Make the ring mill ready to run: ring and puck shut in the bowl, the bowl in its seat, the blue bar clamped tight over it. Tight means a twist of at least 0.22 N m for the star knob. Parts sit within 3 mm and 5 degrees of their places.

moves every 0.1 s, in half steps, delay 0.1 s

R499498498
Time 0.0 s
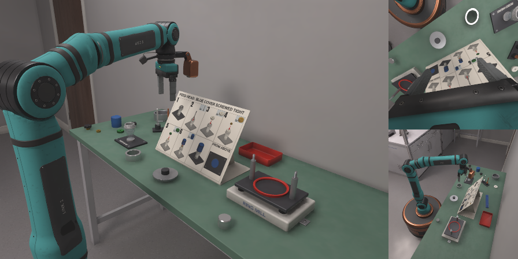C521 R472573521500600500454500589110

B500502500
B501509500
B501518500
B502527500
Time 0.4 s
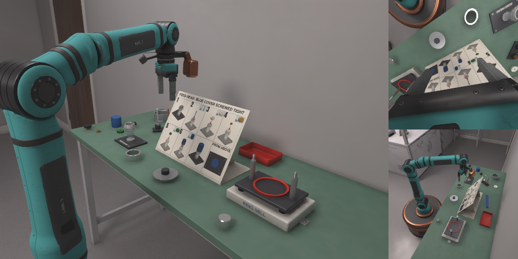C521 R471573523500600500454500589110

B503535499
R497498499 B504543499
B504551499
B504557499
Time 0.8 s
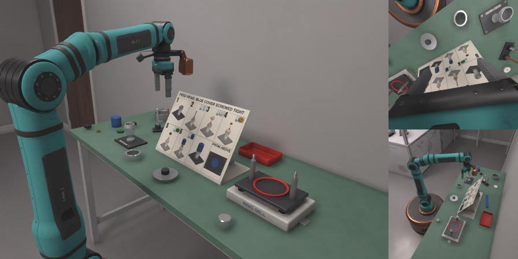C521 R466573537500600500454500589110

B505563499
B505567499
B506571499
B506573499
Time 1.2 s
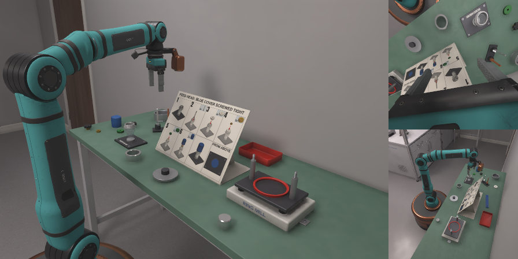C521 R456573561500600500454500589110

B506574499
B505574499
B505573499
B505571499
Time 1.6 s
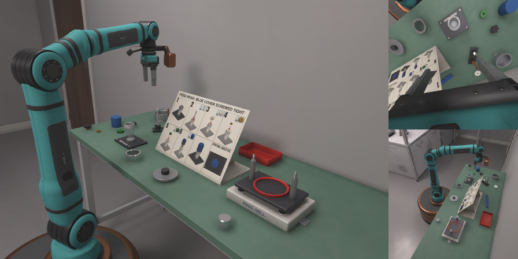C521 R444573589500600500455500589110

B506568499
B505563500
B505557500
B504551499
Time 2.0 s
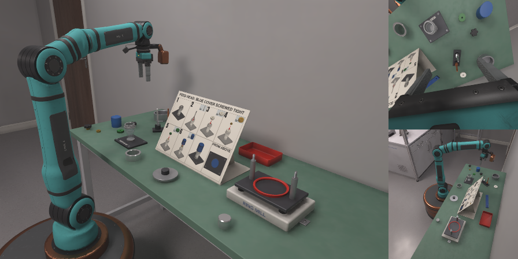C521 R434573615500600500455500589110

B504544499
B503536500
B502527500
B501518500
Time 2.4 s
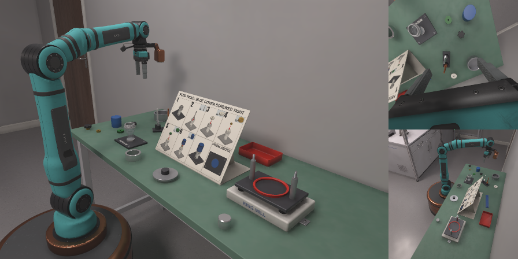C521 R428573630500600500455500589110

B500509500
hold
hold
hold
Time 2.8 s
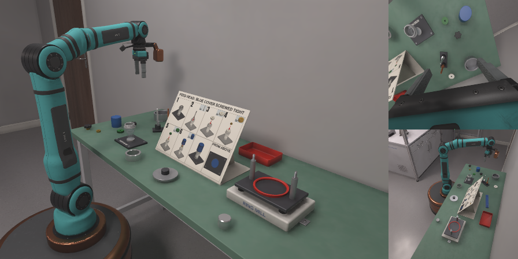C521 R426573633500600500455500589110

hold
R503510507500506500460
R511524515500516500460
R521544530500528500460
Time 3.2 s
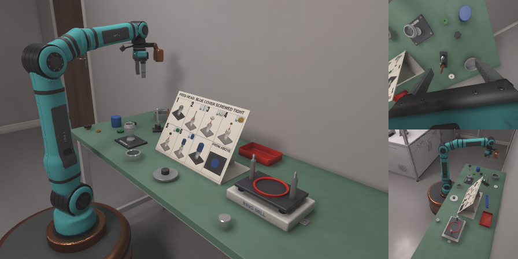C521 R426574634500600500456500590089

R529560542500536500463
R534574553500544500500
R536580558500548500500
R538588562500550500500
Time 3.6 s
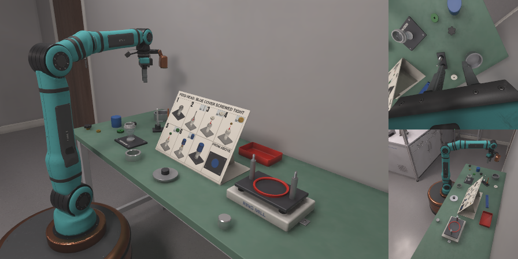C521 R431584641500600500475500597042

R538590562502552499500
R538592562502552499500
R540588561502552499500
R540582561500552500500
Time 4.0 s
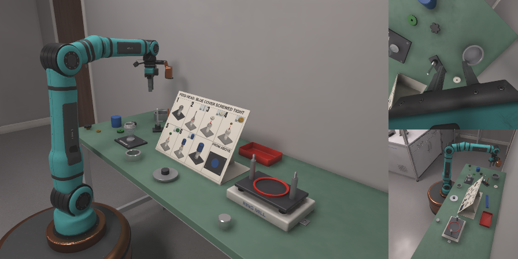C521 R438599651500600500504500600042

R540578561500550500500
R539572564499550498500
R538572562501550497500
R536576558502548499500
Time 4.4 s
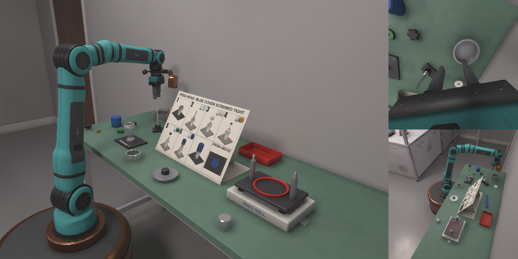C521 R444612662500600499532501595042

R533580551502542499500
R522576534500530500500
R513566518
R504540505
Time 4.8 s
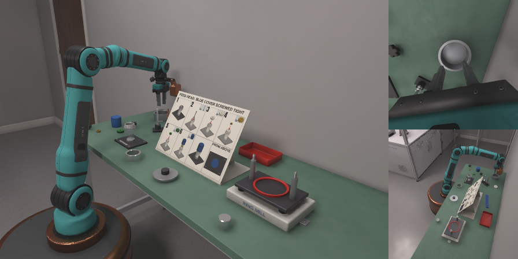C521 R449625670500600499553501585042

R500520500
hold
R499498498
hold
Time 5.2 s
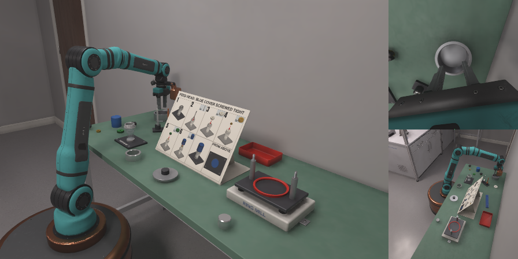C521 R450629670500600499554501584042

hold
hold
hold
R498494496
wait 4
R497510499
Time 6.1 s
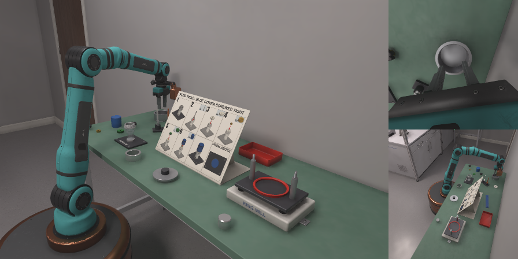C521 R450629670500600500554500584042

R495524503
R495540503
R496548502
R497546499
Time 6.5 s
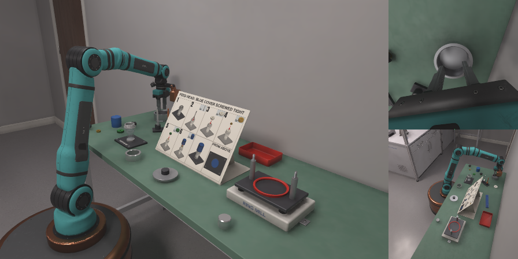C521 R449633671500600499554501584042

R499538498
R499524498
hold
R499502498
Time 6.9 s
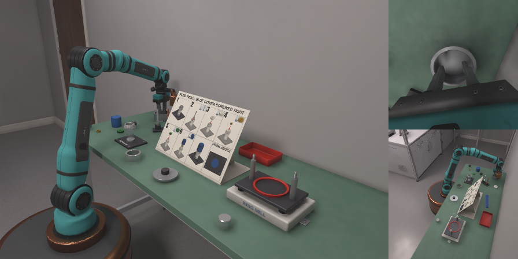C521 R449639671500600499554501584042

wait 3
R499496498500500500540
R501494497500500500540
R501494497500500500540
R499494498502500499540
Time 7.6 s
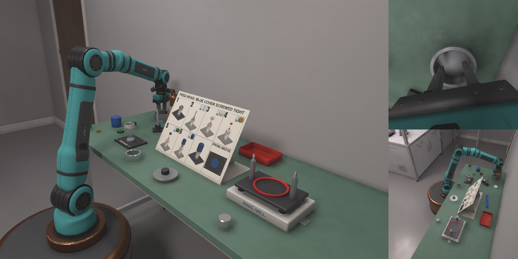C521 R449640671500600499554501584042

R499486498502500499540
R499476498500500500540
R498458496500500500540
R498438496500500500540
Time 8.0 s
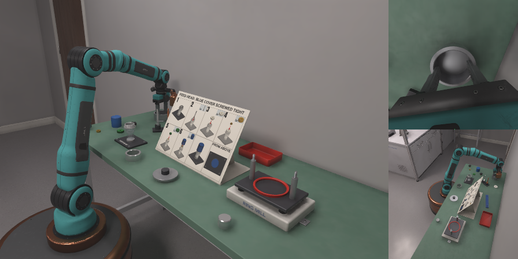C521 R449639671500600500554500584062

R498428496502500499540
R499434498500500500540
R500452500502500499540
R499470498500500500540
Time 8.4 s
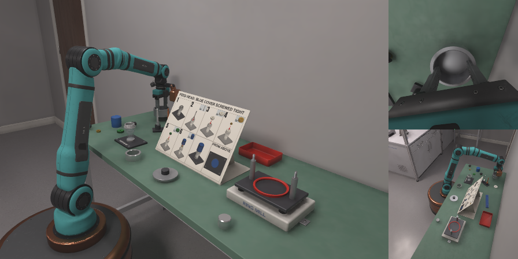C521 R449630671500600500554500584062

R499484498500500500540
R499488498500500500540
R499490498500500500540
R499490498502500499540
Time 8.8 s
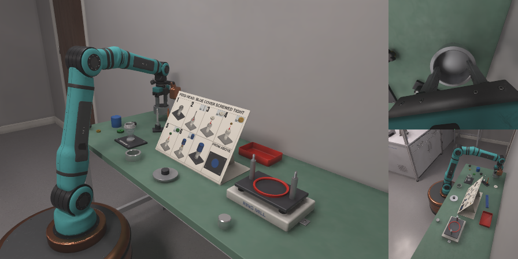C521 R449628671500600499554501584062

R498488496502500499540
R498488496500500500540
R499490498500500500540
R501490497500500500540
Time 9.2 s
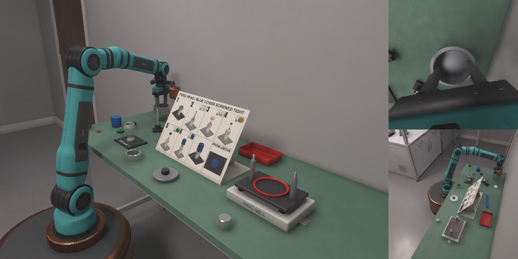C521 R449628671500600500554500584062

R501492497500500500540
R498490496500500500540
R499490498500500500540
R499490498500500500540
R499490498500500500540
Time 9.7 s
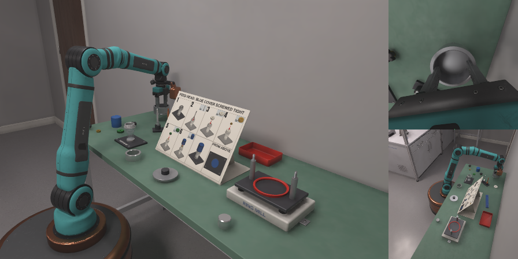C521 R449628671500600499554500584062

R498490496500500500540
R498488496500500500540
R499488498502500499540
R499490498502500499540
R499490498500500500540
R499490498500500500540
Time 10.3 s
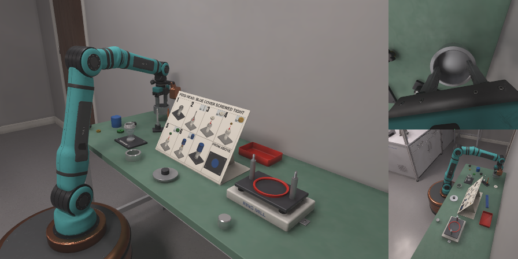C521 R449628671500600500554500584062

R499490498500500500540
R499490498501500502540
R498490496501500502540
R500490496500500500540
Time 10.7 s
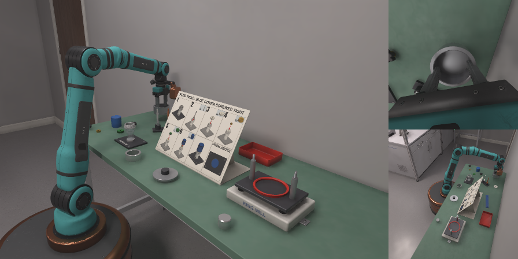C521 R449628671500600500554500584062

R499490498500500500540
R499490498500500500540
R499490498500500500540
R499490498502500499540
R498488496502500499540
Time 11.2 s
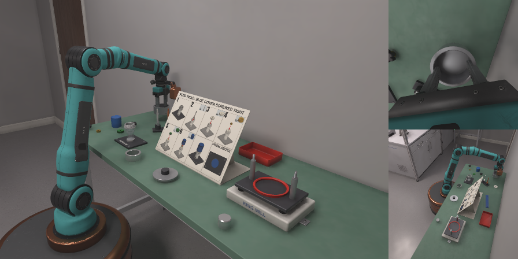C521 R449628671500600499554501584062

R498488496500500500540
R498490496500500500540
R499490498500500500540
R499490498500500500540
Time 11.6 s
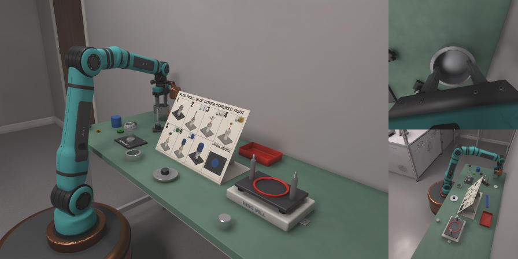C521 R449628671500600500554500584062

R499490498500500500540
R499490498500500500540
R499490498500500500540
R499490498500500500540
R501490497500500500540
R502488495502500499540
R509478482502500499540
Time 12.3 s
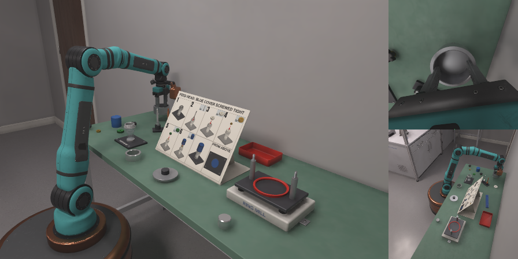C521 R449628671500600499554501584062

R520464468500500500540
R536446445500500500540
R551430430500500500540
R561418414500500500540
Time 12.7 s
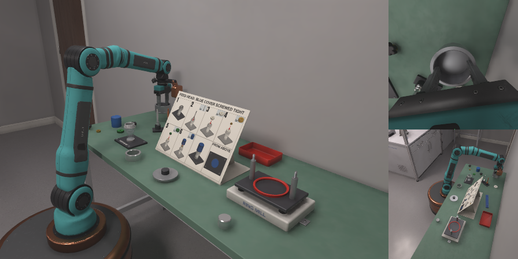C521 R453624666500600499554501584062

R568408404500502500540
R570408401500502500540
R573406397500500500540
R572406395502500499540
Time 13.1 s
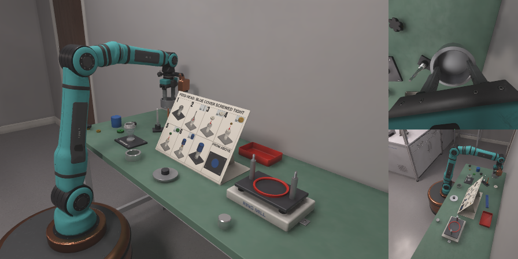C521 R462613653500600499554501584062

R572408395502500499540
R571408393502500499540
R571408393500500500540
R573412393500500500540
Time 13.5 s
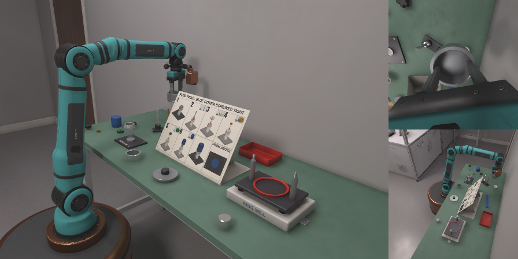C521 R475597635500600500554500584062

R572414391499500498540
R571416387499500498540
R570416385499500498540
R569420384500500500540
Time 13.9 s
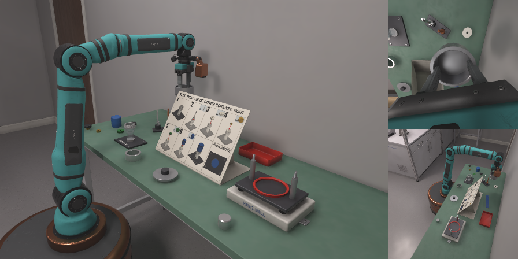C521 R487585617500600500554500584062

R570426381500500500540
R568432377500502500540
R567438374500502500540
R563444371500500500540
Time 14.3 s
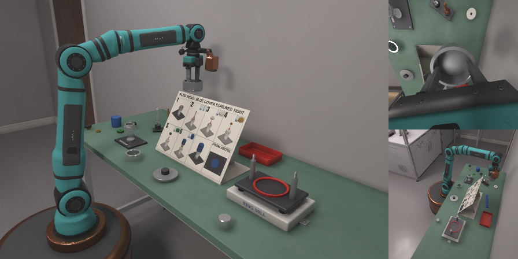C521 R498574599499600500554501584062

R562450369499500498540
R560458364499500498540
R556464361499500498540
R553472358500500500540
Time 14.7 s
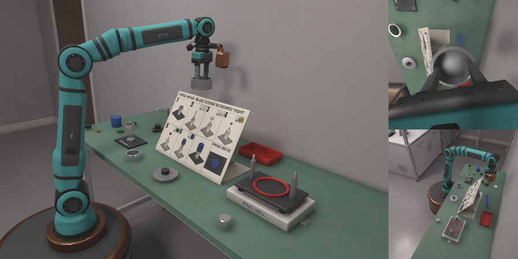C521 R509568577500600500554500584062

R550478357500500500540
R548484358500500500540
R545486357499500498540
R543490356499500498540
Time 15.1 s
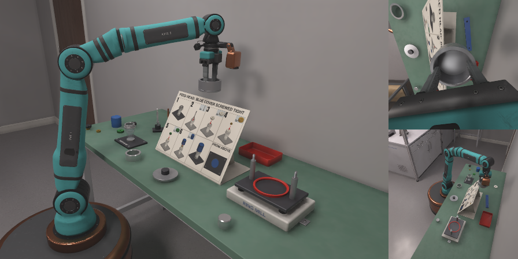C521 R517565555499600500554500584062

R542492354500500500540
R542494354500502500540
R545496355500502500540
R545500357499502498540
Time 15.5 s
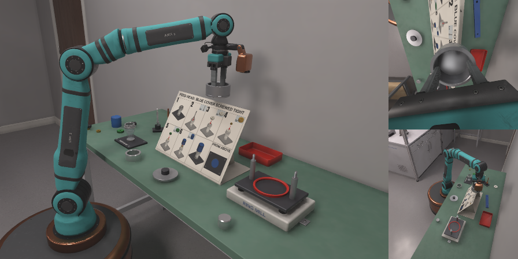C521 R524565531500600500554500584062

R548504358500502500540
R552510361500502500540
R557516363500502500540
R561524367497502499540
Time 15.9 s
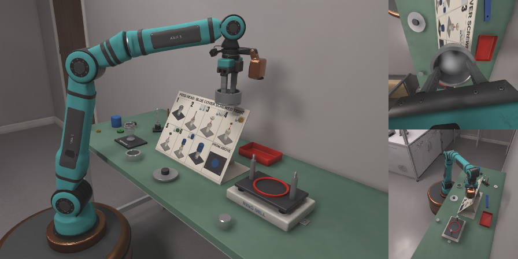C521 R532567509500600501555500584062

R565530370497504499540
R568534373500504500540
R570538376500504500540
R571542378500504500540
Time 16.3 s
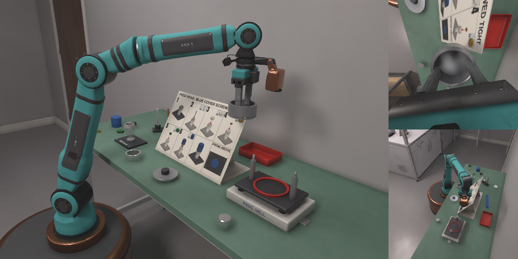C521 R543573487500600500557500582062

R572548380500506500540
R572552384500506500540
R571556387500506500540
R565564399500504500540
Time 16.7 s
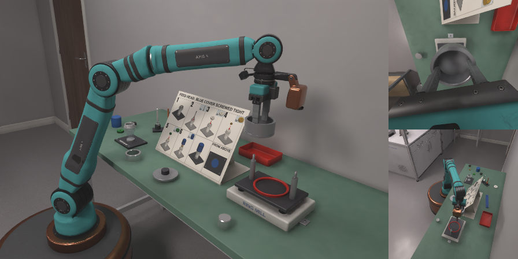C521 R555582468500600501559500581062

R557566414499504498540
R539564442499502498540
R519556469498502501540
R506534489498502501540
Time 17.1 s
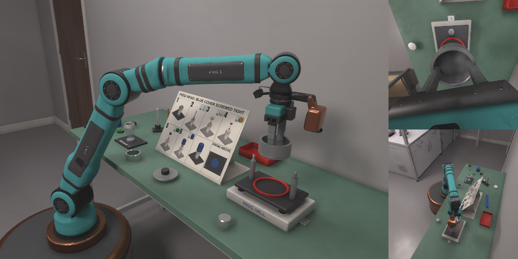C521 R564594455500600500560500580062

R499514498500500500540
R498498501500500500540
R496492502500500500540
R496490502500500500540
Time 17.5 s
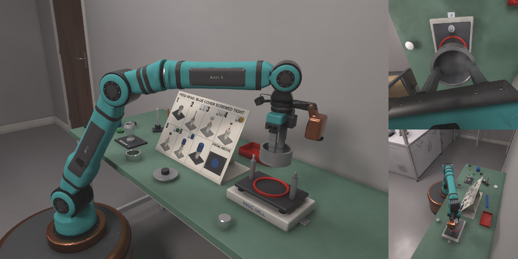C521 R564598454500600500561500580062

R498490501500500500540
R498490501500500500540
R498490501500500500540
R496490502500500500540
R496488502499500498540
R496488502499500498540
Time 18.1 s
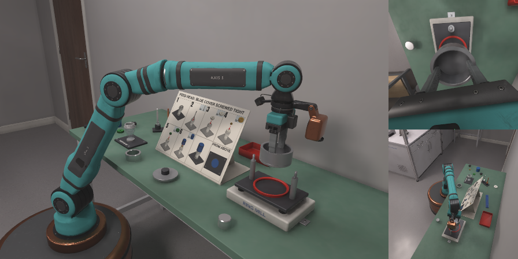C521 R565598454499600500561500579062

R496490502500500500540
R496490502500500500540
R498490501500500500540
R498490501500500500540
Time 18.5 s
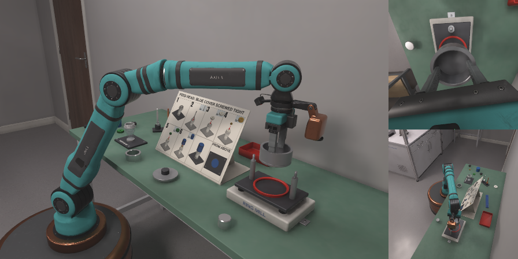C521 R564598454500600500561500579062

R496488502500500500540
R496490502500500500540
R496490500500500500540
R496490500500500500540
R496502500500500500540
R496518500500500500540
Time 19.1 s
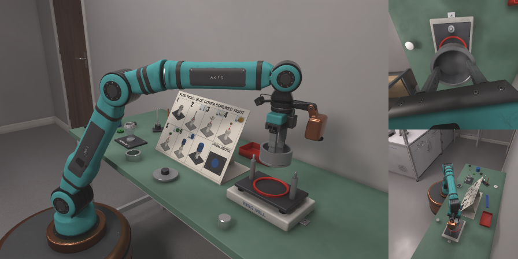C521 R564598454500600500561500579062

R496540502500500500540
R496558502499500498540
R496572502499500498540
R496580502500500500540
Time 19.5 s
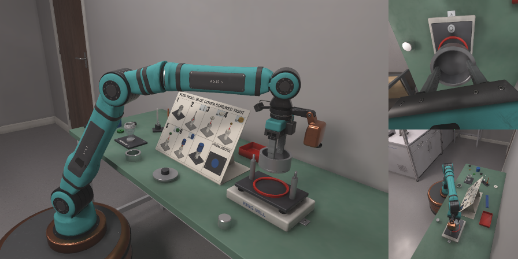C521 R564605454500600500561500579062

R496576500500500500540
R497570499500500500540
R496552500500500500540
R496536502500500500540
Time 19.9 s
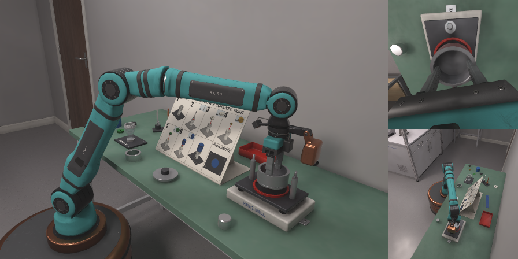C521 R564619454500600500561500579062

R496518502500500500540
R500510500500500500540
R499502498500500500540
R500502500500500500540
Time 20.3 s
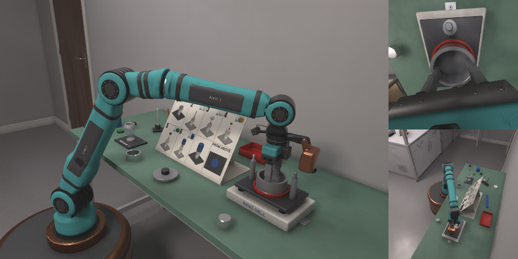C521 R564624454500600500561500579062

R500502500500500500540
R500502500500500500540
R499502498500500500540
R499502498500500500540
R499502498500500500540
R499502498500500500540
R499502498500500500540
R499502498500500500540
R499502498500500500540
R499502498500500500540
R499502498500500500540
R499502498500500500540
R499502498500500500540
R499502498500500500540
R499502498500500500540
R499502498500500500540
R499502498500500500540
R499502498500500500540
R499502498500500500540
R499502498500500500540
R499502498500500500540
R499502498500500500540
R499502498500500500540
R499502498500500500540
R499502498500500500540
R499502498500500500540
R499502498500500500540
R499502498500500500540
R499502498500500500540
R499502498500500500540
R499502498500500500540
R499502498500500500540
R499502498500500500540
R499502498500500500540
R499502498500500500540
R499502498500500500540
R499502498500500500540
R499502498500500500540
R499502498500500500540
R499502498500500500540
R499502498500500500540
R499502498500500500540
R499502498500500500540
R499502498500500500540
R499502498500500500540
R499502498500500500540
R499502498500500500540
R499502498500500500540
R499502498500500500540
R499502498500500500540
R499502498500500500540
R499502498500500500540
R499502498500500500540
R499502498500500500540
R499502498500500500540
R499502498500500500540
R499502498500500500540
R499502498500500500540
R499502498500500500540
R499502498500500500540
R499502498500500500540
R499502498500500500540
R499502498500500500540
R499502498500500500540
R499502498500500500490
R499502498500500500490
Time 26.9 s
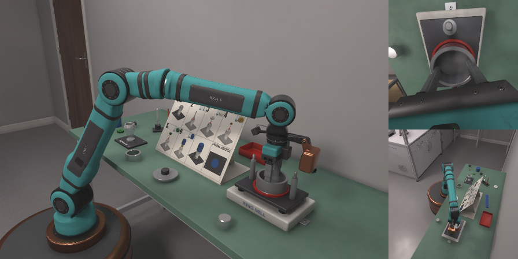C521 R564624454500600500561500579062

R496498502500500500463
hold
hold
R498496501
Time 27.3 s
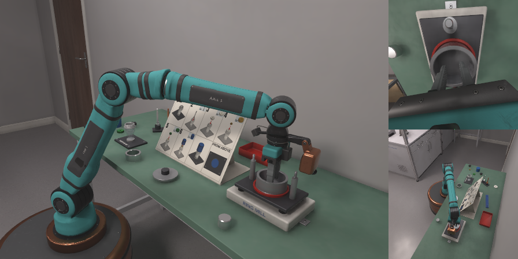C521 R564624454500600500561500579019

R498490501
R498474501
R498458501
R496444502
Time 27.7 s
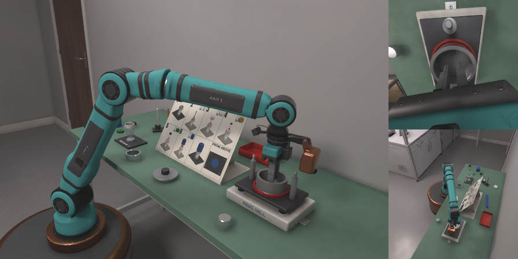C521 R564623454499600500561500579015

R485440501
R456444496
R422456495
R389478499
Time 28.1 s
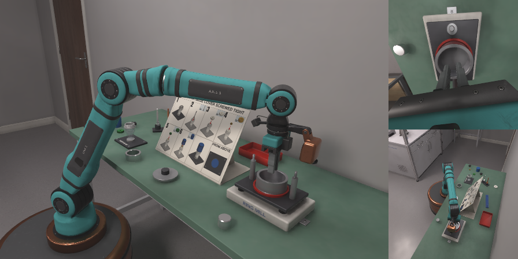C521 R562615454500600500561500579015

R370498510
R362512527
R365518546
R370516566
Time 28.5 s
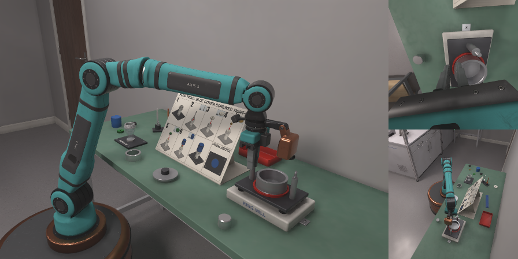C521 R544613455500600500561500579015

R376516580
R380512588
R384512592
R384510592
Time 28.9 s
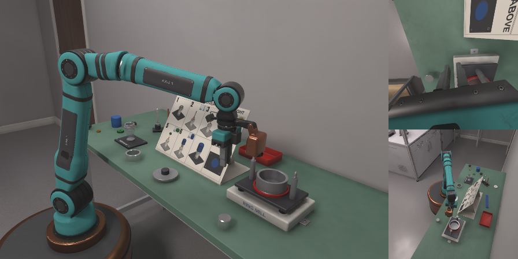C521 R524617466500600500561500579015

R383510590
R379508586
R377508582
R376510580
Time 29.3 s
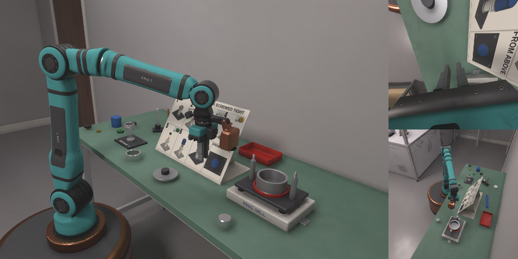C521 R505619481500600499561501579015

R377512582
R378516584
R382516587
R382516588
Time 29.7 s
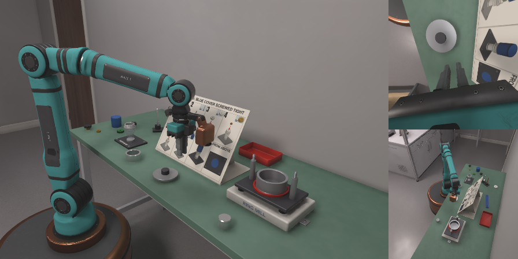C521 R486621494500600499561501579015

R383512590
R383508590
R383504590
R383502590
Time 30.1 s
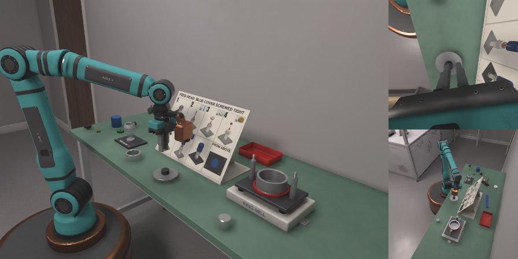C521 R467624509500600499561501579015

R383500590
R382502588
R386506587
R393518579
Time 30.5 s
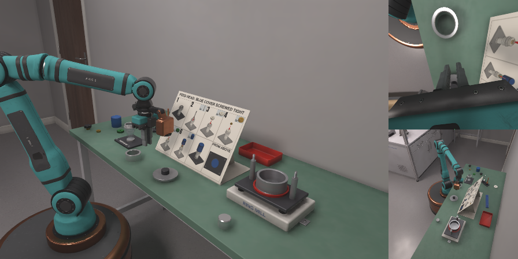C521 R448624523500600499561501579015

R412528566
R443540542
R471540523
R490530507
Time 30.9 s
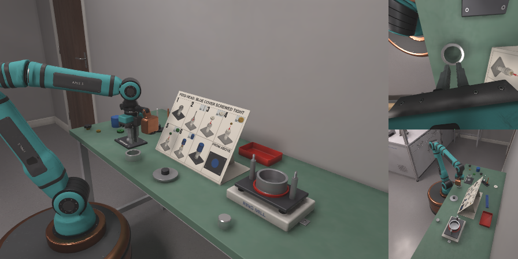C521 R433628534500600499561501579015

hold
R498504501
hold
hold
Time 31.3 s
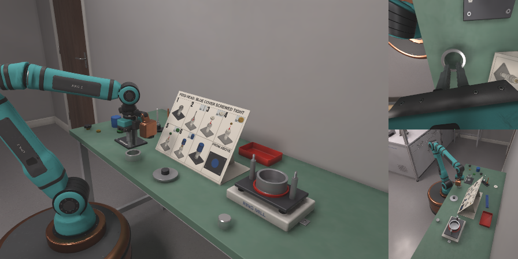C521 R432632536500600500561500579015

R500498500
hold
hold
R501500502
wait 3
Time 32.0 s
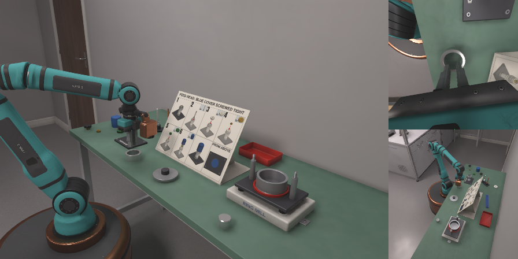C521 R432632536500600500561500579015

R499510498
R499522498
R498538496
R499544498
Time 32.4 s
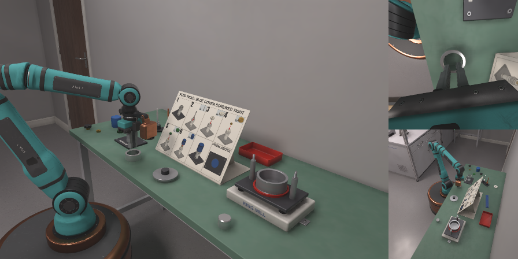C521 R432634536499600500561500579015

R499542498
R499536498
R500522500
hold
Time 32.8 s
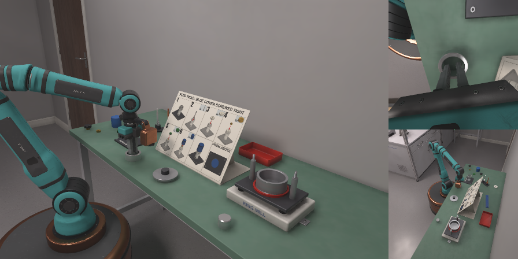C521 R432641536500600500561500579015

hold
hold
hold
R499498498500500500530
hold
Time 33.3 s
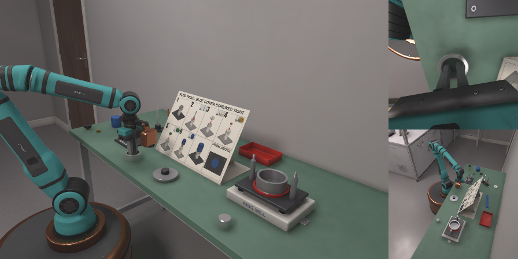C521 R432642536500600500561500579015

R500496500
R500494500
R500488500
R499476498
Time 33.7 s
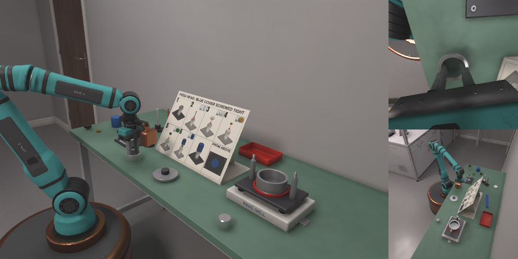C521 R432642536499600500561500579031

R499458498
R499444498
R500438500
R500442500
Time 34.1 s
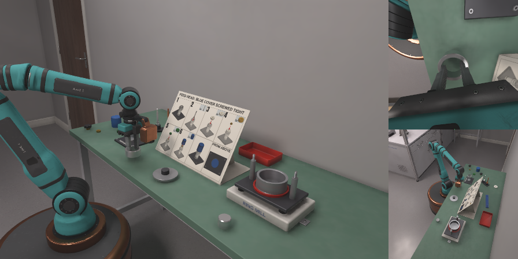C521 R432636535500600500561500579031

R498458501
hold
hold
hold
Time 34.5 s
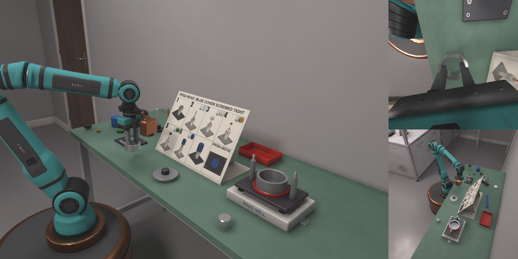C521 R432630536500600500561500579031

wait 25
R515492489
R533486476
R560478458
R580470445
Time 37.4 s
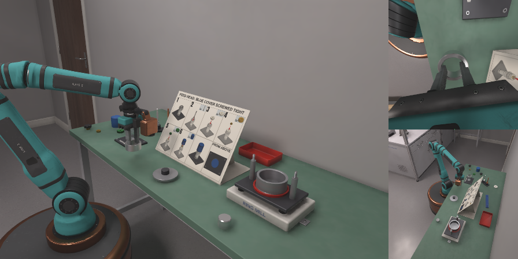C521 R434629534500600500561500579031

R597466434
R609462427
R614460422
R616460419
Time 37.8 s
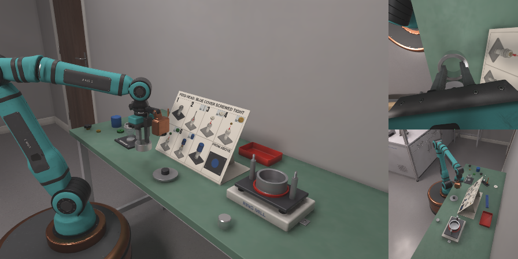C521 R448625525499600500561500579031

R616460417
R616460417
R616458417
R615458420
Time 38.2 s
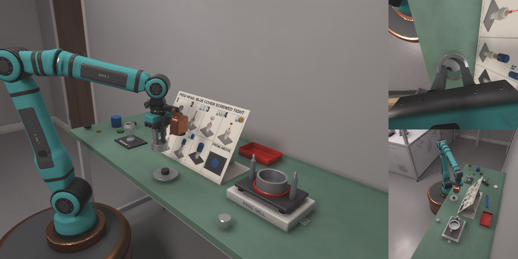C521 R467619512499600500561500579031

R615458420
R615458421
R615458421499500498500
R616458423
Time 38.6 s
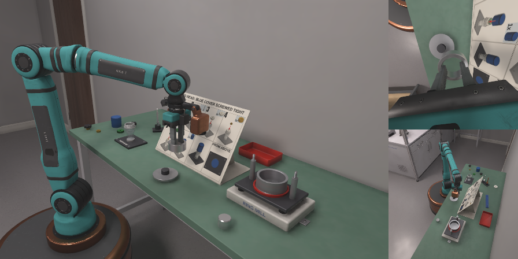C521 R486613499499600500561500579031

R615458421
R615458421
R615458421
R614458422
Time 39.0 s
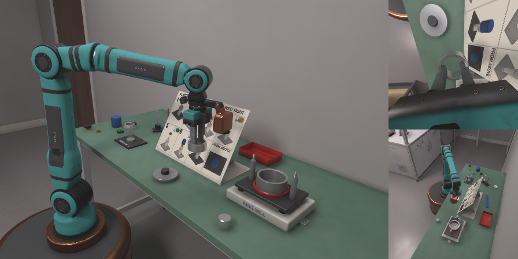C521 R505606486500600500561500579031

R613458420
R613458420
R613462420
R615464421
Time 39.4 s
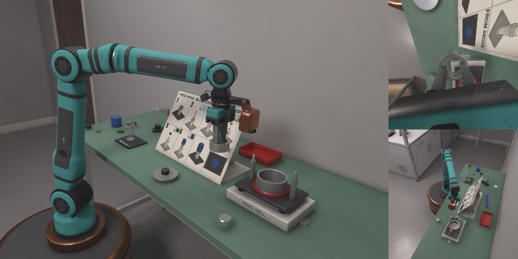C521 R524600473500600500561500579031

R617472425
R621482428
R624502439
R621522452
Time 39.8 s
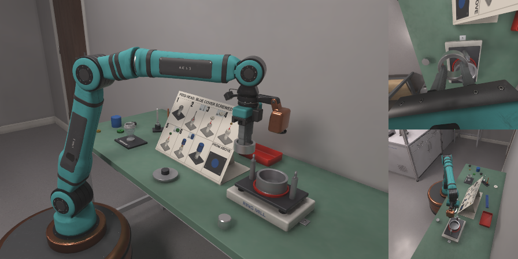C521 R543596461500600500561500579031

R604550471
R577570486
R545574497
R521562501
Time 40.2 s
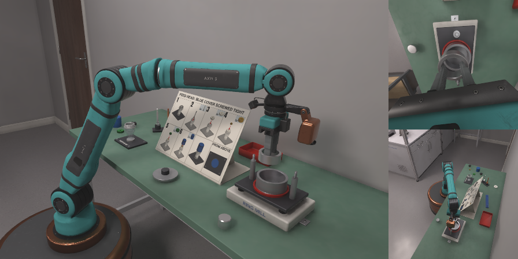C521 R561603454499600500561500579031

R504538503
hold
hold
hold
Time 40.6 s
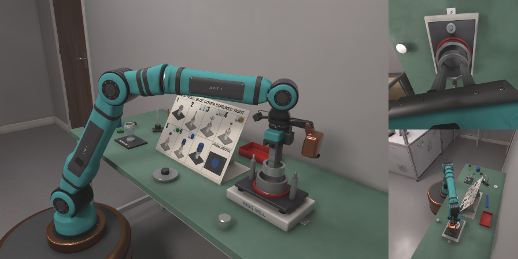C521 R564612454500600500561500579031

hold
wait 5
R498506501
R498518501
R498532501
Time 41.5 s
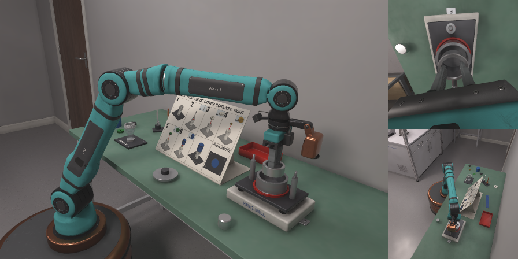C521 R564612454500600500561500579031

R498540501
R496542502
R496542502
R496536502
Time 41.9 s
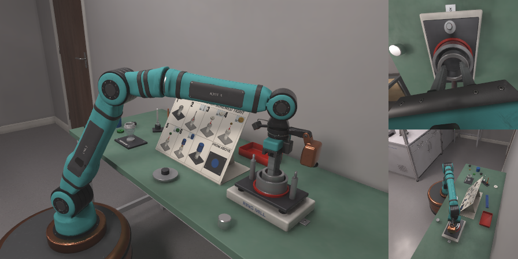C521 R564620454500600500561500579031

R498526501
R498514501
hold
hold
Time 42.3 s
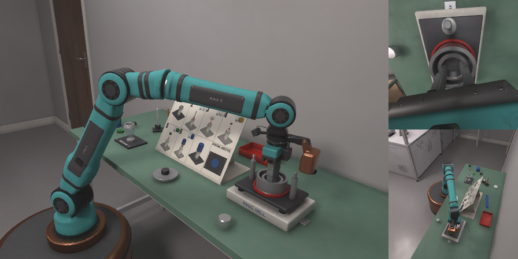C521 R564625454500600500561500579031

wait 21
R497496499500500500490
R497496499500500500490
R497496499500500500490
R496498502500500500491
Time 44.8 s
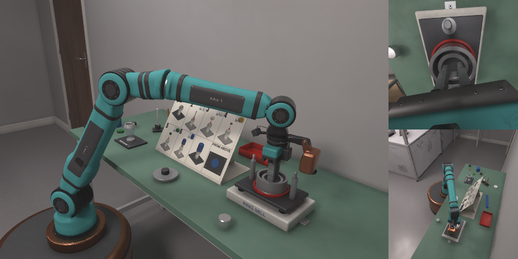C521 R564625454500600500561500579021

hold
hold
R498496501
R498484501
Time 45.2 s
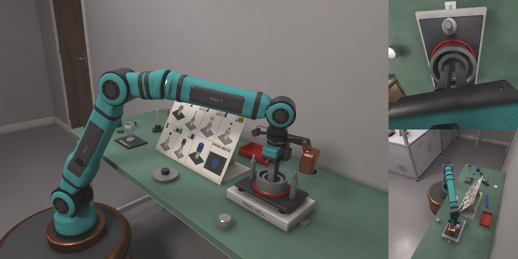C521 R564625454499600500561500579012

R498468501
R498450501
R496440500
R479440488
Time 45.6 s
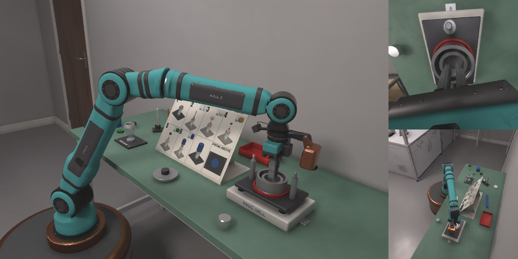C521 R564620454500600500561500579012

R455444470
R425460449
R401480431
R390504421
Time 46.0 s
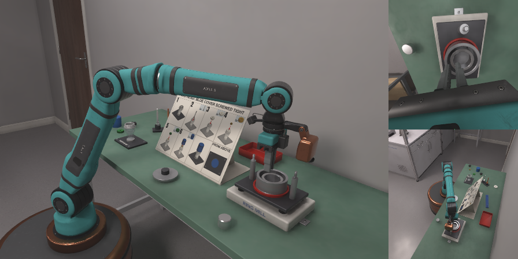C521 R557612449500600500561500579012

R385522419
R385532419
R385534419
R394540424
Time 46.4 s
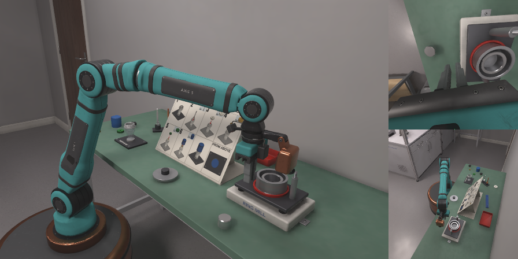C521 R539616436500600500561500579012

R405550434
R431556453
R459556473
R482542491
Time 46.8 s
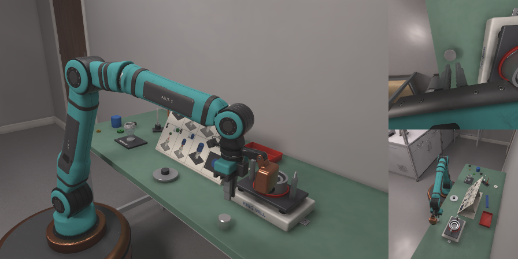C521 R525624426500600500561500579012

hold
hold
hold
hold
R497498499
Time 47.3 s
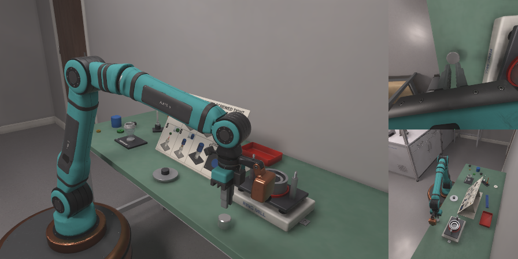C521 R524629425499600500561500579012

hold
R496498500
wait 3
R496510502500500500540
R496526502500500500540
R495544503500500500540
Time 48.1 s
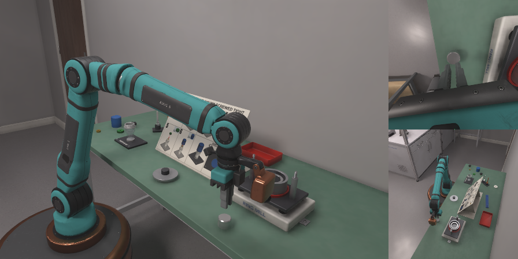C521 R524629425499600500561500579012

R495554504500500500523
R495552504
R496544502
hold
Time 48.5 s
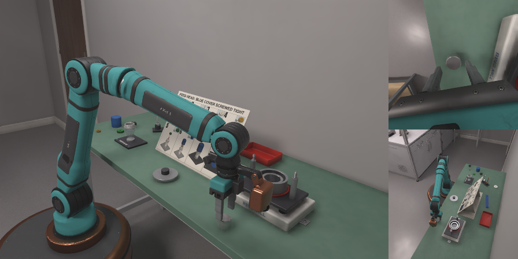C521 R523637425499600500561501579056

R497512499
hold
hold
hold
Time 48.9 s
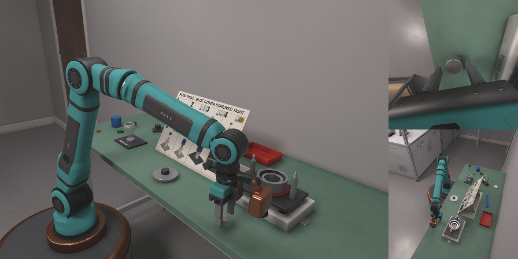C521 R523641425499600500561501579056

hold
hold
R499496503
hold
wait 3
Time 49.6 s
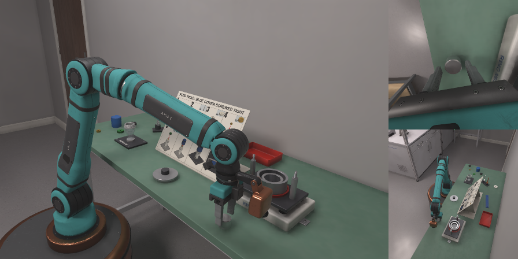C521 R523641425499600500561501579056

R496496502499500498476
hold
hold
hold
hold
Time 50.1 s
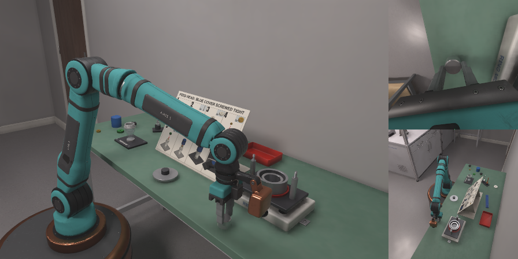C521 R523641426500600499561501579039

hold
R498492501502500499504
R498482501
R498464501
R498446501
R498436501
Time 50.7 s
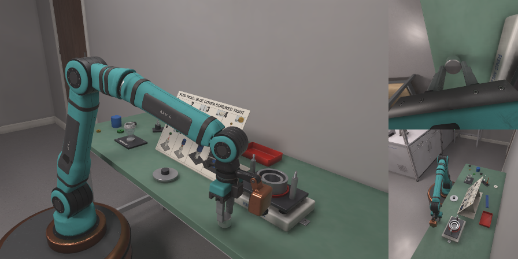C521 R523638426500600500561500579039

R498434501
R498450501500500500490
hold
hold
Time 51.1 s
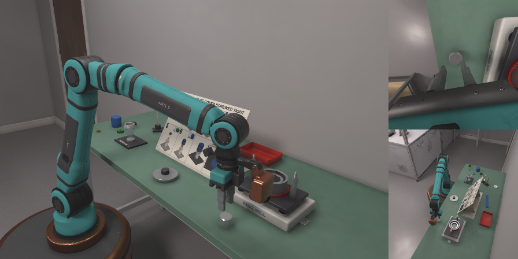C521 R523629426500600500561500579029

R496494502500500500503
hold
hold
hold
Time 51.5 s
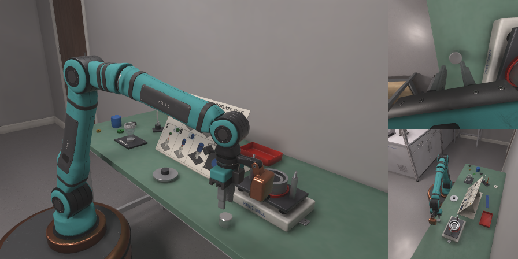C521 R523628426500600500561500579032

hold
R501512502500500500524
R503530505
R504550509
R504558509
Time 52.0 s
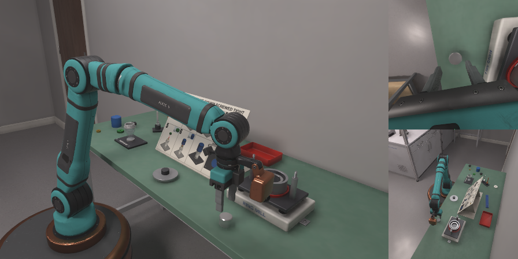C521 R523630426500600500561500579056

R502556508
R500546504
R499530503
hold
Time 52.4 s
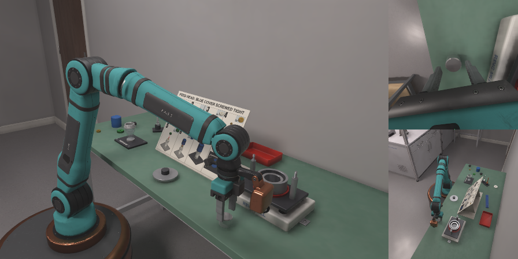C521 R524639427500600500561500579056

hold
hold
hold
R497498499500500500475
hold
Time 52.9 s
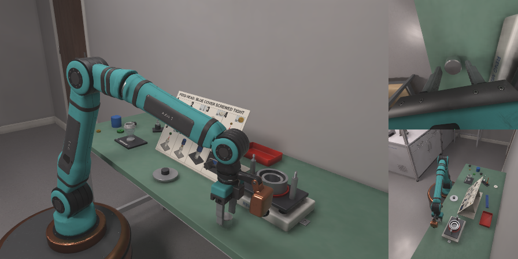C521 R524641427500600500561500579056

hold
hold
R496492502
R496482502500500500492
R496464502
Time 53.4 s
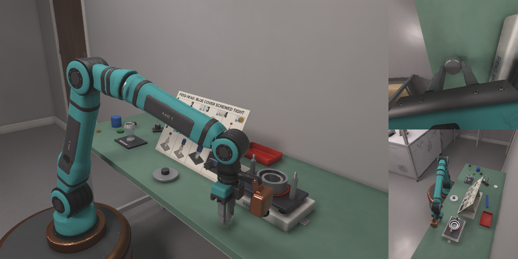C521 R524642427500600500561500579039

R498446501
R498436501
R498434501
R498446501
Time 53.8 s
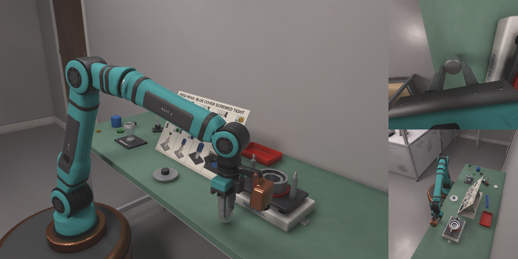C521 R524635427500600500561500579039

R498464501
hold
hold
hold
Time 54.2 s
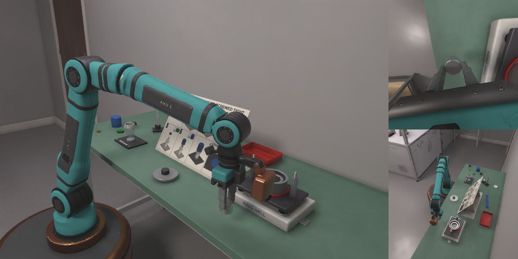C521 R524629427500600500561500579039

R509484509
R522470518
R543450531
R559434541
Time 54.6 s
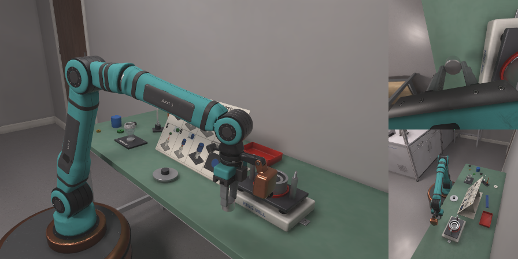C521 R526627429500600500561500579039

R573424552
R583416558
R588416565
R592418565
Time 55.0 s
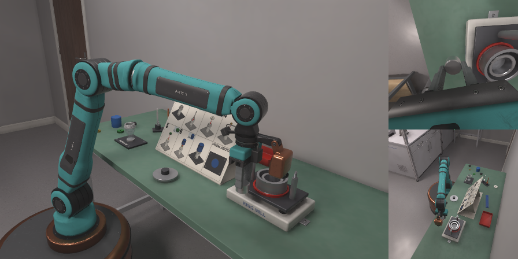C521 R538615437500600500561500579039

R597434569
R601450574
R595480570
R582504561
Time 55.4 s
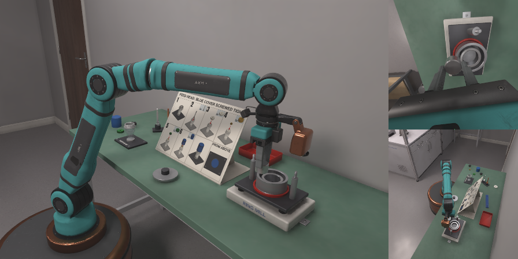C521 R555605448500600500561500579039

R555526541
R527536520
R506528508
hold
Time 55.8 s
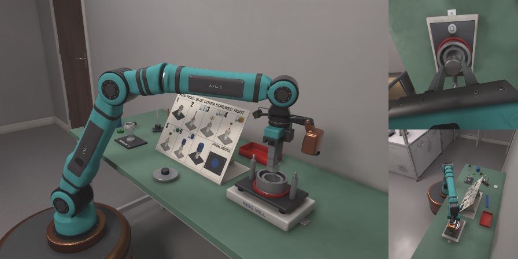C521 R564610454500600500561500579039

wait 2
R498496501
hold
R498502501
R499516503
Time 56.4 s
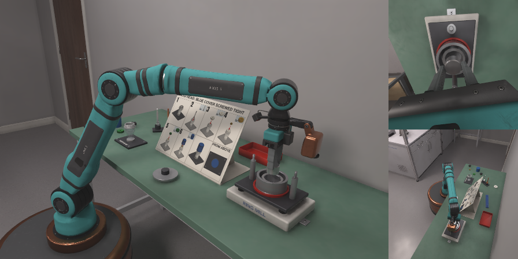C521 R564611454500600500561500579039

R499532503
R499544503
R498546501
R496538502
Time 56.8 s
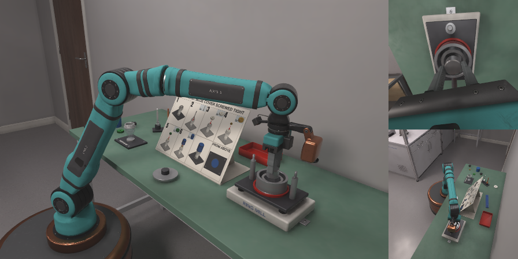C521 R564616454500600500561500579039

R496526502
hold
R498502501
hold
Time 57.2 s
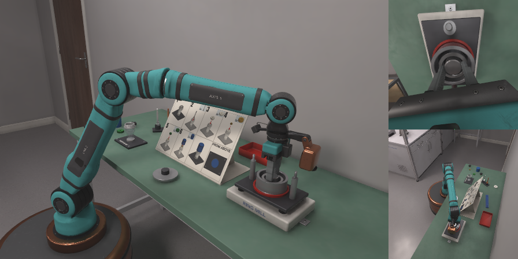C521 R564622454500600500561500579039

hold
hold
R496496500500500500514
R496496500500500500504
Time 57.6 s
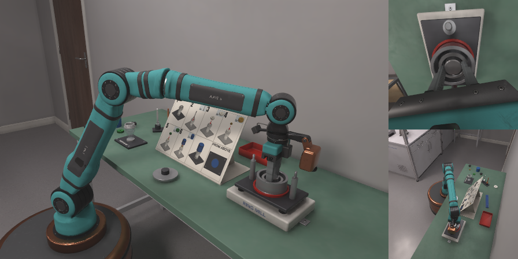C521 R564622454500600500561500579039

R498494501
R498482501
R498464501
R498446501
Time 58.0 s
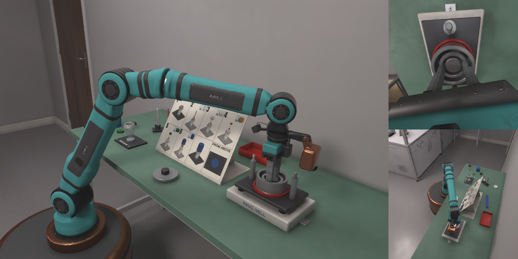C521 R564621454500600500561500579043

R498438501
R498450501
hold
hold
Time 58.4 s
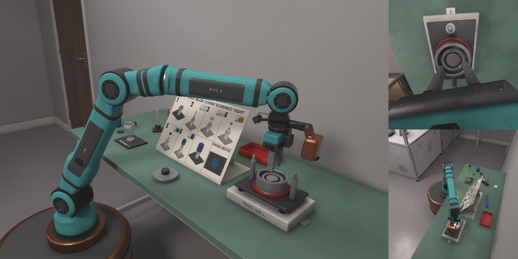C521 R564613454500600500561500579043

hold
hold
R484482508499500498507
R469466514
R444444526
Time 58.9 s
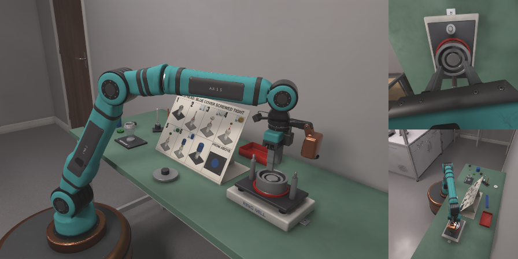C521 R563612455500600500561500579050

R421432535500500500500
R400440545
R382458554
R371490559
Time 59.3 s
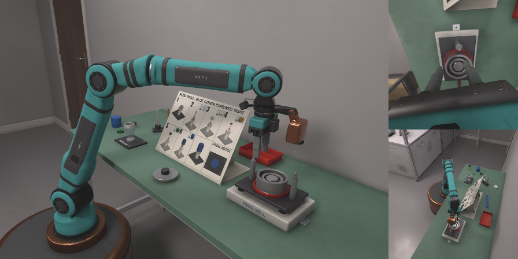C521 R551602460500600500561500579050

R367514560
R369534560
R369544560
R369546560
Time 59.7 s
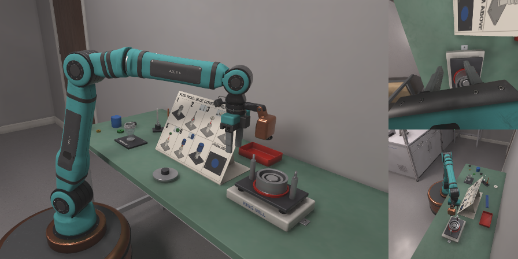C521 R530605470500600500561500579050

R369546560
R369544560
R369546560
R369542560
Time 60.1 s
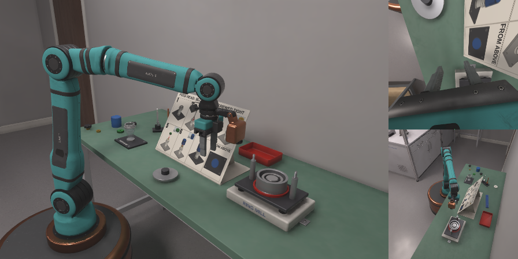C521 R510613479500600500561500579050

R367538560
R365534561
R367536560
R378542555
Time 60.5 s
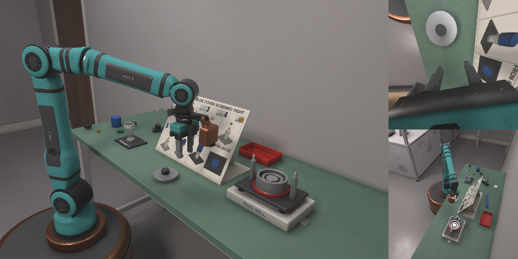C521 R488620489500600500561500579050

R395550549
R426556535
R458554520
R481538507
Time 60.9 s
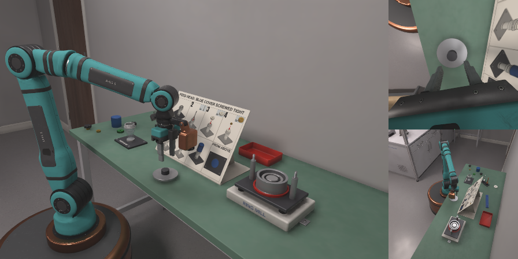C521 R473628497500600500561500579050

hold
hold
hold
hold
R500512500
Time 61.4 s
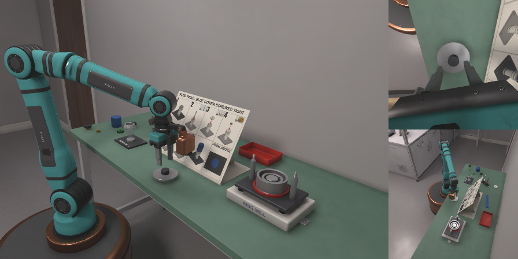C521 R471632497500600500561500579050

R500526500
R500542500
R499548498
R497546499
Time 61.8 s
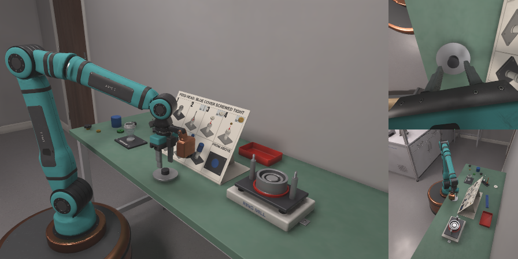C521 R472635497500600500561500579050

R497538499
R498524501
hold
R498502501
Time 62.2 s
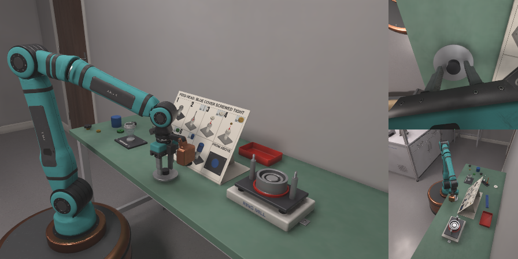C521 R472642497500600500561500579050

hold
hold
hold
R498498501500500500460
R498498501500500500460
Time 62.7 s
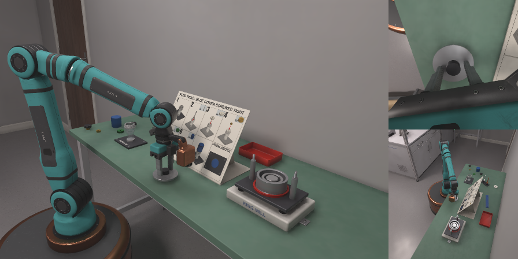C521 R472643497500600500561500579050

R498498501500500500460
R497498499500500500468
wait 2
R497492499
R497482499
R499466498
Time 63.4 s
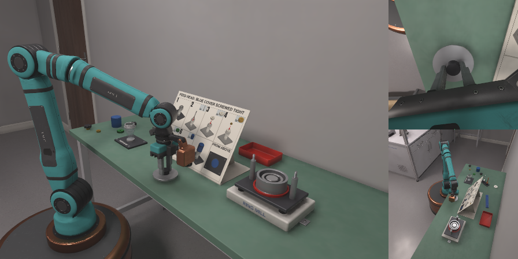C521 R472643497500600500561500579032

R500444500
R500434500
R498428501
R498442501
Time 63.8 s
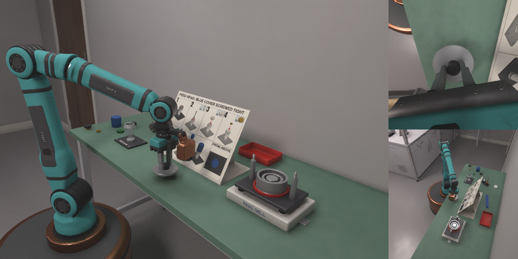C521 R472636497500600500561500579032

R498460501
hold
hold
hold
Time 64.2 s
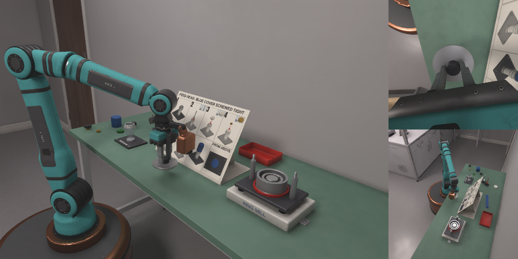C521 R472630497500600500561500579032

hold
R514484493
R533472485
R558458473
R577446462
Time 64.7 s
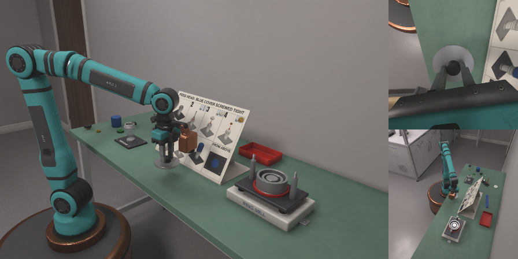C521 R475628496500600500561500579032

R593436454
R606430448
R612428447
R614428446
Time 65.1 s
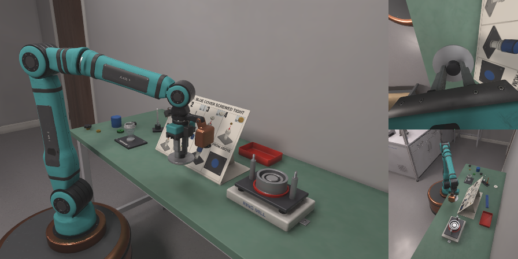C521 R490619488499600500561500579032

R613430445
R616430445
R614428446
R614426446
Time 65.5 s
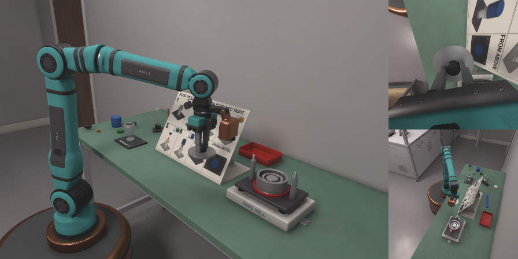C521 R509609479499600500561500579032

R613430445
R617436443
R621448443
R625460441
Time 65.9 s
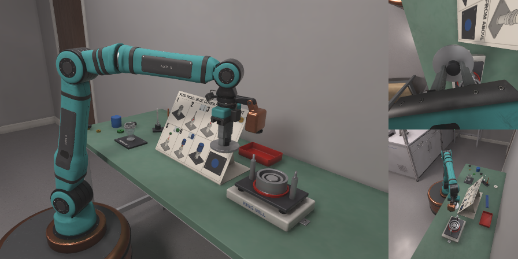C521 R528598470499600500561500579032

R628472442
R627482440
R624500444
R617522447
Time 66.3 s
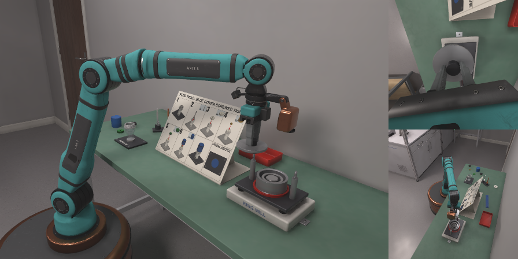C521 R549595460499600500561500579032

R587554464
R552576480
R521578492
R503562501
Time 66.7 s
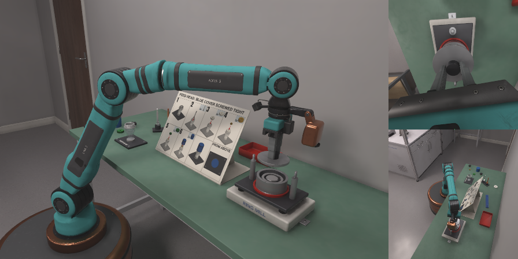C521 R563605454499600500561500579032

R496538502
hold
hold
hold
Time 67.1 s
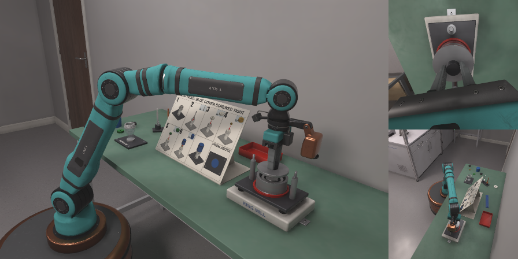C521 R563612454500600500561500579032

R498492501
hold
R498498501
R498508501
R500518500
R500524500
R498518501
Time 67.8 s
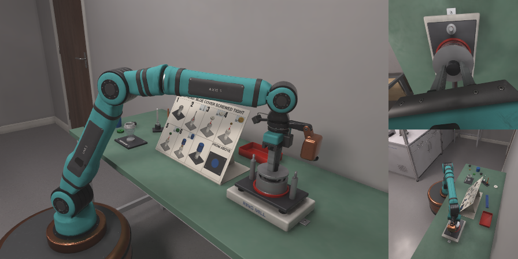C521 R564614454500600500561500579032

R496508502
hold
hold
hold
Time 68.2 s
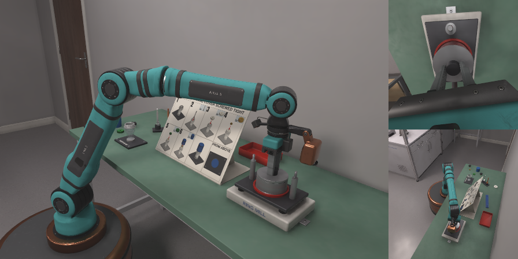C521 R564617454500600500561500579032

hold
R498500501499500498520
hold
hold
hold
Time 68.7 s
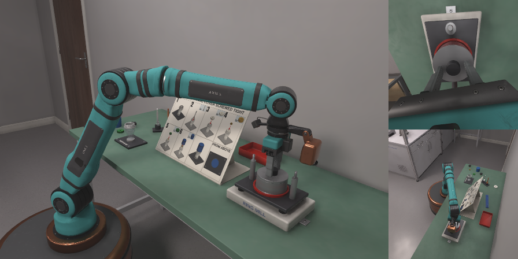C521 R564617454500600500561500579052

R498488501
R498472501
R498454501
R496444502
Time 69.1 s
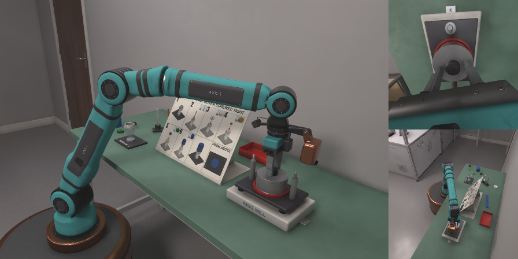C521 R564616454500600500561500579052

R498436514
R498430538496500497500
R502428570495498494500
R502428598493498490500
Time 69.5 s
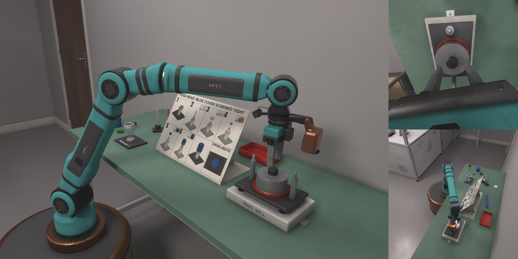C521 R564607456501600500561500579052

R504434617492496488500
R507440627492496488500
R509444631490496487500
R509444633489496485500
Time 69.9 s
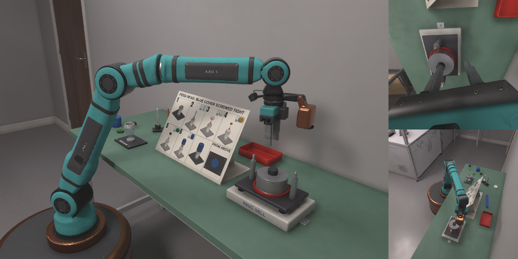C521 R565597473506600495560500580052

R511444632488494484500
R516440632487494482500
R517440629484494476500
R518442628482496471500
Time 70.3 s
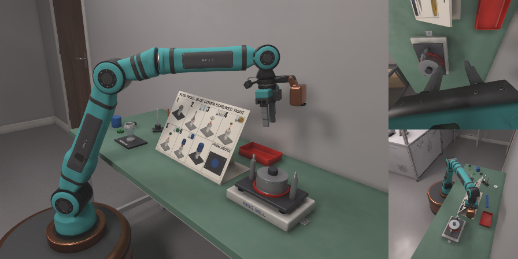C521 R567588494515598489557501582052

R505458628481498469500
R483480628482500471500
R461510624484502476500
R444528621489502481500
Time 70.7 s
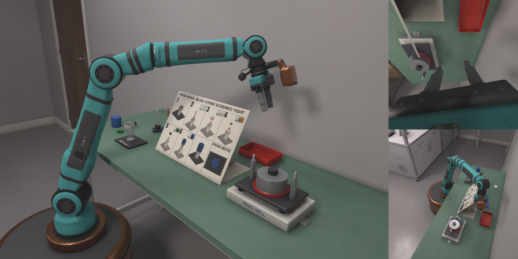C521 R569581515530593479556501583052

R434542617493502486500
R429548613495500489500
R427550612496500491500
R426552610494500492500
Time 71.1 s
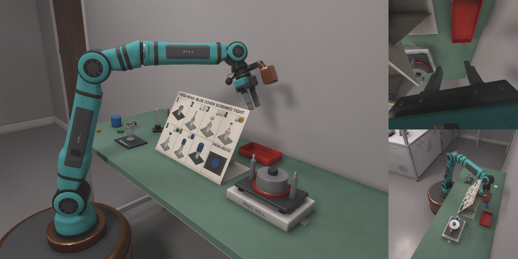C521 R560587534538589473557500582052

R426554610495500494500
R425554608495500494500
R424556606497498493500
R424556606497498493500
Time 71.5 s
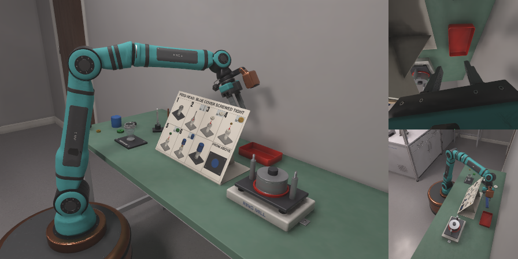C521 R549596552542586470557501582052

R423558605497498493500
R423560605495500494500
R424562602495500494500
R423566600494500492500
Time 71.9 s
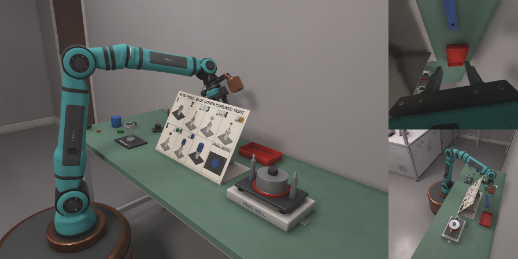C521 R537606569546583468557500582052

R426572592492500488500
R427582581491500485500
R442590551489500481500
R466596512488500479500
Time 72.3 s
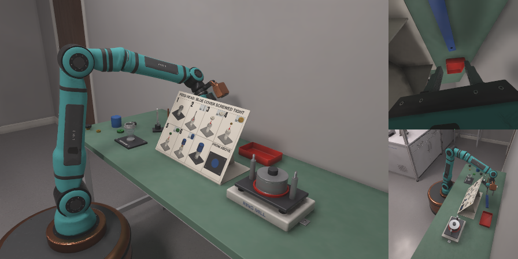C521 R525617584551578464557501582052

R488590484489500481500
R499576478
R500554487
hold
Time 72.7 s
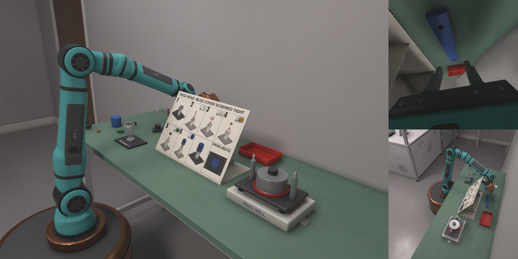C521 R521632585559570459557500582052

hold
R499500498
hold
hold
hold
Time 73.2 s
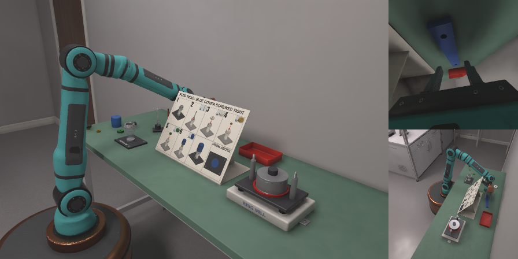C521 R521636585559570459557500582052

hold
R499498498
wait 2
R499508498
R498520501
R498532501
R498540501
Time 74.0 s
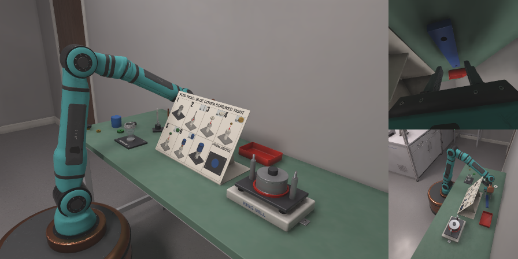C521 R521638585559570459557500582052

R497538499
R497532499
hold
R497508499
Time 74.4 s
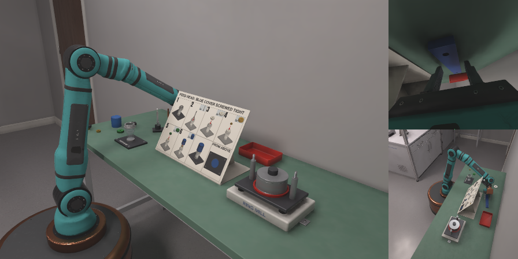C521 R521644585559570459557500582052

R499502498
hold
hold
hold
R497498499500500500460
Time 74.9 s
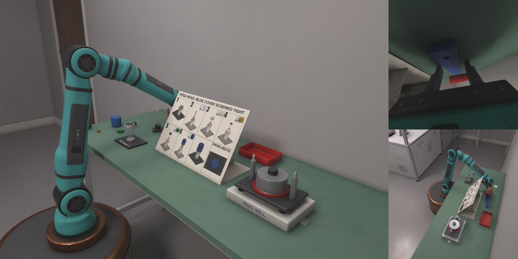C521 R521645585559570459557500582052

R497498499500500500460
R497498499500500500460
R499498498500500500490
R500492500500500500490
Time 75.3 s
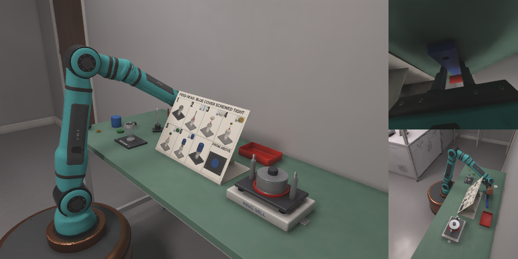C521 R521645585559570459557500582031

R500482500500500500490
R499464498
R499446498
R499438498
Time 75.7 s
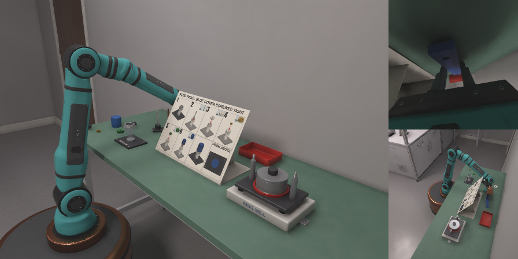C521 R521643585559570459557500582031

R498436501
R497450499
R497466499
R499484498
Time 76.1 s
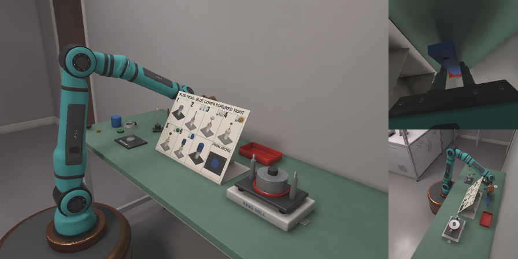C521 R521634585559570459557500582031

hold
hold
R498480505
R501458511500502500500
R508428507500504500500
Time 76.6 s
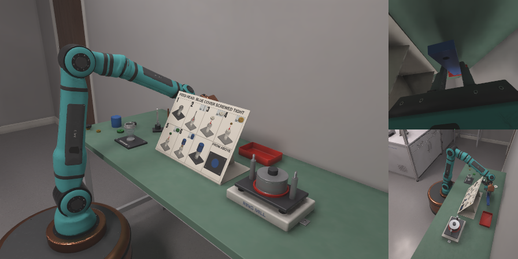C521 R521632585559570459557500582031

R520406495500506500500
R534394469500508500500
R545390446
R553394424499506498500
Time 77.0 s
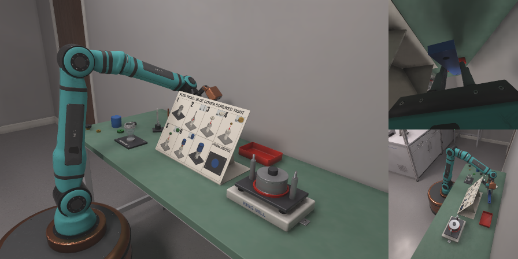C521 R524620585557570457559500580031

R555398415501504497500
R556404407501504497500
R555406401501504497500
R555412397499504498500
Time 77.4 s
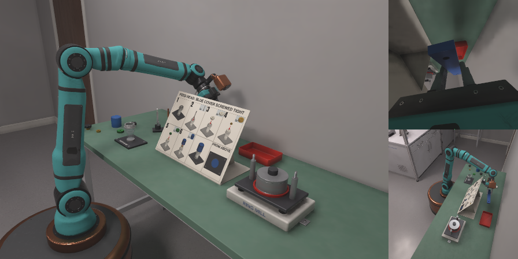C521 R533604572556570456562500579031

R554414395499506498500
R553418391
R549420388499504498500
R545424384499504498500
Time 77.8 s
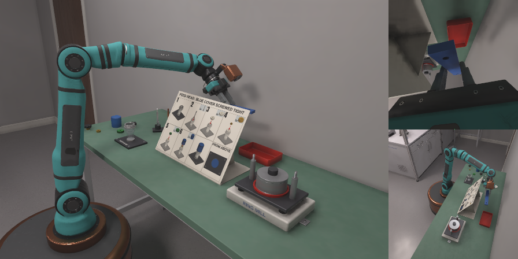C521 R542590556555571455564499577031

R539426382499504498500
R532432376499506498500
R526436373
R517446368499504498500
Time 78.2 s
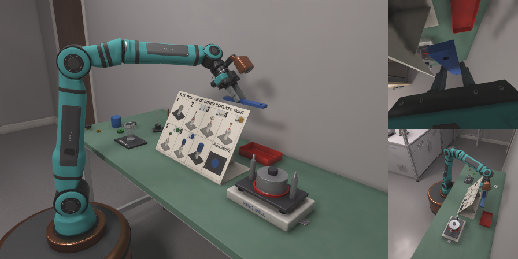C521 R549579537554571454565499576031

R511454364499504498500
R503470361497504499500
R500484359496504500500
R501510362494504501500
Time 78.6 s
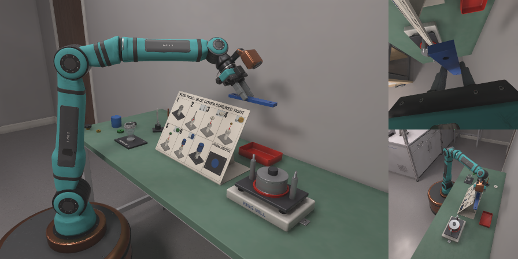C521 R552572515553570453567499574031

R506532367495504503500
R515550372496506502500
R518560374498506501500
R524564376499506498500
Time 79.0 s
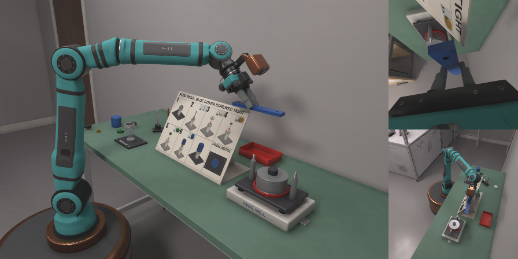C521 R553575493551570450568502573031

R524566378499506498500
R528568381499508498500
R527572383499508498500
R525576398501508497500
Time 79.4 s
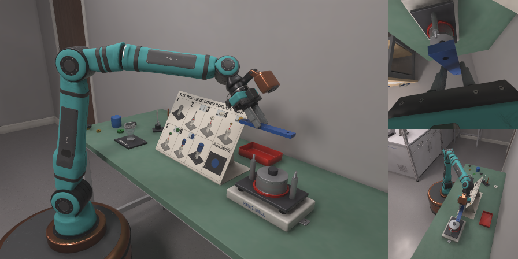C521 R558586473550570449571501570031

R518578416
R510570447
R505560473
R500538491
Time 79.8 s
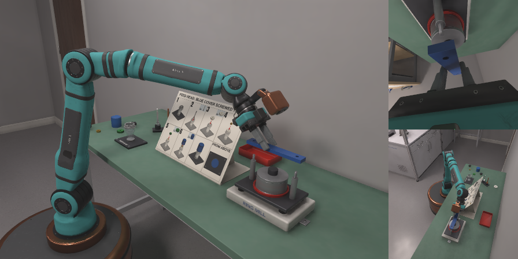C521 R561599458549570448573500568031

hold
hold
R496498502
hold
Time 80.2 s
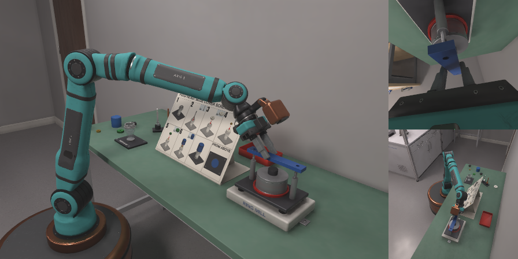C521 R562604456549570447573500568031

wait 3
R497494504
hold
hold
R495506503499502498500
R495516503
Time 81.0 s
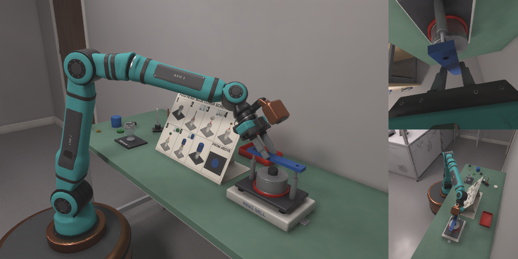C521 R562604457549570447573500568031

R495526504
R496528502
R498528501
R498524501
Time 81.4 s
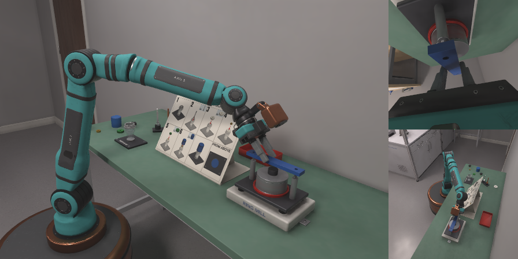C521 R561608457549569447574500567031

R498516501
hold
hold
hold
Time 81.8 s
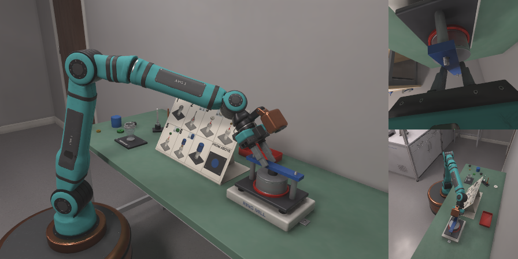C521 R561612457548569447574500567031

hold
R498498501500500500525
hold
hold
hold
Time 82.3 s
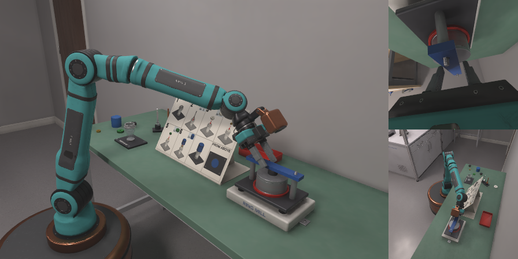C521 R562612457548569447574500567056

R496494500
R496480500
R496462502
R496444502
R492436506501500502500
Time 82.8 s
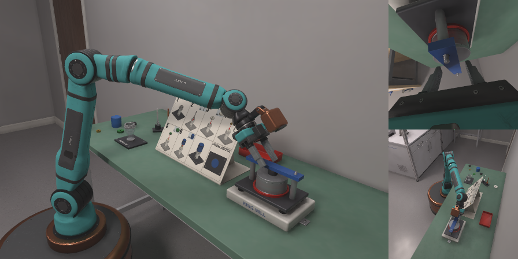C521 R561610457548569447574500567056

R470440525499496507500
R446446550497490512500
R419460576496482520500
R401474595496478524500
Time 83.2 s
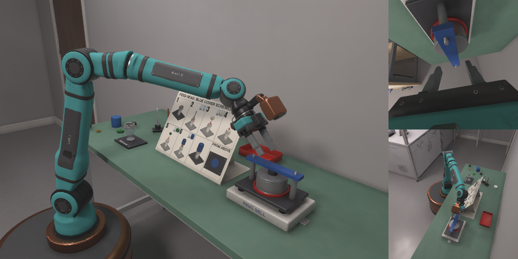C521 R558601460547571447573502569056

R394484603497476526500
R389494607497476526500
R389496607499476527500
R390496609499474527500
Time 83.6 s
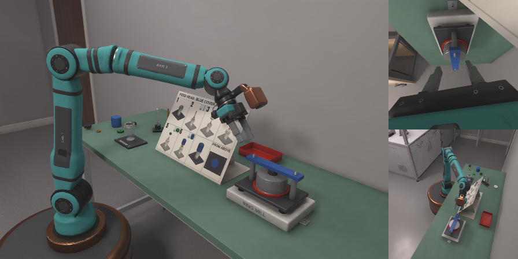C521 R542598476544575451562513577056

R391494611499474527500
R393494615499472527500
R395490616499472527500
R397488615501472526500
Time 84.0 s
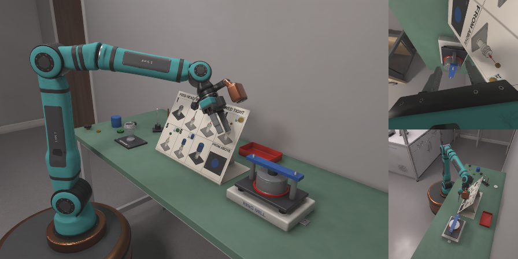C521 R525597493539581456548523585056

R398486617500472524500
R398486617500472524500
R398484617499472522500
R400484616501470522500
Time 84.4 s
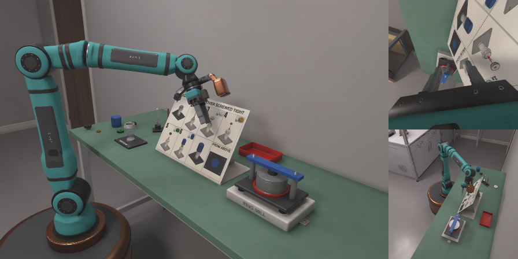C521 R509595512535586461531529591056

R400484616501470522500
R398482617501470522500
R398484617501470522500
R398488617501470522500
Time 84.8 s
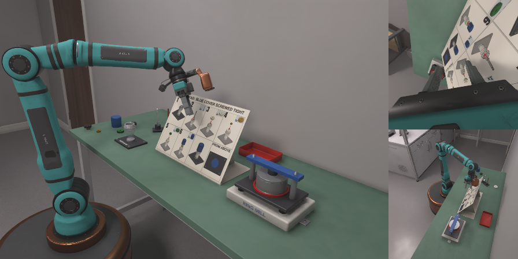C521 R493593531531589466512532594056

R398492617500470520500
R398496617502470519500
R400500616502468519500
R400506616502468519500
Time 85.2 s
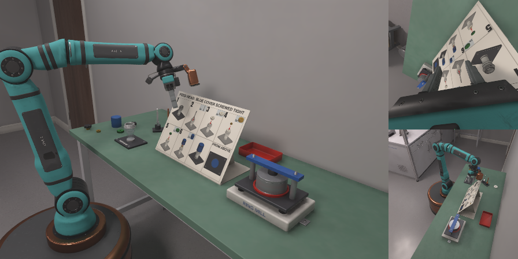C521 R477591549526592471492532594056

R402514617502468519500
R403524618504468518500
R407534617505468520500
R410544618507468519500
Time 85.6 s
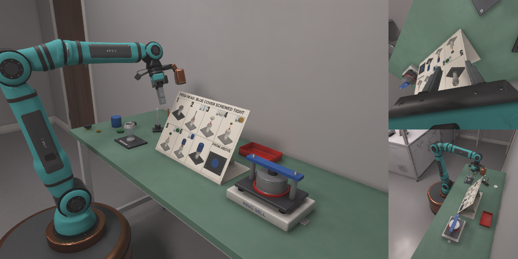C521 R461593568522594475473530591056

R413554616507468519500
R415560615506468517500
R417564614508468516500
R417566614508466516500
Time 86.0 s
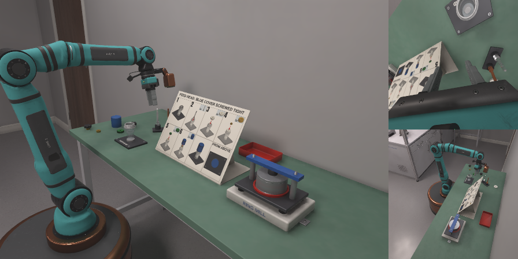C521 R447601587517597481454525585056

R419564613510466517500
R418562616510466517500
R416558617510466517500
R413556616510466517500
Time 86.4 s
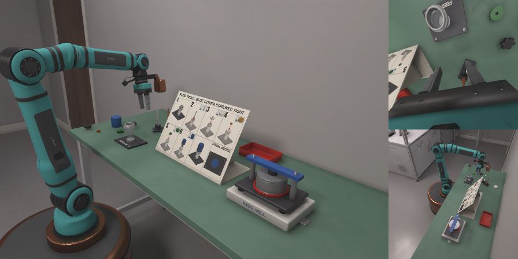C521 R435612605512599488437517575056

R411554617512466516500
R412552614514466516500
R418556607513468514500
R429560593511472510500
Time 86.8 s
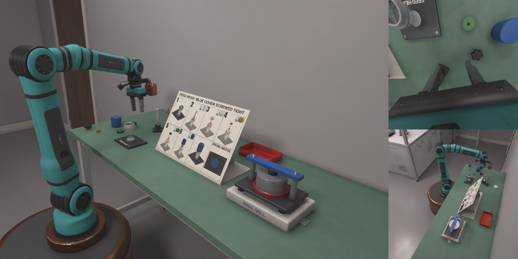C521 R421621624505600494422507562056

R451562565508482507500
R471558538
R487540515504496503500
hold
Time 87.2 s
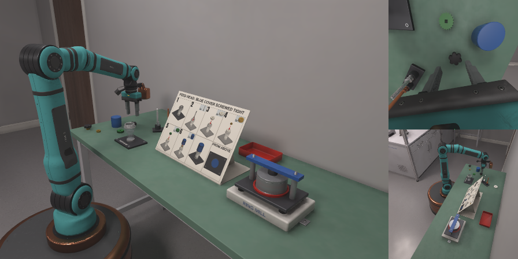C521 R412630636501600499415501552056

hold
hold
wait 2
R501498497
R502500495
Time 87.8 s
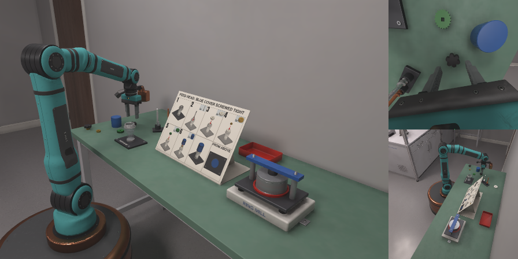C521 R411633637500600500414500551056

hold
hold
hold
hold
R498510496
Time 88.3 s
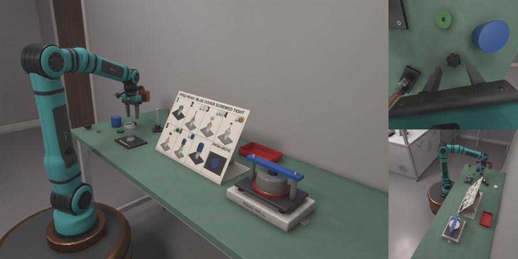C521 R411633636500600500414500552056

R496524497
R496540497
R497548499
R499546498
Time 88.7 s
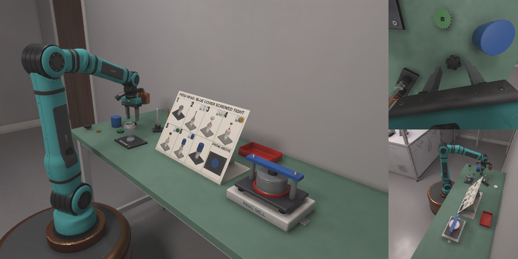C521 R411638636500600500414500551056

R499538498
R499524498
hold
hold
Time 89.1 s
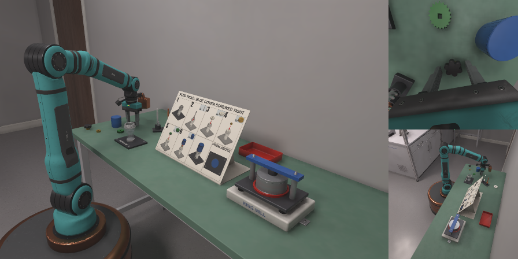C521 R411644636500600500414500551056

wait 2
R499496498500498500460
R499496498500498500460
R499498498500500500460
R499498498500500500490
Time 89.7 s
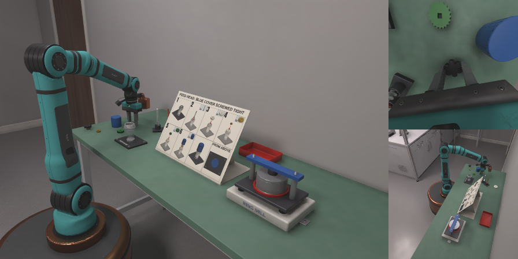C521 R411644636500600500414500551038

R501492497500500500490
R501482497500500500490
R499466498
R498448496
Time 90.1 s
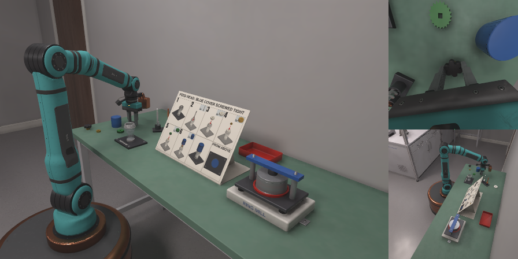C521 R411643636500600499414500551037

R498440496
R499438498
R499450498
hold
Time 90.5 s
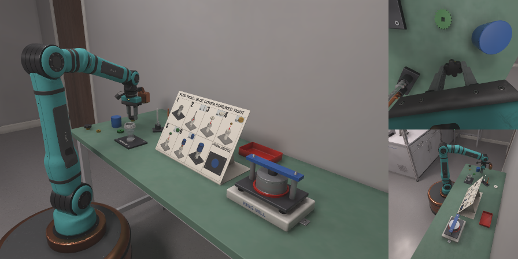C521 R411634636500600500414500551037

hold
hold
hold
R510488484500498500500
R524478467500494500500
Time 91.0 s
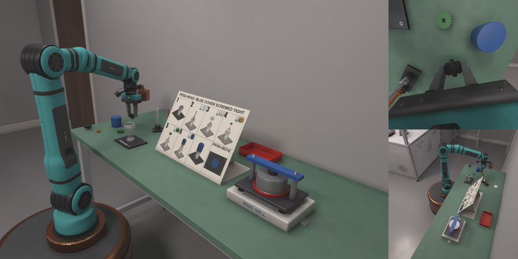C521 R411632636500600499414500551037

R543464442502490499500
R556454423502486499500
R569444408500482500500
R577438400500480500500
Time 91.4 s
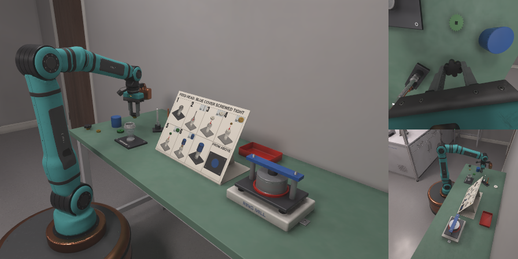C521 R417628629500600500412500547037

R581436395500480500500
R582436393499480498500
R583436390499480498500
R583434390497480499500
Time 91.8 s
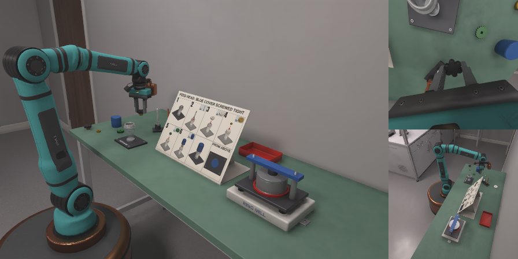C521 R429618613499600501407499537037

R583434390497480499500
R582434393497478499500
R582434393499478498500
R584436392499478498500
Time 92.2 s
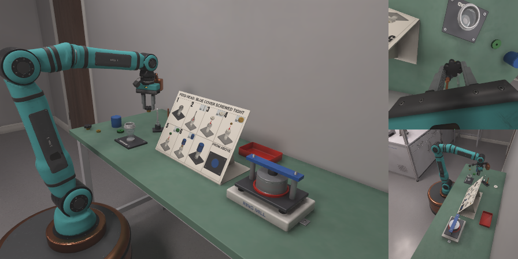C521 R443608596499600501404499526037

R586438391499480498500
R585442389497480499500
R587450388497480499500
R590458387497480499500
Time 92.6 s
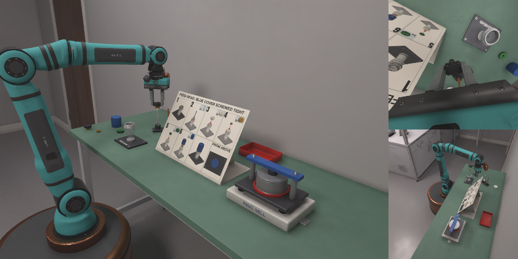C521 R456598579500600501401500515037

R593468388497480499500
R595476387497480499500
R596484384497482499500
R596490384497482499500
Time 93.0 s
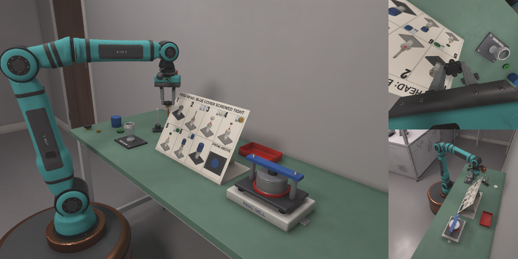C521 R471592561500600501400500503037

R598494383497484499500
R598498385497484499500
R598500385497484499500
R598502385499484498500
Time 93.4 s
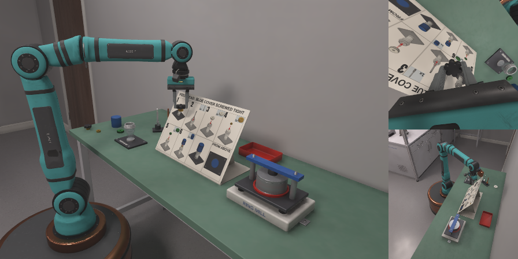C521 R487591543500600501400500494037

R597504386499482498500
R597504386499482498500
R597506386497482499500
R599506387497484499500
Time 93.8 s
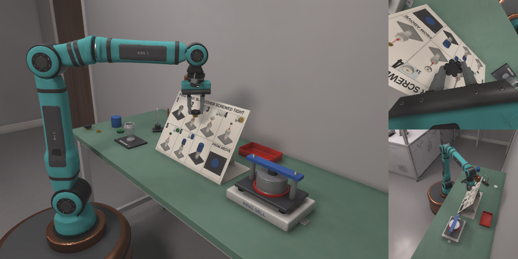C521 R502591524500600501401500484037

R597506388497484499500
R597506388497484499500
R597506386498482501500
R597504386498482501500
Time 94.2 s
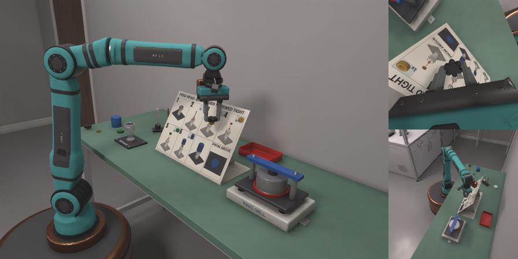C521 R518592506500600501403500475037

R597504388500482500500
R597502388499484498500
R597500388499484498500
R597496388497484499500
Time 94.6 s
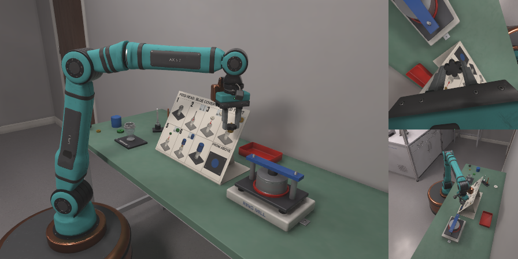C521 R534593488500600501406500465037

R596494389497482499500
R597492390497482499500
R594492389499484498500
R595492391499484498500
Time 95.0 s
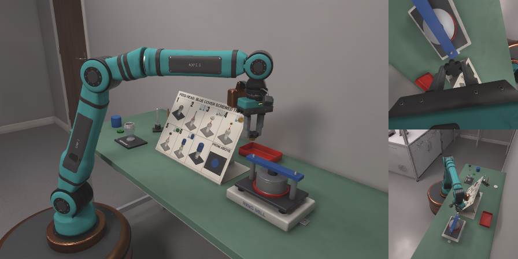C521 R550593470500600500410500456037

R596496389500484500500
R595500391498484501500
R589512398498486501500
R577524411499488498500
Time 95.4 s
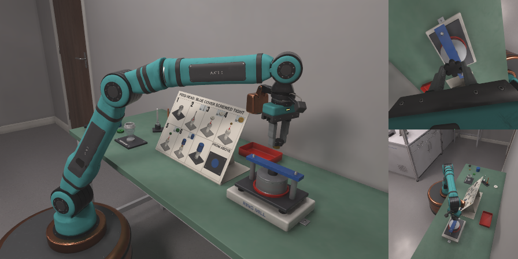C521 R566592452500600501414500448037

R552536440499492498500
R527542468
R508530489
R499516498
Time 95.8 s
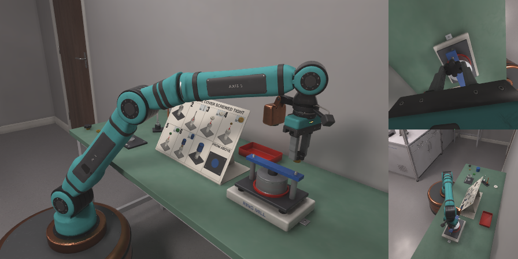C521 R577598440500600500417500444037

hold
hold
hold
hold
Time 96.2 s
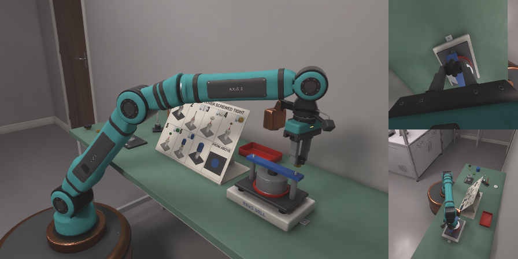C521 R577600440500600500417500444037

hold
hold
R495496504
hold
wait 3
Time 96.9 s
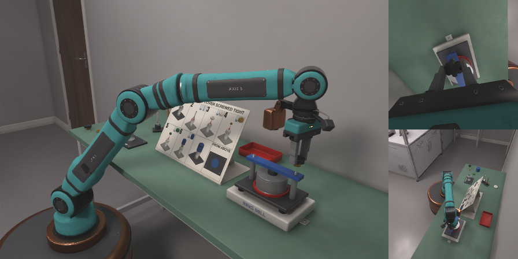C521 R577600440500600500417500444037

R499512503
R499526503
R499536503
R496534502
R496522502
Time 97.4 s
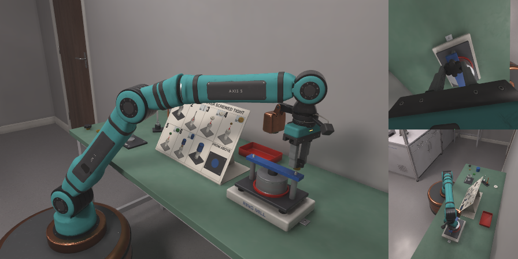C521 R577604440500600500417500444037

hold
hold
hold
R498500501500528500500
R498500501500560500500
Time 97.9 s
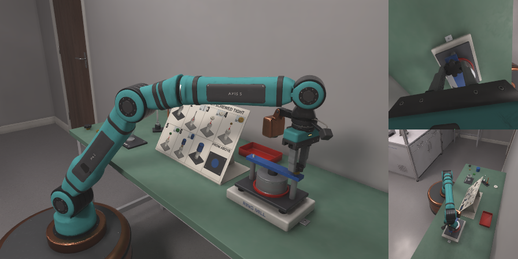C521 R577606440500600500417500444037

R498500501500598500500
R498500501500620500500
R498502501500636500500
R498502501500642500500
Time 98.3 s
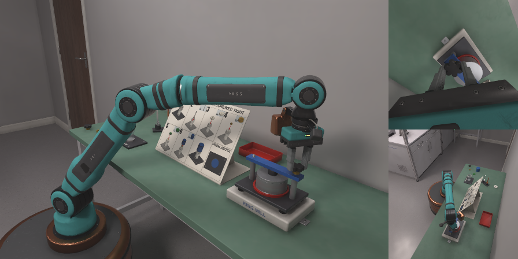C521 R577606440500600500401500483037

R498502501500644500500
R498502501500644500500
R499502503500644500500
R499502503500644500500
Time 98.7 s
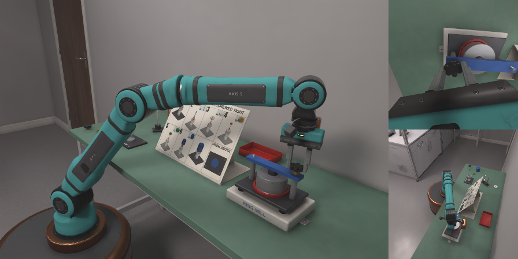C521 R577606440500600500419500559037

R499502503500644500500
R498502501500644500500
R498502501500644500500
R498502501500644500500
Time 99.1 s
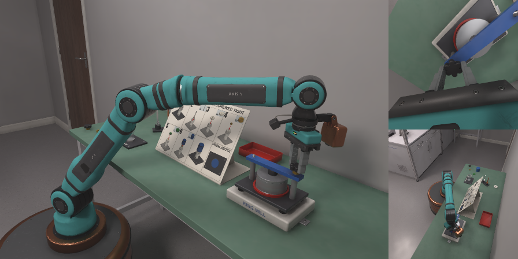C521 R577606440500600500486500599037

R498502501500644500500
R498502501500644500500
R498502501500644500500
R498502501500644500500
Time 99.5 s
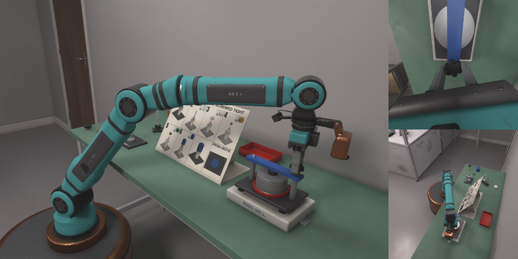C521 R577606440500600500561500579037

R498502501500644500500
R498502501500644500500
R498502501500644500500
R498502501500644500500
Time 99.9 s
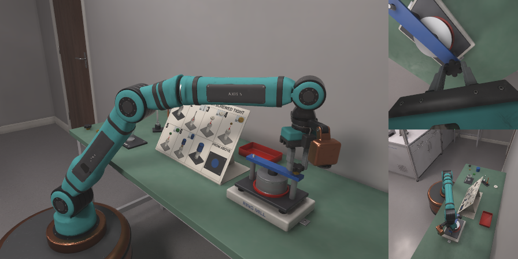C521 R577606440500600500599500511037

R498502501500644500500
R498502501500644500500
R498502501500644500500
R498502501500644500500
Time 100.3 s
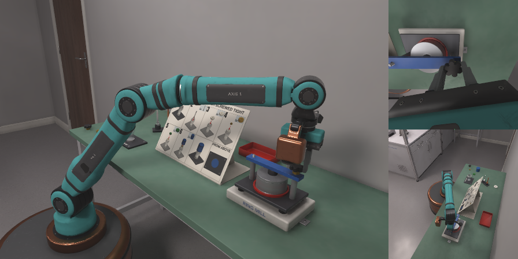C521 R577607440500600500577500436037

R498502501500644500500
R498502501500636500500
R498502501500598500500
R498502501500556500500
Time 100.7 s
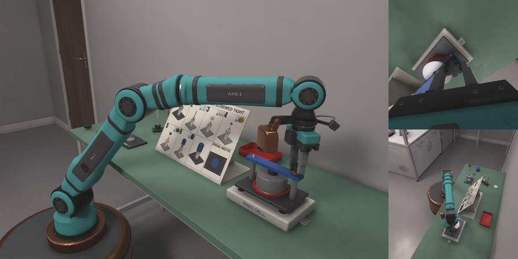C521 R577607440500600500508500400037

hold
hold
hold
hold
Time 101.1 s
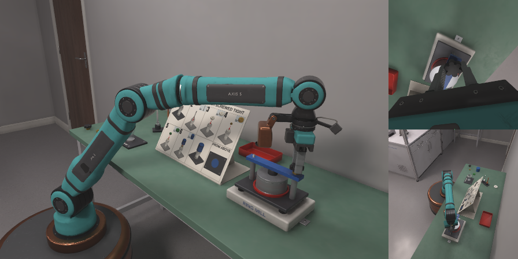C521 R577607440500600500484500401037

R498502501500472500515
R496502502500440500513
R496500502500400500500
R496494502500376500500
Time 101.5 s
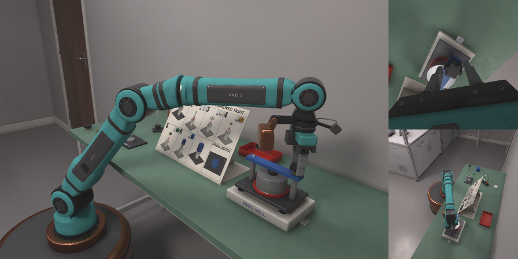C521 R577608440500600500502500400050

R496494502500360500500
R498496501500356500500
R498496501500354500500
R496496502500352500500
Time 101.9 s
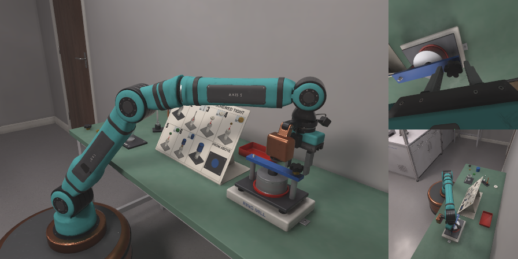C521 R577607440500600500571500429050

R496496502500352500500
R496496502499352498500
R498496501499354498500
R498496501499354498500
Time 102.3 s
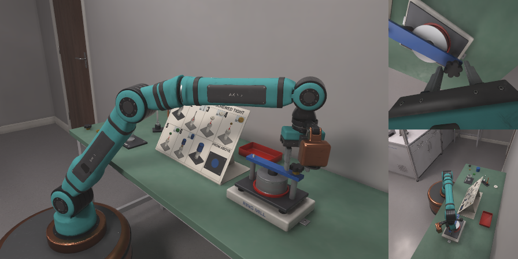C521 R577607440499600500600501505050

R498496501500352500500
R496496502500352500500
R496496500502352499500
R496496500502354499500
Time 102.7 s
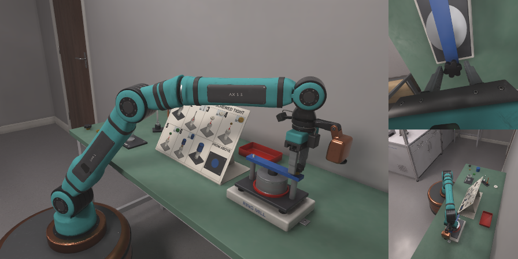C521 R577607440499600500564501577050

R497496499502354499500
R498498501500352500500
R498498501500352500500
R496496502500352500500
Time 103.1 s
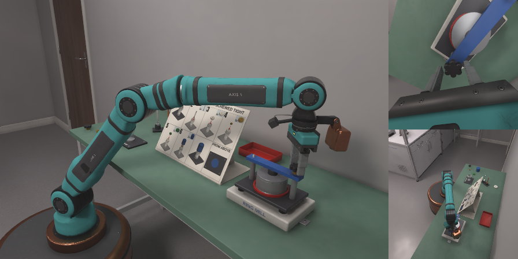C521 R577607440500600500487500599050

R496496502502354499500
R496496502502354499500
R498496501500352500500
R498496501500352500500
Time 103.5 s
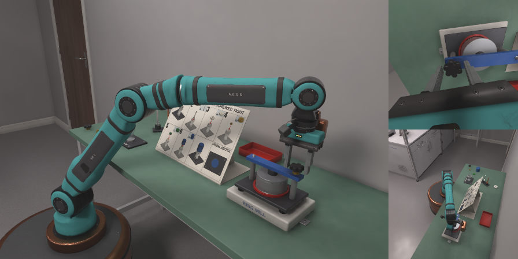C521 R577607440500600500418500557050

R498496501500352500500
R498496501500360500500
R497496499500400500500
R496496502500444500500
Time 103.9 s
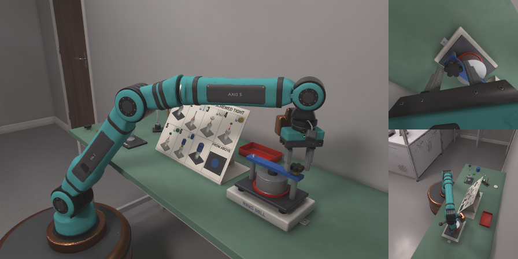C521 R577607440500600500402500480050

hold
hold
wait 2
R497496499500500500460
R497496499500500500460
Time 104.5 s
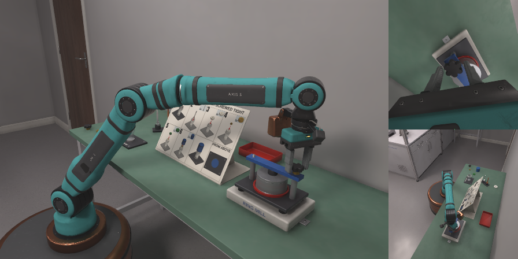C521 R577607440500600500406500465050

R497496499500500500460
R498498501500500500490
R498498501500516500490
R498498501500544500490
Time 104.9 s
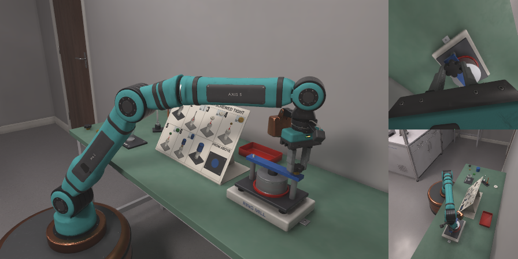C521 R577607440500600500406500465037

R498498501500580500500
R498498501500610500500
R498498501500632500500
R498498501500642500500
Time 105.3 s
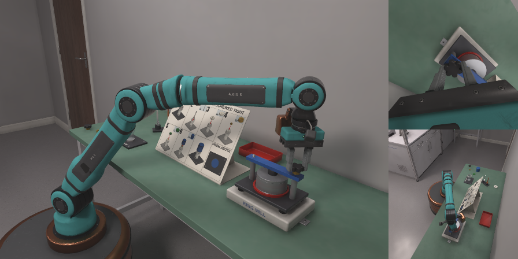C521 R577607440500600500400500500037

R498498501500646500500
R498498501500646500500
R496498502500648500500
R496498502500648500500
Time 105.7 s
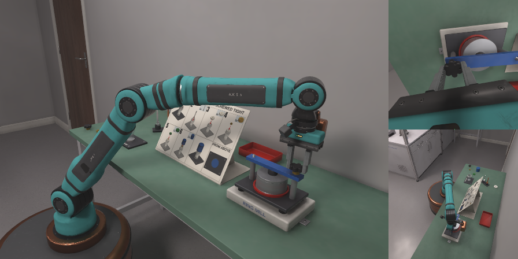C521 R577607440500600500430500572037

R496498502500648500500
R496498502500648500500
R496498502500648500500
R496498502500646500500
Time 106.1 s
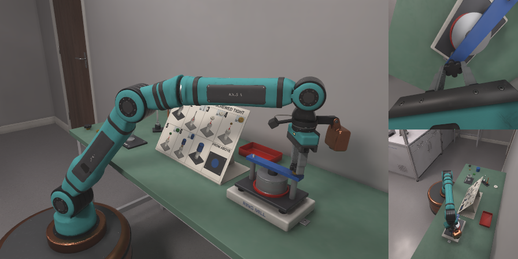C521 R577607440500600500506500600037

R496498502500646500500
R496498502500646500500
R496498502500648500500
R497498504500648500500
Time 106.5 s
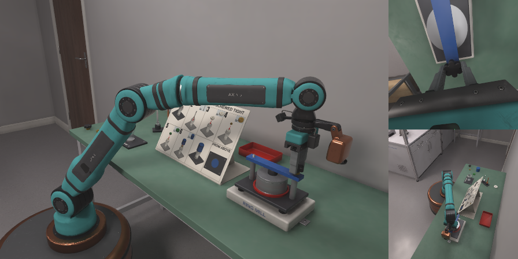C521 R577607440500600500577500563037

R497498504500648500500
R497498504500648500500
R497498504500648500500
R497498504500648500500
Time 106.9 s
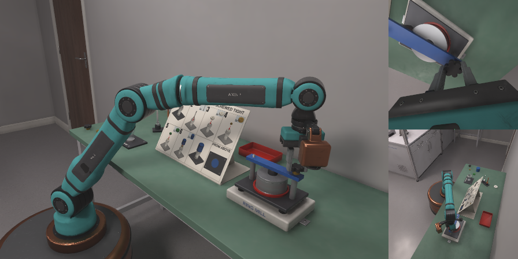C521 R577607440500600500599500485037

R499498503500646500500
R499498503500646500500
R499498503500646500500
R499498503500648500500
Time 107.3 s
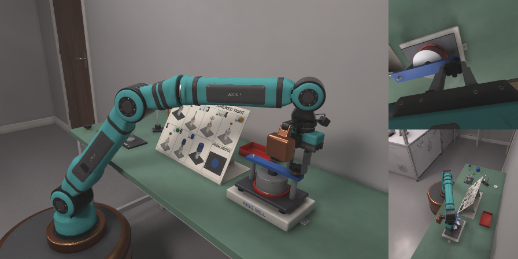C521 R577607440500600500556500417037

R499498503500624500500
R499498503500580500500
hold
hold
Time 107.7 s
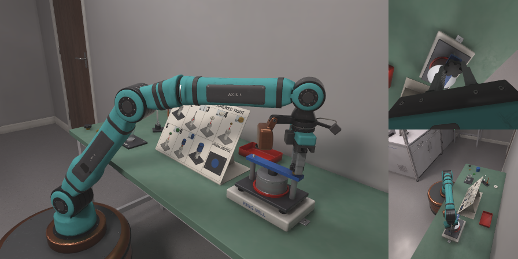C521 R577607440500600500488500401037

hold
hold
R499498503500470500514
R499498503500438500500
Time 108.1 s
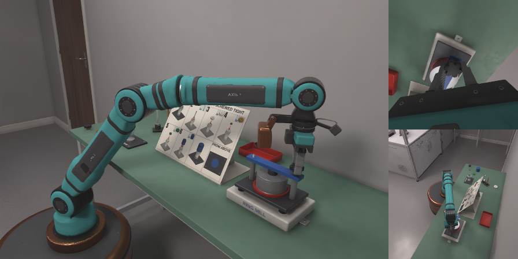C521 R577607440500600500483500401037

R498496501500400500500
R496494500500374500500
R496494500500360500500
R496496502500354500500
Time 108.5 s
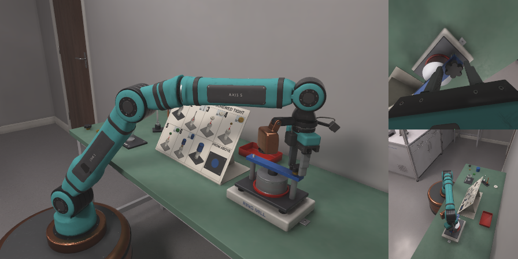C521 R577608440500600500527500404051

R498498501500354500500
R498496501500352500500
R498496501500352500500
R496496502501352497500
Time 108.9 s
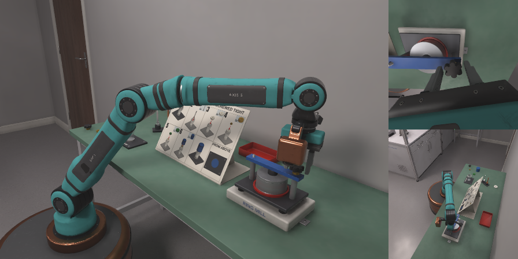C521 R577608440499600500589501454051

R496498502501354497500
R496498500501354497500
R497496499500354500500
R498496501500352500500
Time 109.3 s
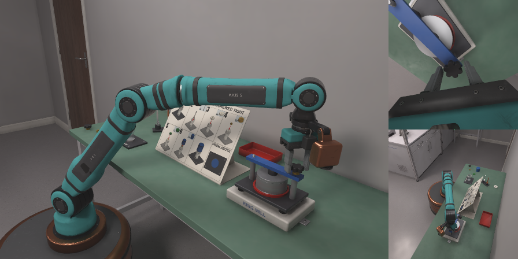C521 R577608440500600500594500535051

R498496501500352500500
R496496502499352498500
R496496502501352497500
R496496502502354499500
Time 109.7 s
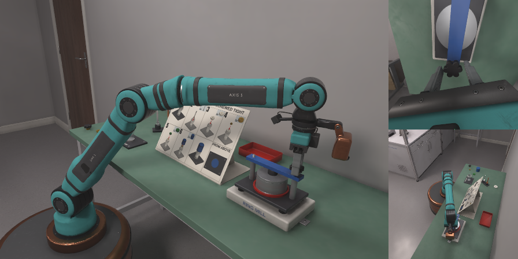C521 R577608440499600500537500593051

R498496501500354500500
R497496499500354500500
R498496501500352500500
R496496500500352500500
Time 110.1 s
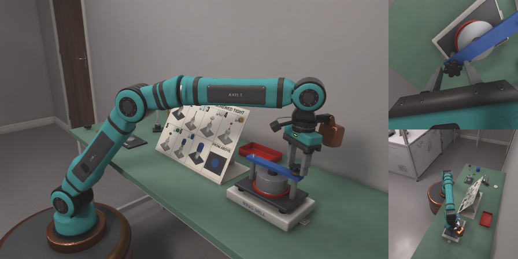C521 R577608440500600500457500590051

R496496502500352500500
R496496502500352500500
R498496501500354500500
R498496501501360502500
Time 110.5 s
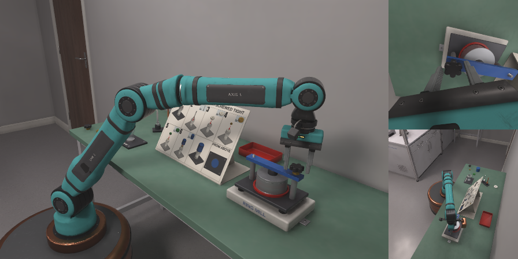C521 R577608440500600499404500529051

R498496501501400502500
R498496501501444502500
hold
R496498502500494500500
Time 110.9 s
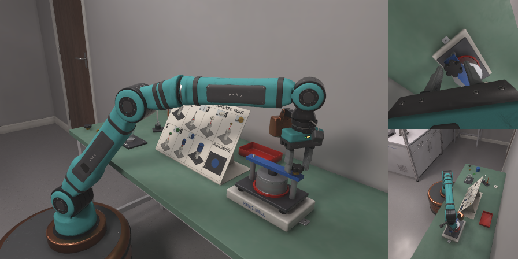C521 R577607440500600500406500467051

hold
hold
hold
R497496499500500500460
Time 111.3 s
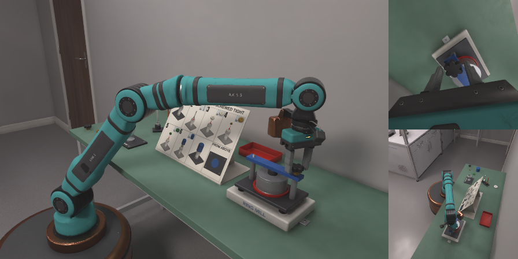C521 R577608440500600500406500465051

R497496499500500500460
R498496501500500500462
hold
R498496501499516498500
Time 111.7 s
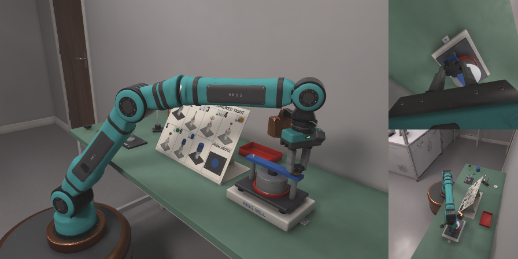C521 R577608440500600500406500465037

R498496501499544498500
R498496501499580498500
R498496501500612500500
R498496501499632498500
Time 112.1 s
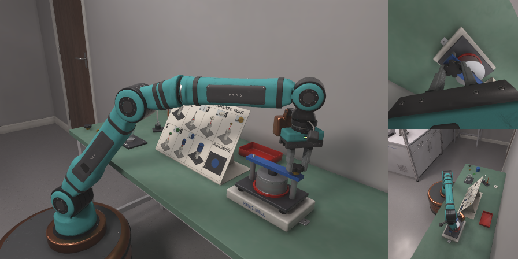C521 R577608440500600500400500491037

R498496501499642498500
R497496499499646498500
R497496499500648500500
R497496499500648500500
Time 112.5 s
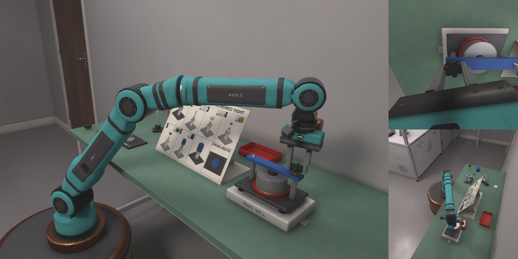C521 R577608440500600500423500564037

R496496502498648501500
R496496502498646501500
R496496502498646501500
R496496502500646500500
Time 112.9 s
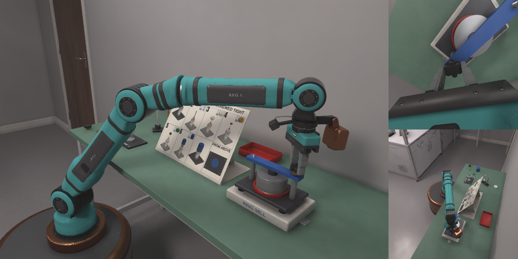C521 R577608440500600500496500600037

R496496502500648500500
R496496502500648500500
R496496502498648501500
R496496502500648500500
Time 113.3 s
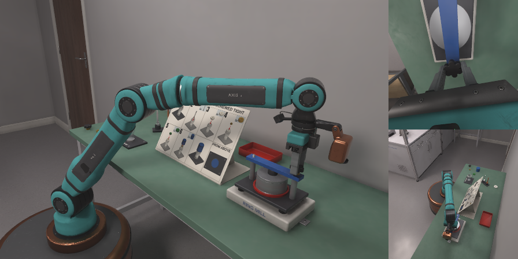C521 R577608440500600500571500571037

R497496504501648502500
R497496504501648502500
R497496504501646502500
R497496504500646500500
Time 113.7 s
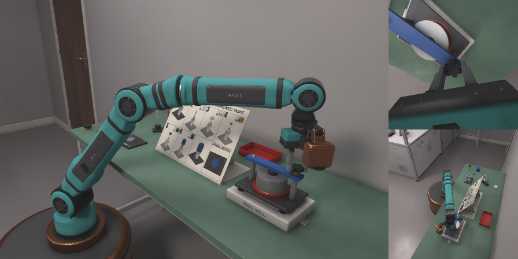C521 R577608440500600500600500495037

R497496504500646500500
R497496504501648502500
R499496503500648500500
R499496503500648500500
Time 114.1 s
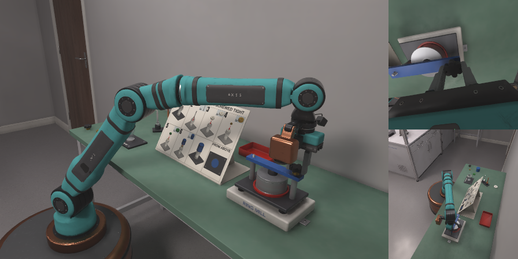C521 R577608440500600500564500423037

R499496503500648500500
R499496503502622499500
R499496503502578499500
hold
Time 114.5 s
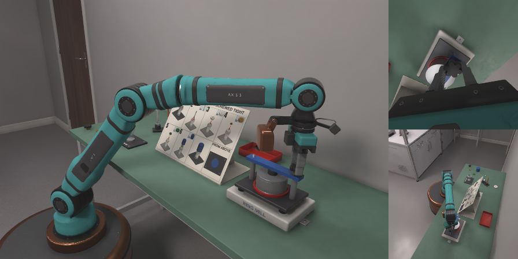C521 R577608440500600500493500400037

hold
hold
hold
R499496503502470499514
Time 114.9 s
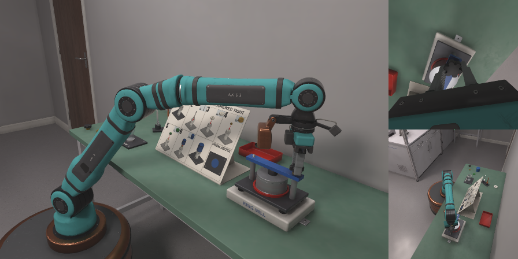C521 R577608440500600500483500401037

R499496503502438499500
R499496503502400499500
R498496501500376500500
R498496501500362500500
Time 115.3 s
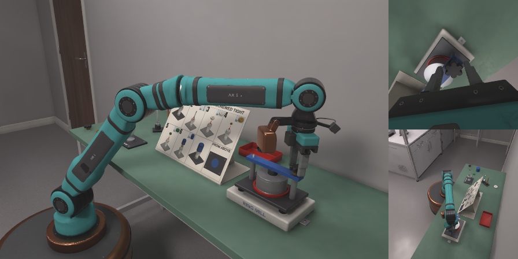C521 R577608440500600500518500402051

R498496501500354500500
R498498501500352500500
R496496502499352498500
R496496500499354498500
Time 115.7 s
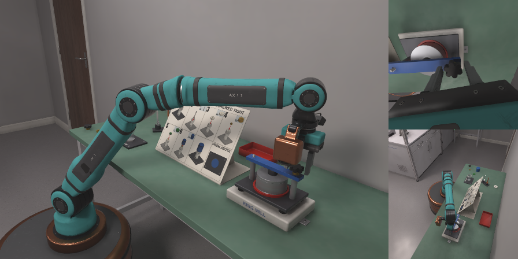C521 R577608440499600500584501446051

R496496502499354498500
R498496501500354500500
R498498501500352500500
R498496501500352500500
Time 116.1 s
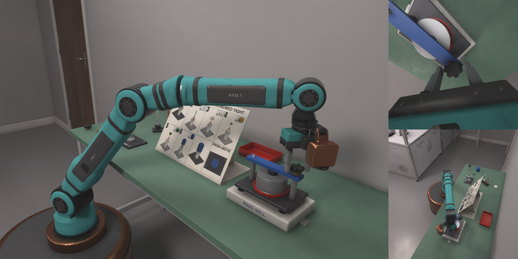C521 R577608440499600500597501525051

R496496500502352499500
R496496500502352499500
R496496500502352499500
R498498501499354498500
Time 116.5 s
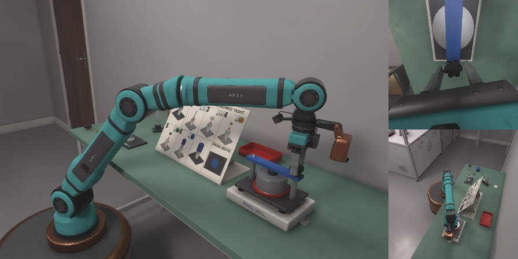C521 R577608440499600500547500588051

R498496501499354498500
R498496501499354498500
R496496502502352499500
R496496502500352500500
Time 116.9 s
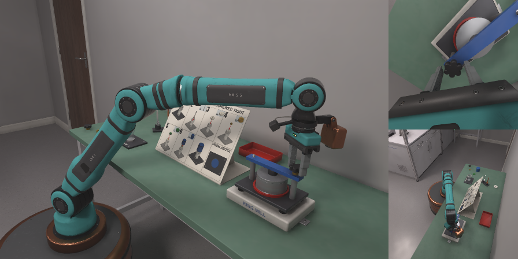C521 R577608440500600499467501594051

R496496502501352502500
R498496501500352500500
R498496501501354502500
R497496499500354500500
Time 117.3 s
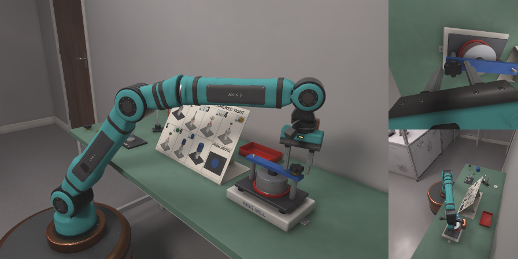C521 R577608440500600499412500548051

R496496502500360500500
R496496502500398500500
hold
hold
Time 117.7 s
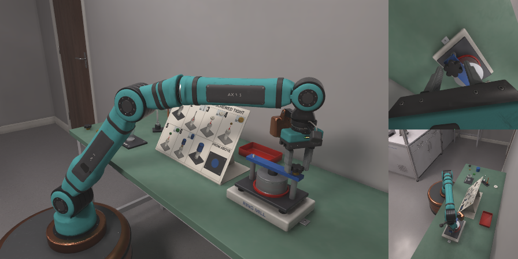C521 R577608440500600500405500469051

hold
hold
R497496499500500500500
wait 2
R498498501500500500460
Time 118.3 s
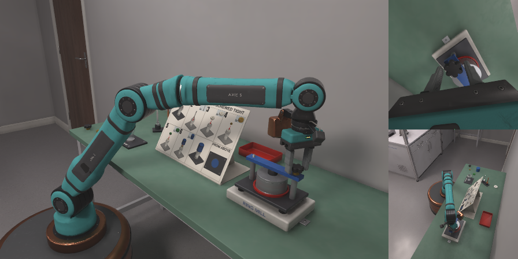C521 R577608440500600500406500465051

R496498502500500500460
R496498502500500500460
hold
R498498501500516500500
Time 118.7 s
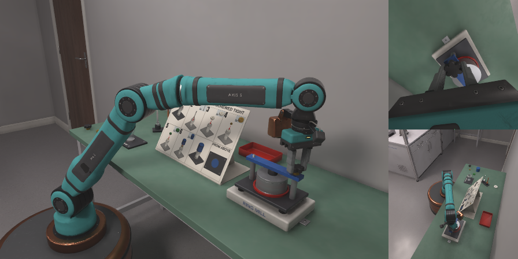C521 R577608440500600500406500465037

R498498501500542500500
R498498501500578500500
R498498501500610500500
R498498501500632500500
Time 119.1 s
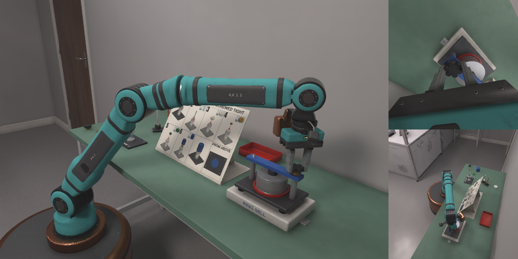C521 R577608440500600500400500491037

R498498501500642500500
R498498501500646500500
R498498501500648500500
R498498501500648500500
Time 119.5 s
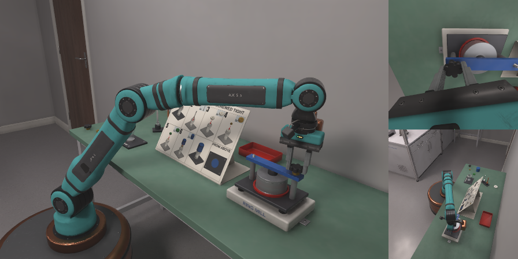C521 R577608440500600500423500564037

R498498501500648500500
R498498501500648500500
R498498501500648500500
R498498501500648500500
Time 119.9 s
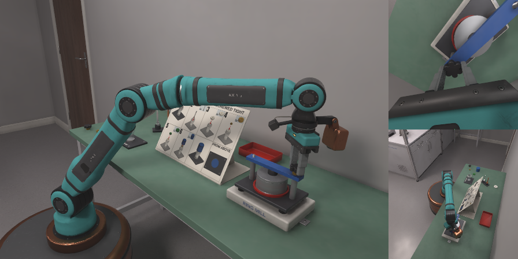C521 R577608440500600500496500600037

R498498501500646500500
R498498501498646501500
R498498501498648501500
R498498501498648501500
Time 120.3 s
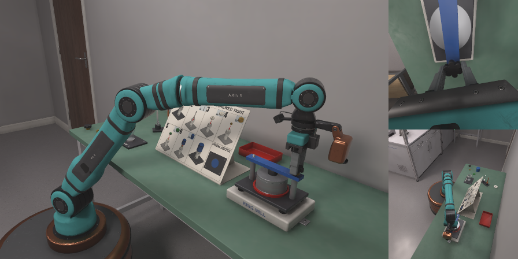C521 R577608440500600500570500571037

R498498501500648500500
R498498501500648500500
R498498501500648500500
R498498501501648502500
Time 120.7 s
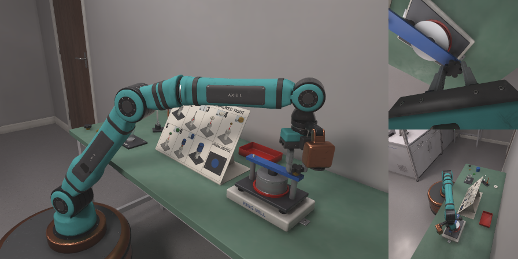C521 R577608440500600500600500495037

R498498501501646502500
R498498501501646502500
R498498501501646502500
R498498501501648502500
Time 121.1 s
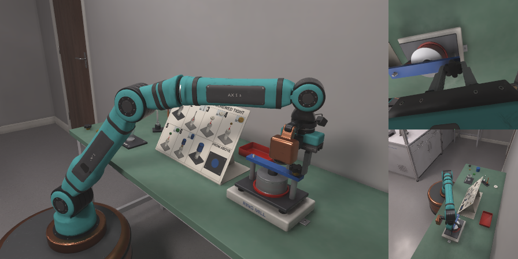C521 R577608440500600500564500424037

R498498501500648500500
R499498503500624500500
R499498503500578500500
R498498501500536500500
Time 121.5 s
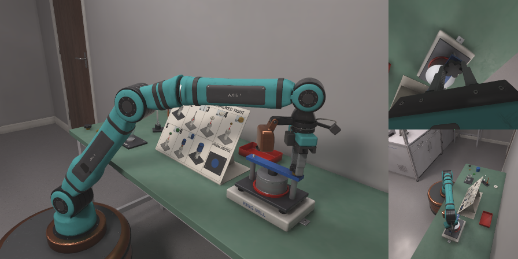C521 R577608440500600500493500400037

hold
hold
hold
R498498501500470500515
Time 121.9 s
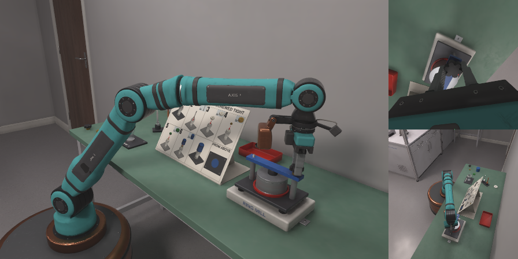C521 R577608440500600500483500401037

R498498501500438500513
R496496502500400500500
R496494502500376500500
R496494502500360500500
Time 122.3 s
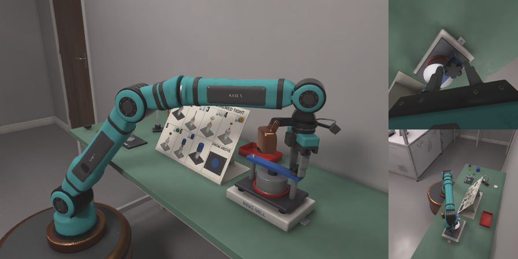C521 R577608440500600500518500402050

R496496502500354500500
R496498502500354500500
R496496502500354500500
R498496501500354500500
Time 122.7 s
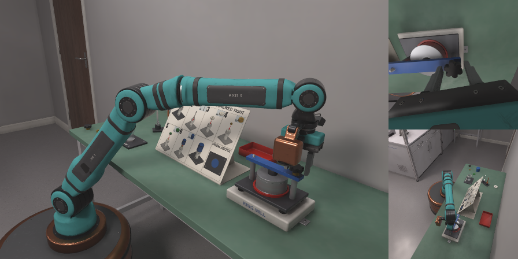C521 R577608440499600500584501446050

R498496501499352498500
R498496501501352497500
R496496502501352497500
R496496502500352500500
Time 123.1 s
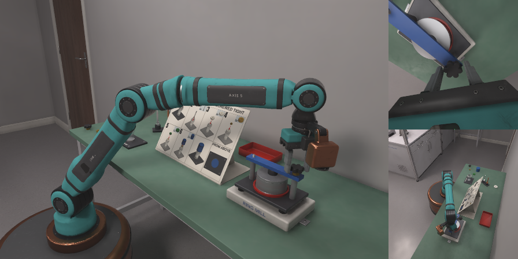C521 R577608440500600500597500525050

R496498500500354500500
R498496501500354500500
R497496499500354500500
R498496501502352499500
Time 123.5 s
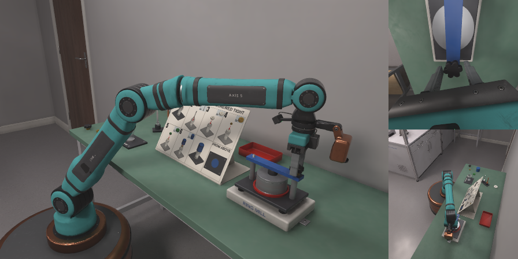C521 R577608440499600500547500588050

R496496502502352499500
R496496502502352499500
R497496499500352500500
R498496501500352500500
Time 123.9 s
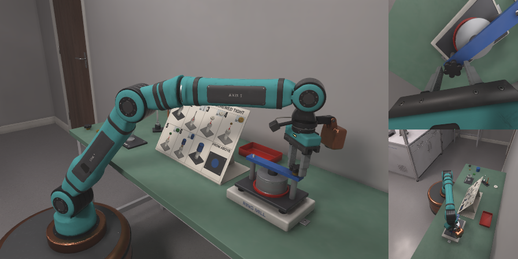C521 R577608440500600500467500594050

R498498501500354500500
R496498502502354499500
R496496500502354499500
R496496500500352500500
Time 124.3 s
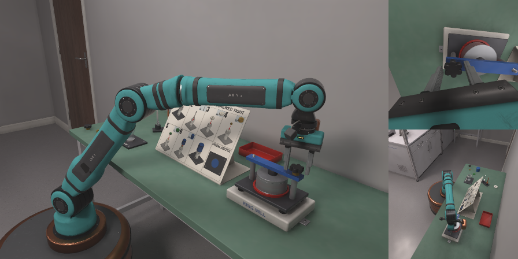C521 R577608440500600500408500539050

R498496501500360500500
R498496501500398500500
hold
hold
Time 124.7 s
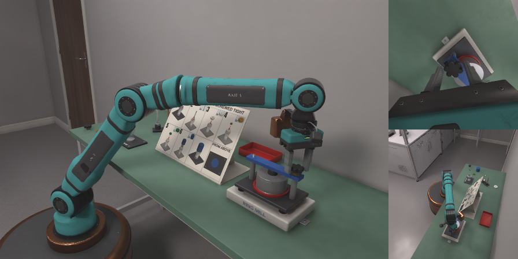C521 R577608440500600500405500469050

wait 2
R496496502500500500500
hold
R496496502500500500460
R498496501500500500460
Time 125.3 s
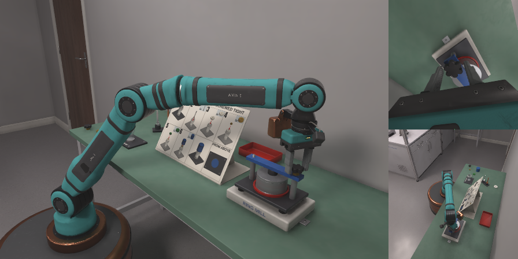C521 R577608440500600500406500465050

R498498501500500500462
hold
R498498501500516500500
R498498501500542500500
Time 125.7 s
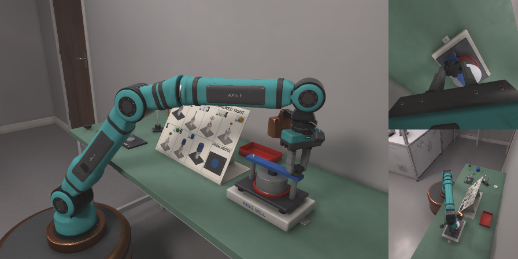C521 R577608440500600500406500465037

R498498501500578500500
R498498501500610500500
R498498501500630500500
R498498501500640500500
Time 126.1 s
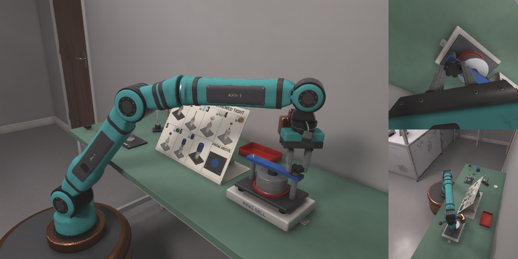C521 R577608440500600500400500508037

R498498501500642500500
R498498501500644500500
R496498502500644500500
R496498502500644500500
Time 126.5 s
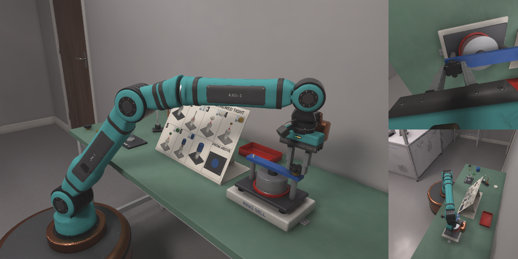C521 R577608440500600500437500577037

R496498502500644500500
R496498502500644500500
R496498502500644500500
R496498502500644500500
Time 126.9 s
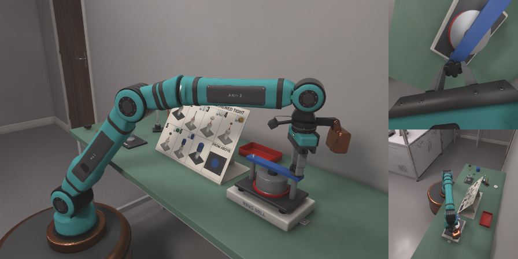C521 R577608440500600500512500599037

R496498502500644500500
R496498502500644500500
R496498502500644500500
R497498504500644500500
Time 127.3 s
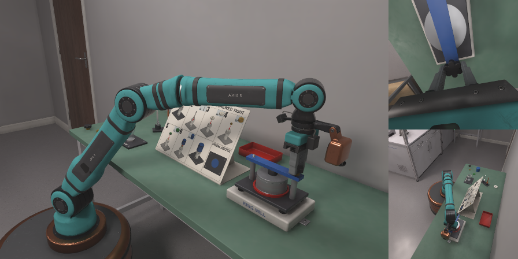C521 R577608440500600500580500559037

R497498504500644500500
R497498504500644500500
R497498504500636500500
R497498504500624500500
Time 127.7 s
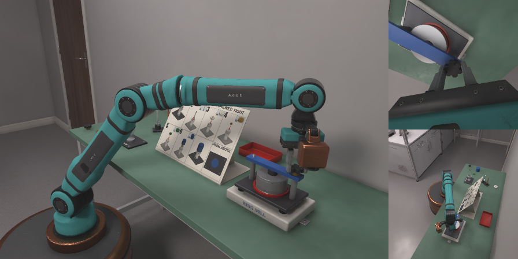C521 R577608440500600500599500483037

R499498503500604500500
R499498503500586500500
R499498503500568500500
R499498503500554500500
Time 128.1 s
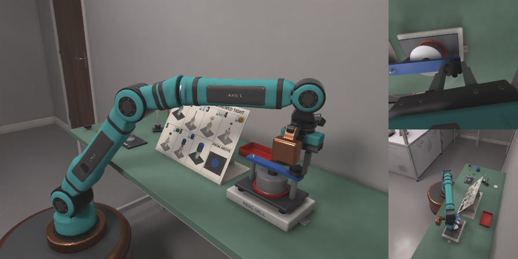C521 R577608440500600500573500432037

R499498503500538500500
R499498503500524500500
hold
hold
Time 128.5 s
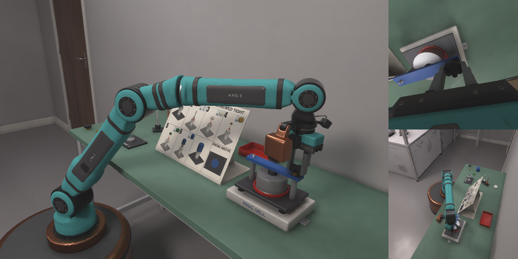C521 R577608440500600500558500419037

hold
hold
R499498503502502499519
hold
hold
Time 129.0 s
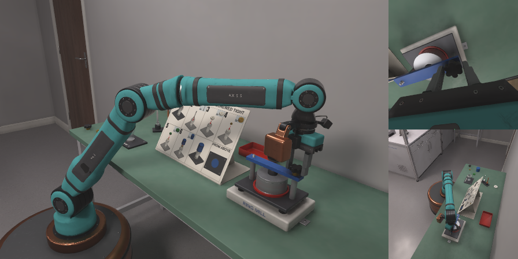C521 R577609440500600500557500418054

hold
R496486500
R496470500
R496454502
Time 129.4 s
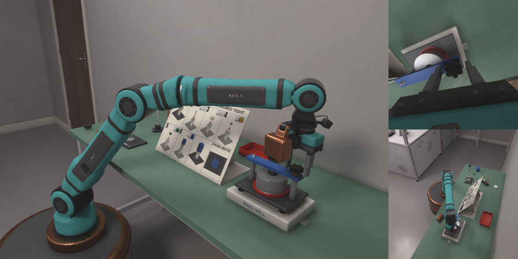C521 R577608440500600501557501418056

R496442502
R483442515500496500500
R456450534500490500500
R426466559500482500500
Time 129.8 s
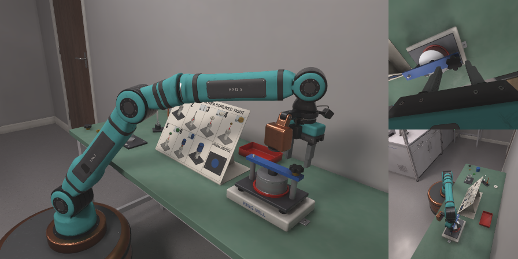C521 R576600441500600501558501418056

R402480577499474498500
R391498587500470500500
R385508589500470500500
R384514592500470500500
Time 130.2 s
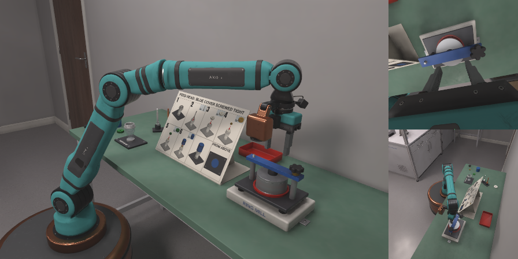C521 R561597453500600500568500427056

R383514595500470500500
R382514593500468500500
R382514593500468500500
R384514592500468500500
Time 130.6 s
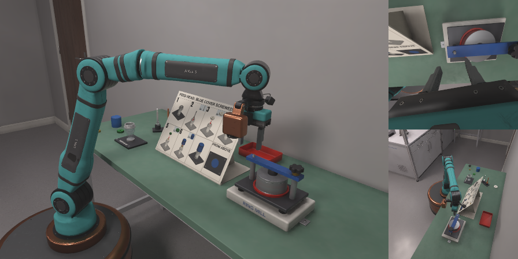C521 R543600468500600500580500440056

R384512592500470500500
R382510593500470500500
R382508593500470500500
R382508593500468500500
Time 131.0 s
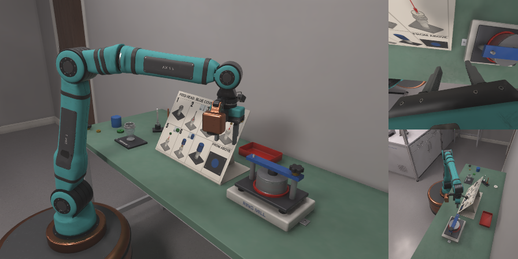C521 R525603483500600500589500454056

R382506593501468502500
R382506593501468502500
R382506593501468502500
R382506593500468500500
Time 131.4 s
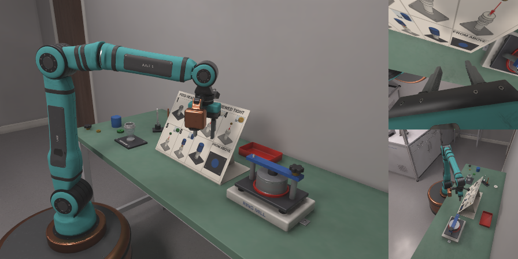C521 R506604498500600500596500471056

R382506593500470500500
R382506593500470500500
R384508592501470502500
R384508592501468502500
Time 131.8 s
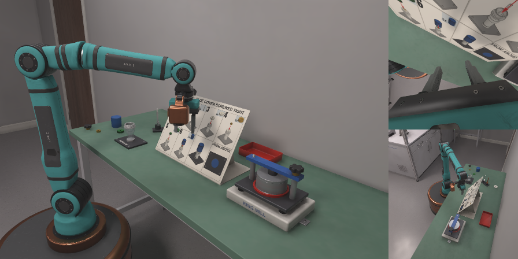C521 R487606513500600499599500488056

R384510592503468501500
R382510593502468499500
R382510593502468499500
R384510592500470500500
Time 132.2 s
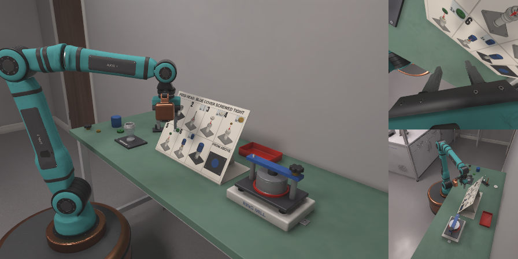C521 R469608528500600500600500506056

R384510592501470502500
R384512592501470502500
R384512592503468501500
R384514592503468501500
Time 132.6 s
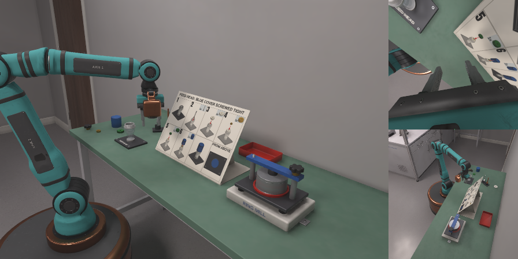C521 R450610543500600499597500523056

R386514591503468501500
R388514590503470501500
R391514587503470501500
R392514586503472501500
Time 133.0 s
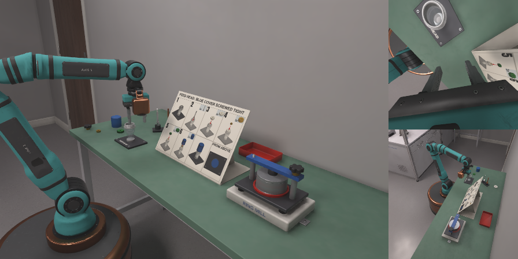C521 R432613558501600499592500540056

R395514583501472502500
R397514582501472502500
R399514581501472502500
R401514580504472503500
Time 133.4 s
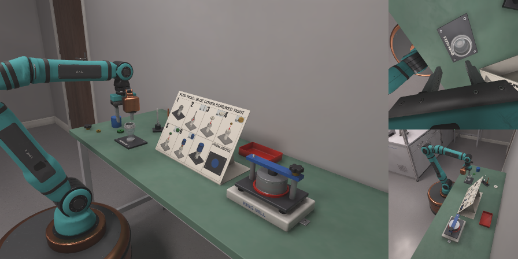C521 R416615571501600499584500554056

R400514583504474503500
R398514583504472503500
R395514587501472502500
R393514588501470502500
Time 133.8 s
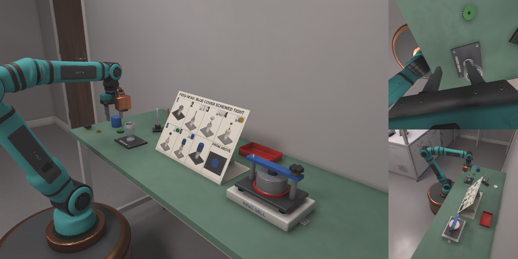C521 R399618584501600500575500566056

R390514590501470502500
R387514593501470502500
R385514594502470504500
R383514595502470504500
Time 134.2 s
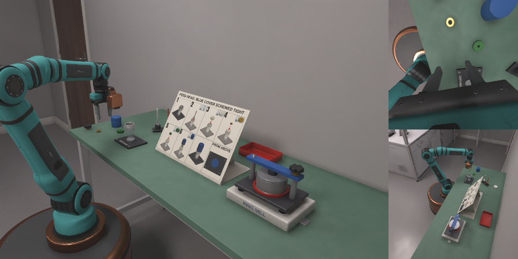C521 R382621598501600499563500578056

R383516595502470504500
R383520595501470502500
R386526591501470502500
R394534585501472502500
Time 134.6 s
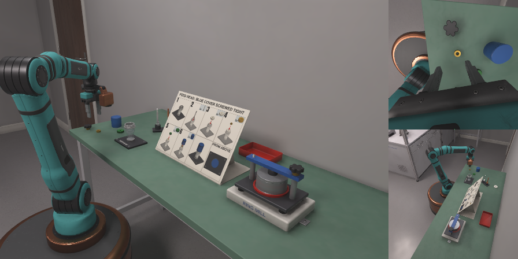C521 R366623611501600500551500586056

R413542570501478502500
R443548544501486502500
R471544523
R488528508
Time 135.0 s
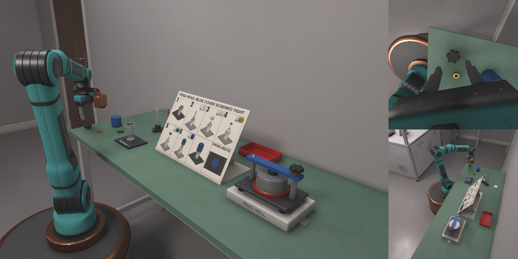C521 R351631623501600499538501593056

hold
hold
hold
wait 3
R500500496
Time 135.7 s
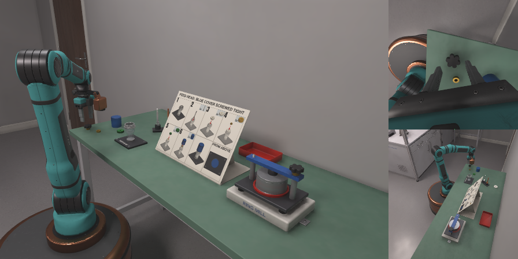C521 R350633624500600500538500593056

hold
hold
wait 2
R499510498500498500500
R499524498500496500500
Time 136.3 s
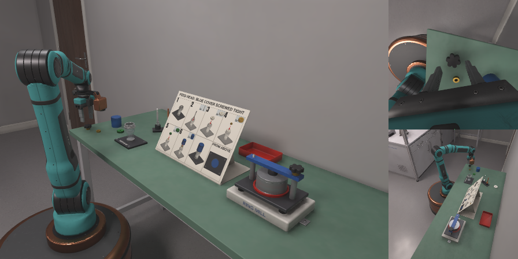C521 R351634624500600500538500593056

R500538500
R498546501
R497544499
R499536498
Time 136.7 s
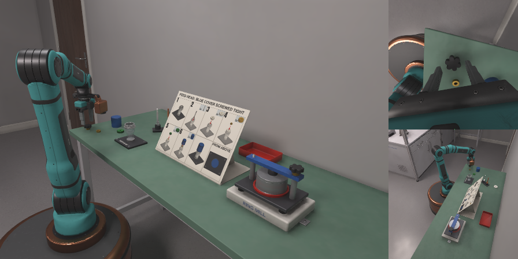C521 R351639624500600499536501593056

R498524496
hold
R499502498
hold
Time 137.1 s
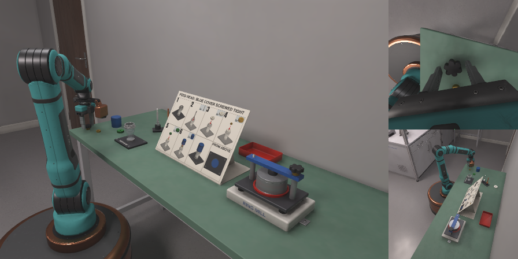C521 R351644624500600499536501593056

hold
R499498498500500500460
R499498498500500500460
R499498498500500500460
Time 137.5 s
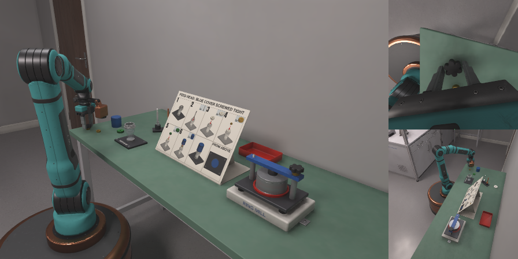C521 R351644624500600499536501593037

R499498498502500499490
R499492498502500499490
R499482498500500500490
R499466498
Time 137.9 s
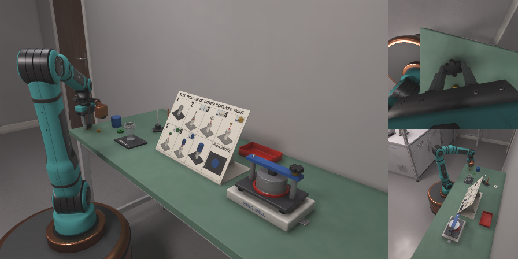C521 R351644624500600500536500593037

R499450498
R499440498
R499440498
R499450498
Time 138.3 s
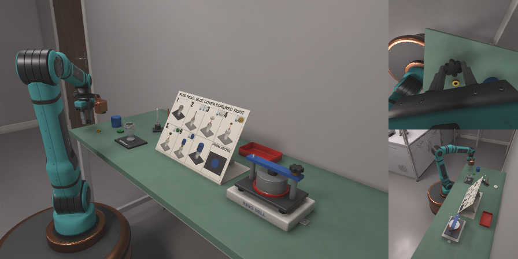C521 R351636624500600500536500593037

hold
hold
hold
hold
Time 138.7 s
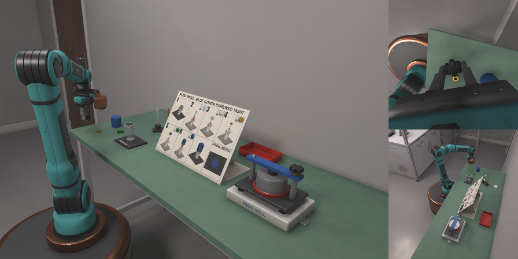C521 R351632624500600499536501593037

R514492487502492499500
R531484472502484499500
R557474451502474499500
R577466433500466500500
R595462420500460500500
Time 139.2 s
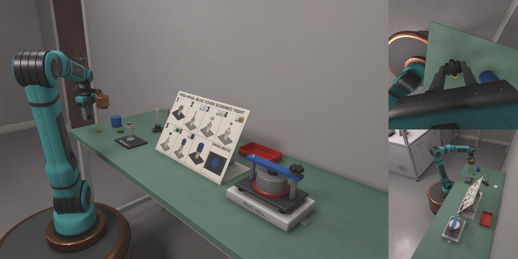C521 R355630621500600500529500596037

R604460411500454500500
R610458409499452498500
R611458408501450497500
R613460407498450496500
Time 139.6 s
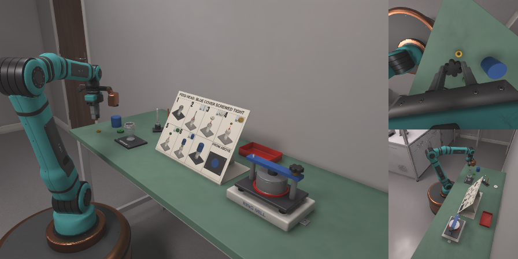C521 R371624608499600500506500600037

R613464407499450498500
R611466408498452496500
R609470411499454498500
R606472415500456496500
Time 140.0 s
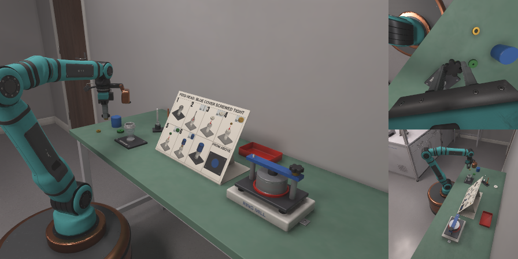C521 R389618593498600500478499598037

R603474418498456496500
R601476419498456496500
R601478419499456498500
R603480418499456498500
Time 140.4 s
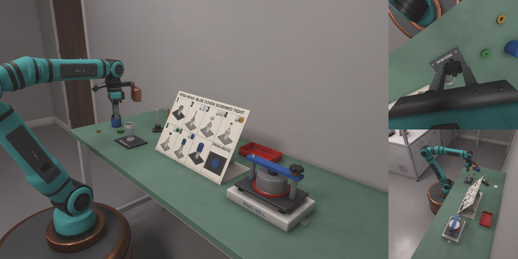C521 R406614580499600500455499589037

R605480417499456498500
R608480418498456496500
R610482415498454496500
R614482413496454497500
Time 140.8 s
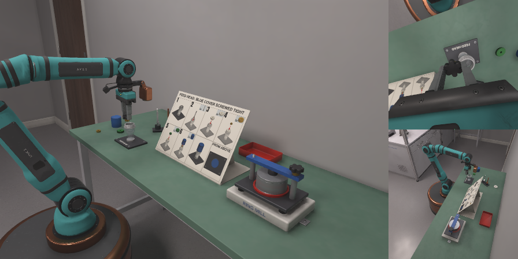C521 R422611567499600501434499575037

R615482411497452499500
R618482409497452499500
R620482408499450498500
R620482408499450498500
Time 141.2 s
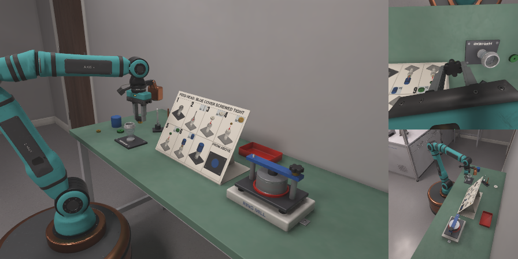C521 R440608553499600501417499556037

R619482406497450499500
R619482406497450499500
R621484405497450499500
R621486405497450499500
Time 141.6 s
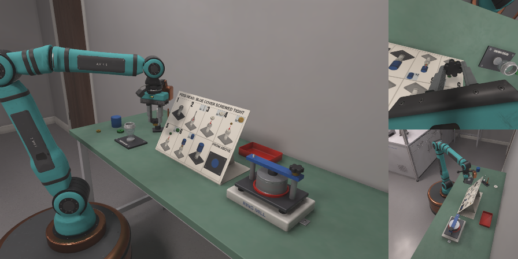C521 R460605538499600501405499530037

R621488405497450499500
R619488406499450498500
R619490406499450498500
R619490406499452498500
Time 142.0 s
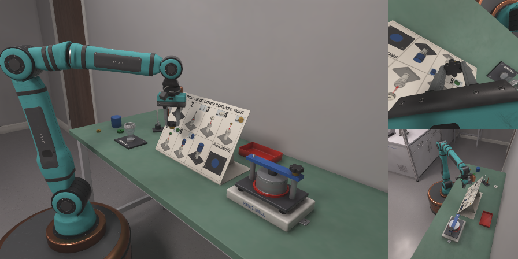C521 R479603523500600501400500503037

R619490406497452499500
R619490406497450499500
R620488408497450499500
R620486408499450498500
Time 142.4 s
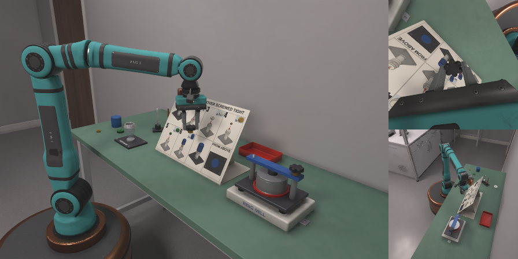C521 R498602509500600501403500476037

R618484409499450498500
R618480409499450498500
R617476410497450499500
R617472410497452499500
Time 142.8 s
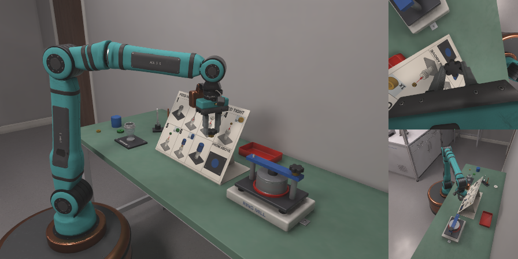C521 R518600494500600501414501449037

R615470411498452501500
R613470411500452500500
R608482416500454500500
R597498425499458498500
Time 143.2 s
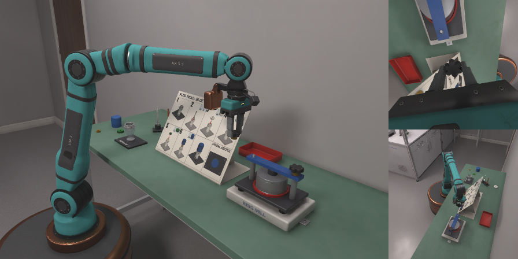C521 R537595479500600501431500428037

R567520446499470498500
R537536470
R513532490
hold
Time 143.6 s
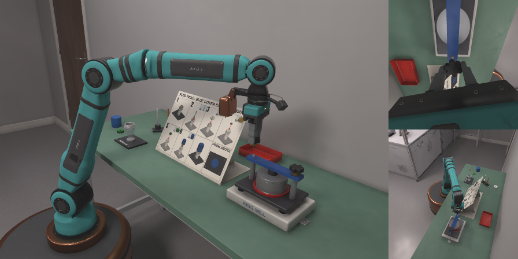C521 R550597469500600501446500416037

hold
hold
hold
hold
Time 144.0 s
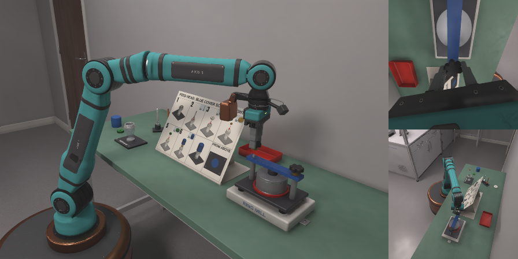C521 R551600469500600500446500416037

hold
hold
R496496502
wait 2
R497510504
R497526504
R497534504
R497532504
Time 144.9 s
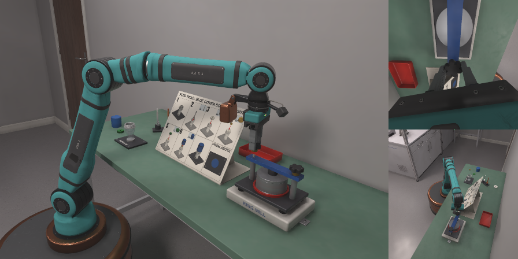C521 R551603469500600500446500416037

R496520502
hold
hold
R496500502
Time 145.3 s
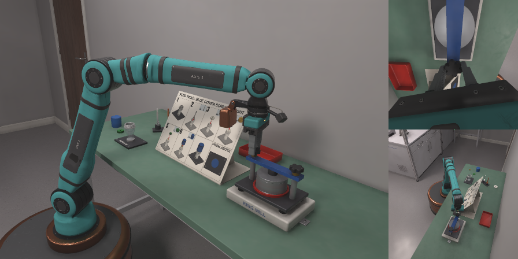C521 R551606469500600500446501416037

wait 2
R496500502500528500500
R496500502498560501500
R496500502498596501500
R496500502500620500500
R496500502500634500500
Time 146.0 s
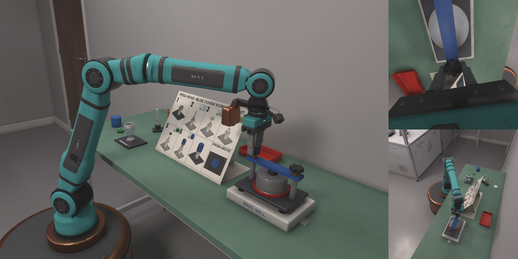C521 R551606469500600500427500432037

R496500502500640500500
R496500502500640500500
R496500502500642500500
R496500502500642500500
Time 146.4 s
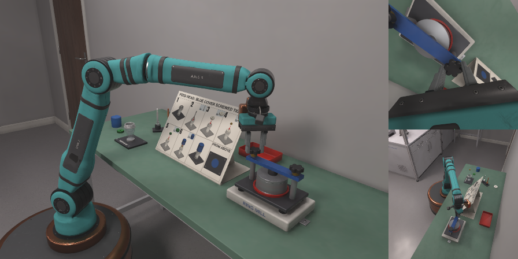C521 R551606469501600500400501501037

R496500502501642502500
R496500502501642502500
R496500502501642502500
R496500502501642502500
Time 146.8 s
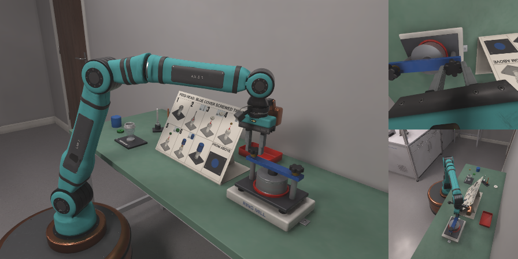C521 R551606469500600500430500571037

R496500502500642500500
R496500502500642500500
R496500502500642500500
R496500502500642500500
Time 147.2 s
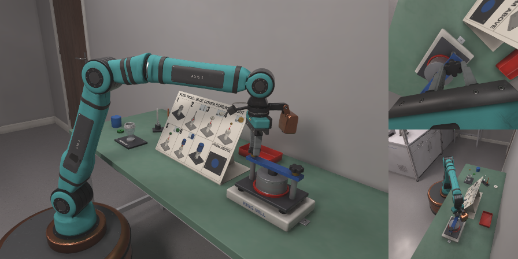C521 R551606469500600500502500600037

R496500502500640500500
R496500502500640500500
R496500502500642500500
R496500502500642500500
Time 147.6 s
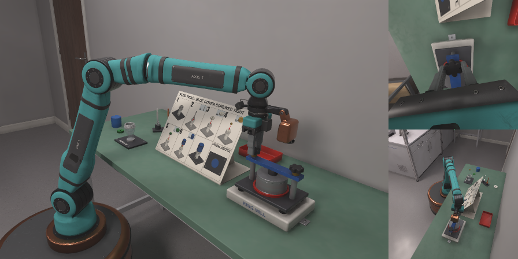C521 R551606469500600500572500570037

R496500502500642500500
R496500502500642500500
R496500502500642500500
R496500502500642500500
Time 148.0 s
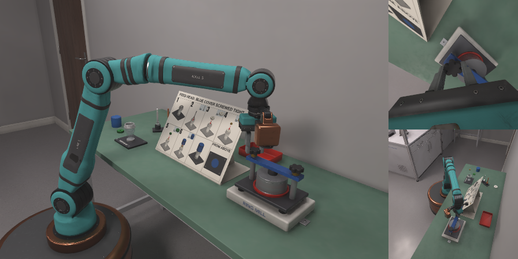C521 R551606469500600500600500508037

R496500502500642500500
R496500502500642500500
R496500502500642500500
R496500502500642500500
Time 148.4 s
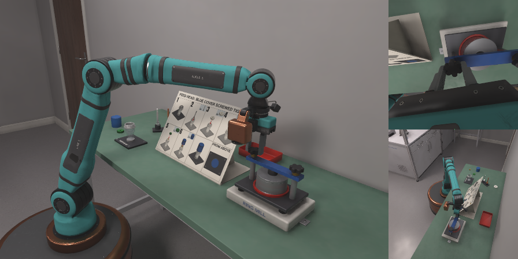C521 R551607469500600500569500427037

R496500502500634500500
R496500502500598500500
hold
hold
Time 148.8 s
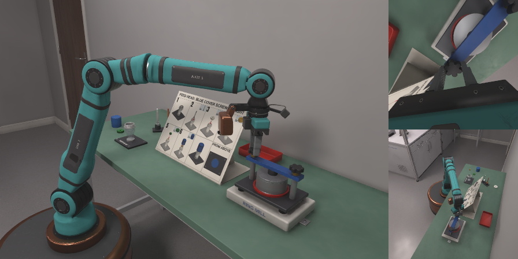C521 R551607469500600500502500400037

hold
hold
R496500502500502500500
hold
hold
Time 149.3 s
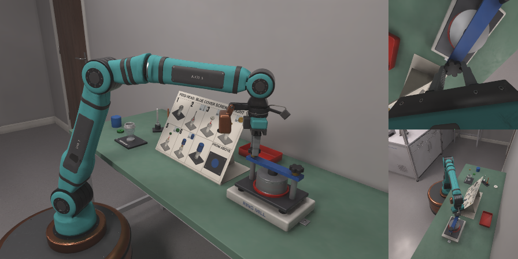C521 R551607469500600500493500400037

hold
R496500502500472500514
R496500502500440500513
R496500502500400500500
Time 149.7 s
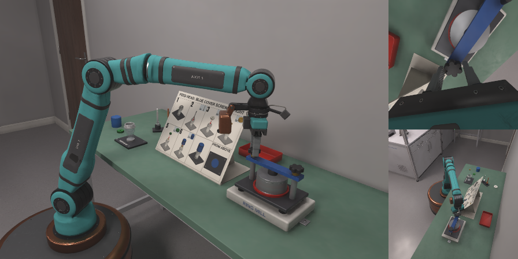C521 R550607469500600500499500400051

R498496501500376500500
R498496501499360498500
R498496501499354498500
R496496502499352498500
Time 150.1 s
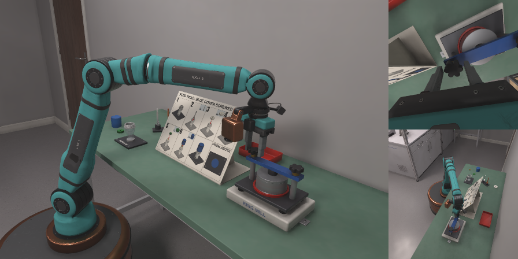C521 R551607469500600500562500422050

R496496502500354500500
R498498501500354500500
R498498501500354500500
R498498501499352498500
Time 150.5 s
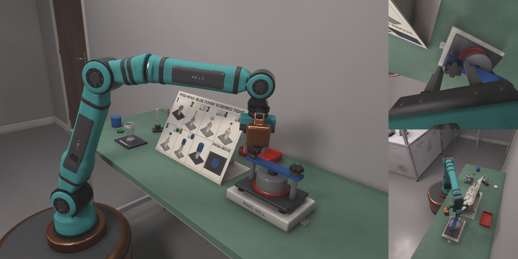C521 R551607469499600500600501493050

R496496502499352498500
R496496502499352498500
R496496502500352500500
R498496501500352500500
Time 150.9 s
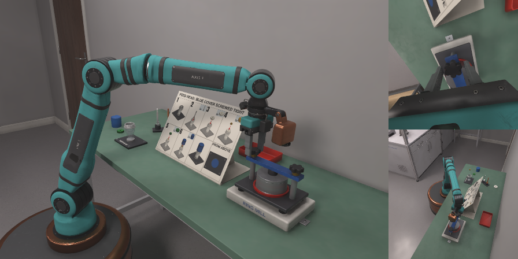C521 R550607469500600500572500569050

R497496499502354499500
R497496499502354499500
R497496499502354499500
R496498502500352500500
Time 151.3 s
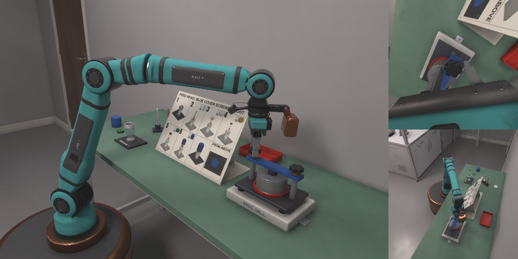C521 R550607469500600500498500600050

R496498502500352500500
R496498502500352500500
R498496501500352500500
R498496501500354500500
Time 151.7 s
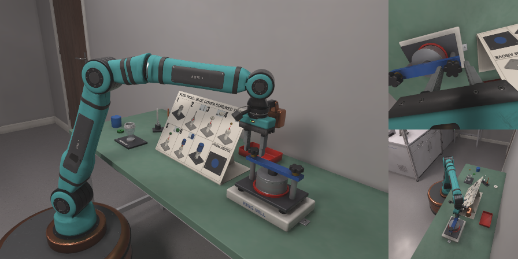C521 R550607469500600500425500566050

R498496501500354500500
R498496501500354500500
R498496501500360500500
R498498501500398500500
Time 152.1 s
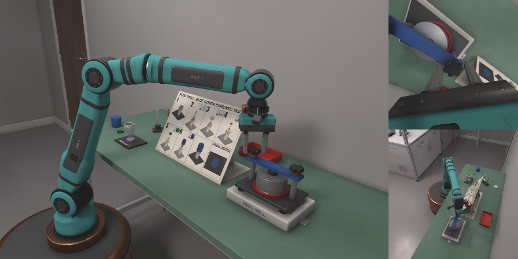C521 R550607469500600500401500490050

hold
hold
R498496501501494502500
hold
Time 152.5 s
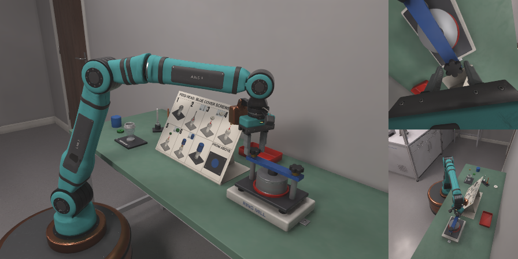C521 R551607469500600500410500457050

R497496499500500500500
hold
hold
R496496502
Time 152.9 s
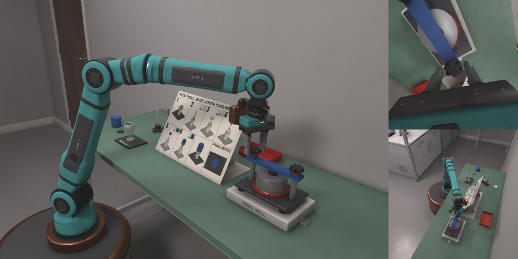C521 R551607469500600500410500456050

R496498502500500500460
R496498502500500500460
R498498501500500500460
hold
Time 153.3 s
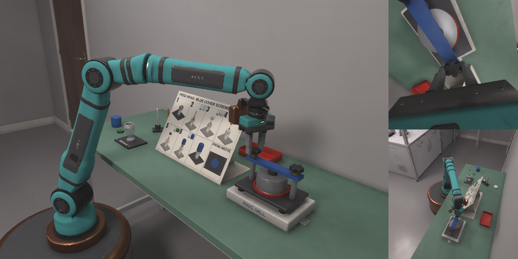C521 R550607469500600500410500456037

R498498501500516500500
R498498501500544500500
R498498501500580500500
R498498501500610500500
R496498502500632500500
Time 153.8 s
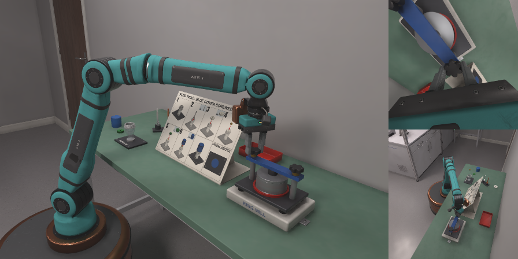C521 R551607469500600500403500475037

R496498502500642500500
R496498502500646500500
R496498502500646500500
R496498502500646500500
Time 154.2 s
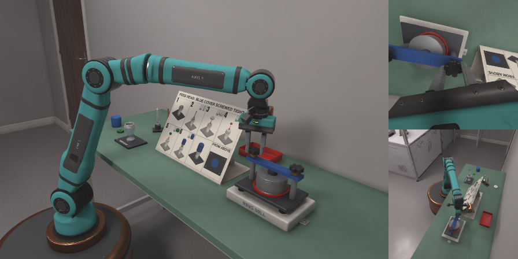C521 R551607469500600500412500548037

R496498502500648500500
R496498502500648500500
R496498502500648500500
R496498502500648500500
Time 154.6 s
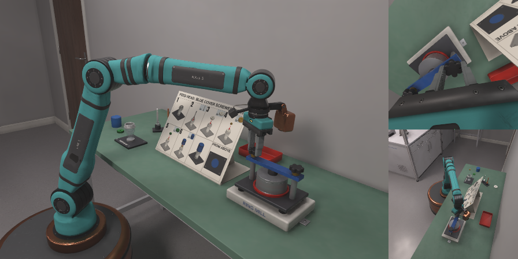C521 R551607469500600500476500597037

R496498502500648500500
R496498502500648500500
R496498502500646500500
R496498502500646500500
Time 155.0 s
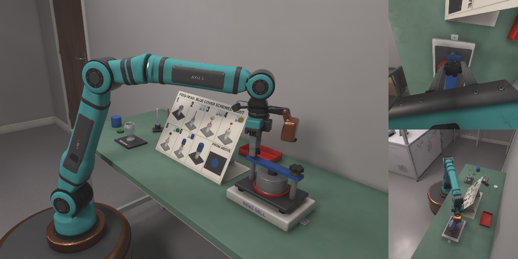C521 R551607469500600500547500588037

R496498502500646500500
R497498504500648500500
R497498504500648500500
R497498504500648500500
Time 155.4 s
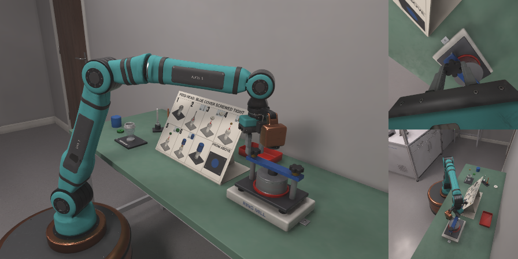C521 R551607469500600500599500515037

R497498504500648500500
R497498504500648500500
R497498504500648500500
R497498504500646500500
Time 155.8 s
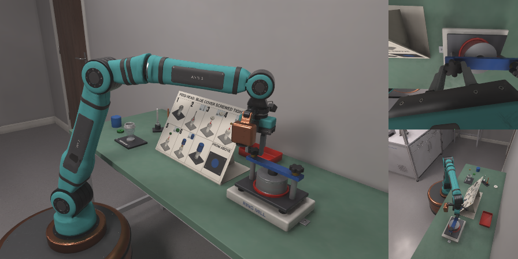C521 R550607469500600500578500437037

R497498504500646500500
R497498504500622500500
R499498503500578500500
R499498503500536500500
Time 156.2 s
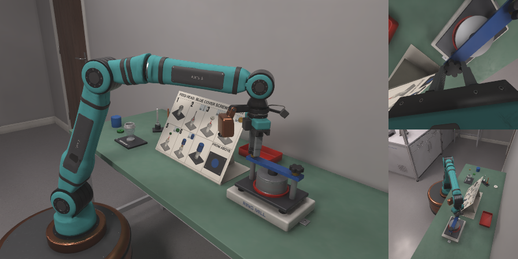C521 R550607469500600500509500400037

R499498503500512500500
hold
hold
hold
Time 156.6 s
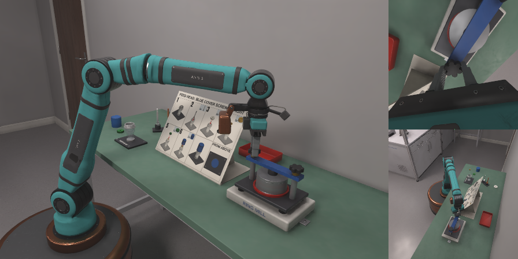C521 R550607469500600500492500400037

R499498503500470500515
R499498503500438500513
R499498503500400500500
R496496500500374500500
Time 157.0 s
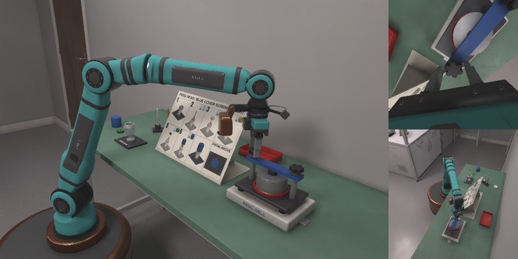C521 R551608469500600500511500401050

R496496500500360500500
R496496500500354500500
R496496502500354500500
R496496502500352500500
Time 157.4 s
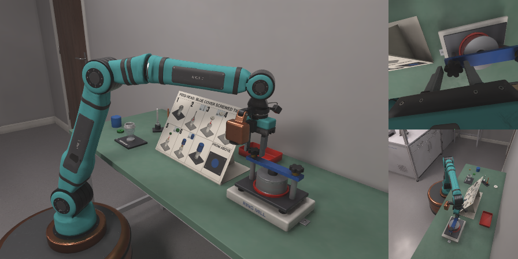C521 R551607469500600500577500436050

R498496501500352500500
R498496501499352498500
R498496501501354497500
R496496502502354499500
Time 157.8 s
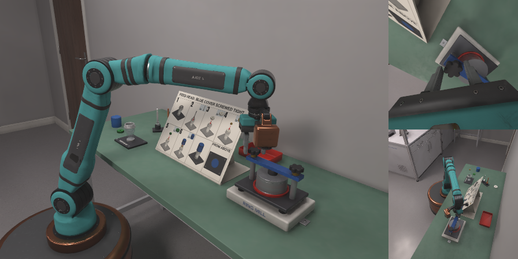C521 R551607469499600500599501514050

R496496500500354500500
R497498499500352500500
R498498501499352498500
R498496501502352499500
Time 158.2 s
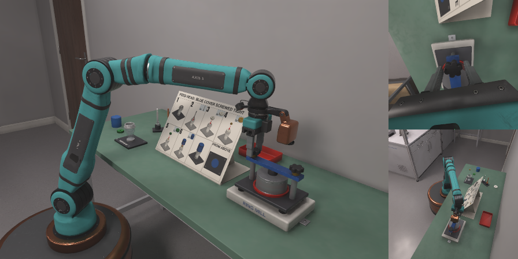C521 R550607469499600500557501582050

R496496502502352499500
R496496502502352499500
R496498502500354500500
R498498501500354500500
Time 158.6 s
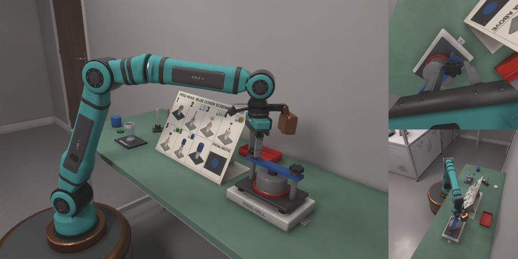C521 R550607469500600500477500597050

R498498501500354500500
R497496499502352499500
R497496499502352499500
R497496499500352500500
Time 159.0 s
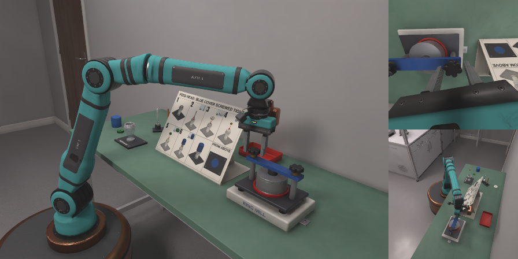C521 R550607469500600500413500549050

R498498501500352500500
R498498501500360500500
R498496501500400500500
R498496501500444500500
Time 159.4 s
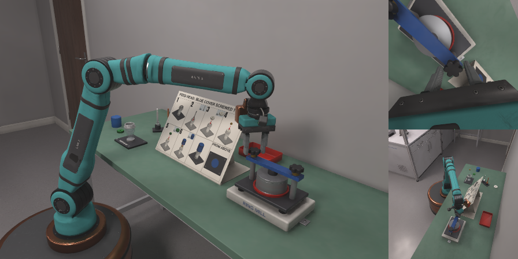C521 R551607469500600500404500471050

hold
hold
hold
hold
R496496502500500500460
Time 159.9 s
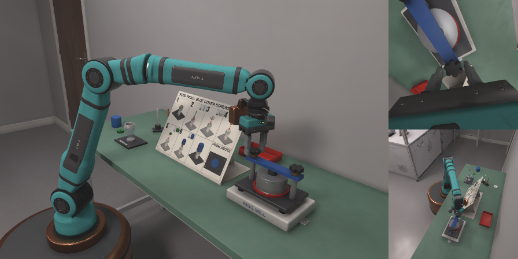C521 R551607469500600500410500456050

R496496502500500500460
R496498502500500500462
hold
R498498501500516500500
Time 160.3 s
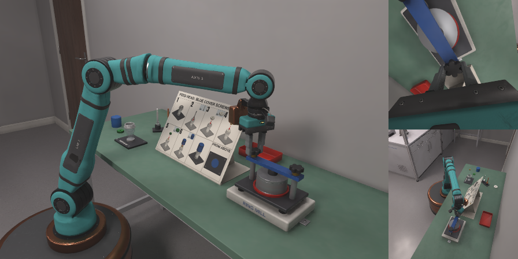C521 R550607469500600500410500456037

R498498501500544500500
R498498501500580500500
R498498501500612500500
R498498501500632500500
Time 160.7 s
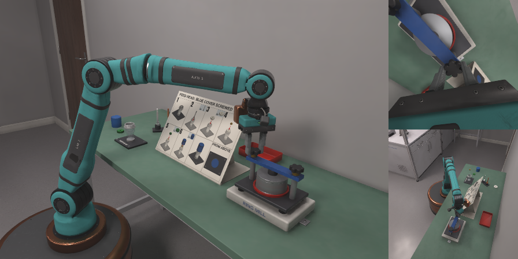C521 R551607469500600500402500482037

R496498502500642500500
R496498502500646500500
R496498502500646500500
R496498502500646500500
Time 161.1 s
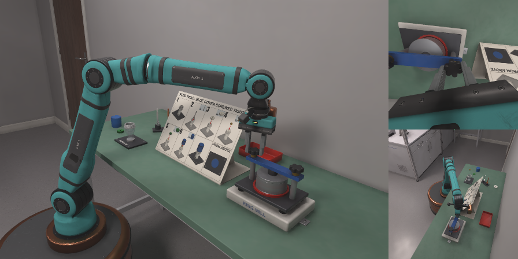C521 R551607469500600500418500557037

R496498502500648500500
R496498502500648500500
R496498502500648500500
R496498502500648500500
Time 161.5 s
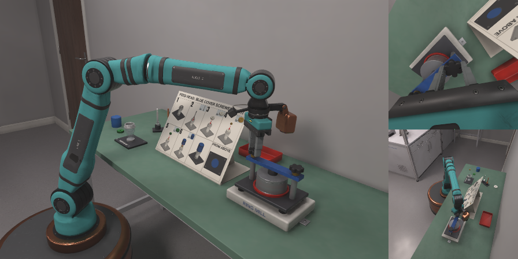C521 R551607469500600500486500599037

R496498502500648500500
R496498502500648500500
R495498503500646500500
R495498503500646500500
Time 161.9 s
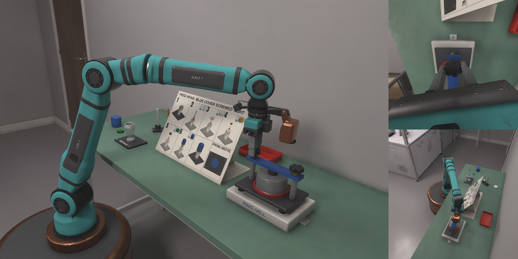C521 R551607469500600500564500577037

R496498502500646500500
R497498504500648500500
R497498504500648500500
R497498504500648500500
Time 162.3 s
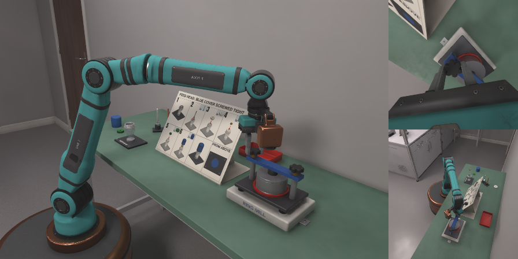C521 R551607469500600500600500505037

R497498504500648500500
R497498504500648500500
R497498504500648500500
R497498504500646500500
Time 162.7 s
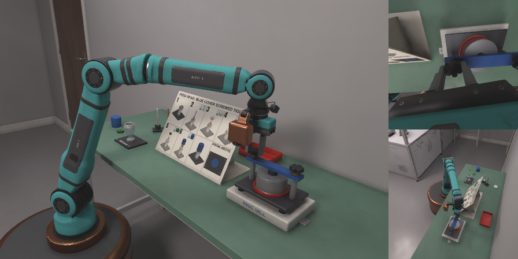C521 R550608469500600500571500429037

R497498504500646500500
R497498504500622500500
R499498503500578500500
R499498503500536500500
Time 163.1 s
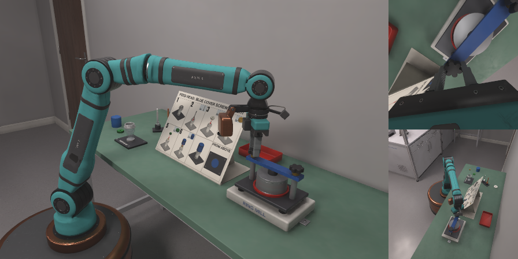C521 R550608469500600500502500400037

R499498503500512500500
hold
hold
hold
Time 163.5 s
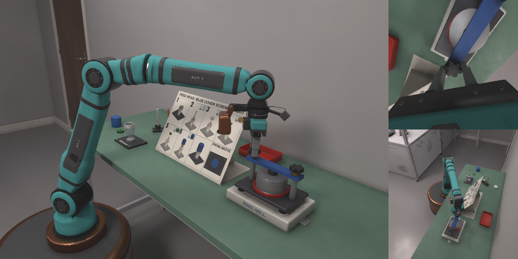C521 R550608469500600500492500400037

R499498503500470500514
R499498503500438500513
R499498503500400500500
R496496500500374500500
R496496500500360500500
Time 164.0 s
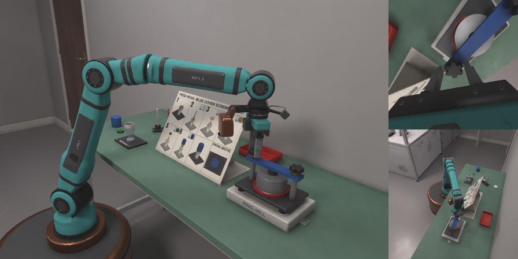C521 R551608469500600500518500402050

R496496500500354500500
R498496501500354500500
R498496501500352500500
R496496502499352498500
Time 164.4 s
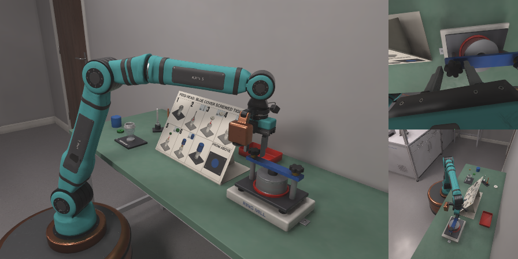C521 R551608469499600500583501445050

R496496502501352497500
R496496502501354497500
R498496501500354500500
R498498501500354500500
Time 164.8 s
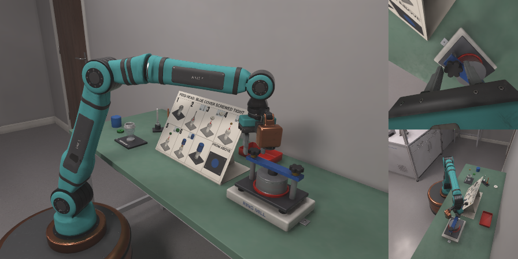C521 R550608469500600500597500524050

R498498501500352500500
R496498500500352500500
R496496500502352499500
R496496500502352499500
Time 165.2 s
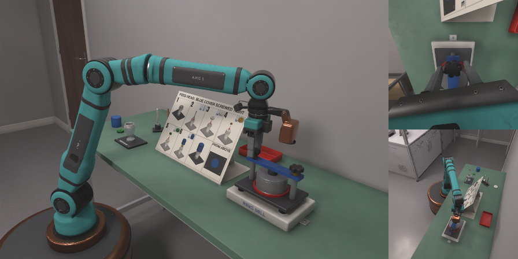C521 R551608469499600500548501588050

R498496501502352499500
R498496501500354500500
R498496501500354500500
R498498501500354500500
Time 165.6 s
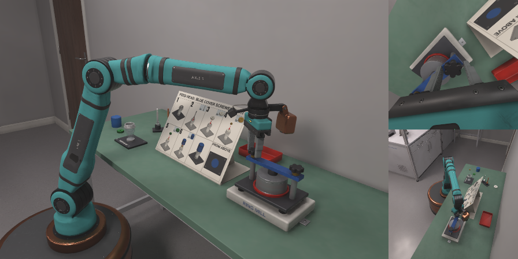C521 R550608469500600500467500595050

R498498501502352499500
R498498501502352499500
R498496501502352499500
R496496500500352500500
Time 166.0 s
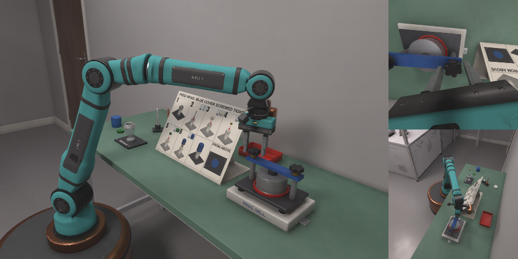C521 R551608469500600500408500540050

R496496502500360500500
R496496502500400500500
R498498501500444500500
hold
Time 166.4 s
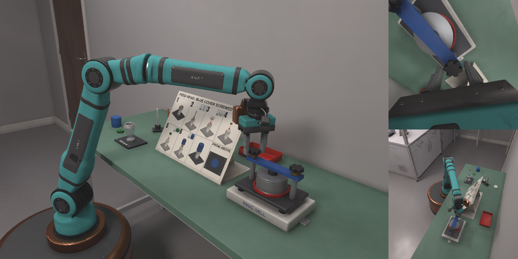C521 R550608469500600500406500465050

hold
hold
hold
R498496501500500500460
R498496501500500500460
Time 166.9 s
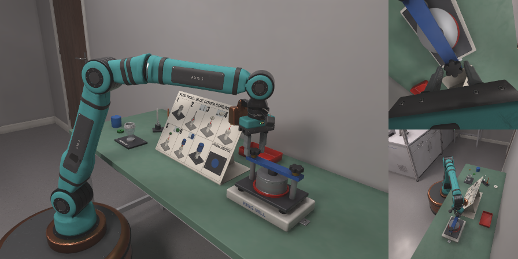C521 R551608469500600500410500456050

R498496501500500500460
R498496501500500500490
R498496501500516500490
R498496501500544500490
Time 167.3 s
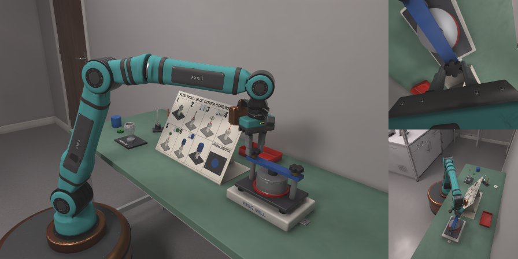C521 R550608469500600500410500456037

R498496501500580500500
R498496501500612500500
R496496502500632500500
R496496502500642500500
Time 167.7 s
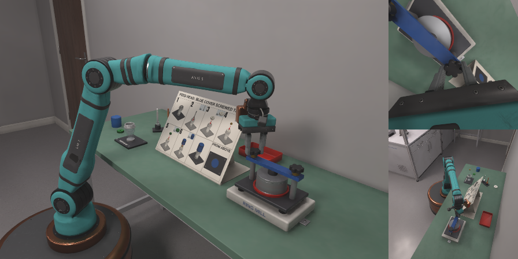C521 R551608469500600500400500490037

R496496502500646500500
R496496502500646500500
R496496502500648500500
R496496502500648500500
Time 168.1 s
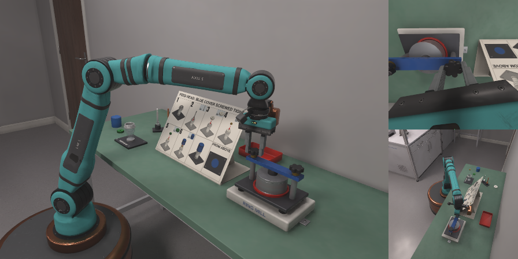C521 R551608469500600500424500565037

R496496502500648500500
R496496502500646500500
R496496502500646500500
R496496502500648500500
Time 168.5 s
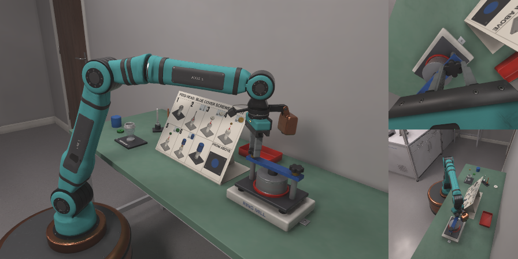C521 R551608469500600500497500600037

R496496502500648500500
R496496502500648500500
R495496503500648500500
R496496502500648500500
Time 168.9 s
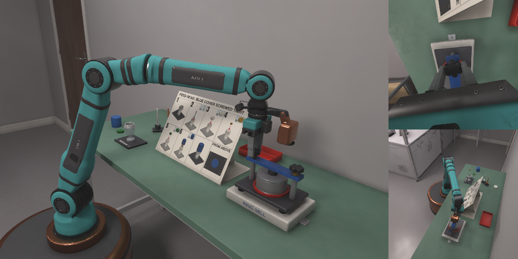C521 R551608469500600500571500570037

R497496504500648500500
R497496504500646500500
R497496504500646500500
R497496504500646500500
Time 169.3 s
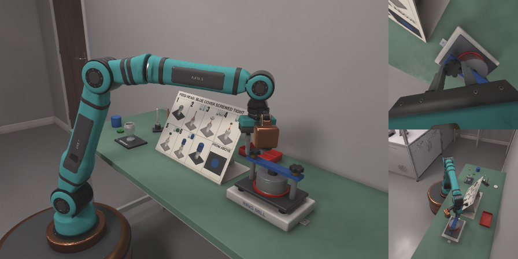C521 R551608469500600500600500494037

R497496504500648500500
R497496504500648500500
R497496504500648500500
R497496504500648500500
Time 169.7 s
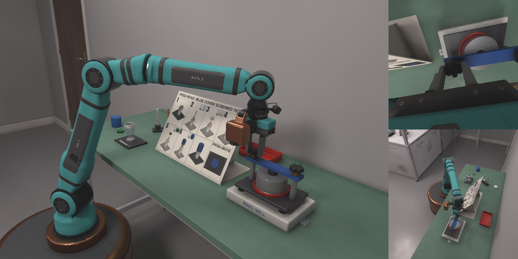C521 R550608469500600500571500430037

R497496504500622500500
R499496503500578500500
hold
hold
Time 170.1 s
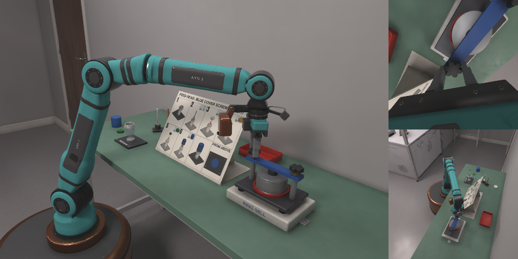C521 R550608469500600500498500400037

hold
hold
R499496503500470500514
R499496503500440500513
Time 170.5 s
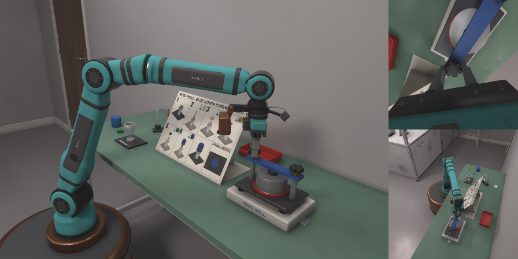C521 R550608469500600500493500400037

R499496503500402500500
R496498500500380500500
R496498500500366500500
R496498500500362500500
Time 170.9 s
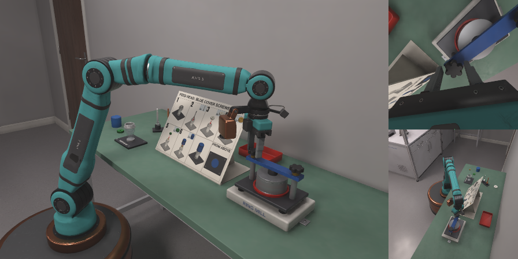C521 R551608469500600500535500406050

R498496501500362500500
R498496501500362500500
R496496502500360500500
R496496502501360497500
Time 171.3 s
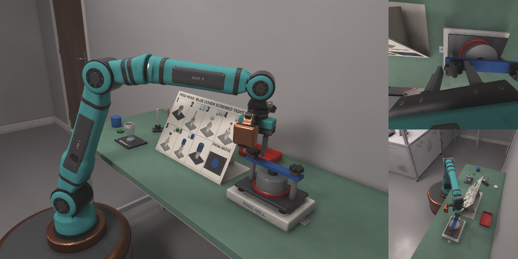C521 R551608469499600500591501458050

R496496502501360497500
R498496501501360497500
R498498501500360500500
R498498501500362500500
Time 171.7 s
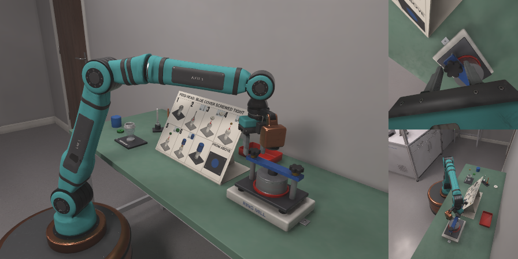C521 R550608469500600500594500535050

R496498500500362500500
R496496500499362498500
R496496500499360498500
R498496501502360499500
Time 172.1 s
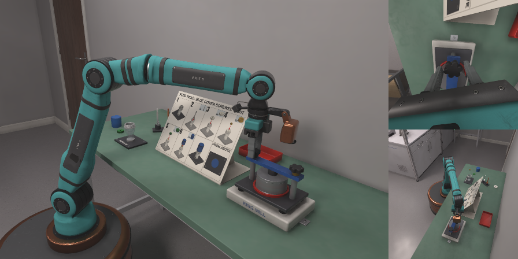C521 R550608469499600500542500591050

R498498501500360500500
R498498501500360500500
R498496501500360500500
R498496501502368499500
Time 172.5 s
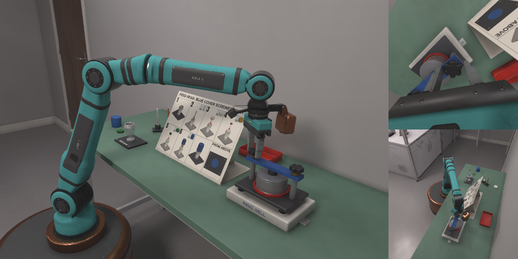C521 R551608469500600499465500594050

R498496501502404499500
hold
R496496502500480500500
hold
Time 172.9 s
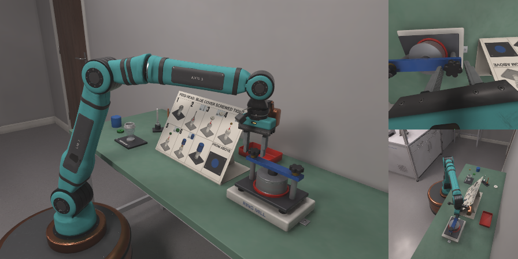C521 R551608469500600500418500558050

hold
hold
R497498499500502500460
R497498499500500500460
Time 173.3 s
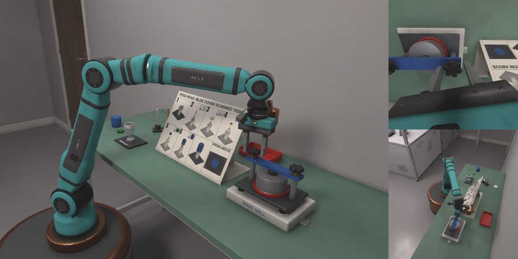C521 R550608469500600500417500556050

R498498501500500500460
R496496502500500500490
R496498502500516500490
R496498502500544500490
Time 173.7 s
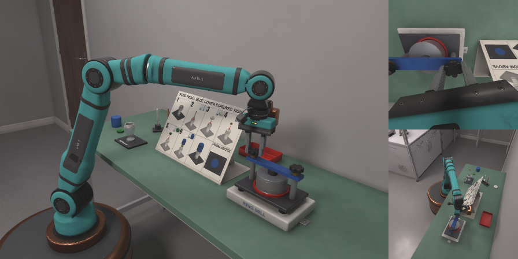C521 R551608469500600500417500556037

R496498502500576500500
R496498502500604500500
R496498502500622500500
R496498502500630500500
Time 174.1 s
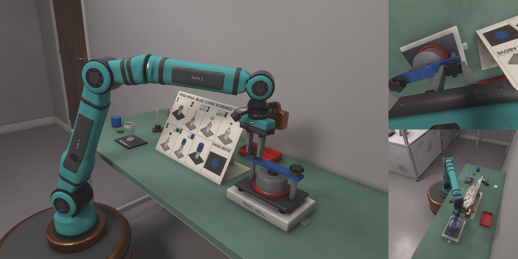C521 R551608469500600500447500585037

R496498502500632500500
R496498502500632500500
R496498502500632500500
R496498502500632500500
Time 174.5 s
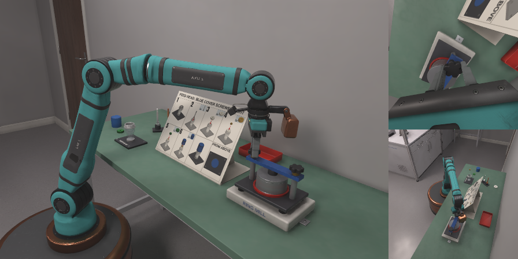C521 R551608469500600500518500598037

R496498502500634500500
R496498502500634500500
R496498502500634500500
R496498502500632500500
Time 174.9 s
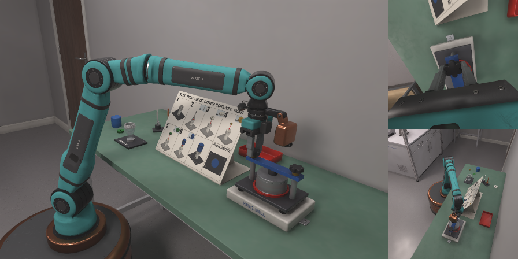C521 R551608469500600500580500561037

R496498502500632500500
R496498502500632500500
R497498504500634500500
R497498504500634500500
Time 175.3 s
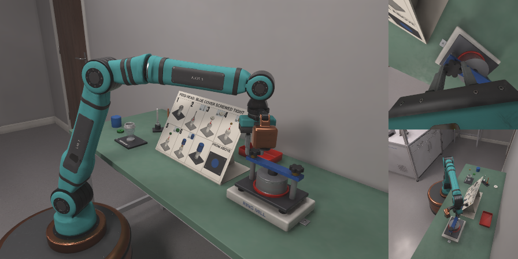C521 R551608469500600500600500491037

R497498504500634500500
R496498502500632500500
R496498502500628500500
R496498502500618500500
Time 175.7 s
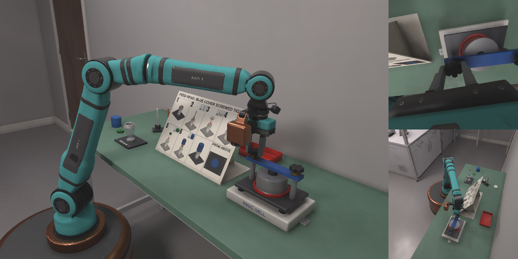C521 R551608469500600500568500426037

R496498502500602500500
R496498502500586500500
R496498502500570500500
R496498502500556500500
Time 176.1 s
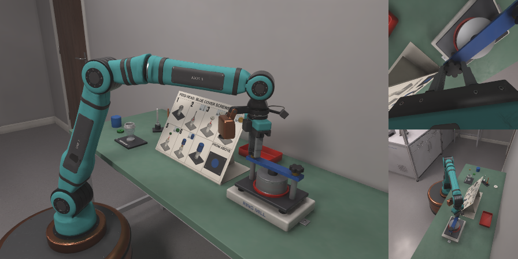C521 R551608469500600500518500402037

R497498504500540500500
hold
hold
hold
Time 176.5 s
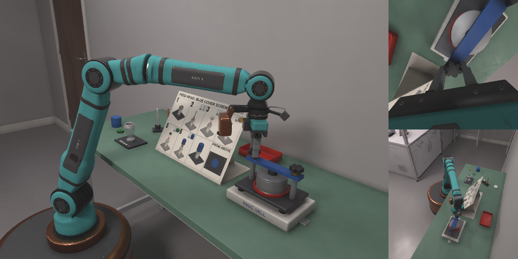C521 R551608469500600500499500400037

hold
R496498502500506500538
hold
hold
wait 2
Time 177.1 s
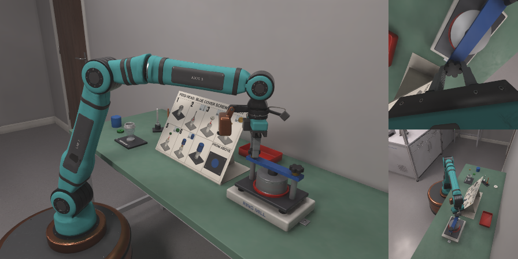C521 R551608469500600500498500400040

hold
R498494501
R498482501
R498466501
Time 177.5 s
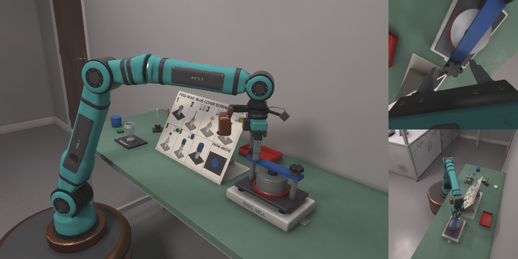C521 R550608469500600500496500400075

R498452501
R496442502500498500500
R490432502500494500500
R485420505500488500500
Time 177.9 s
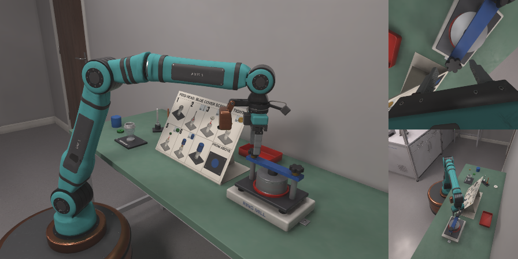C521 R551602469500600500496500400075

R477408507500484500500
R475404507500482500500
R477416507500482500500
R480434505500486500500
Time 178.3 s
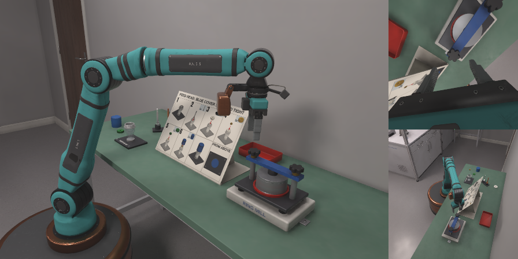C521 R548589470500600500504500400075

R486458504
hold
hold
hold
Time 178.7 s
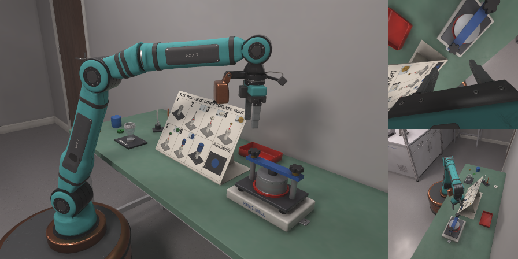C521 R546581470500600500510500400075

hold
hold
hold
hold
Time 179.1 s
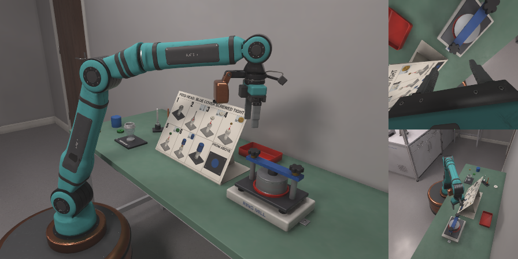C521 R546581470500600500510500400075

hold
hold
hold
hold
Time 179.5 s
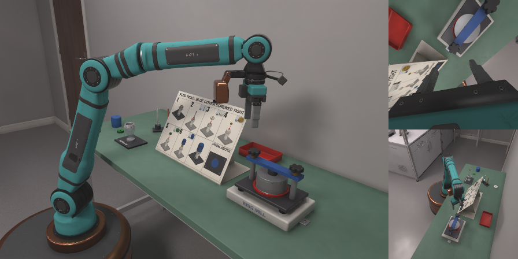C521 R546581470500600500510500400075

done
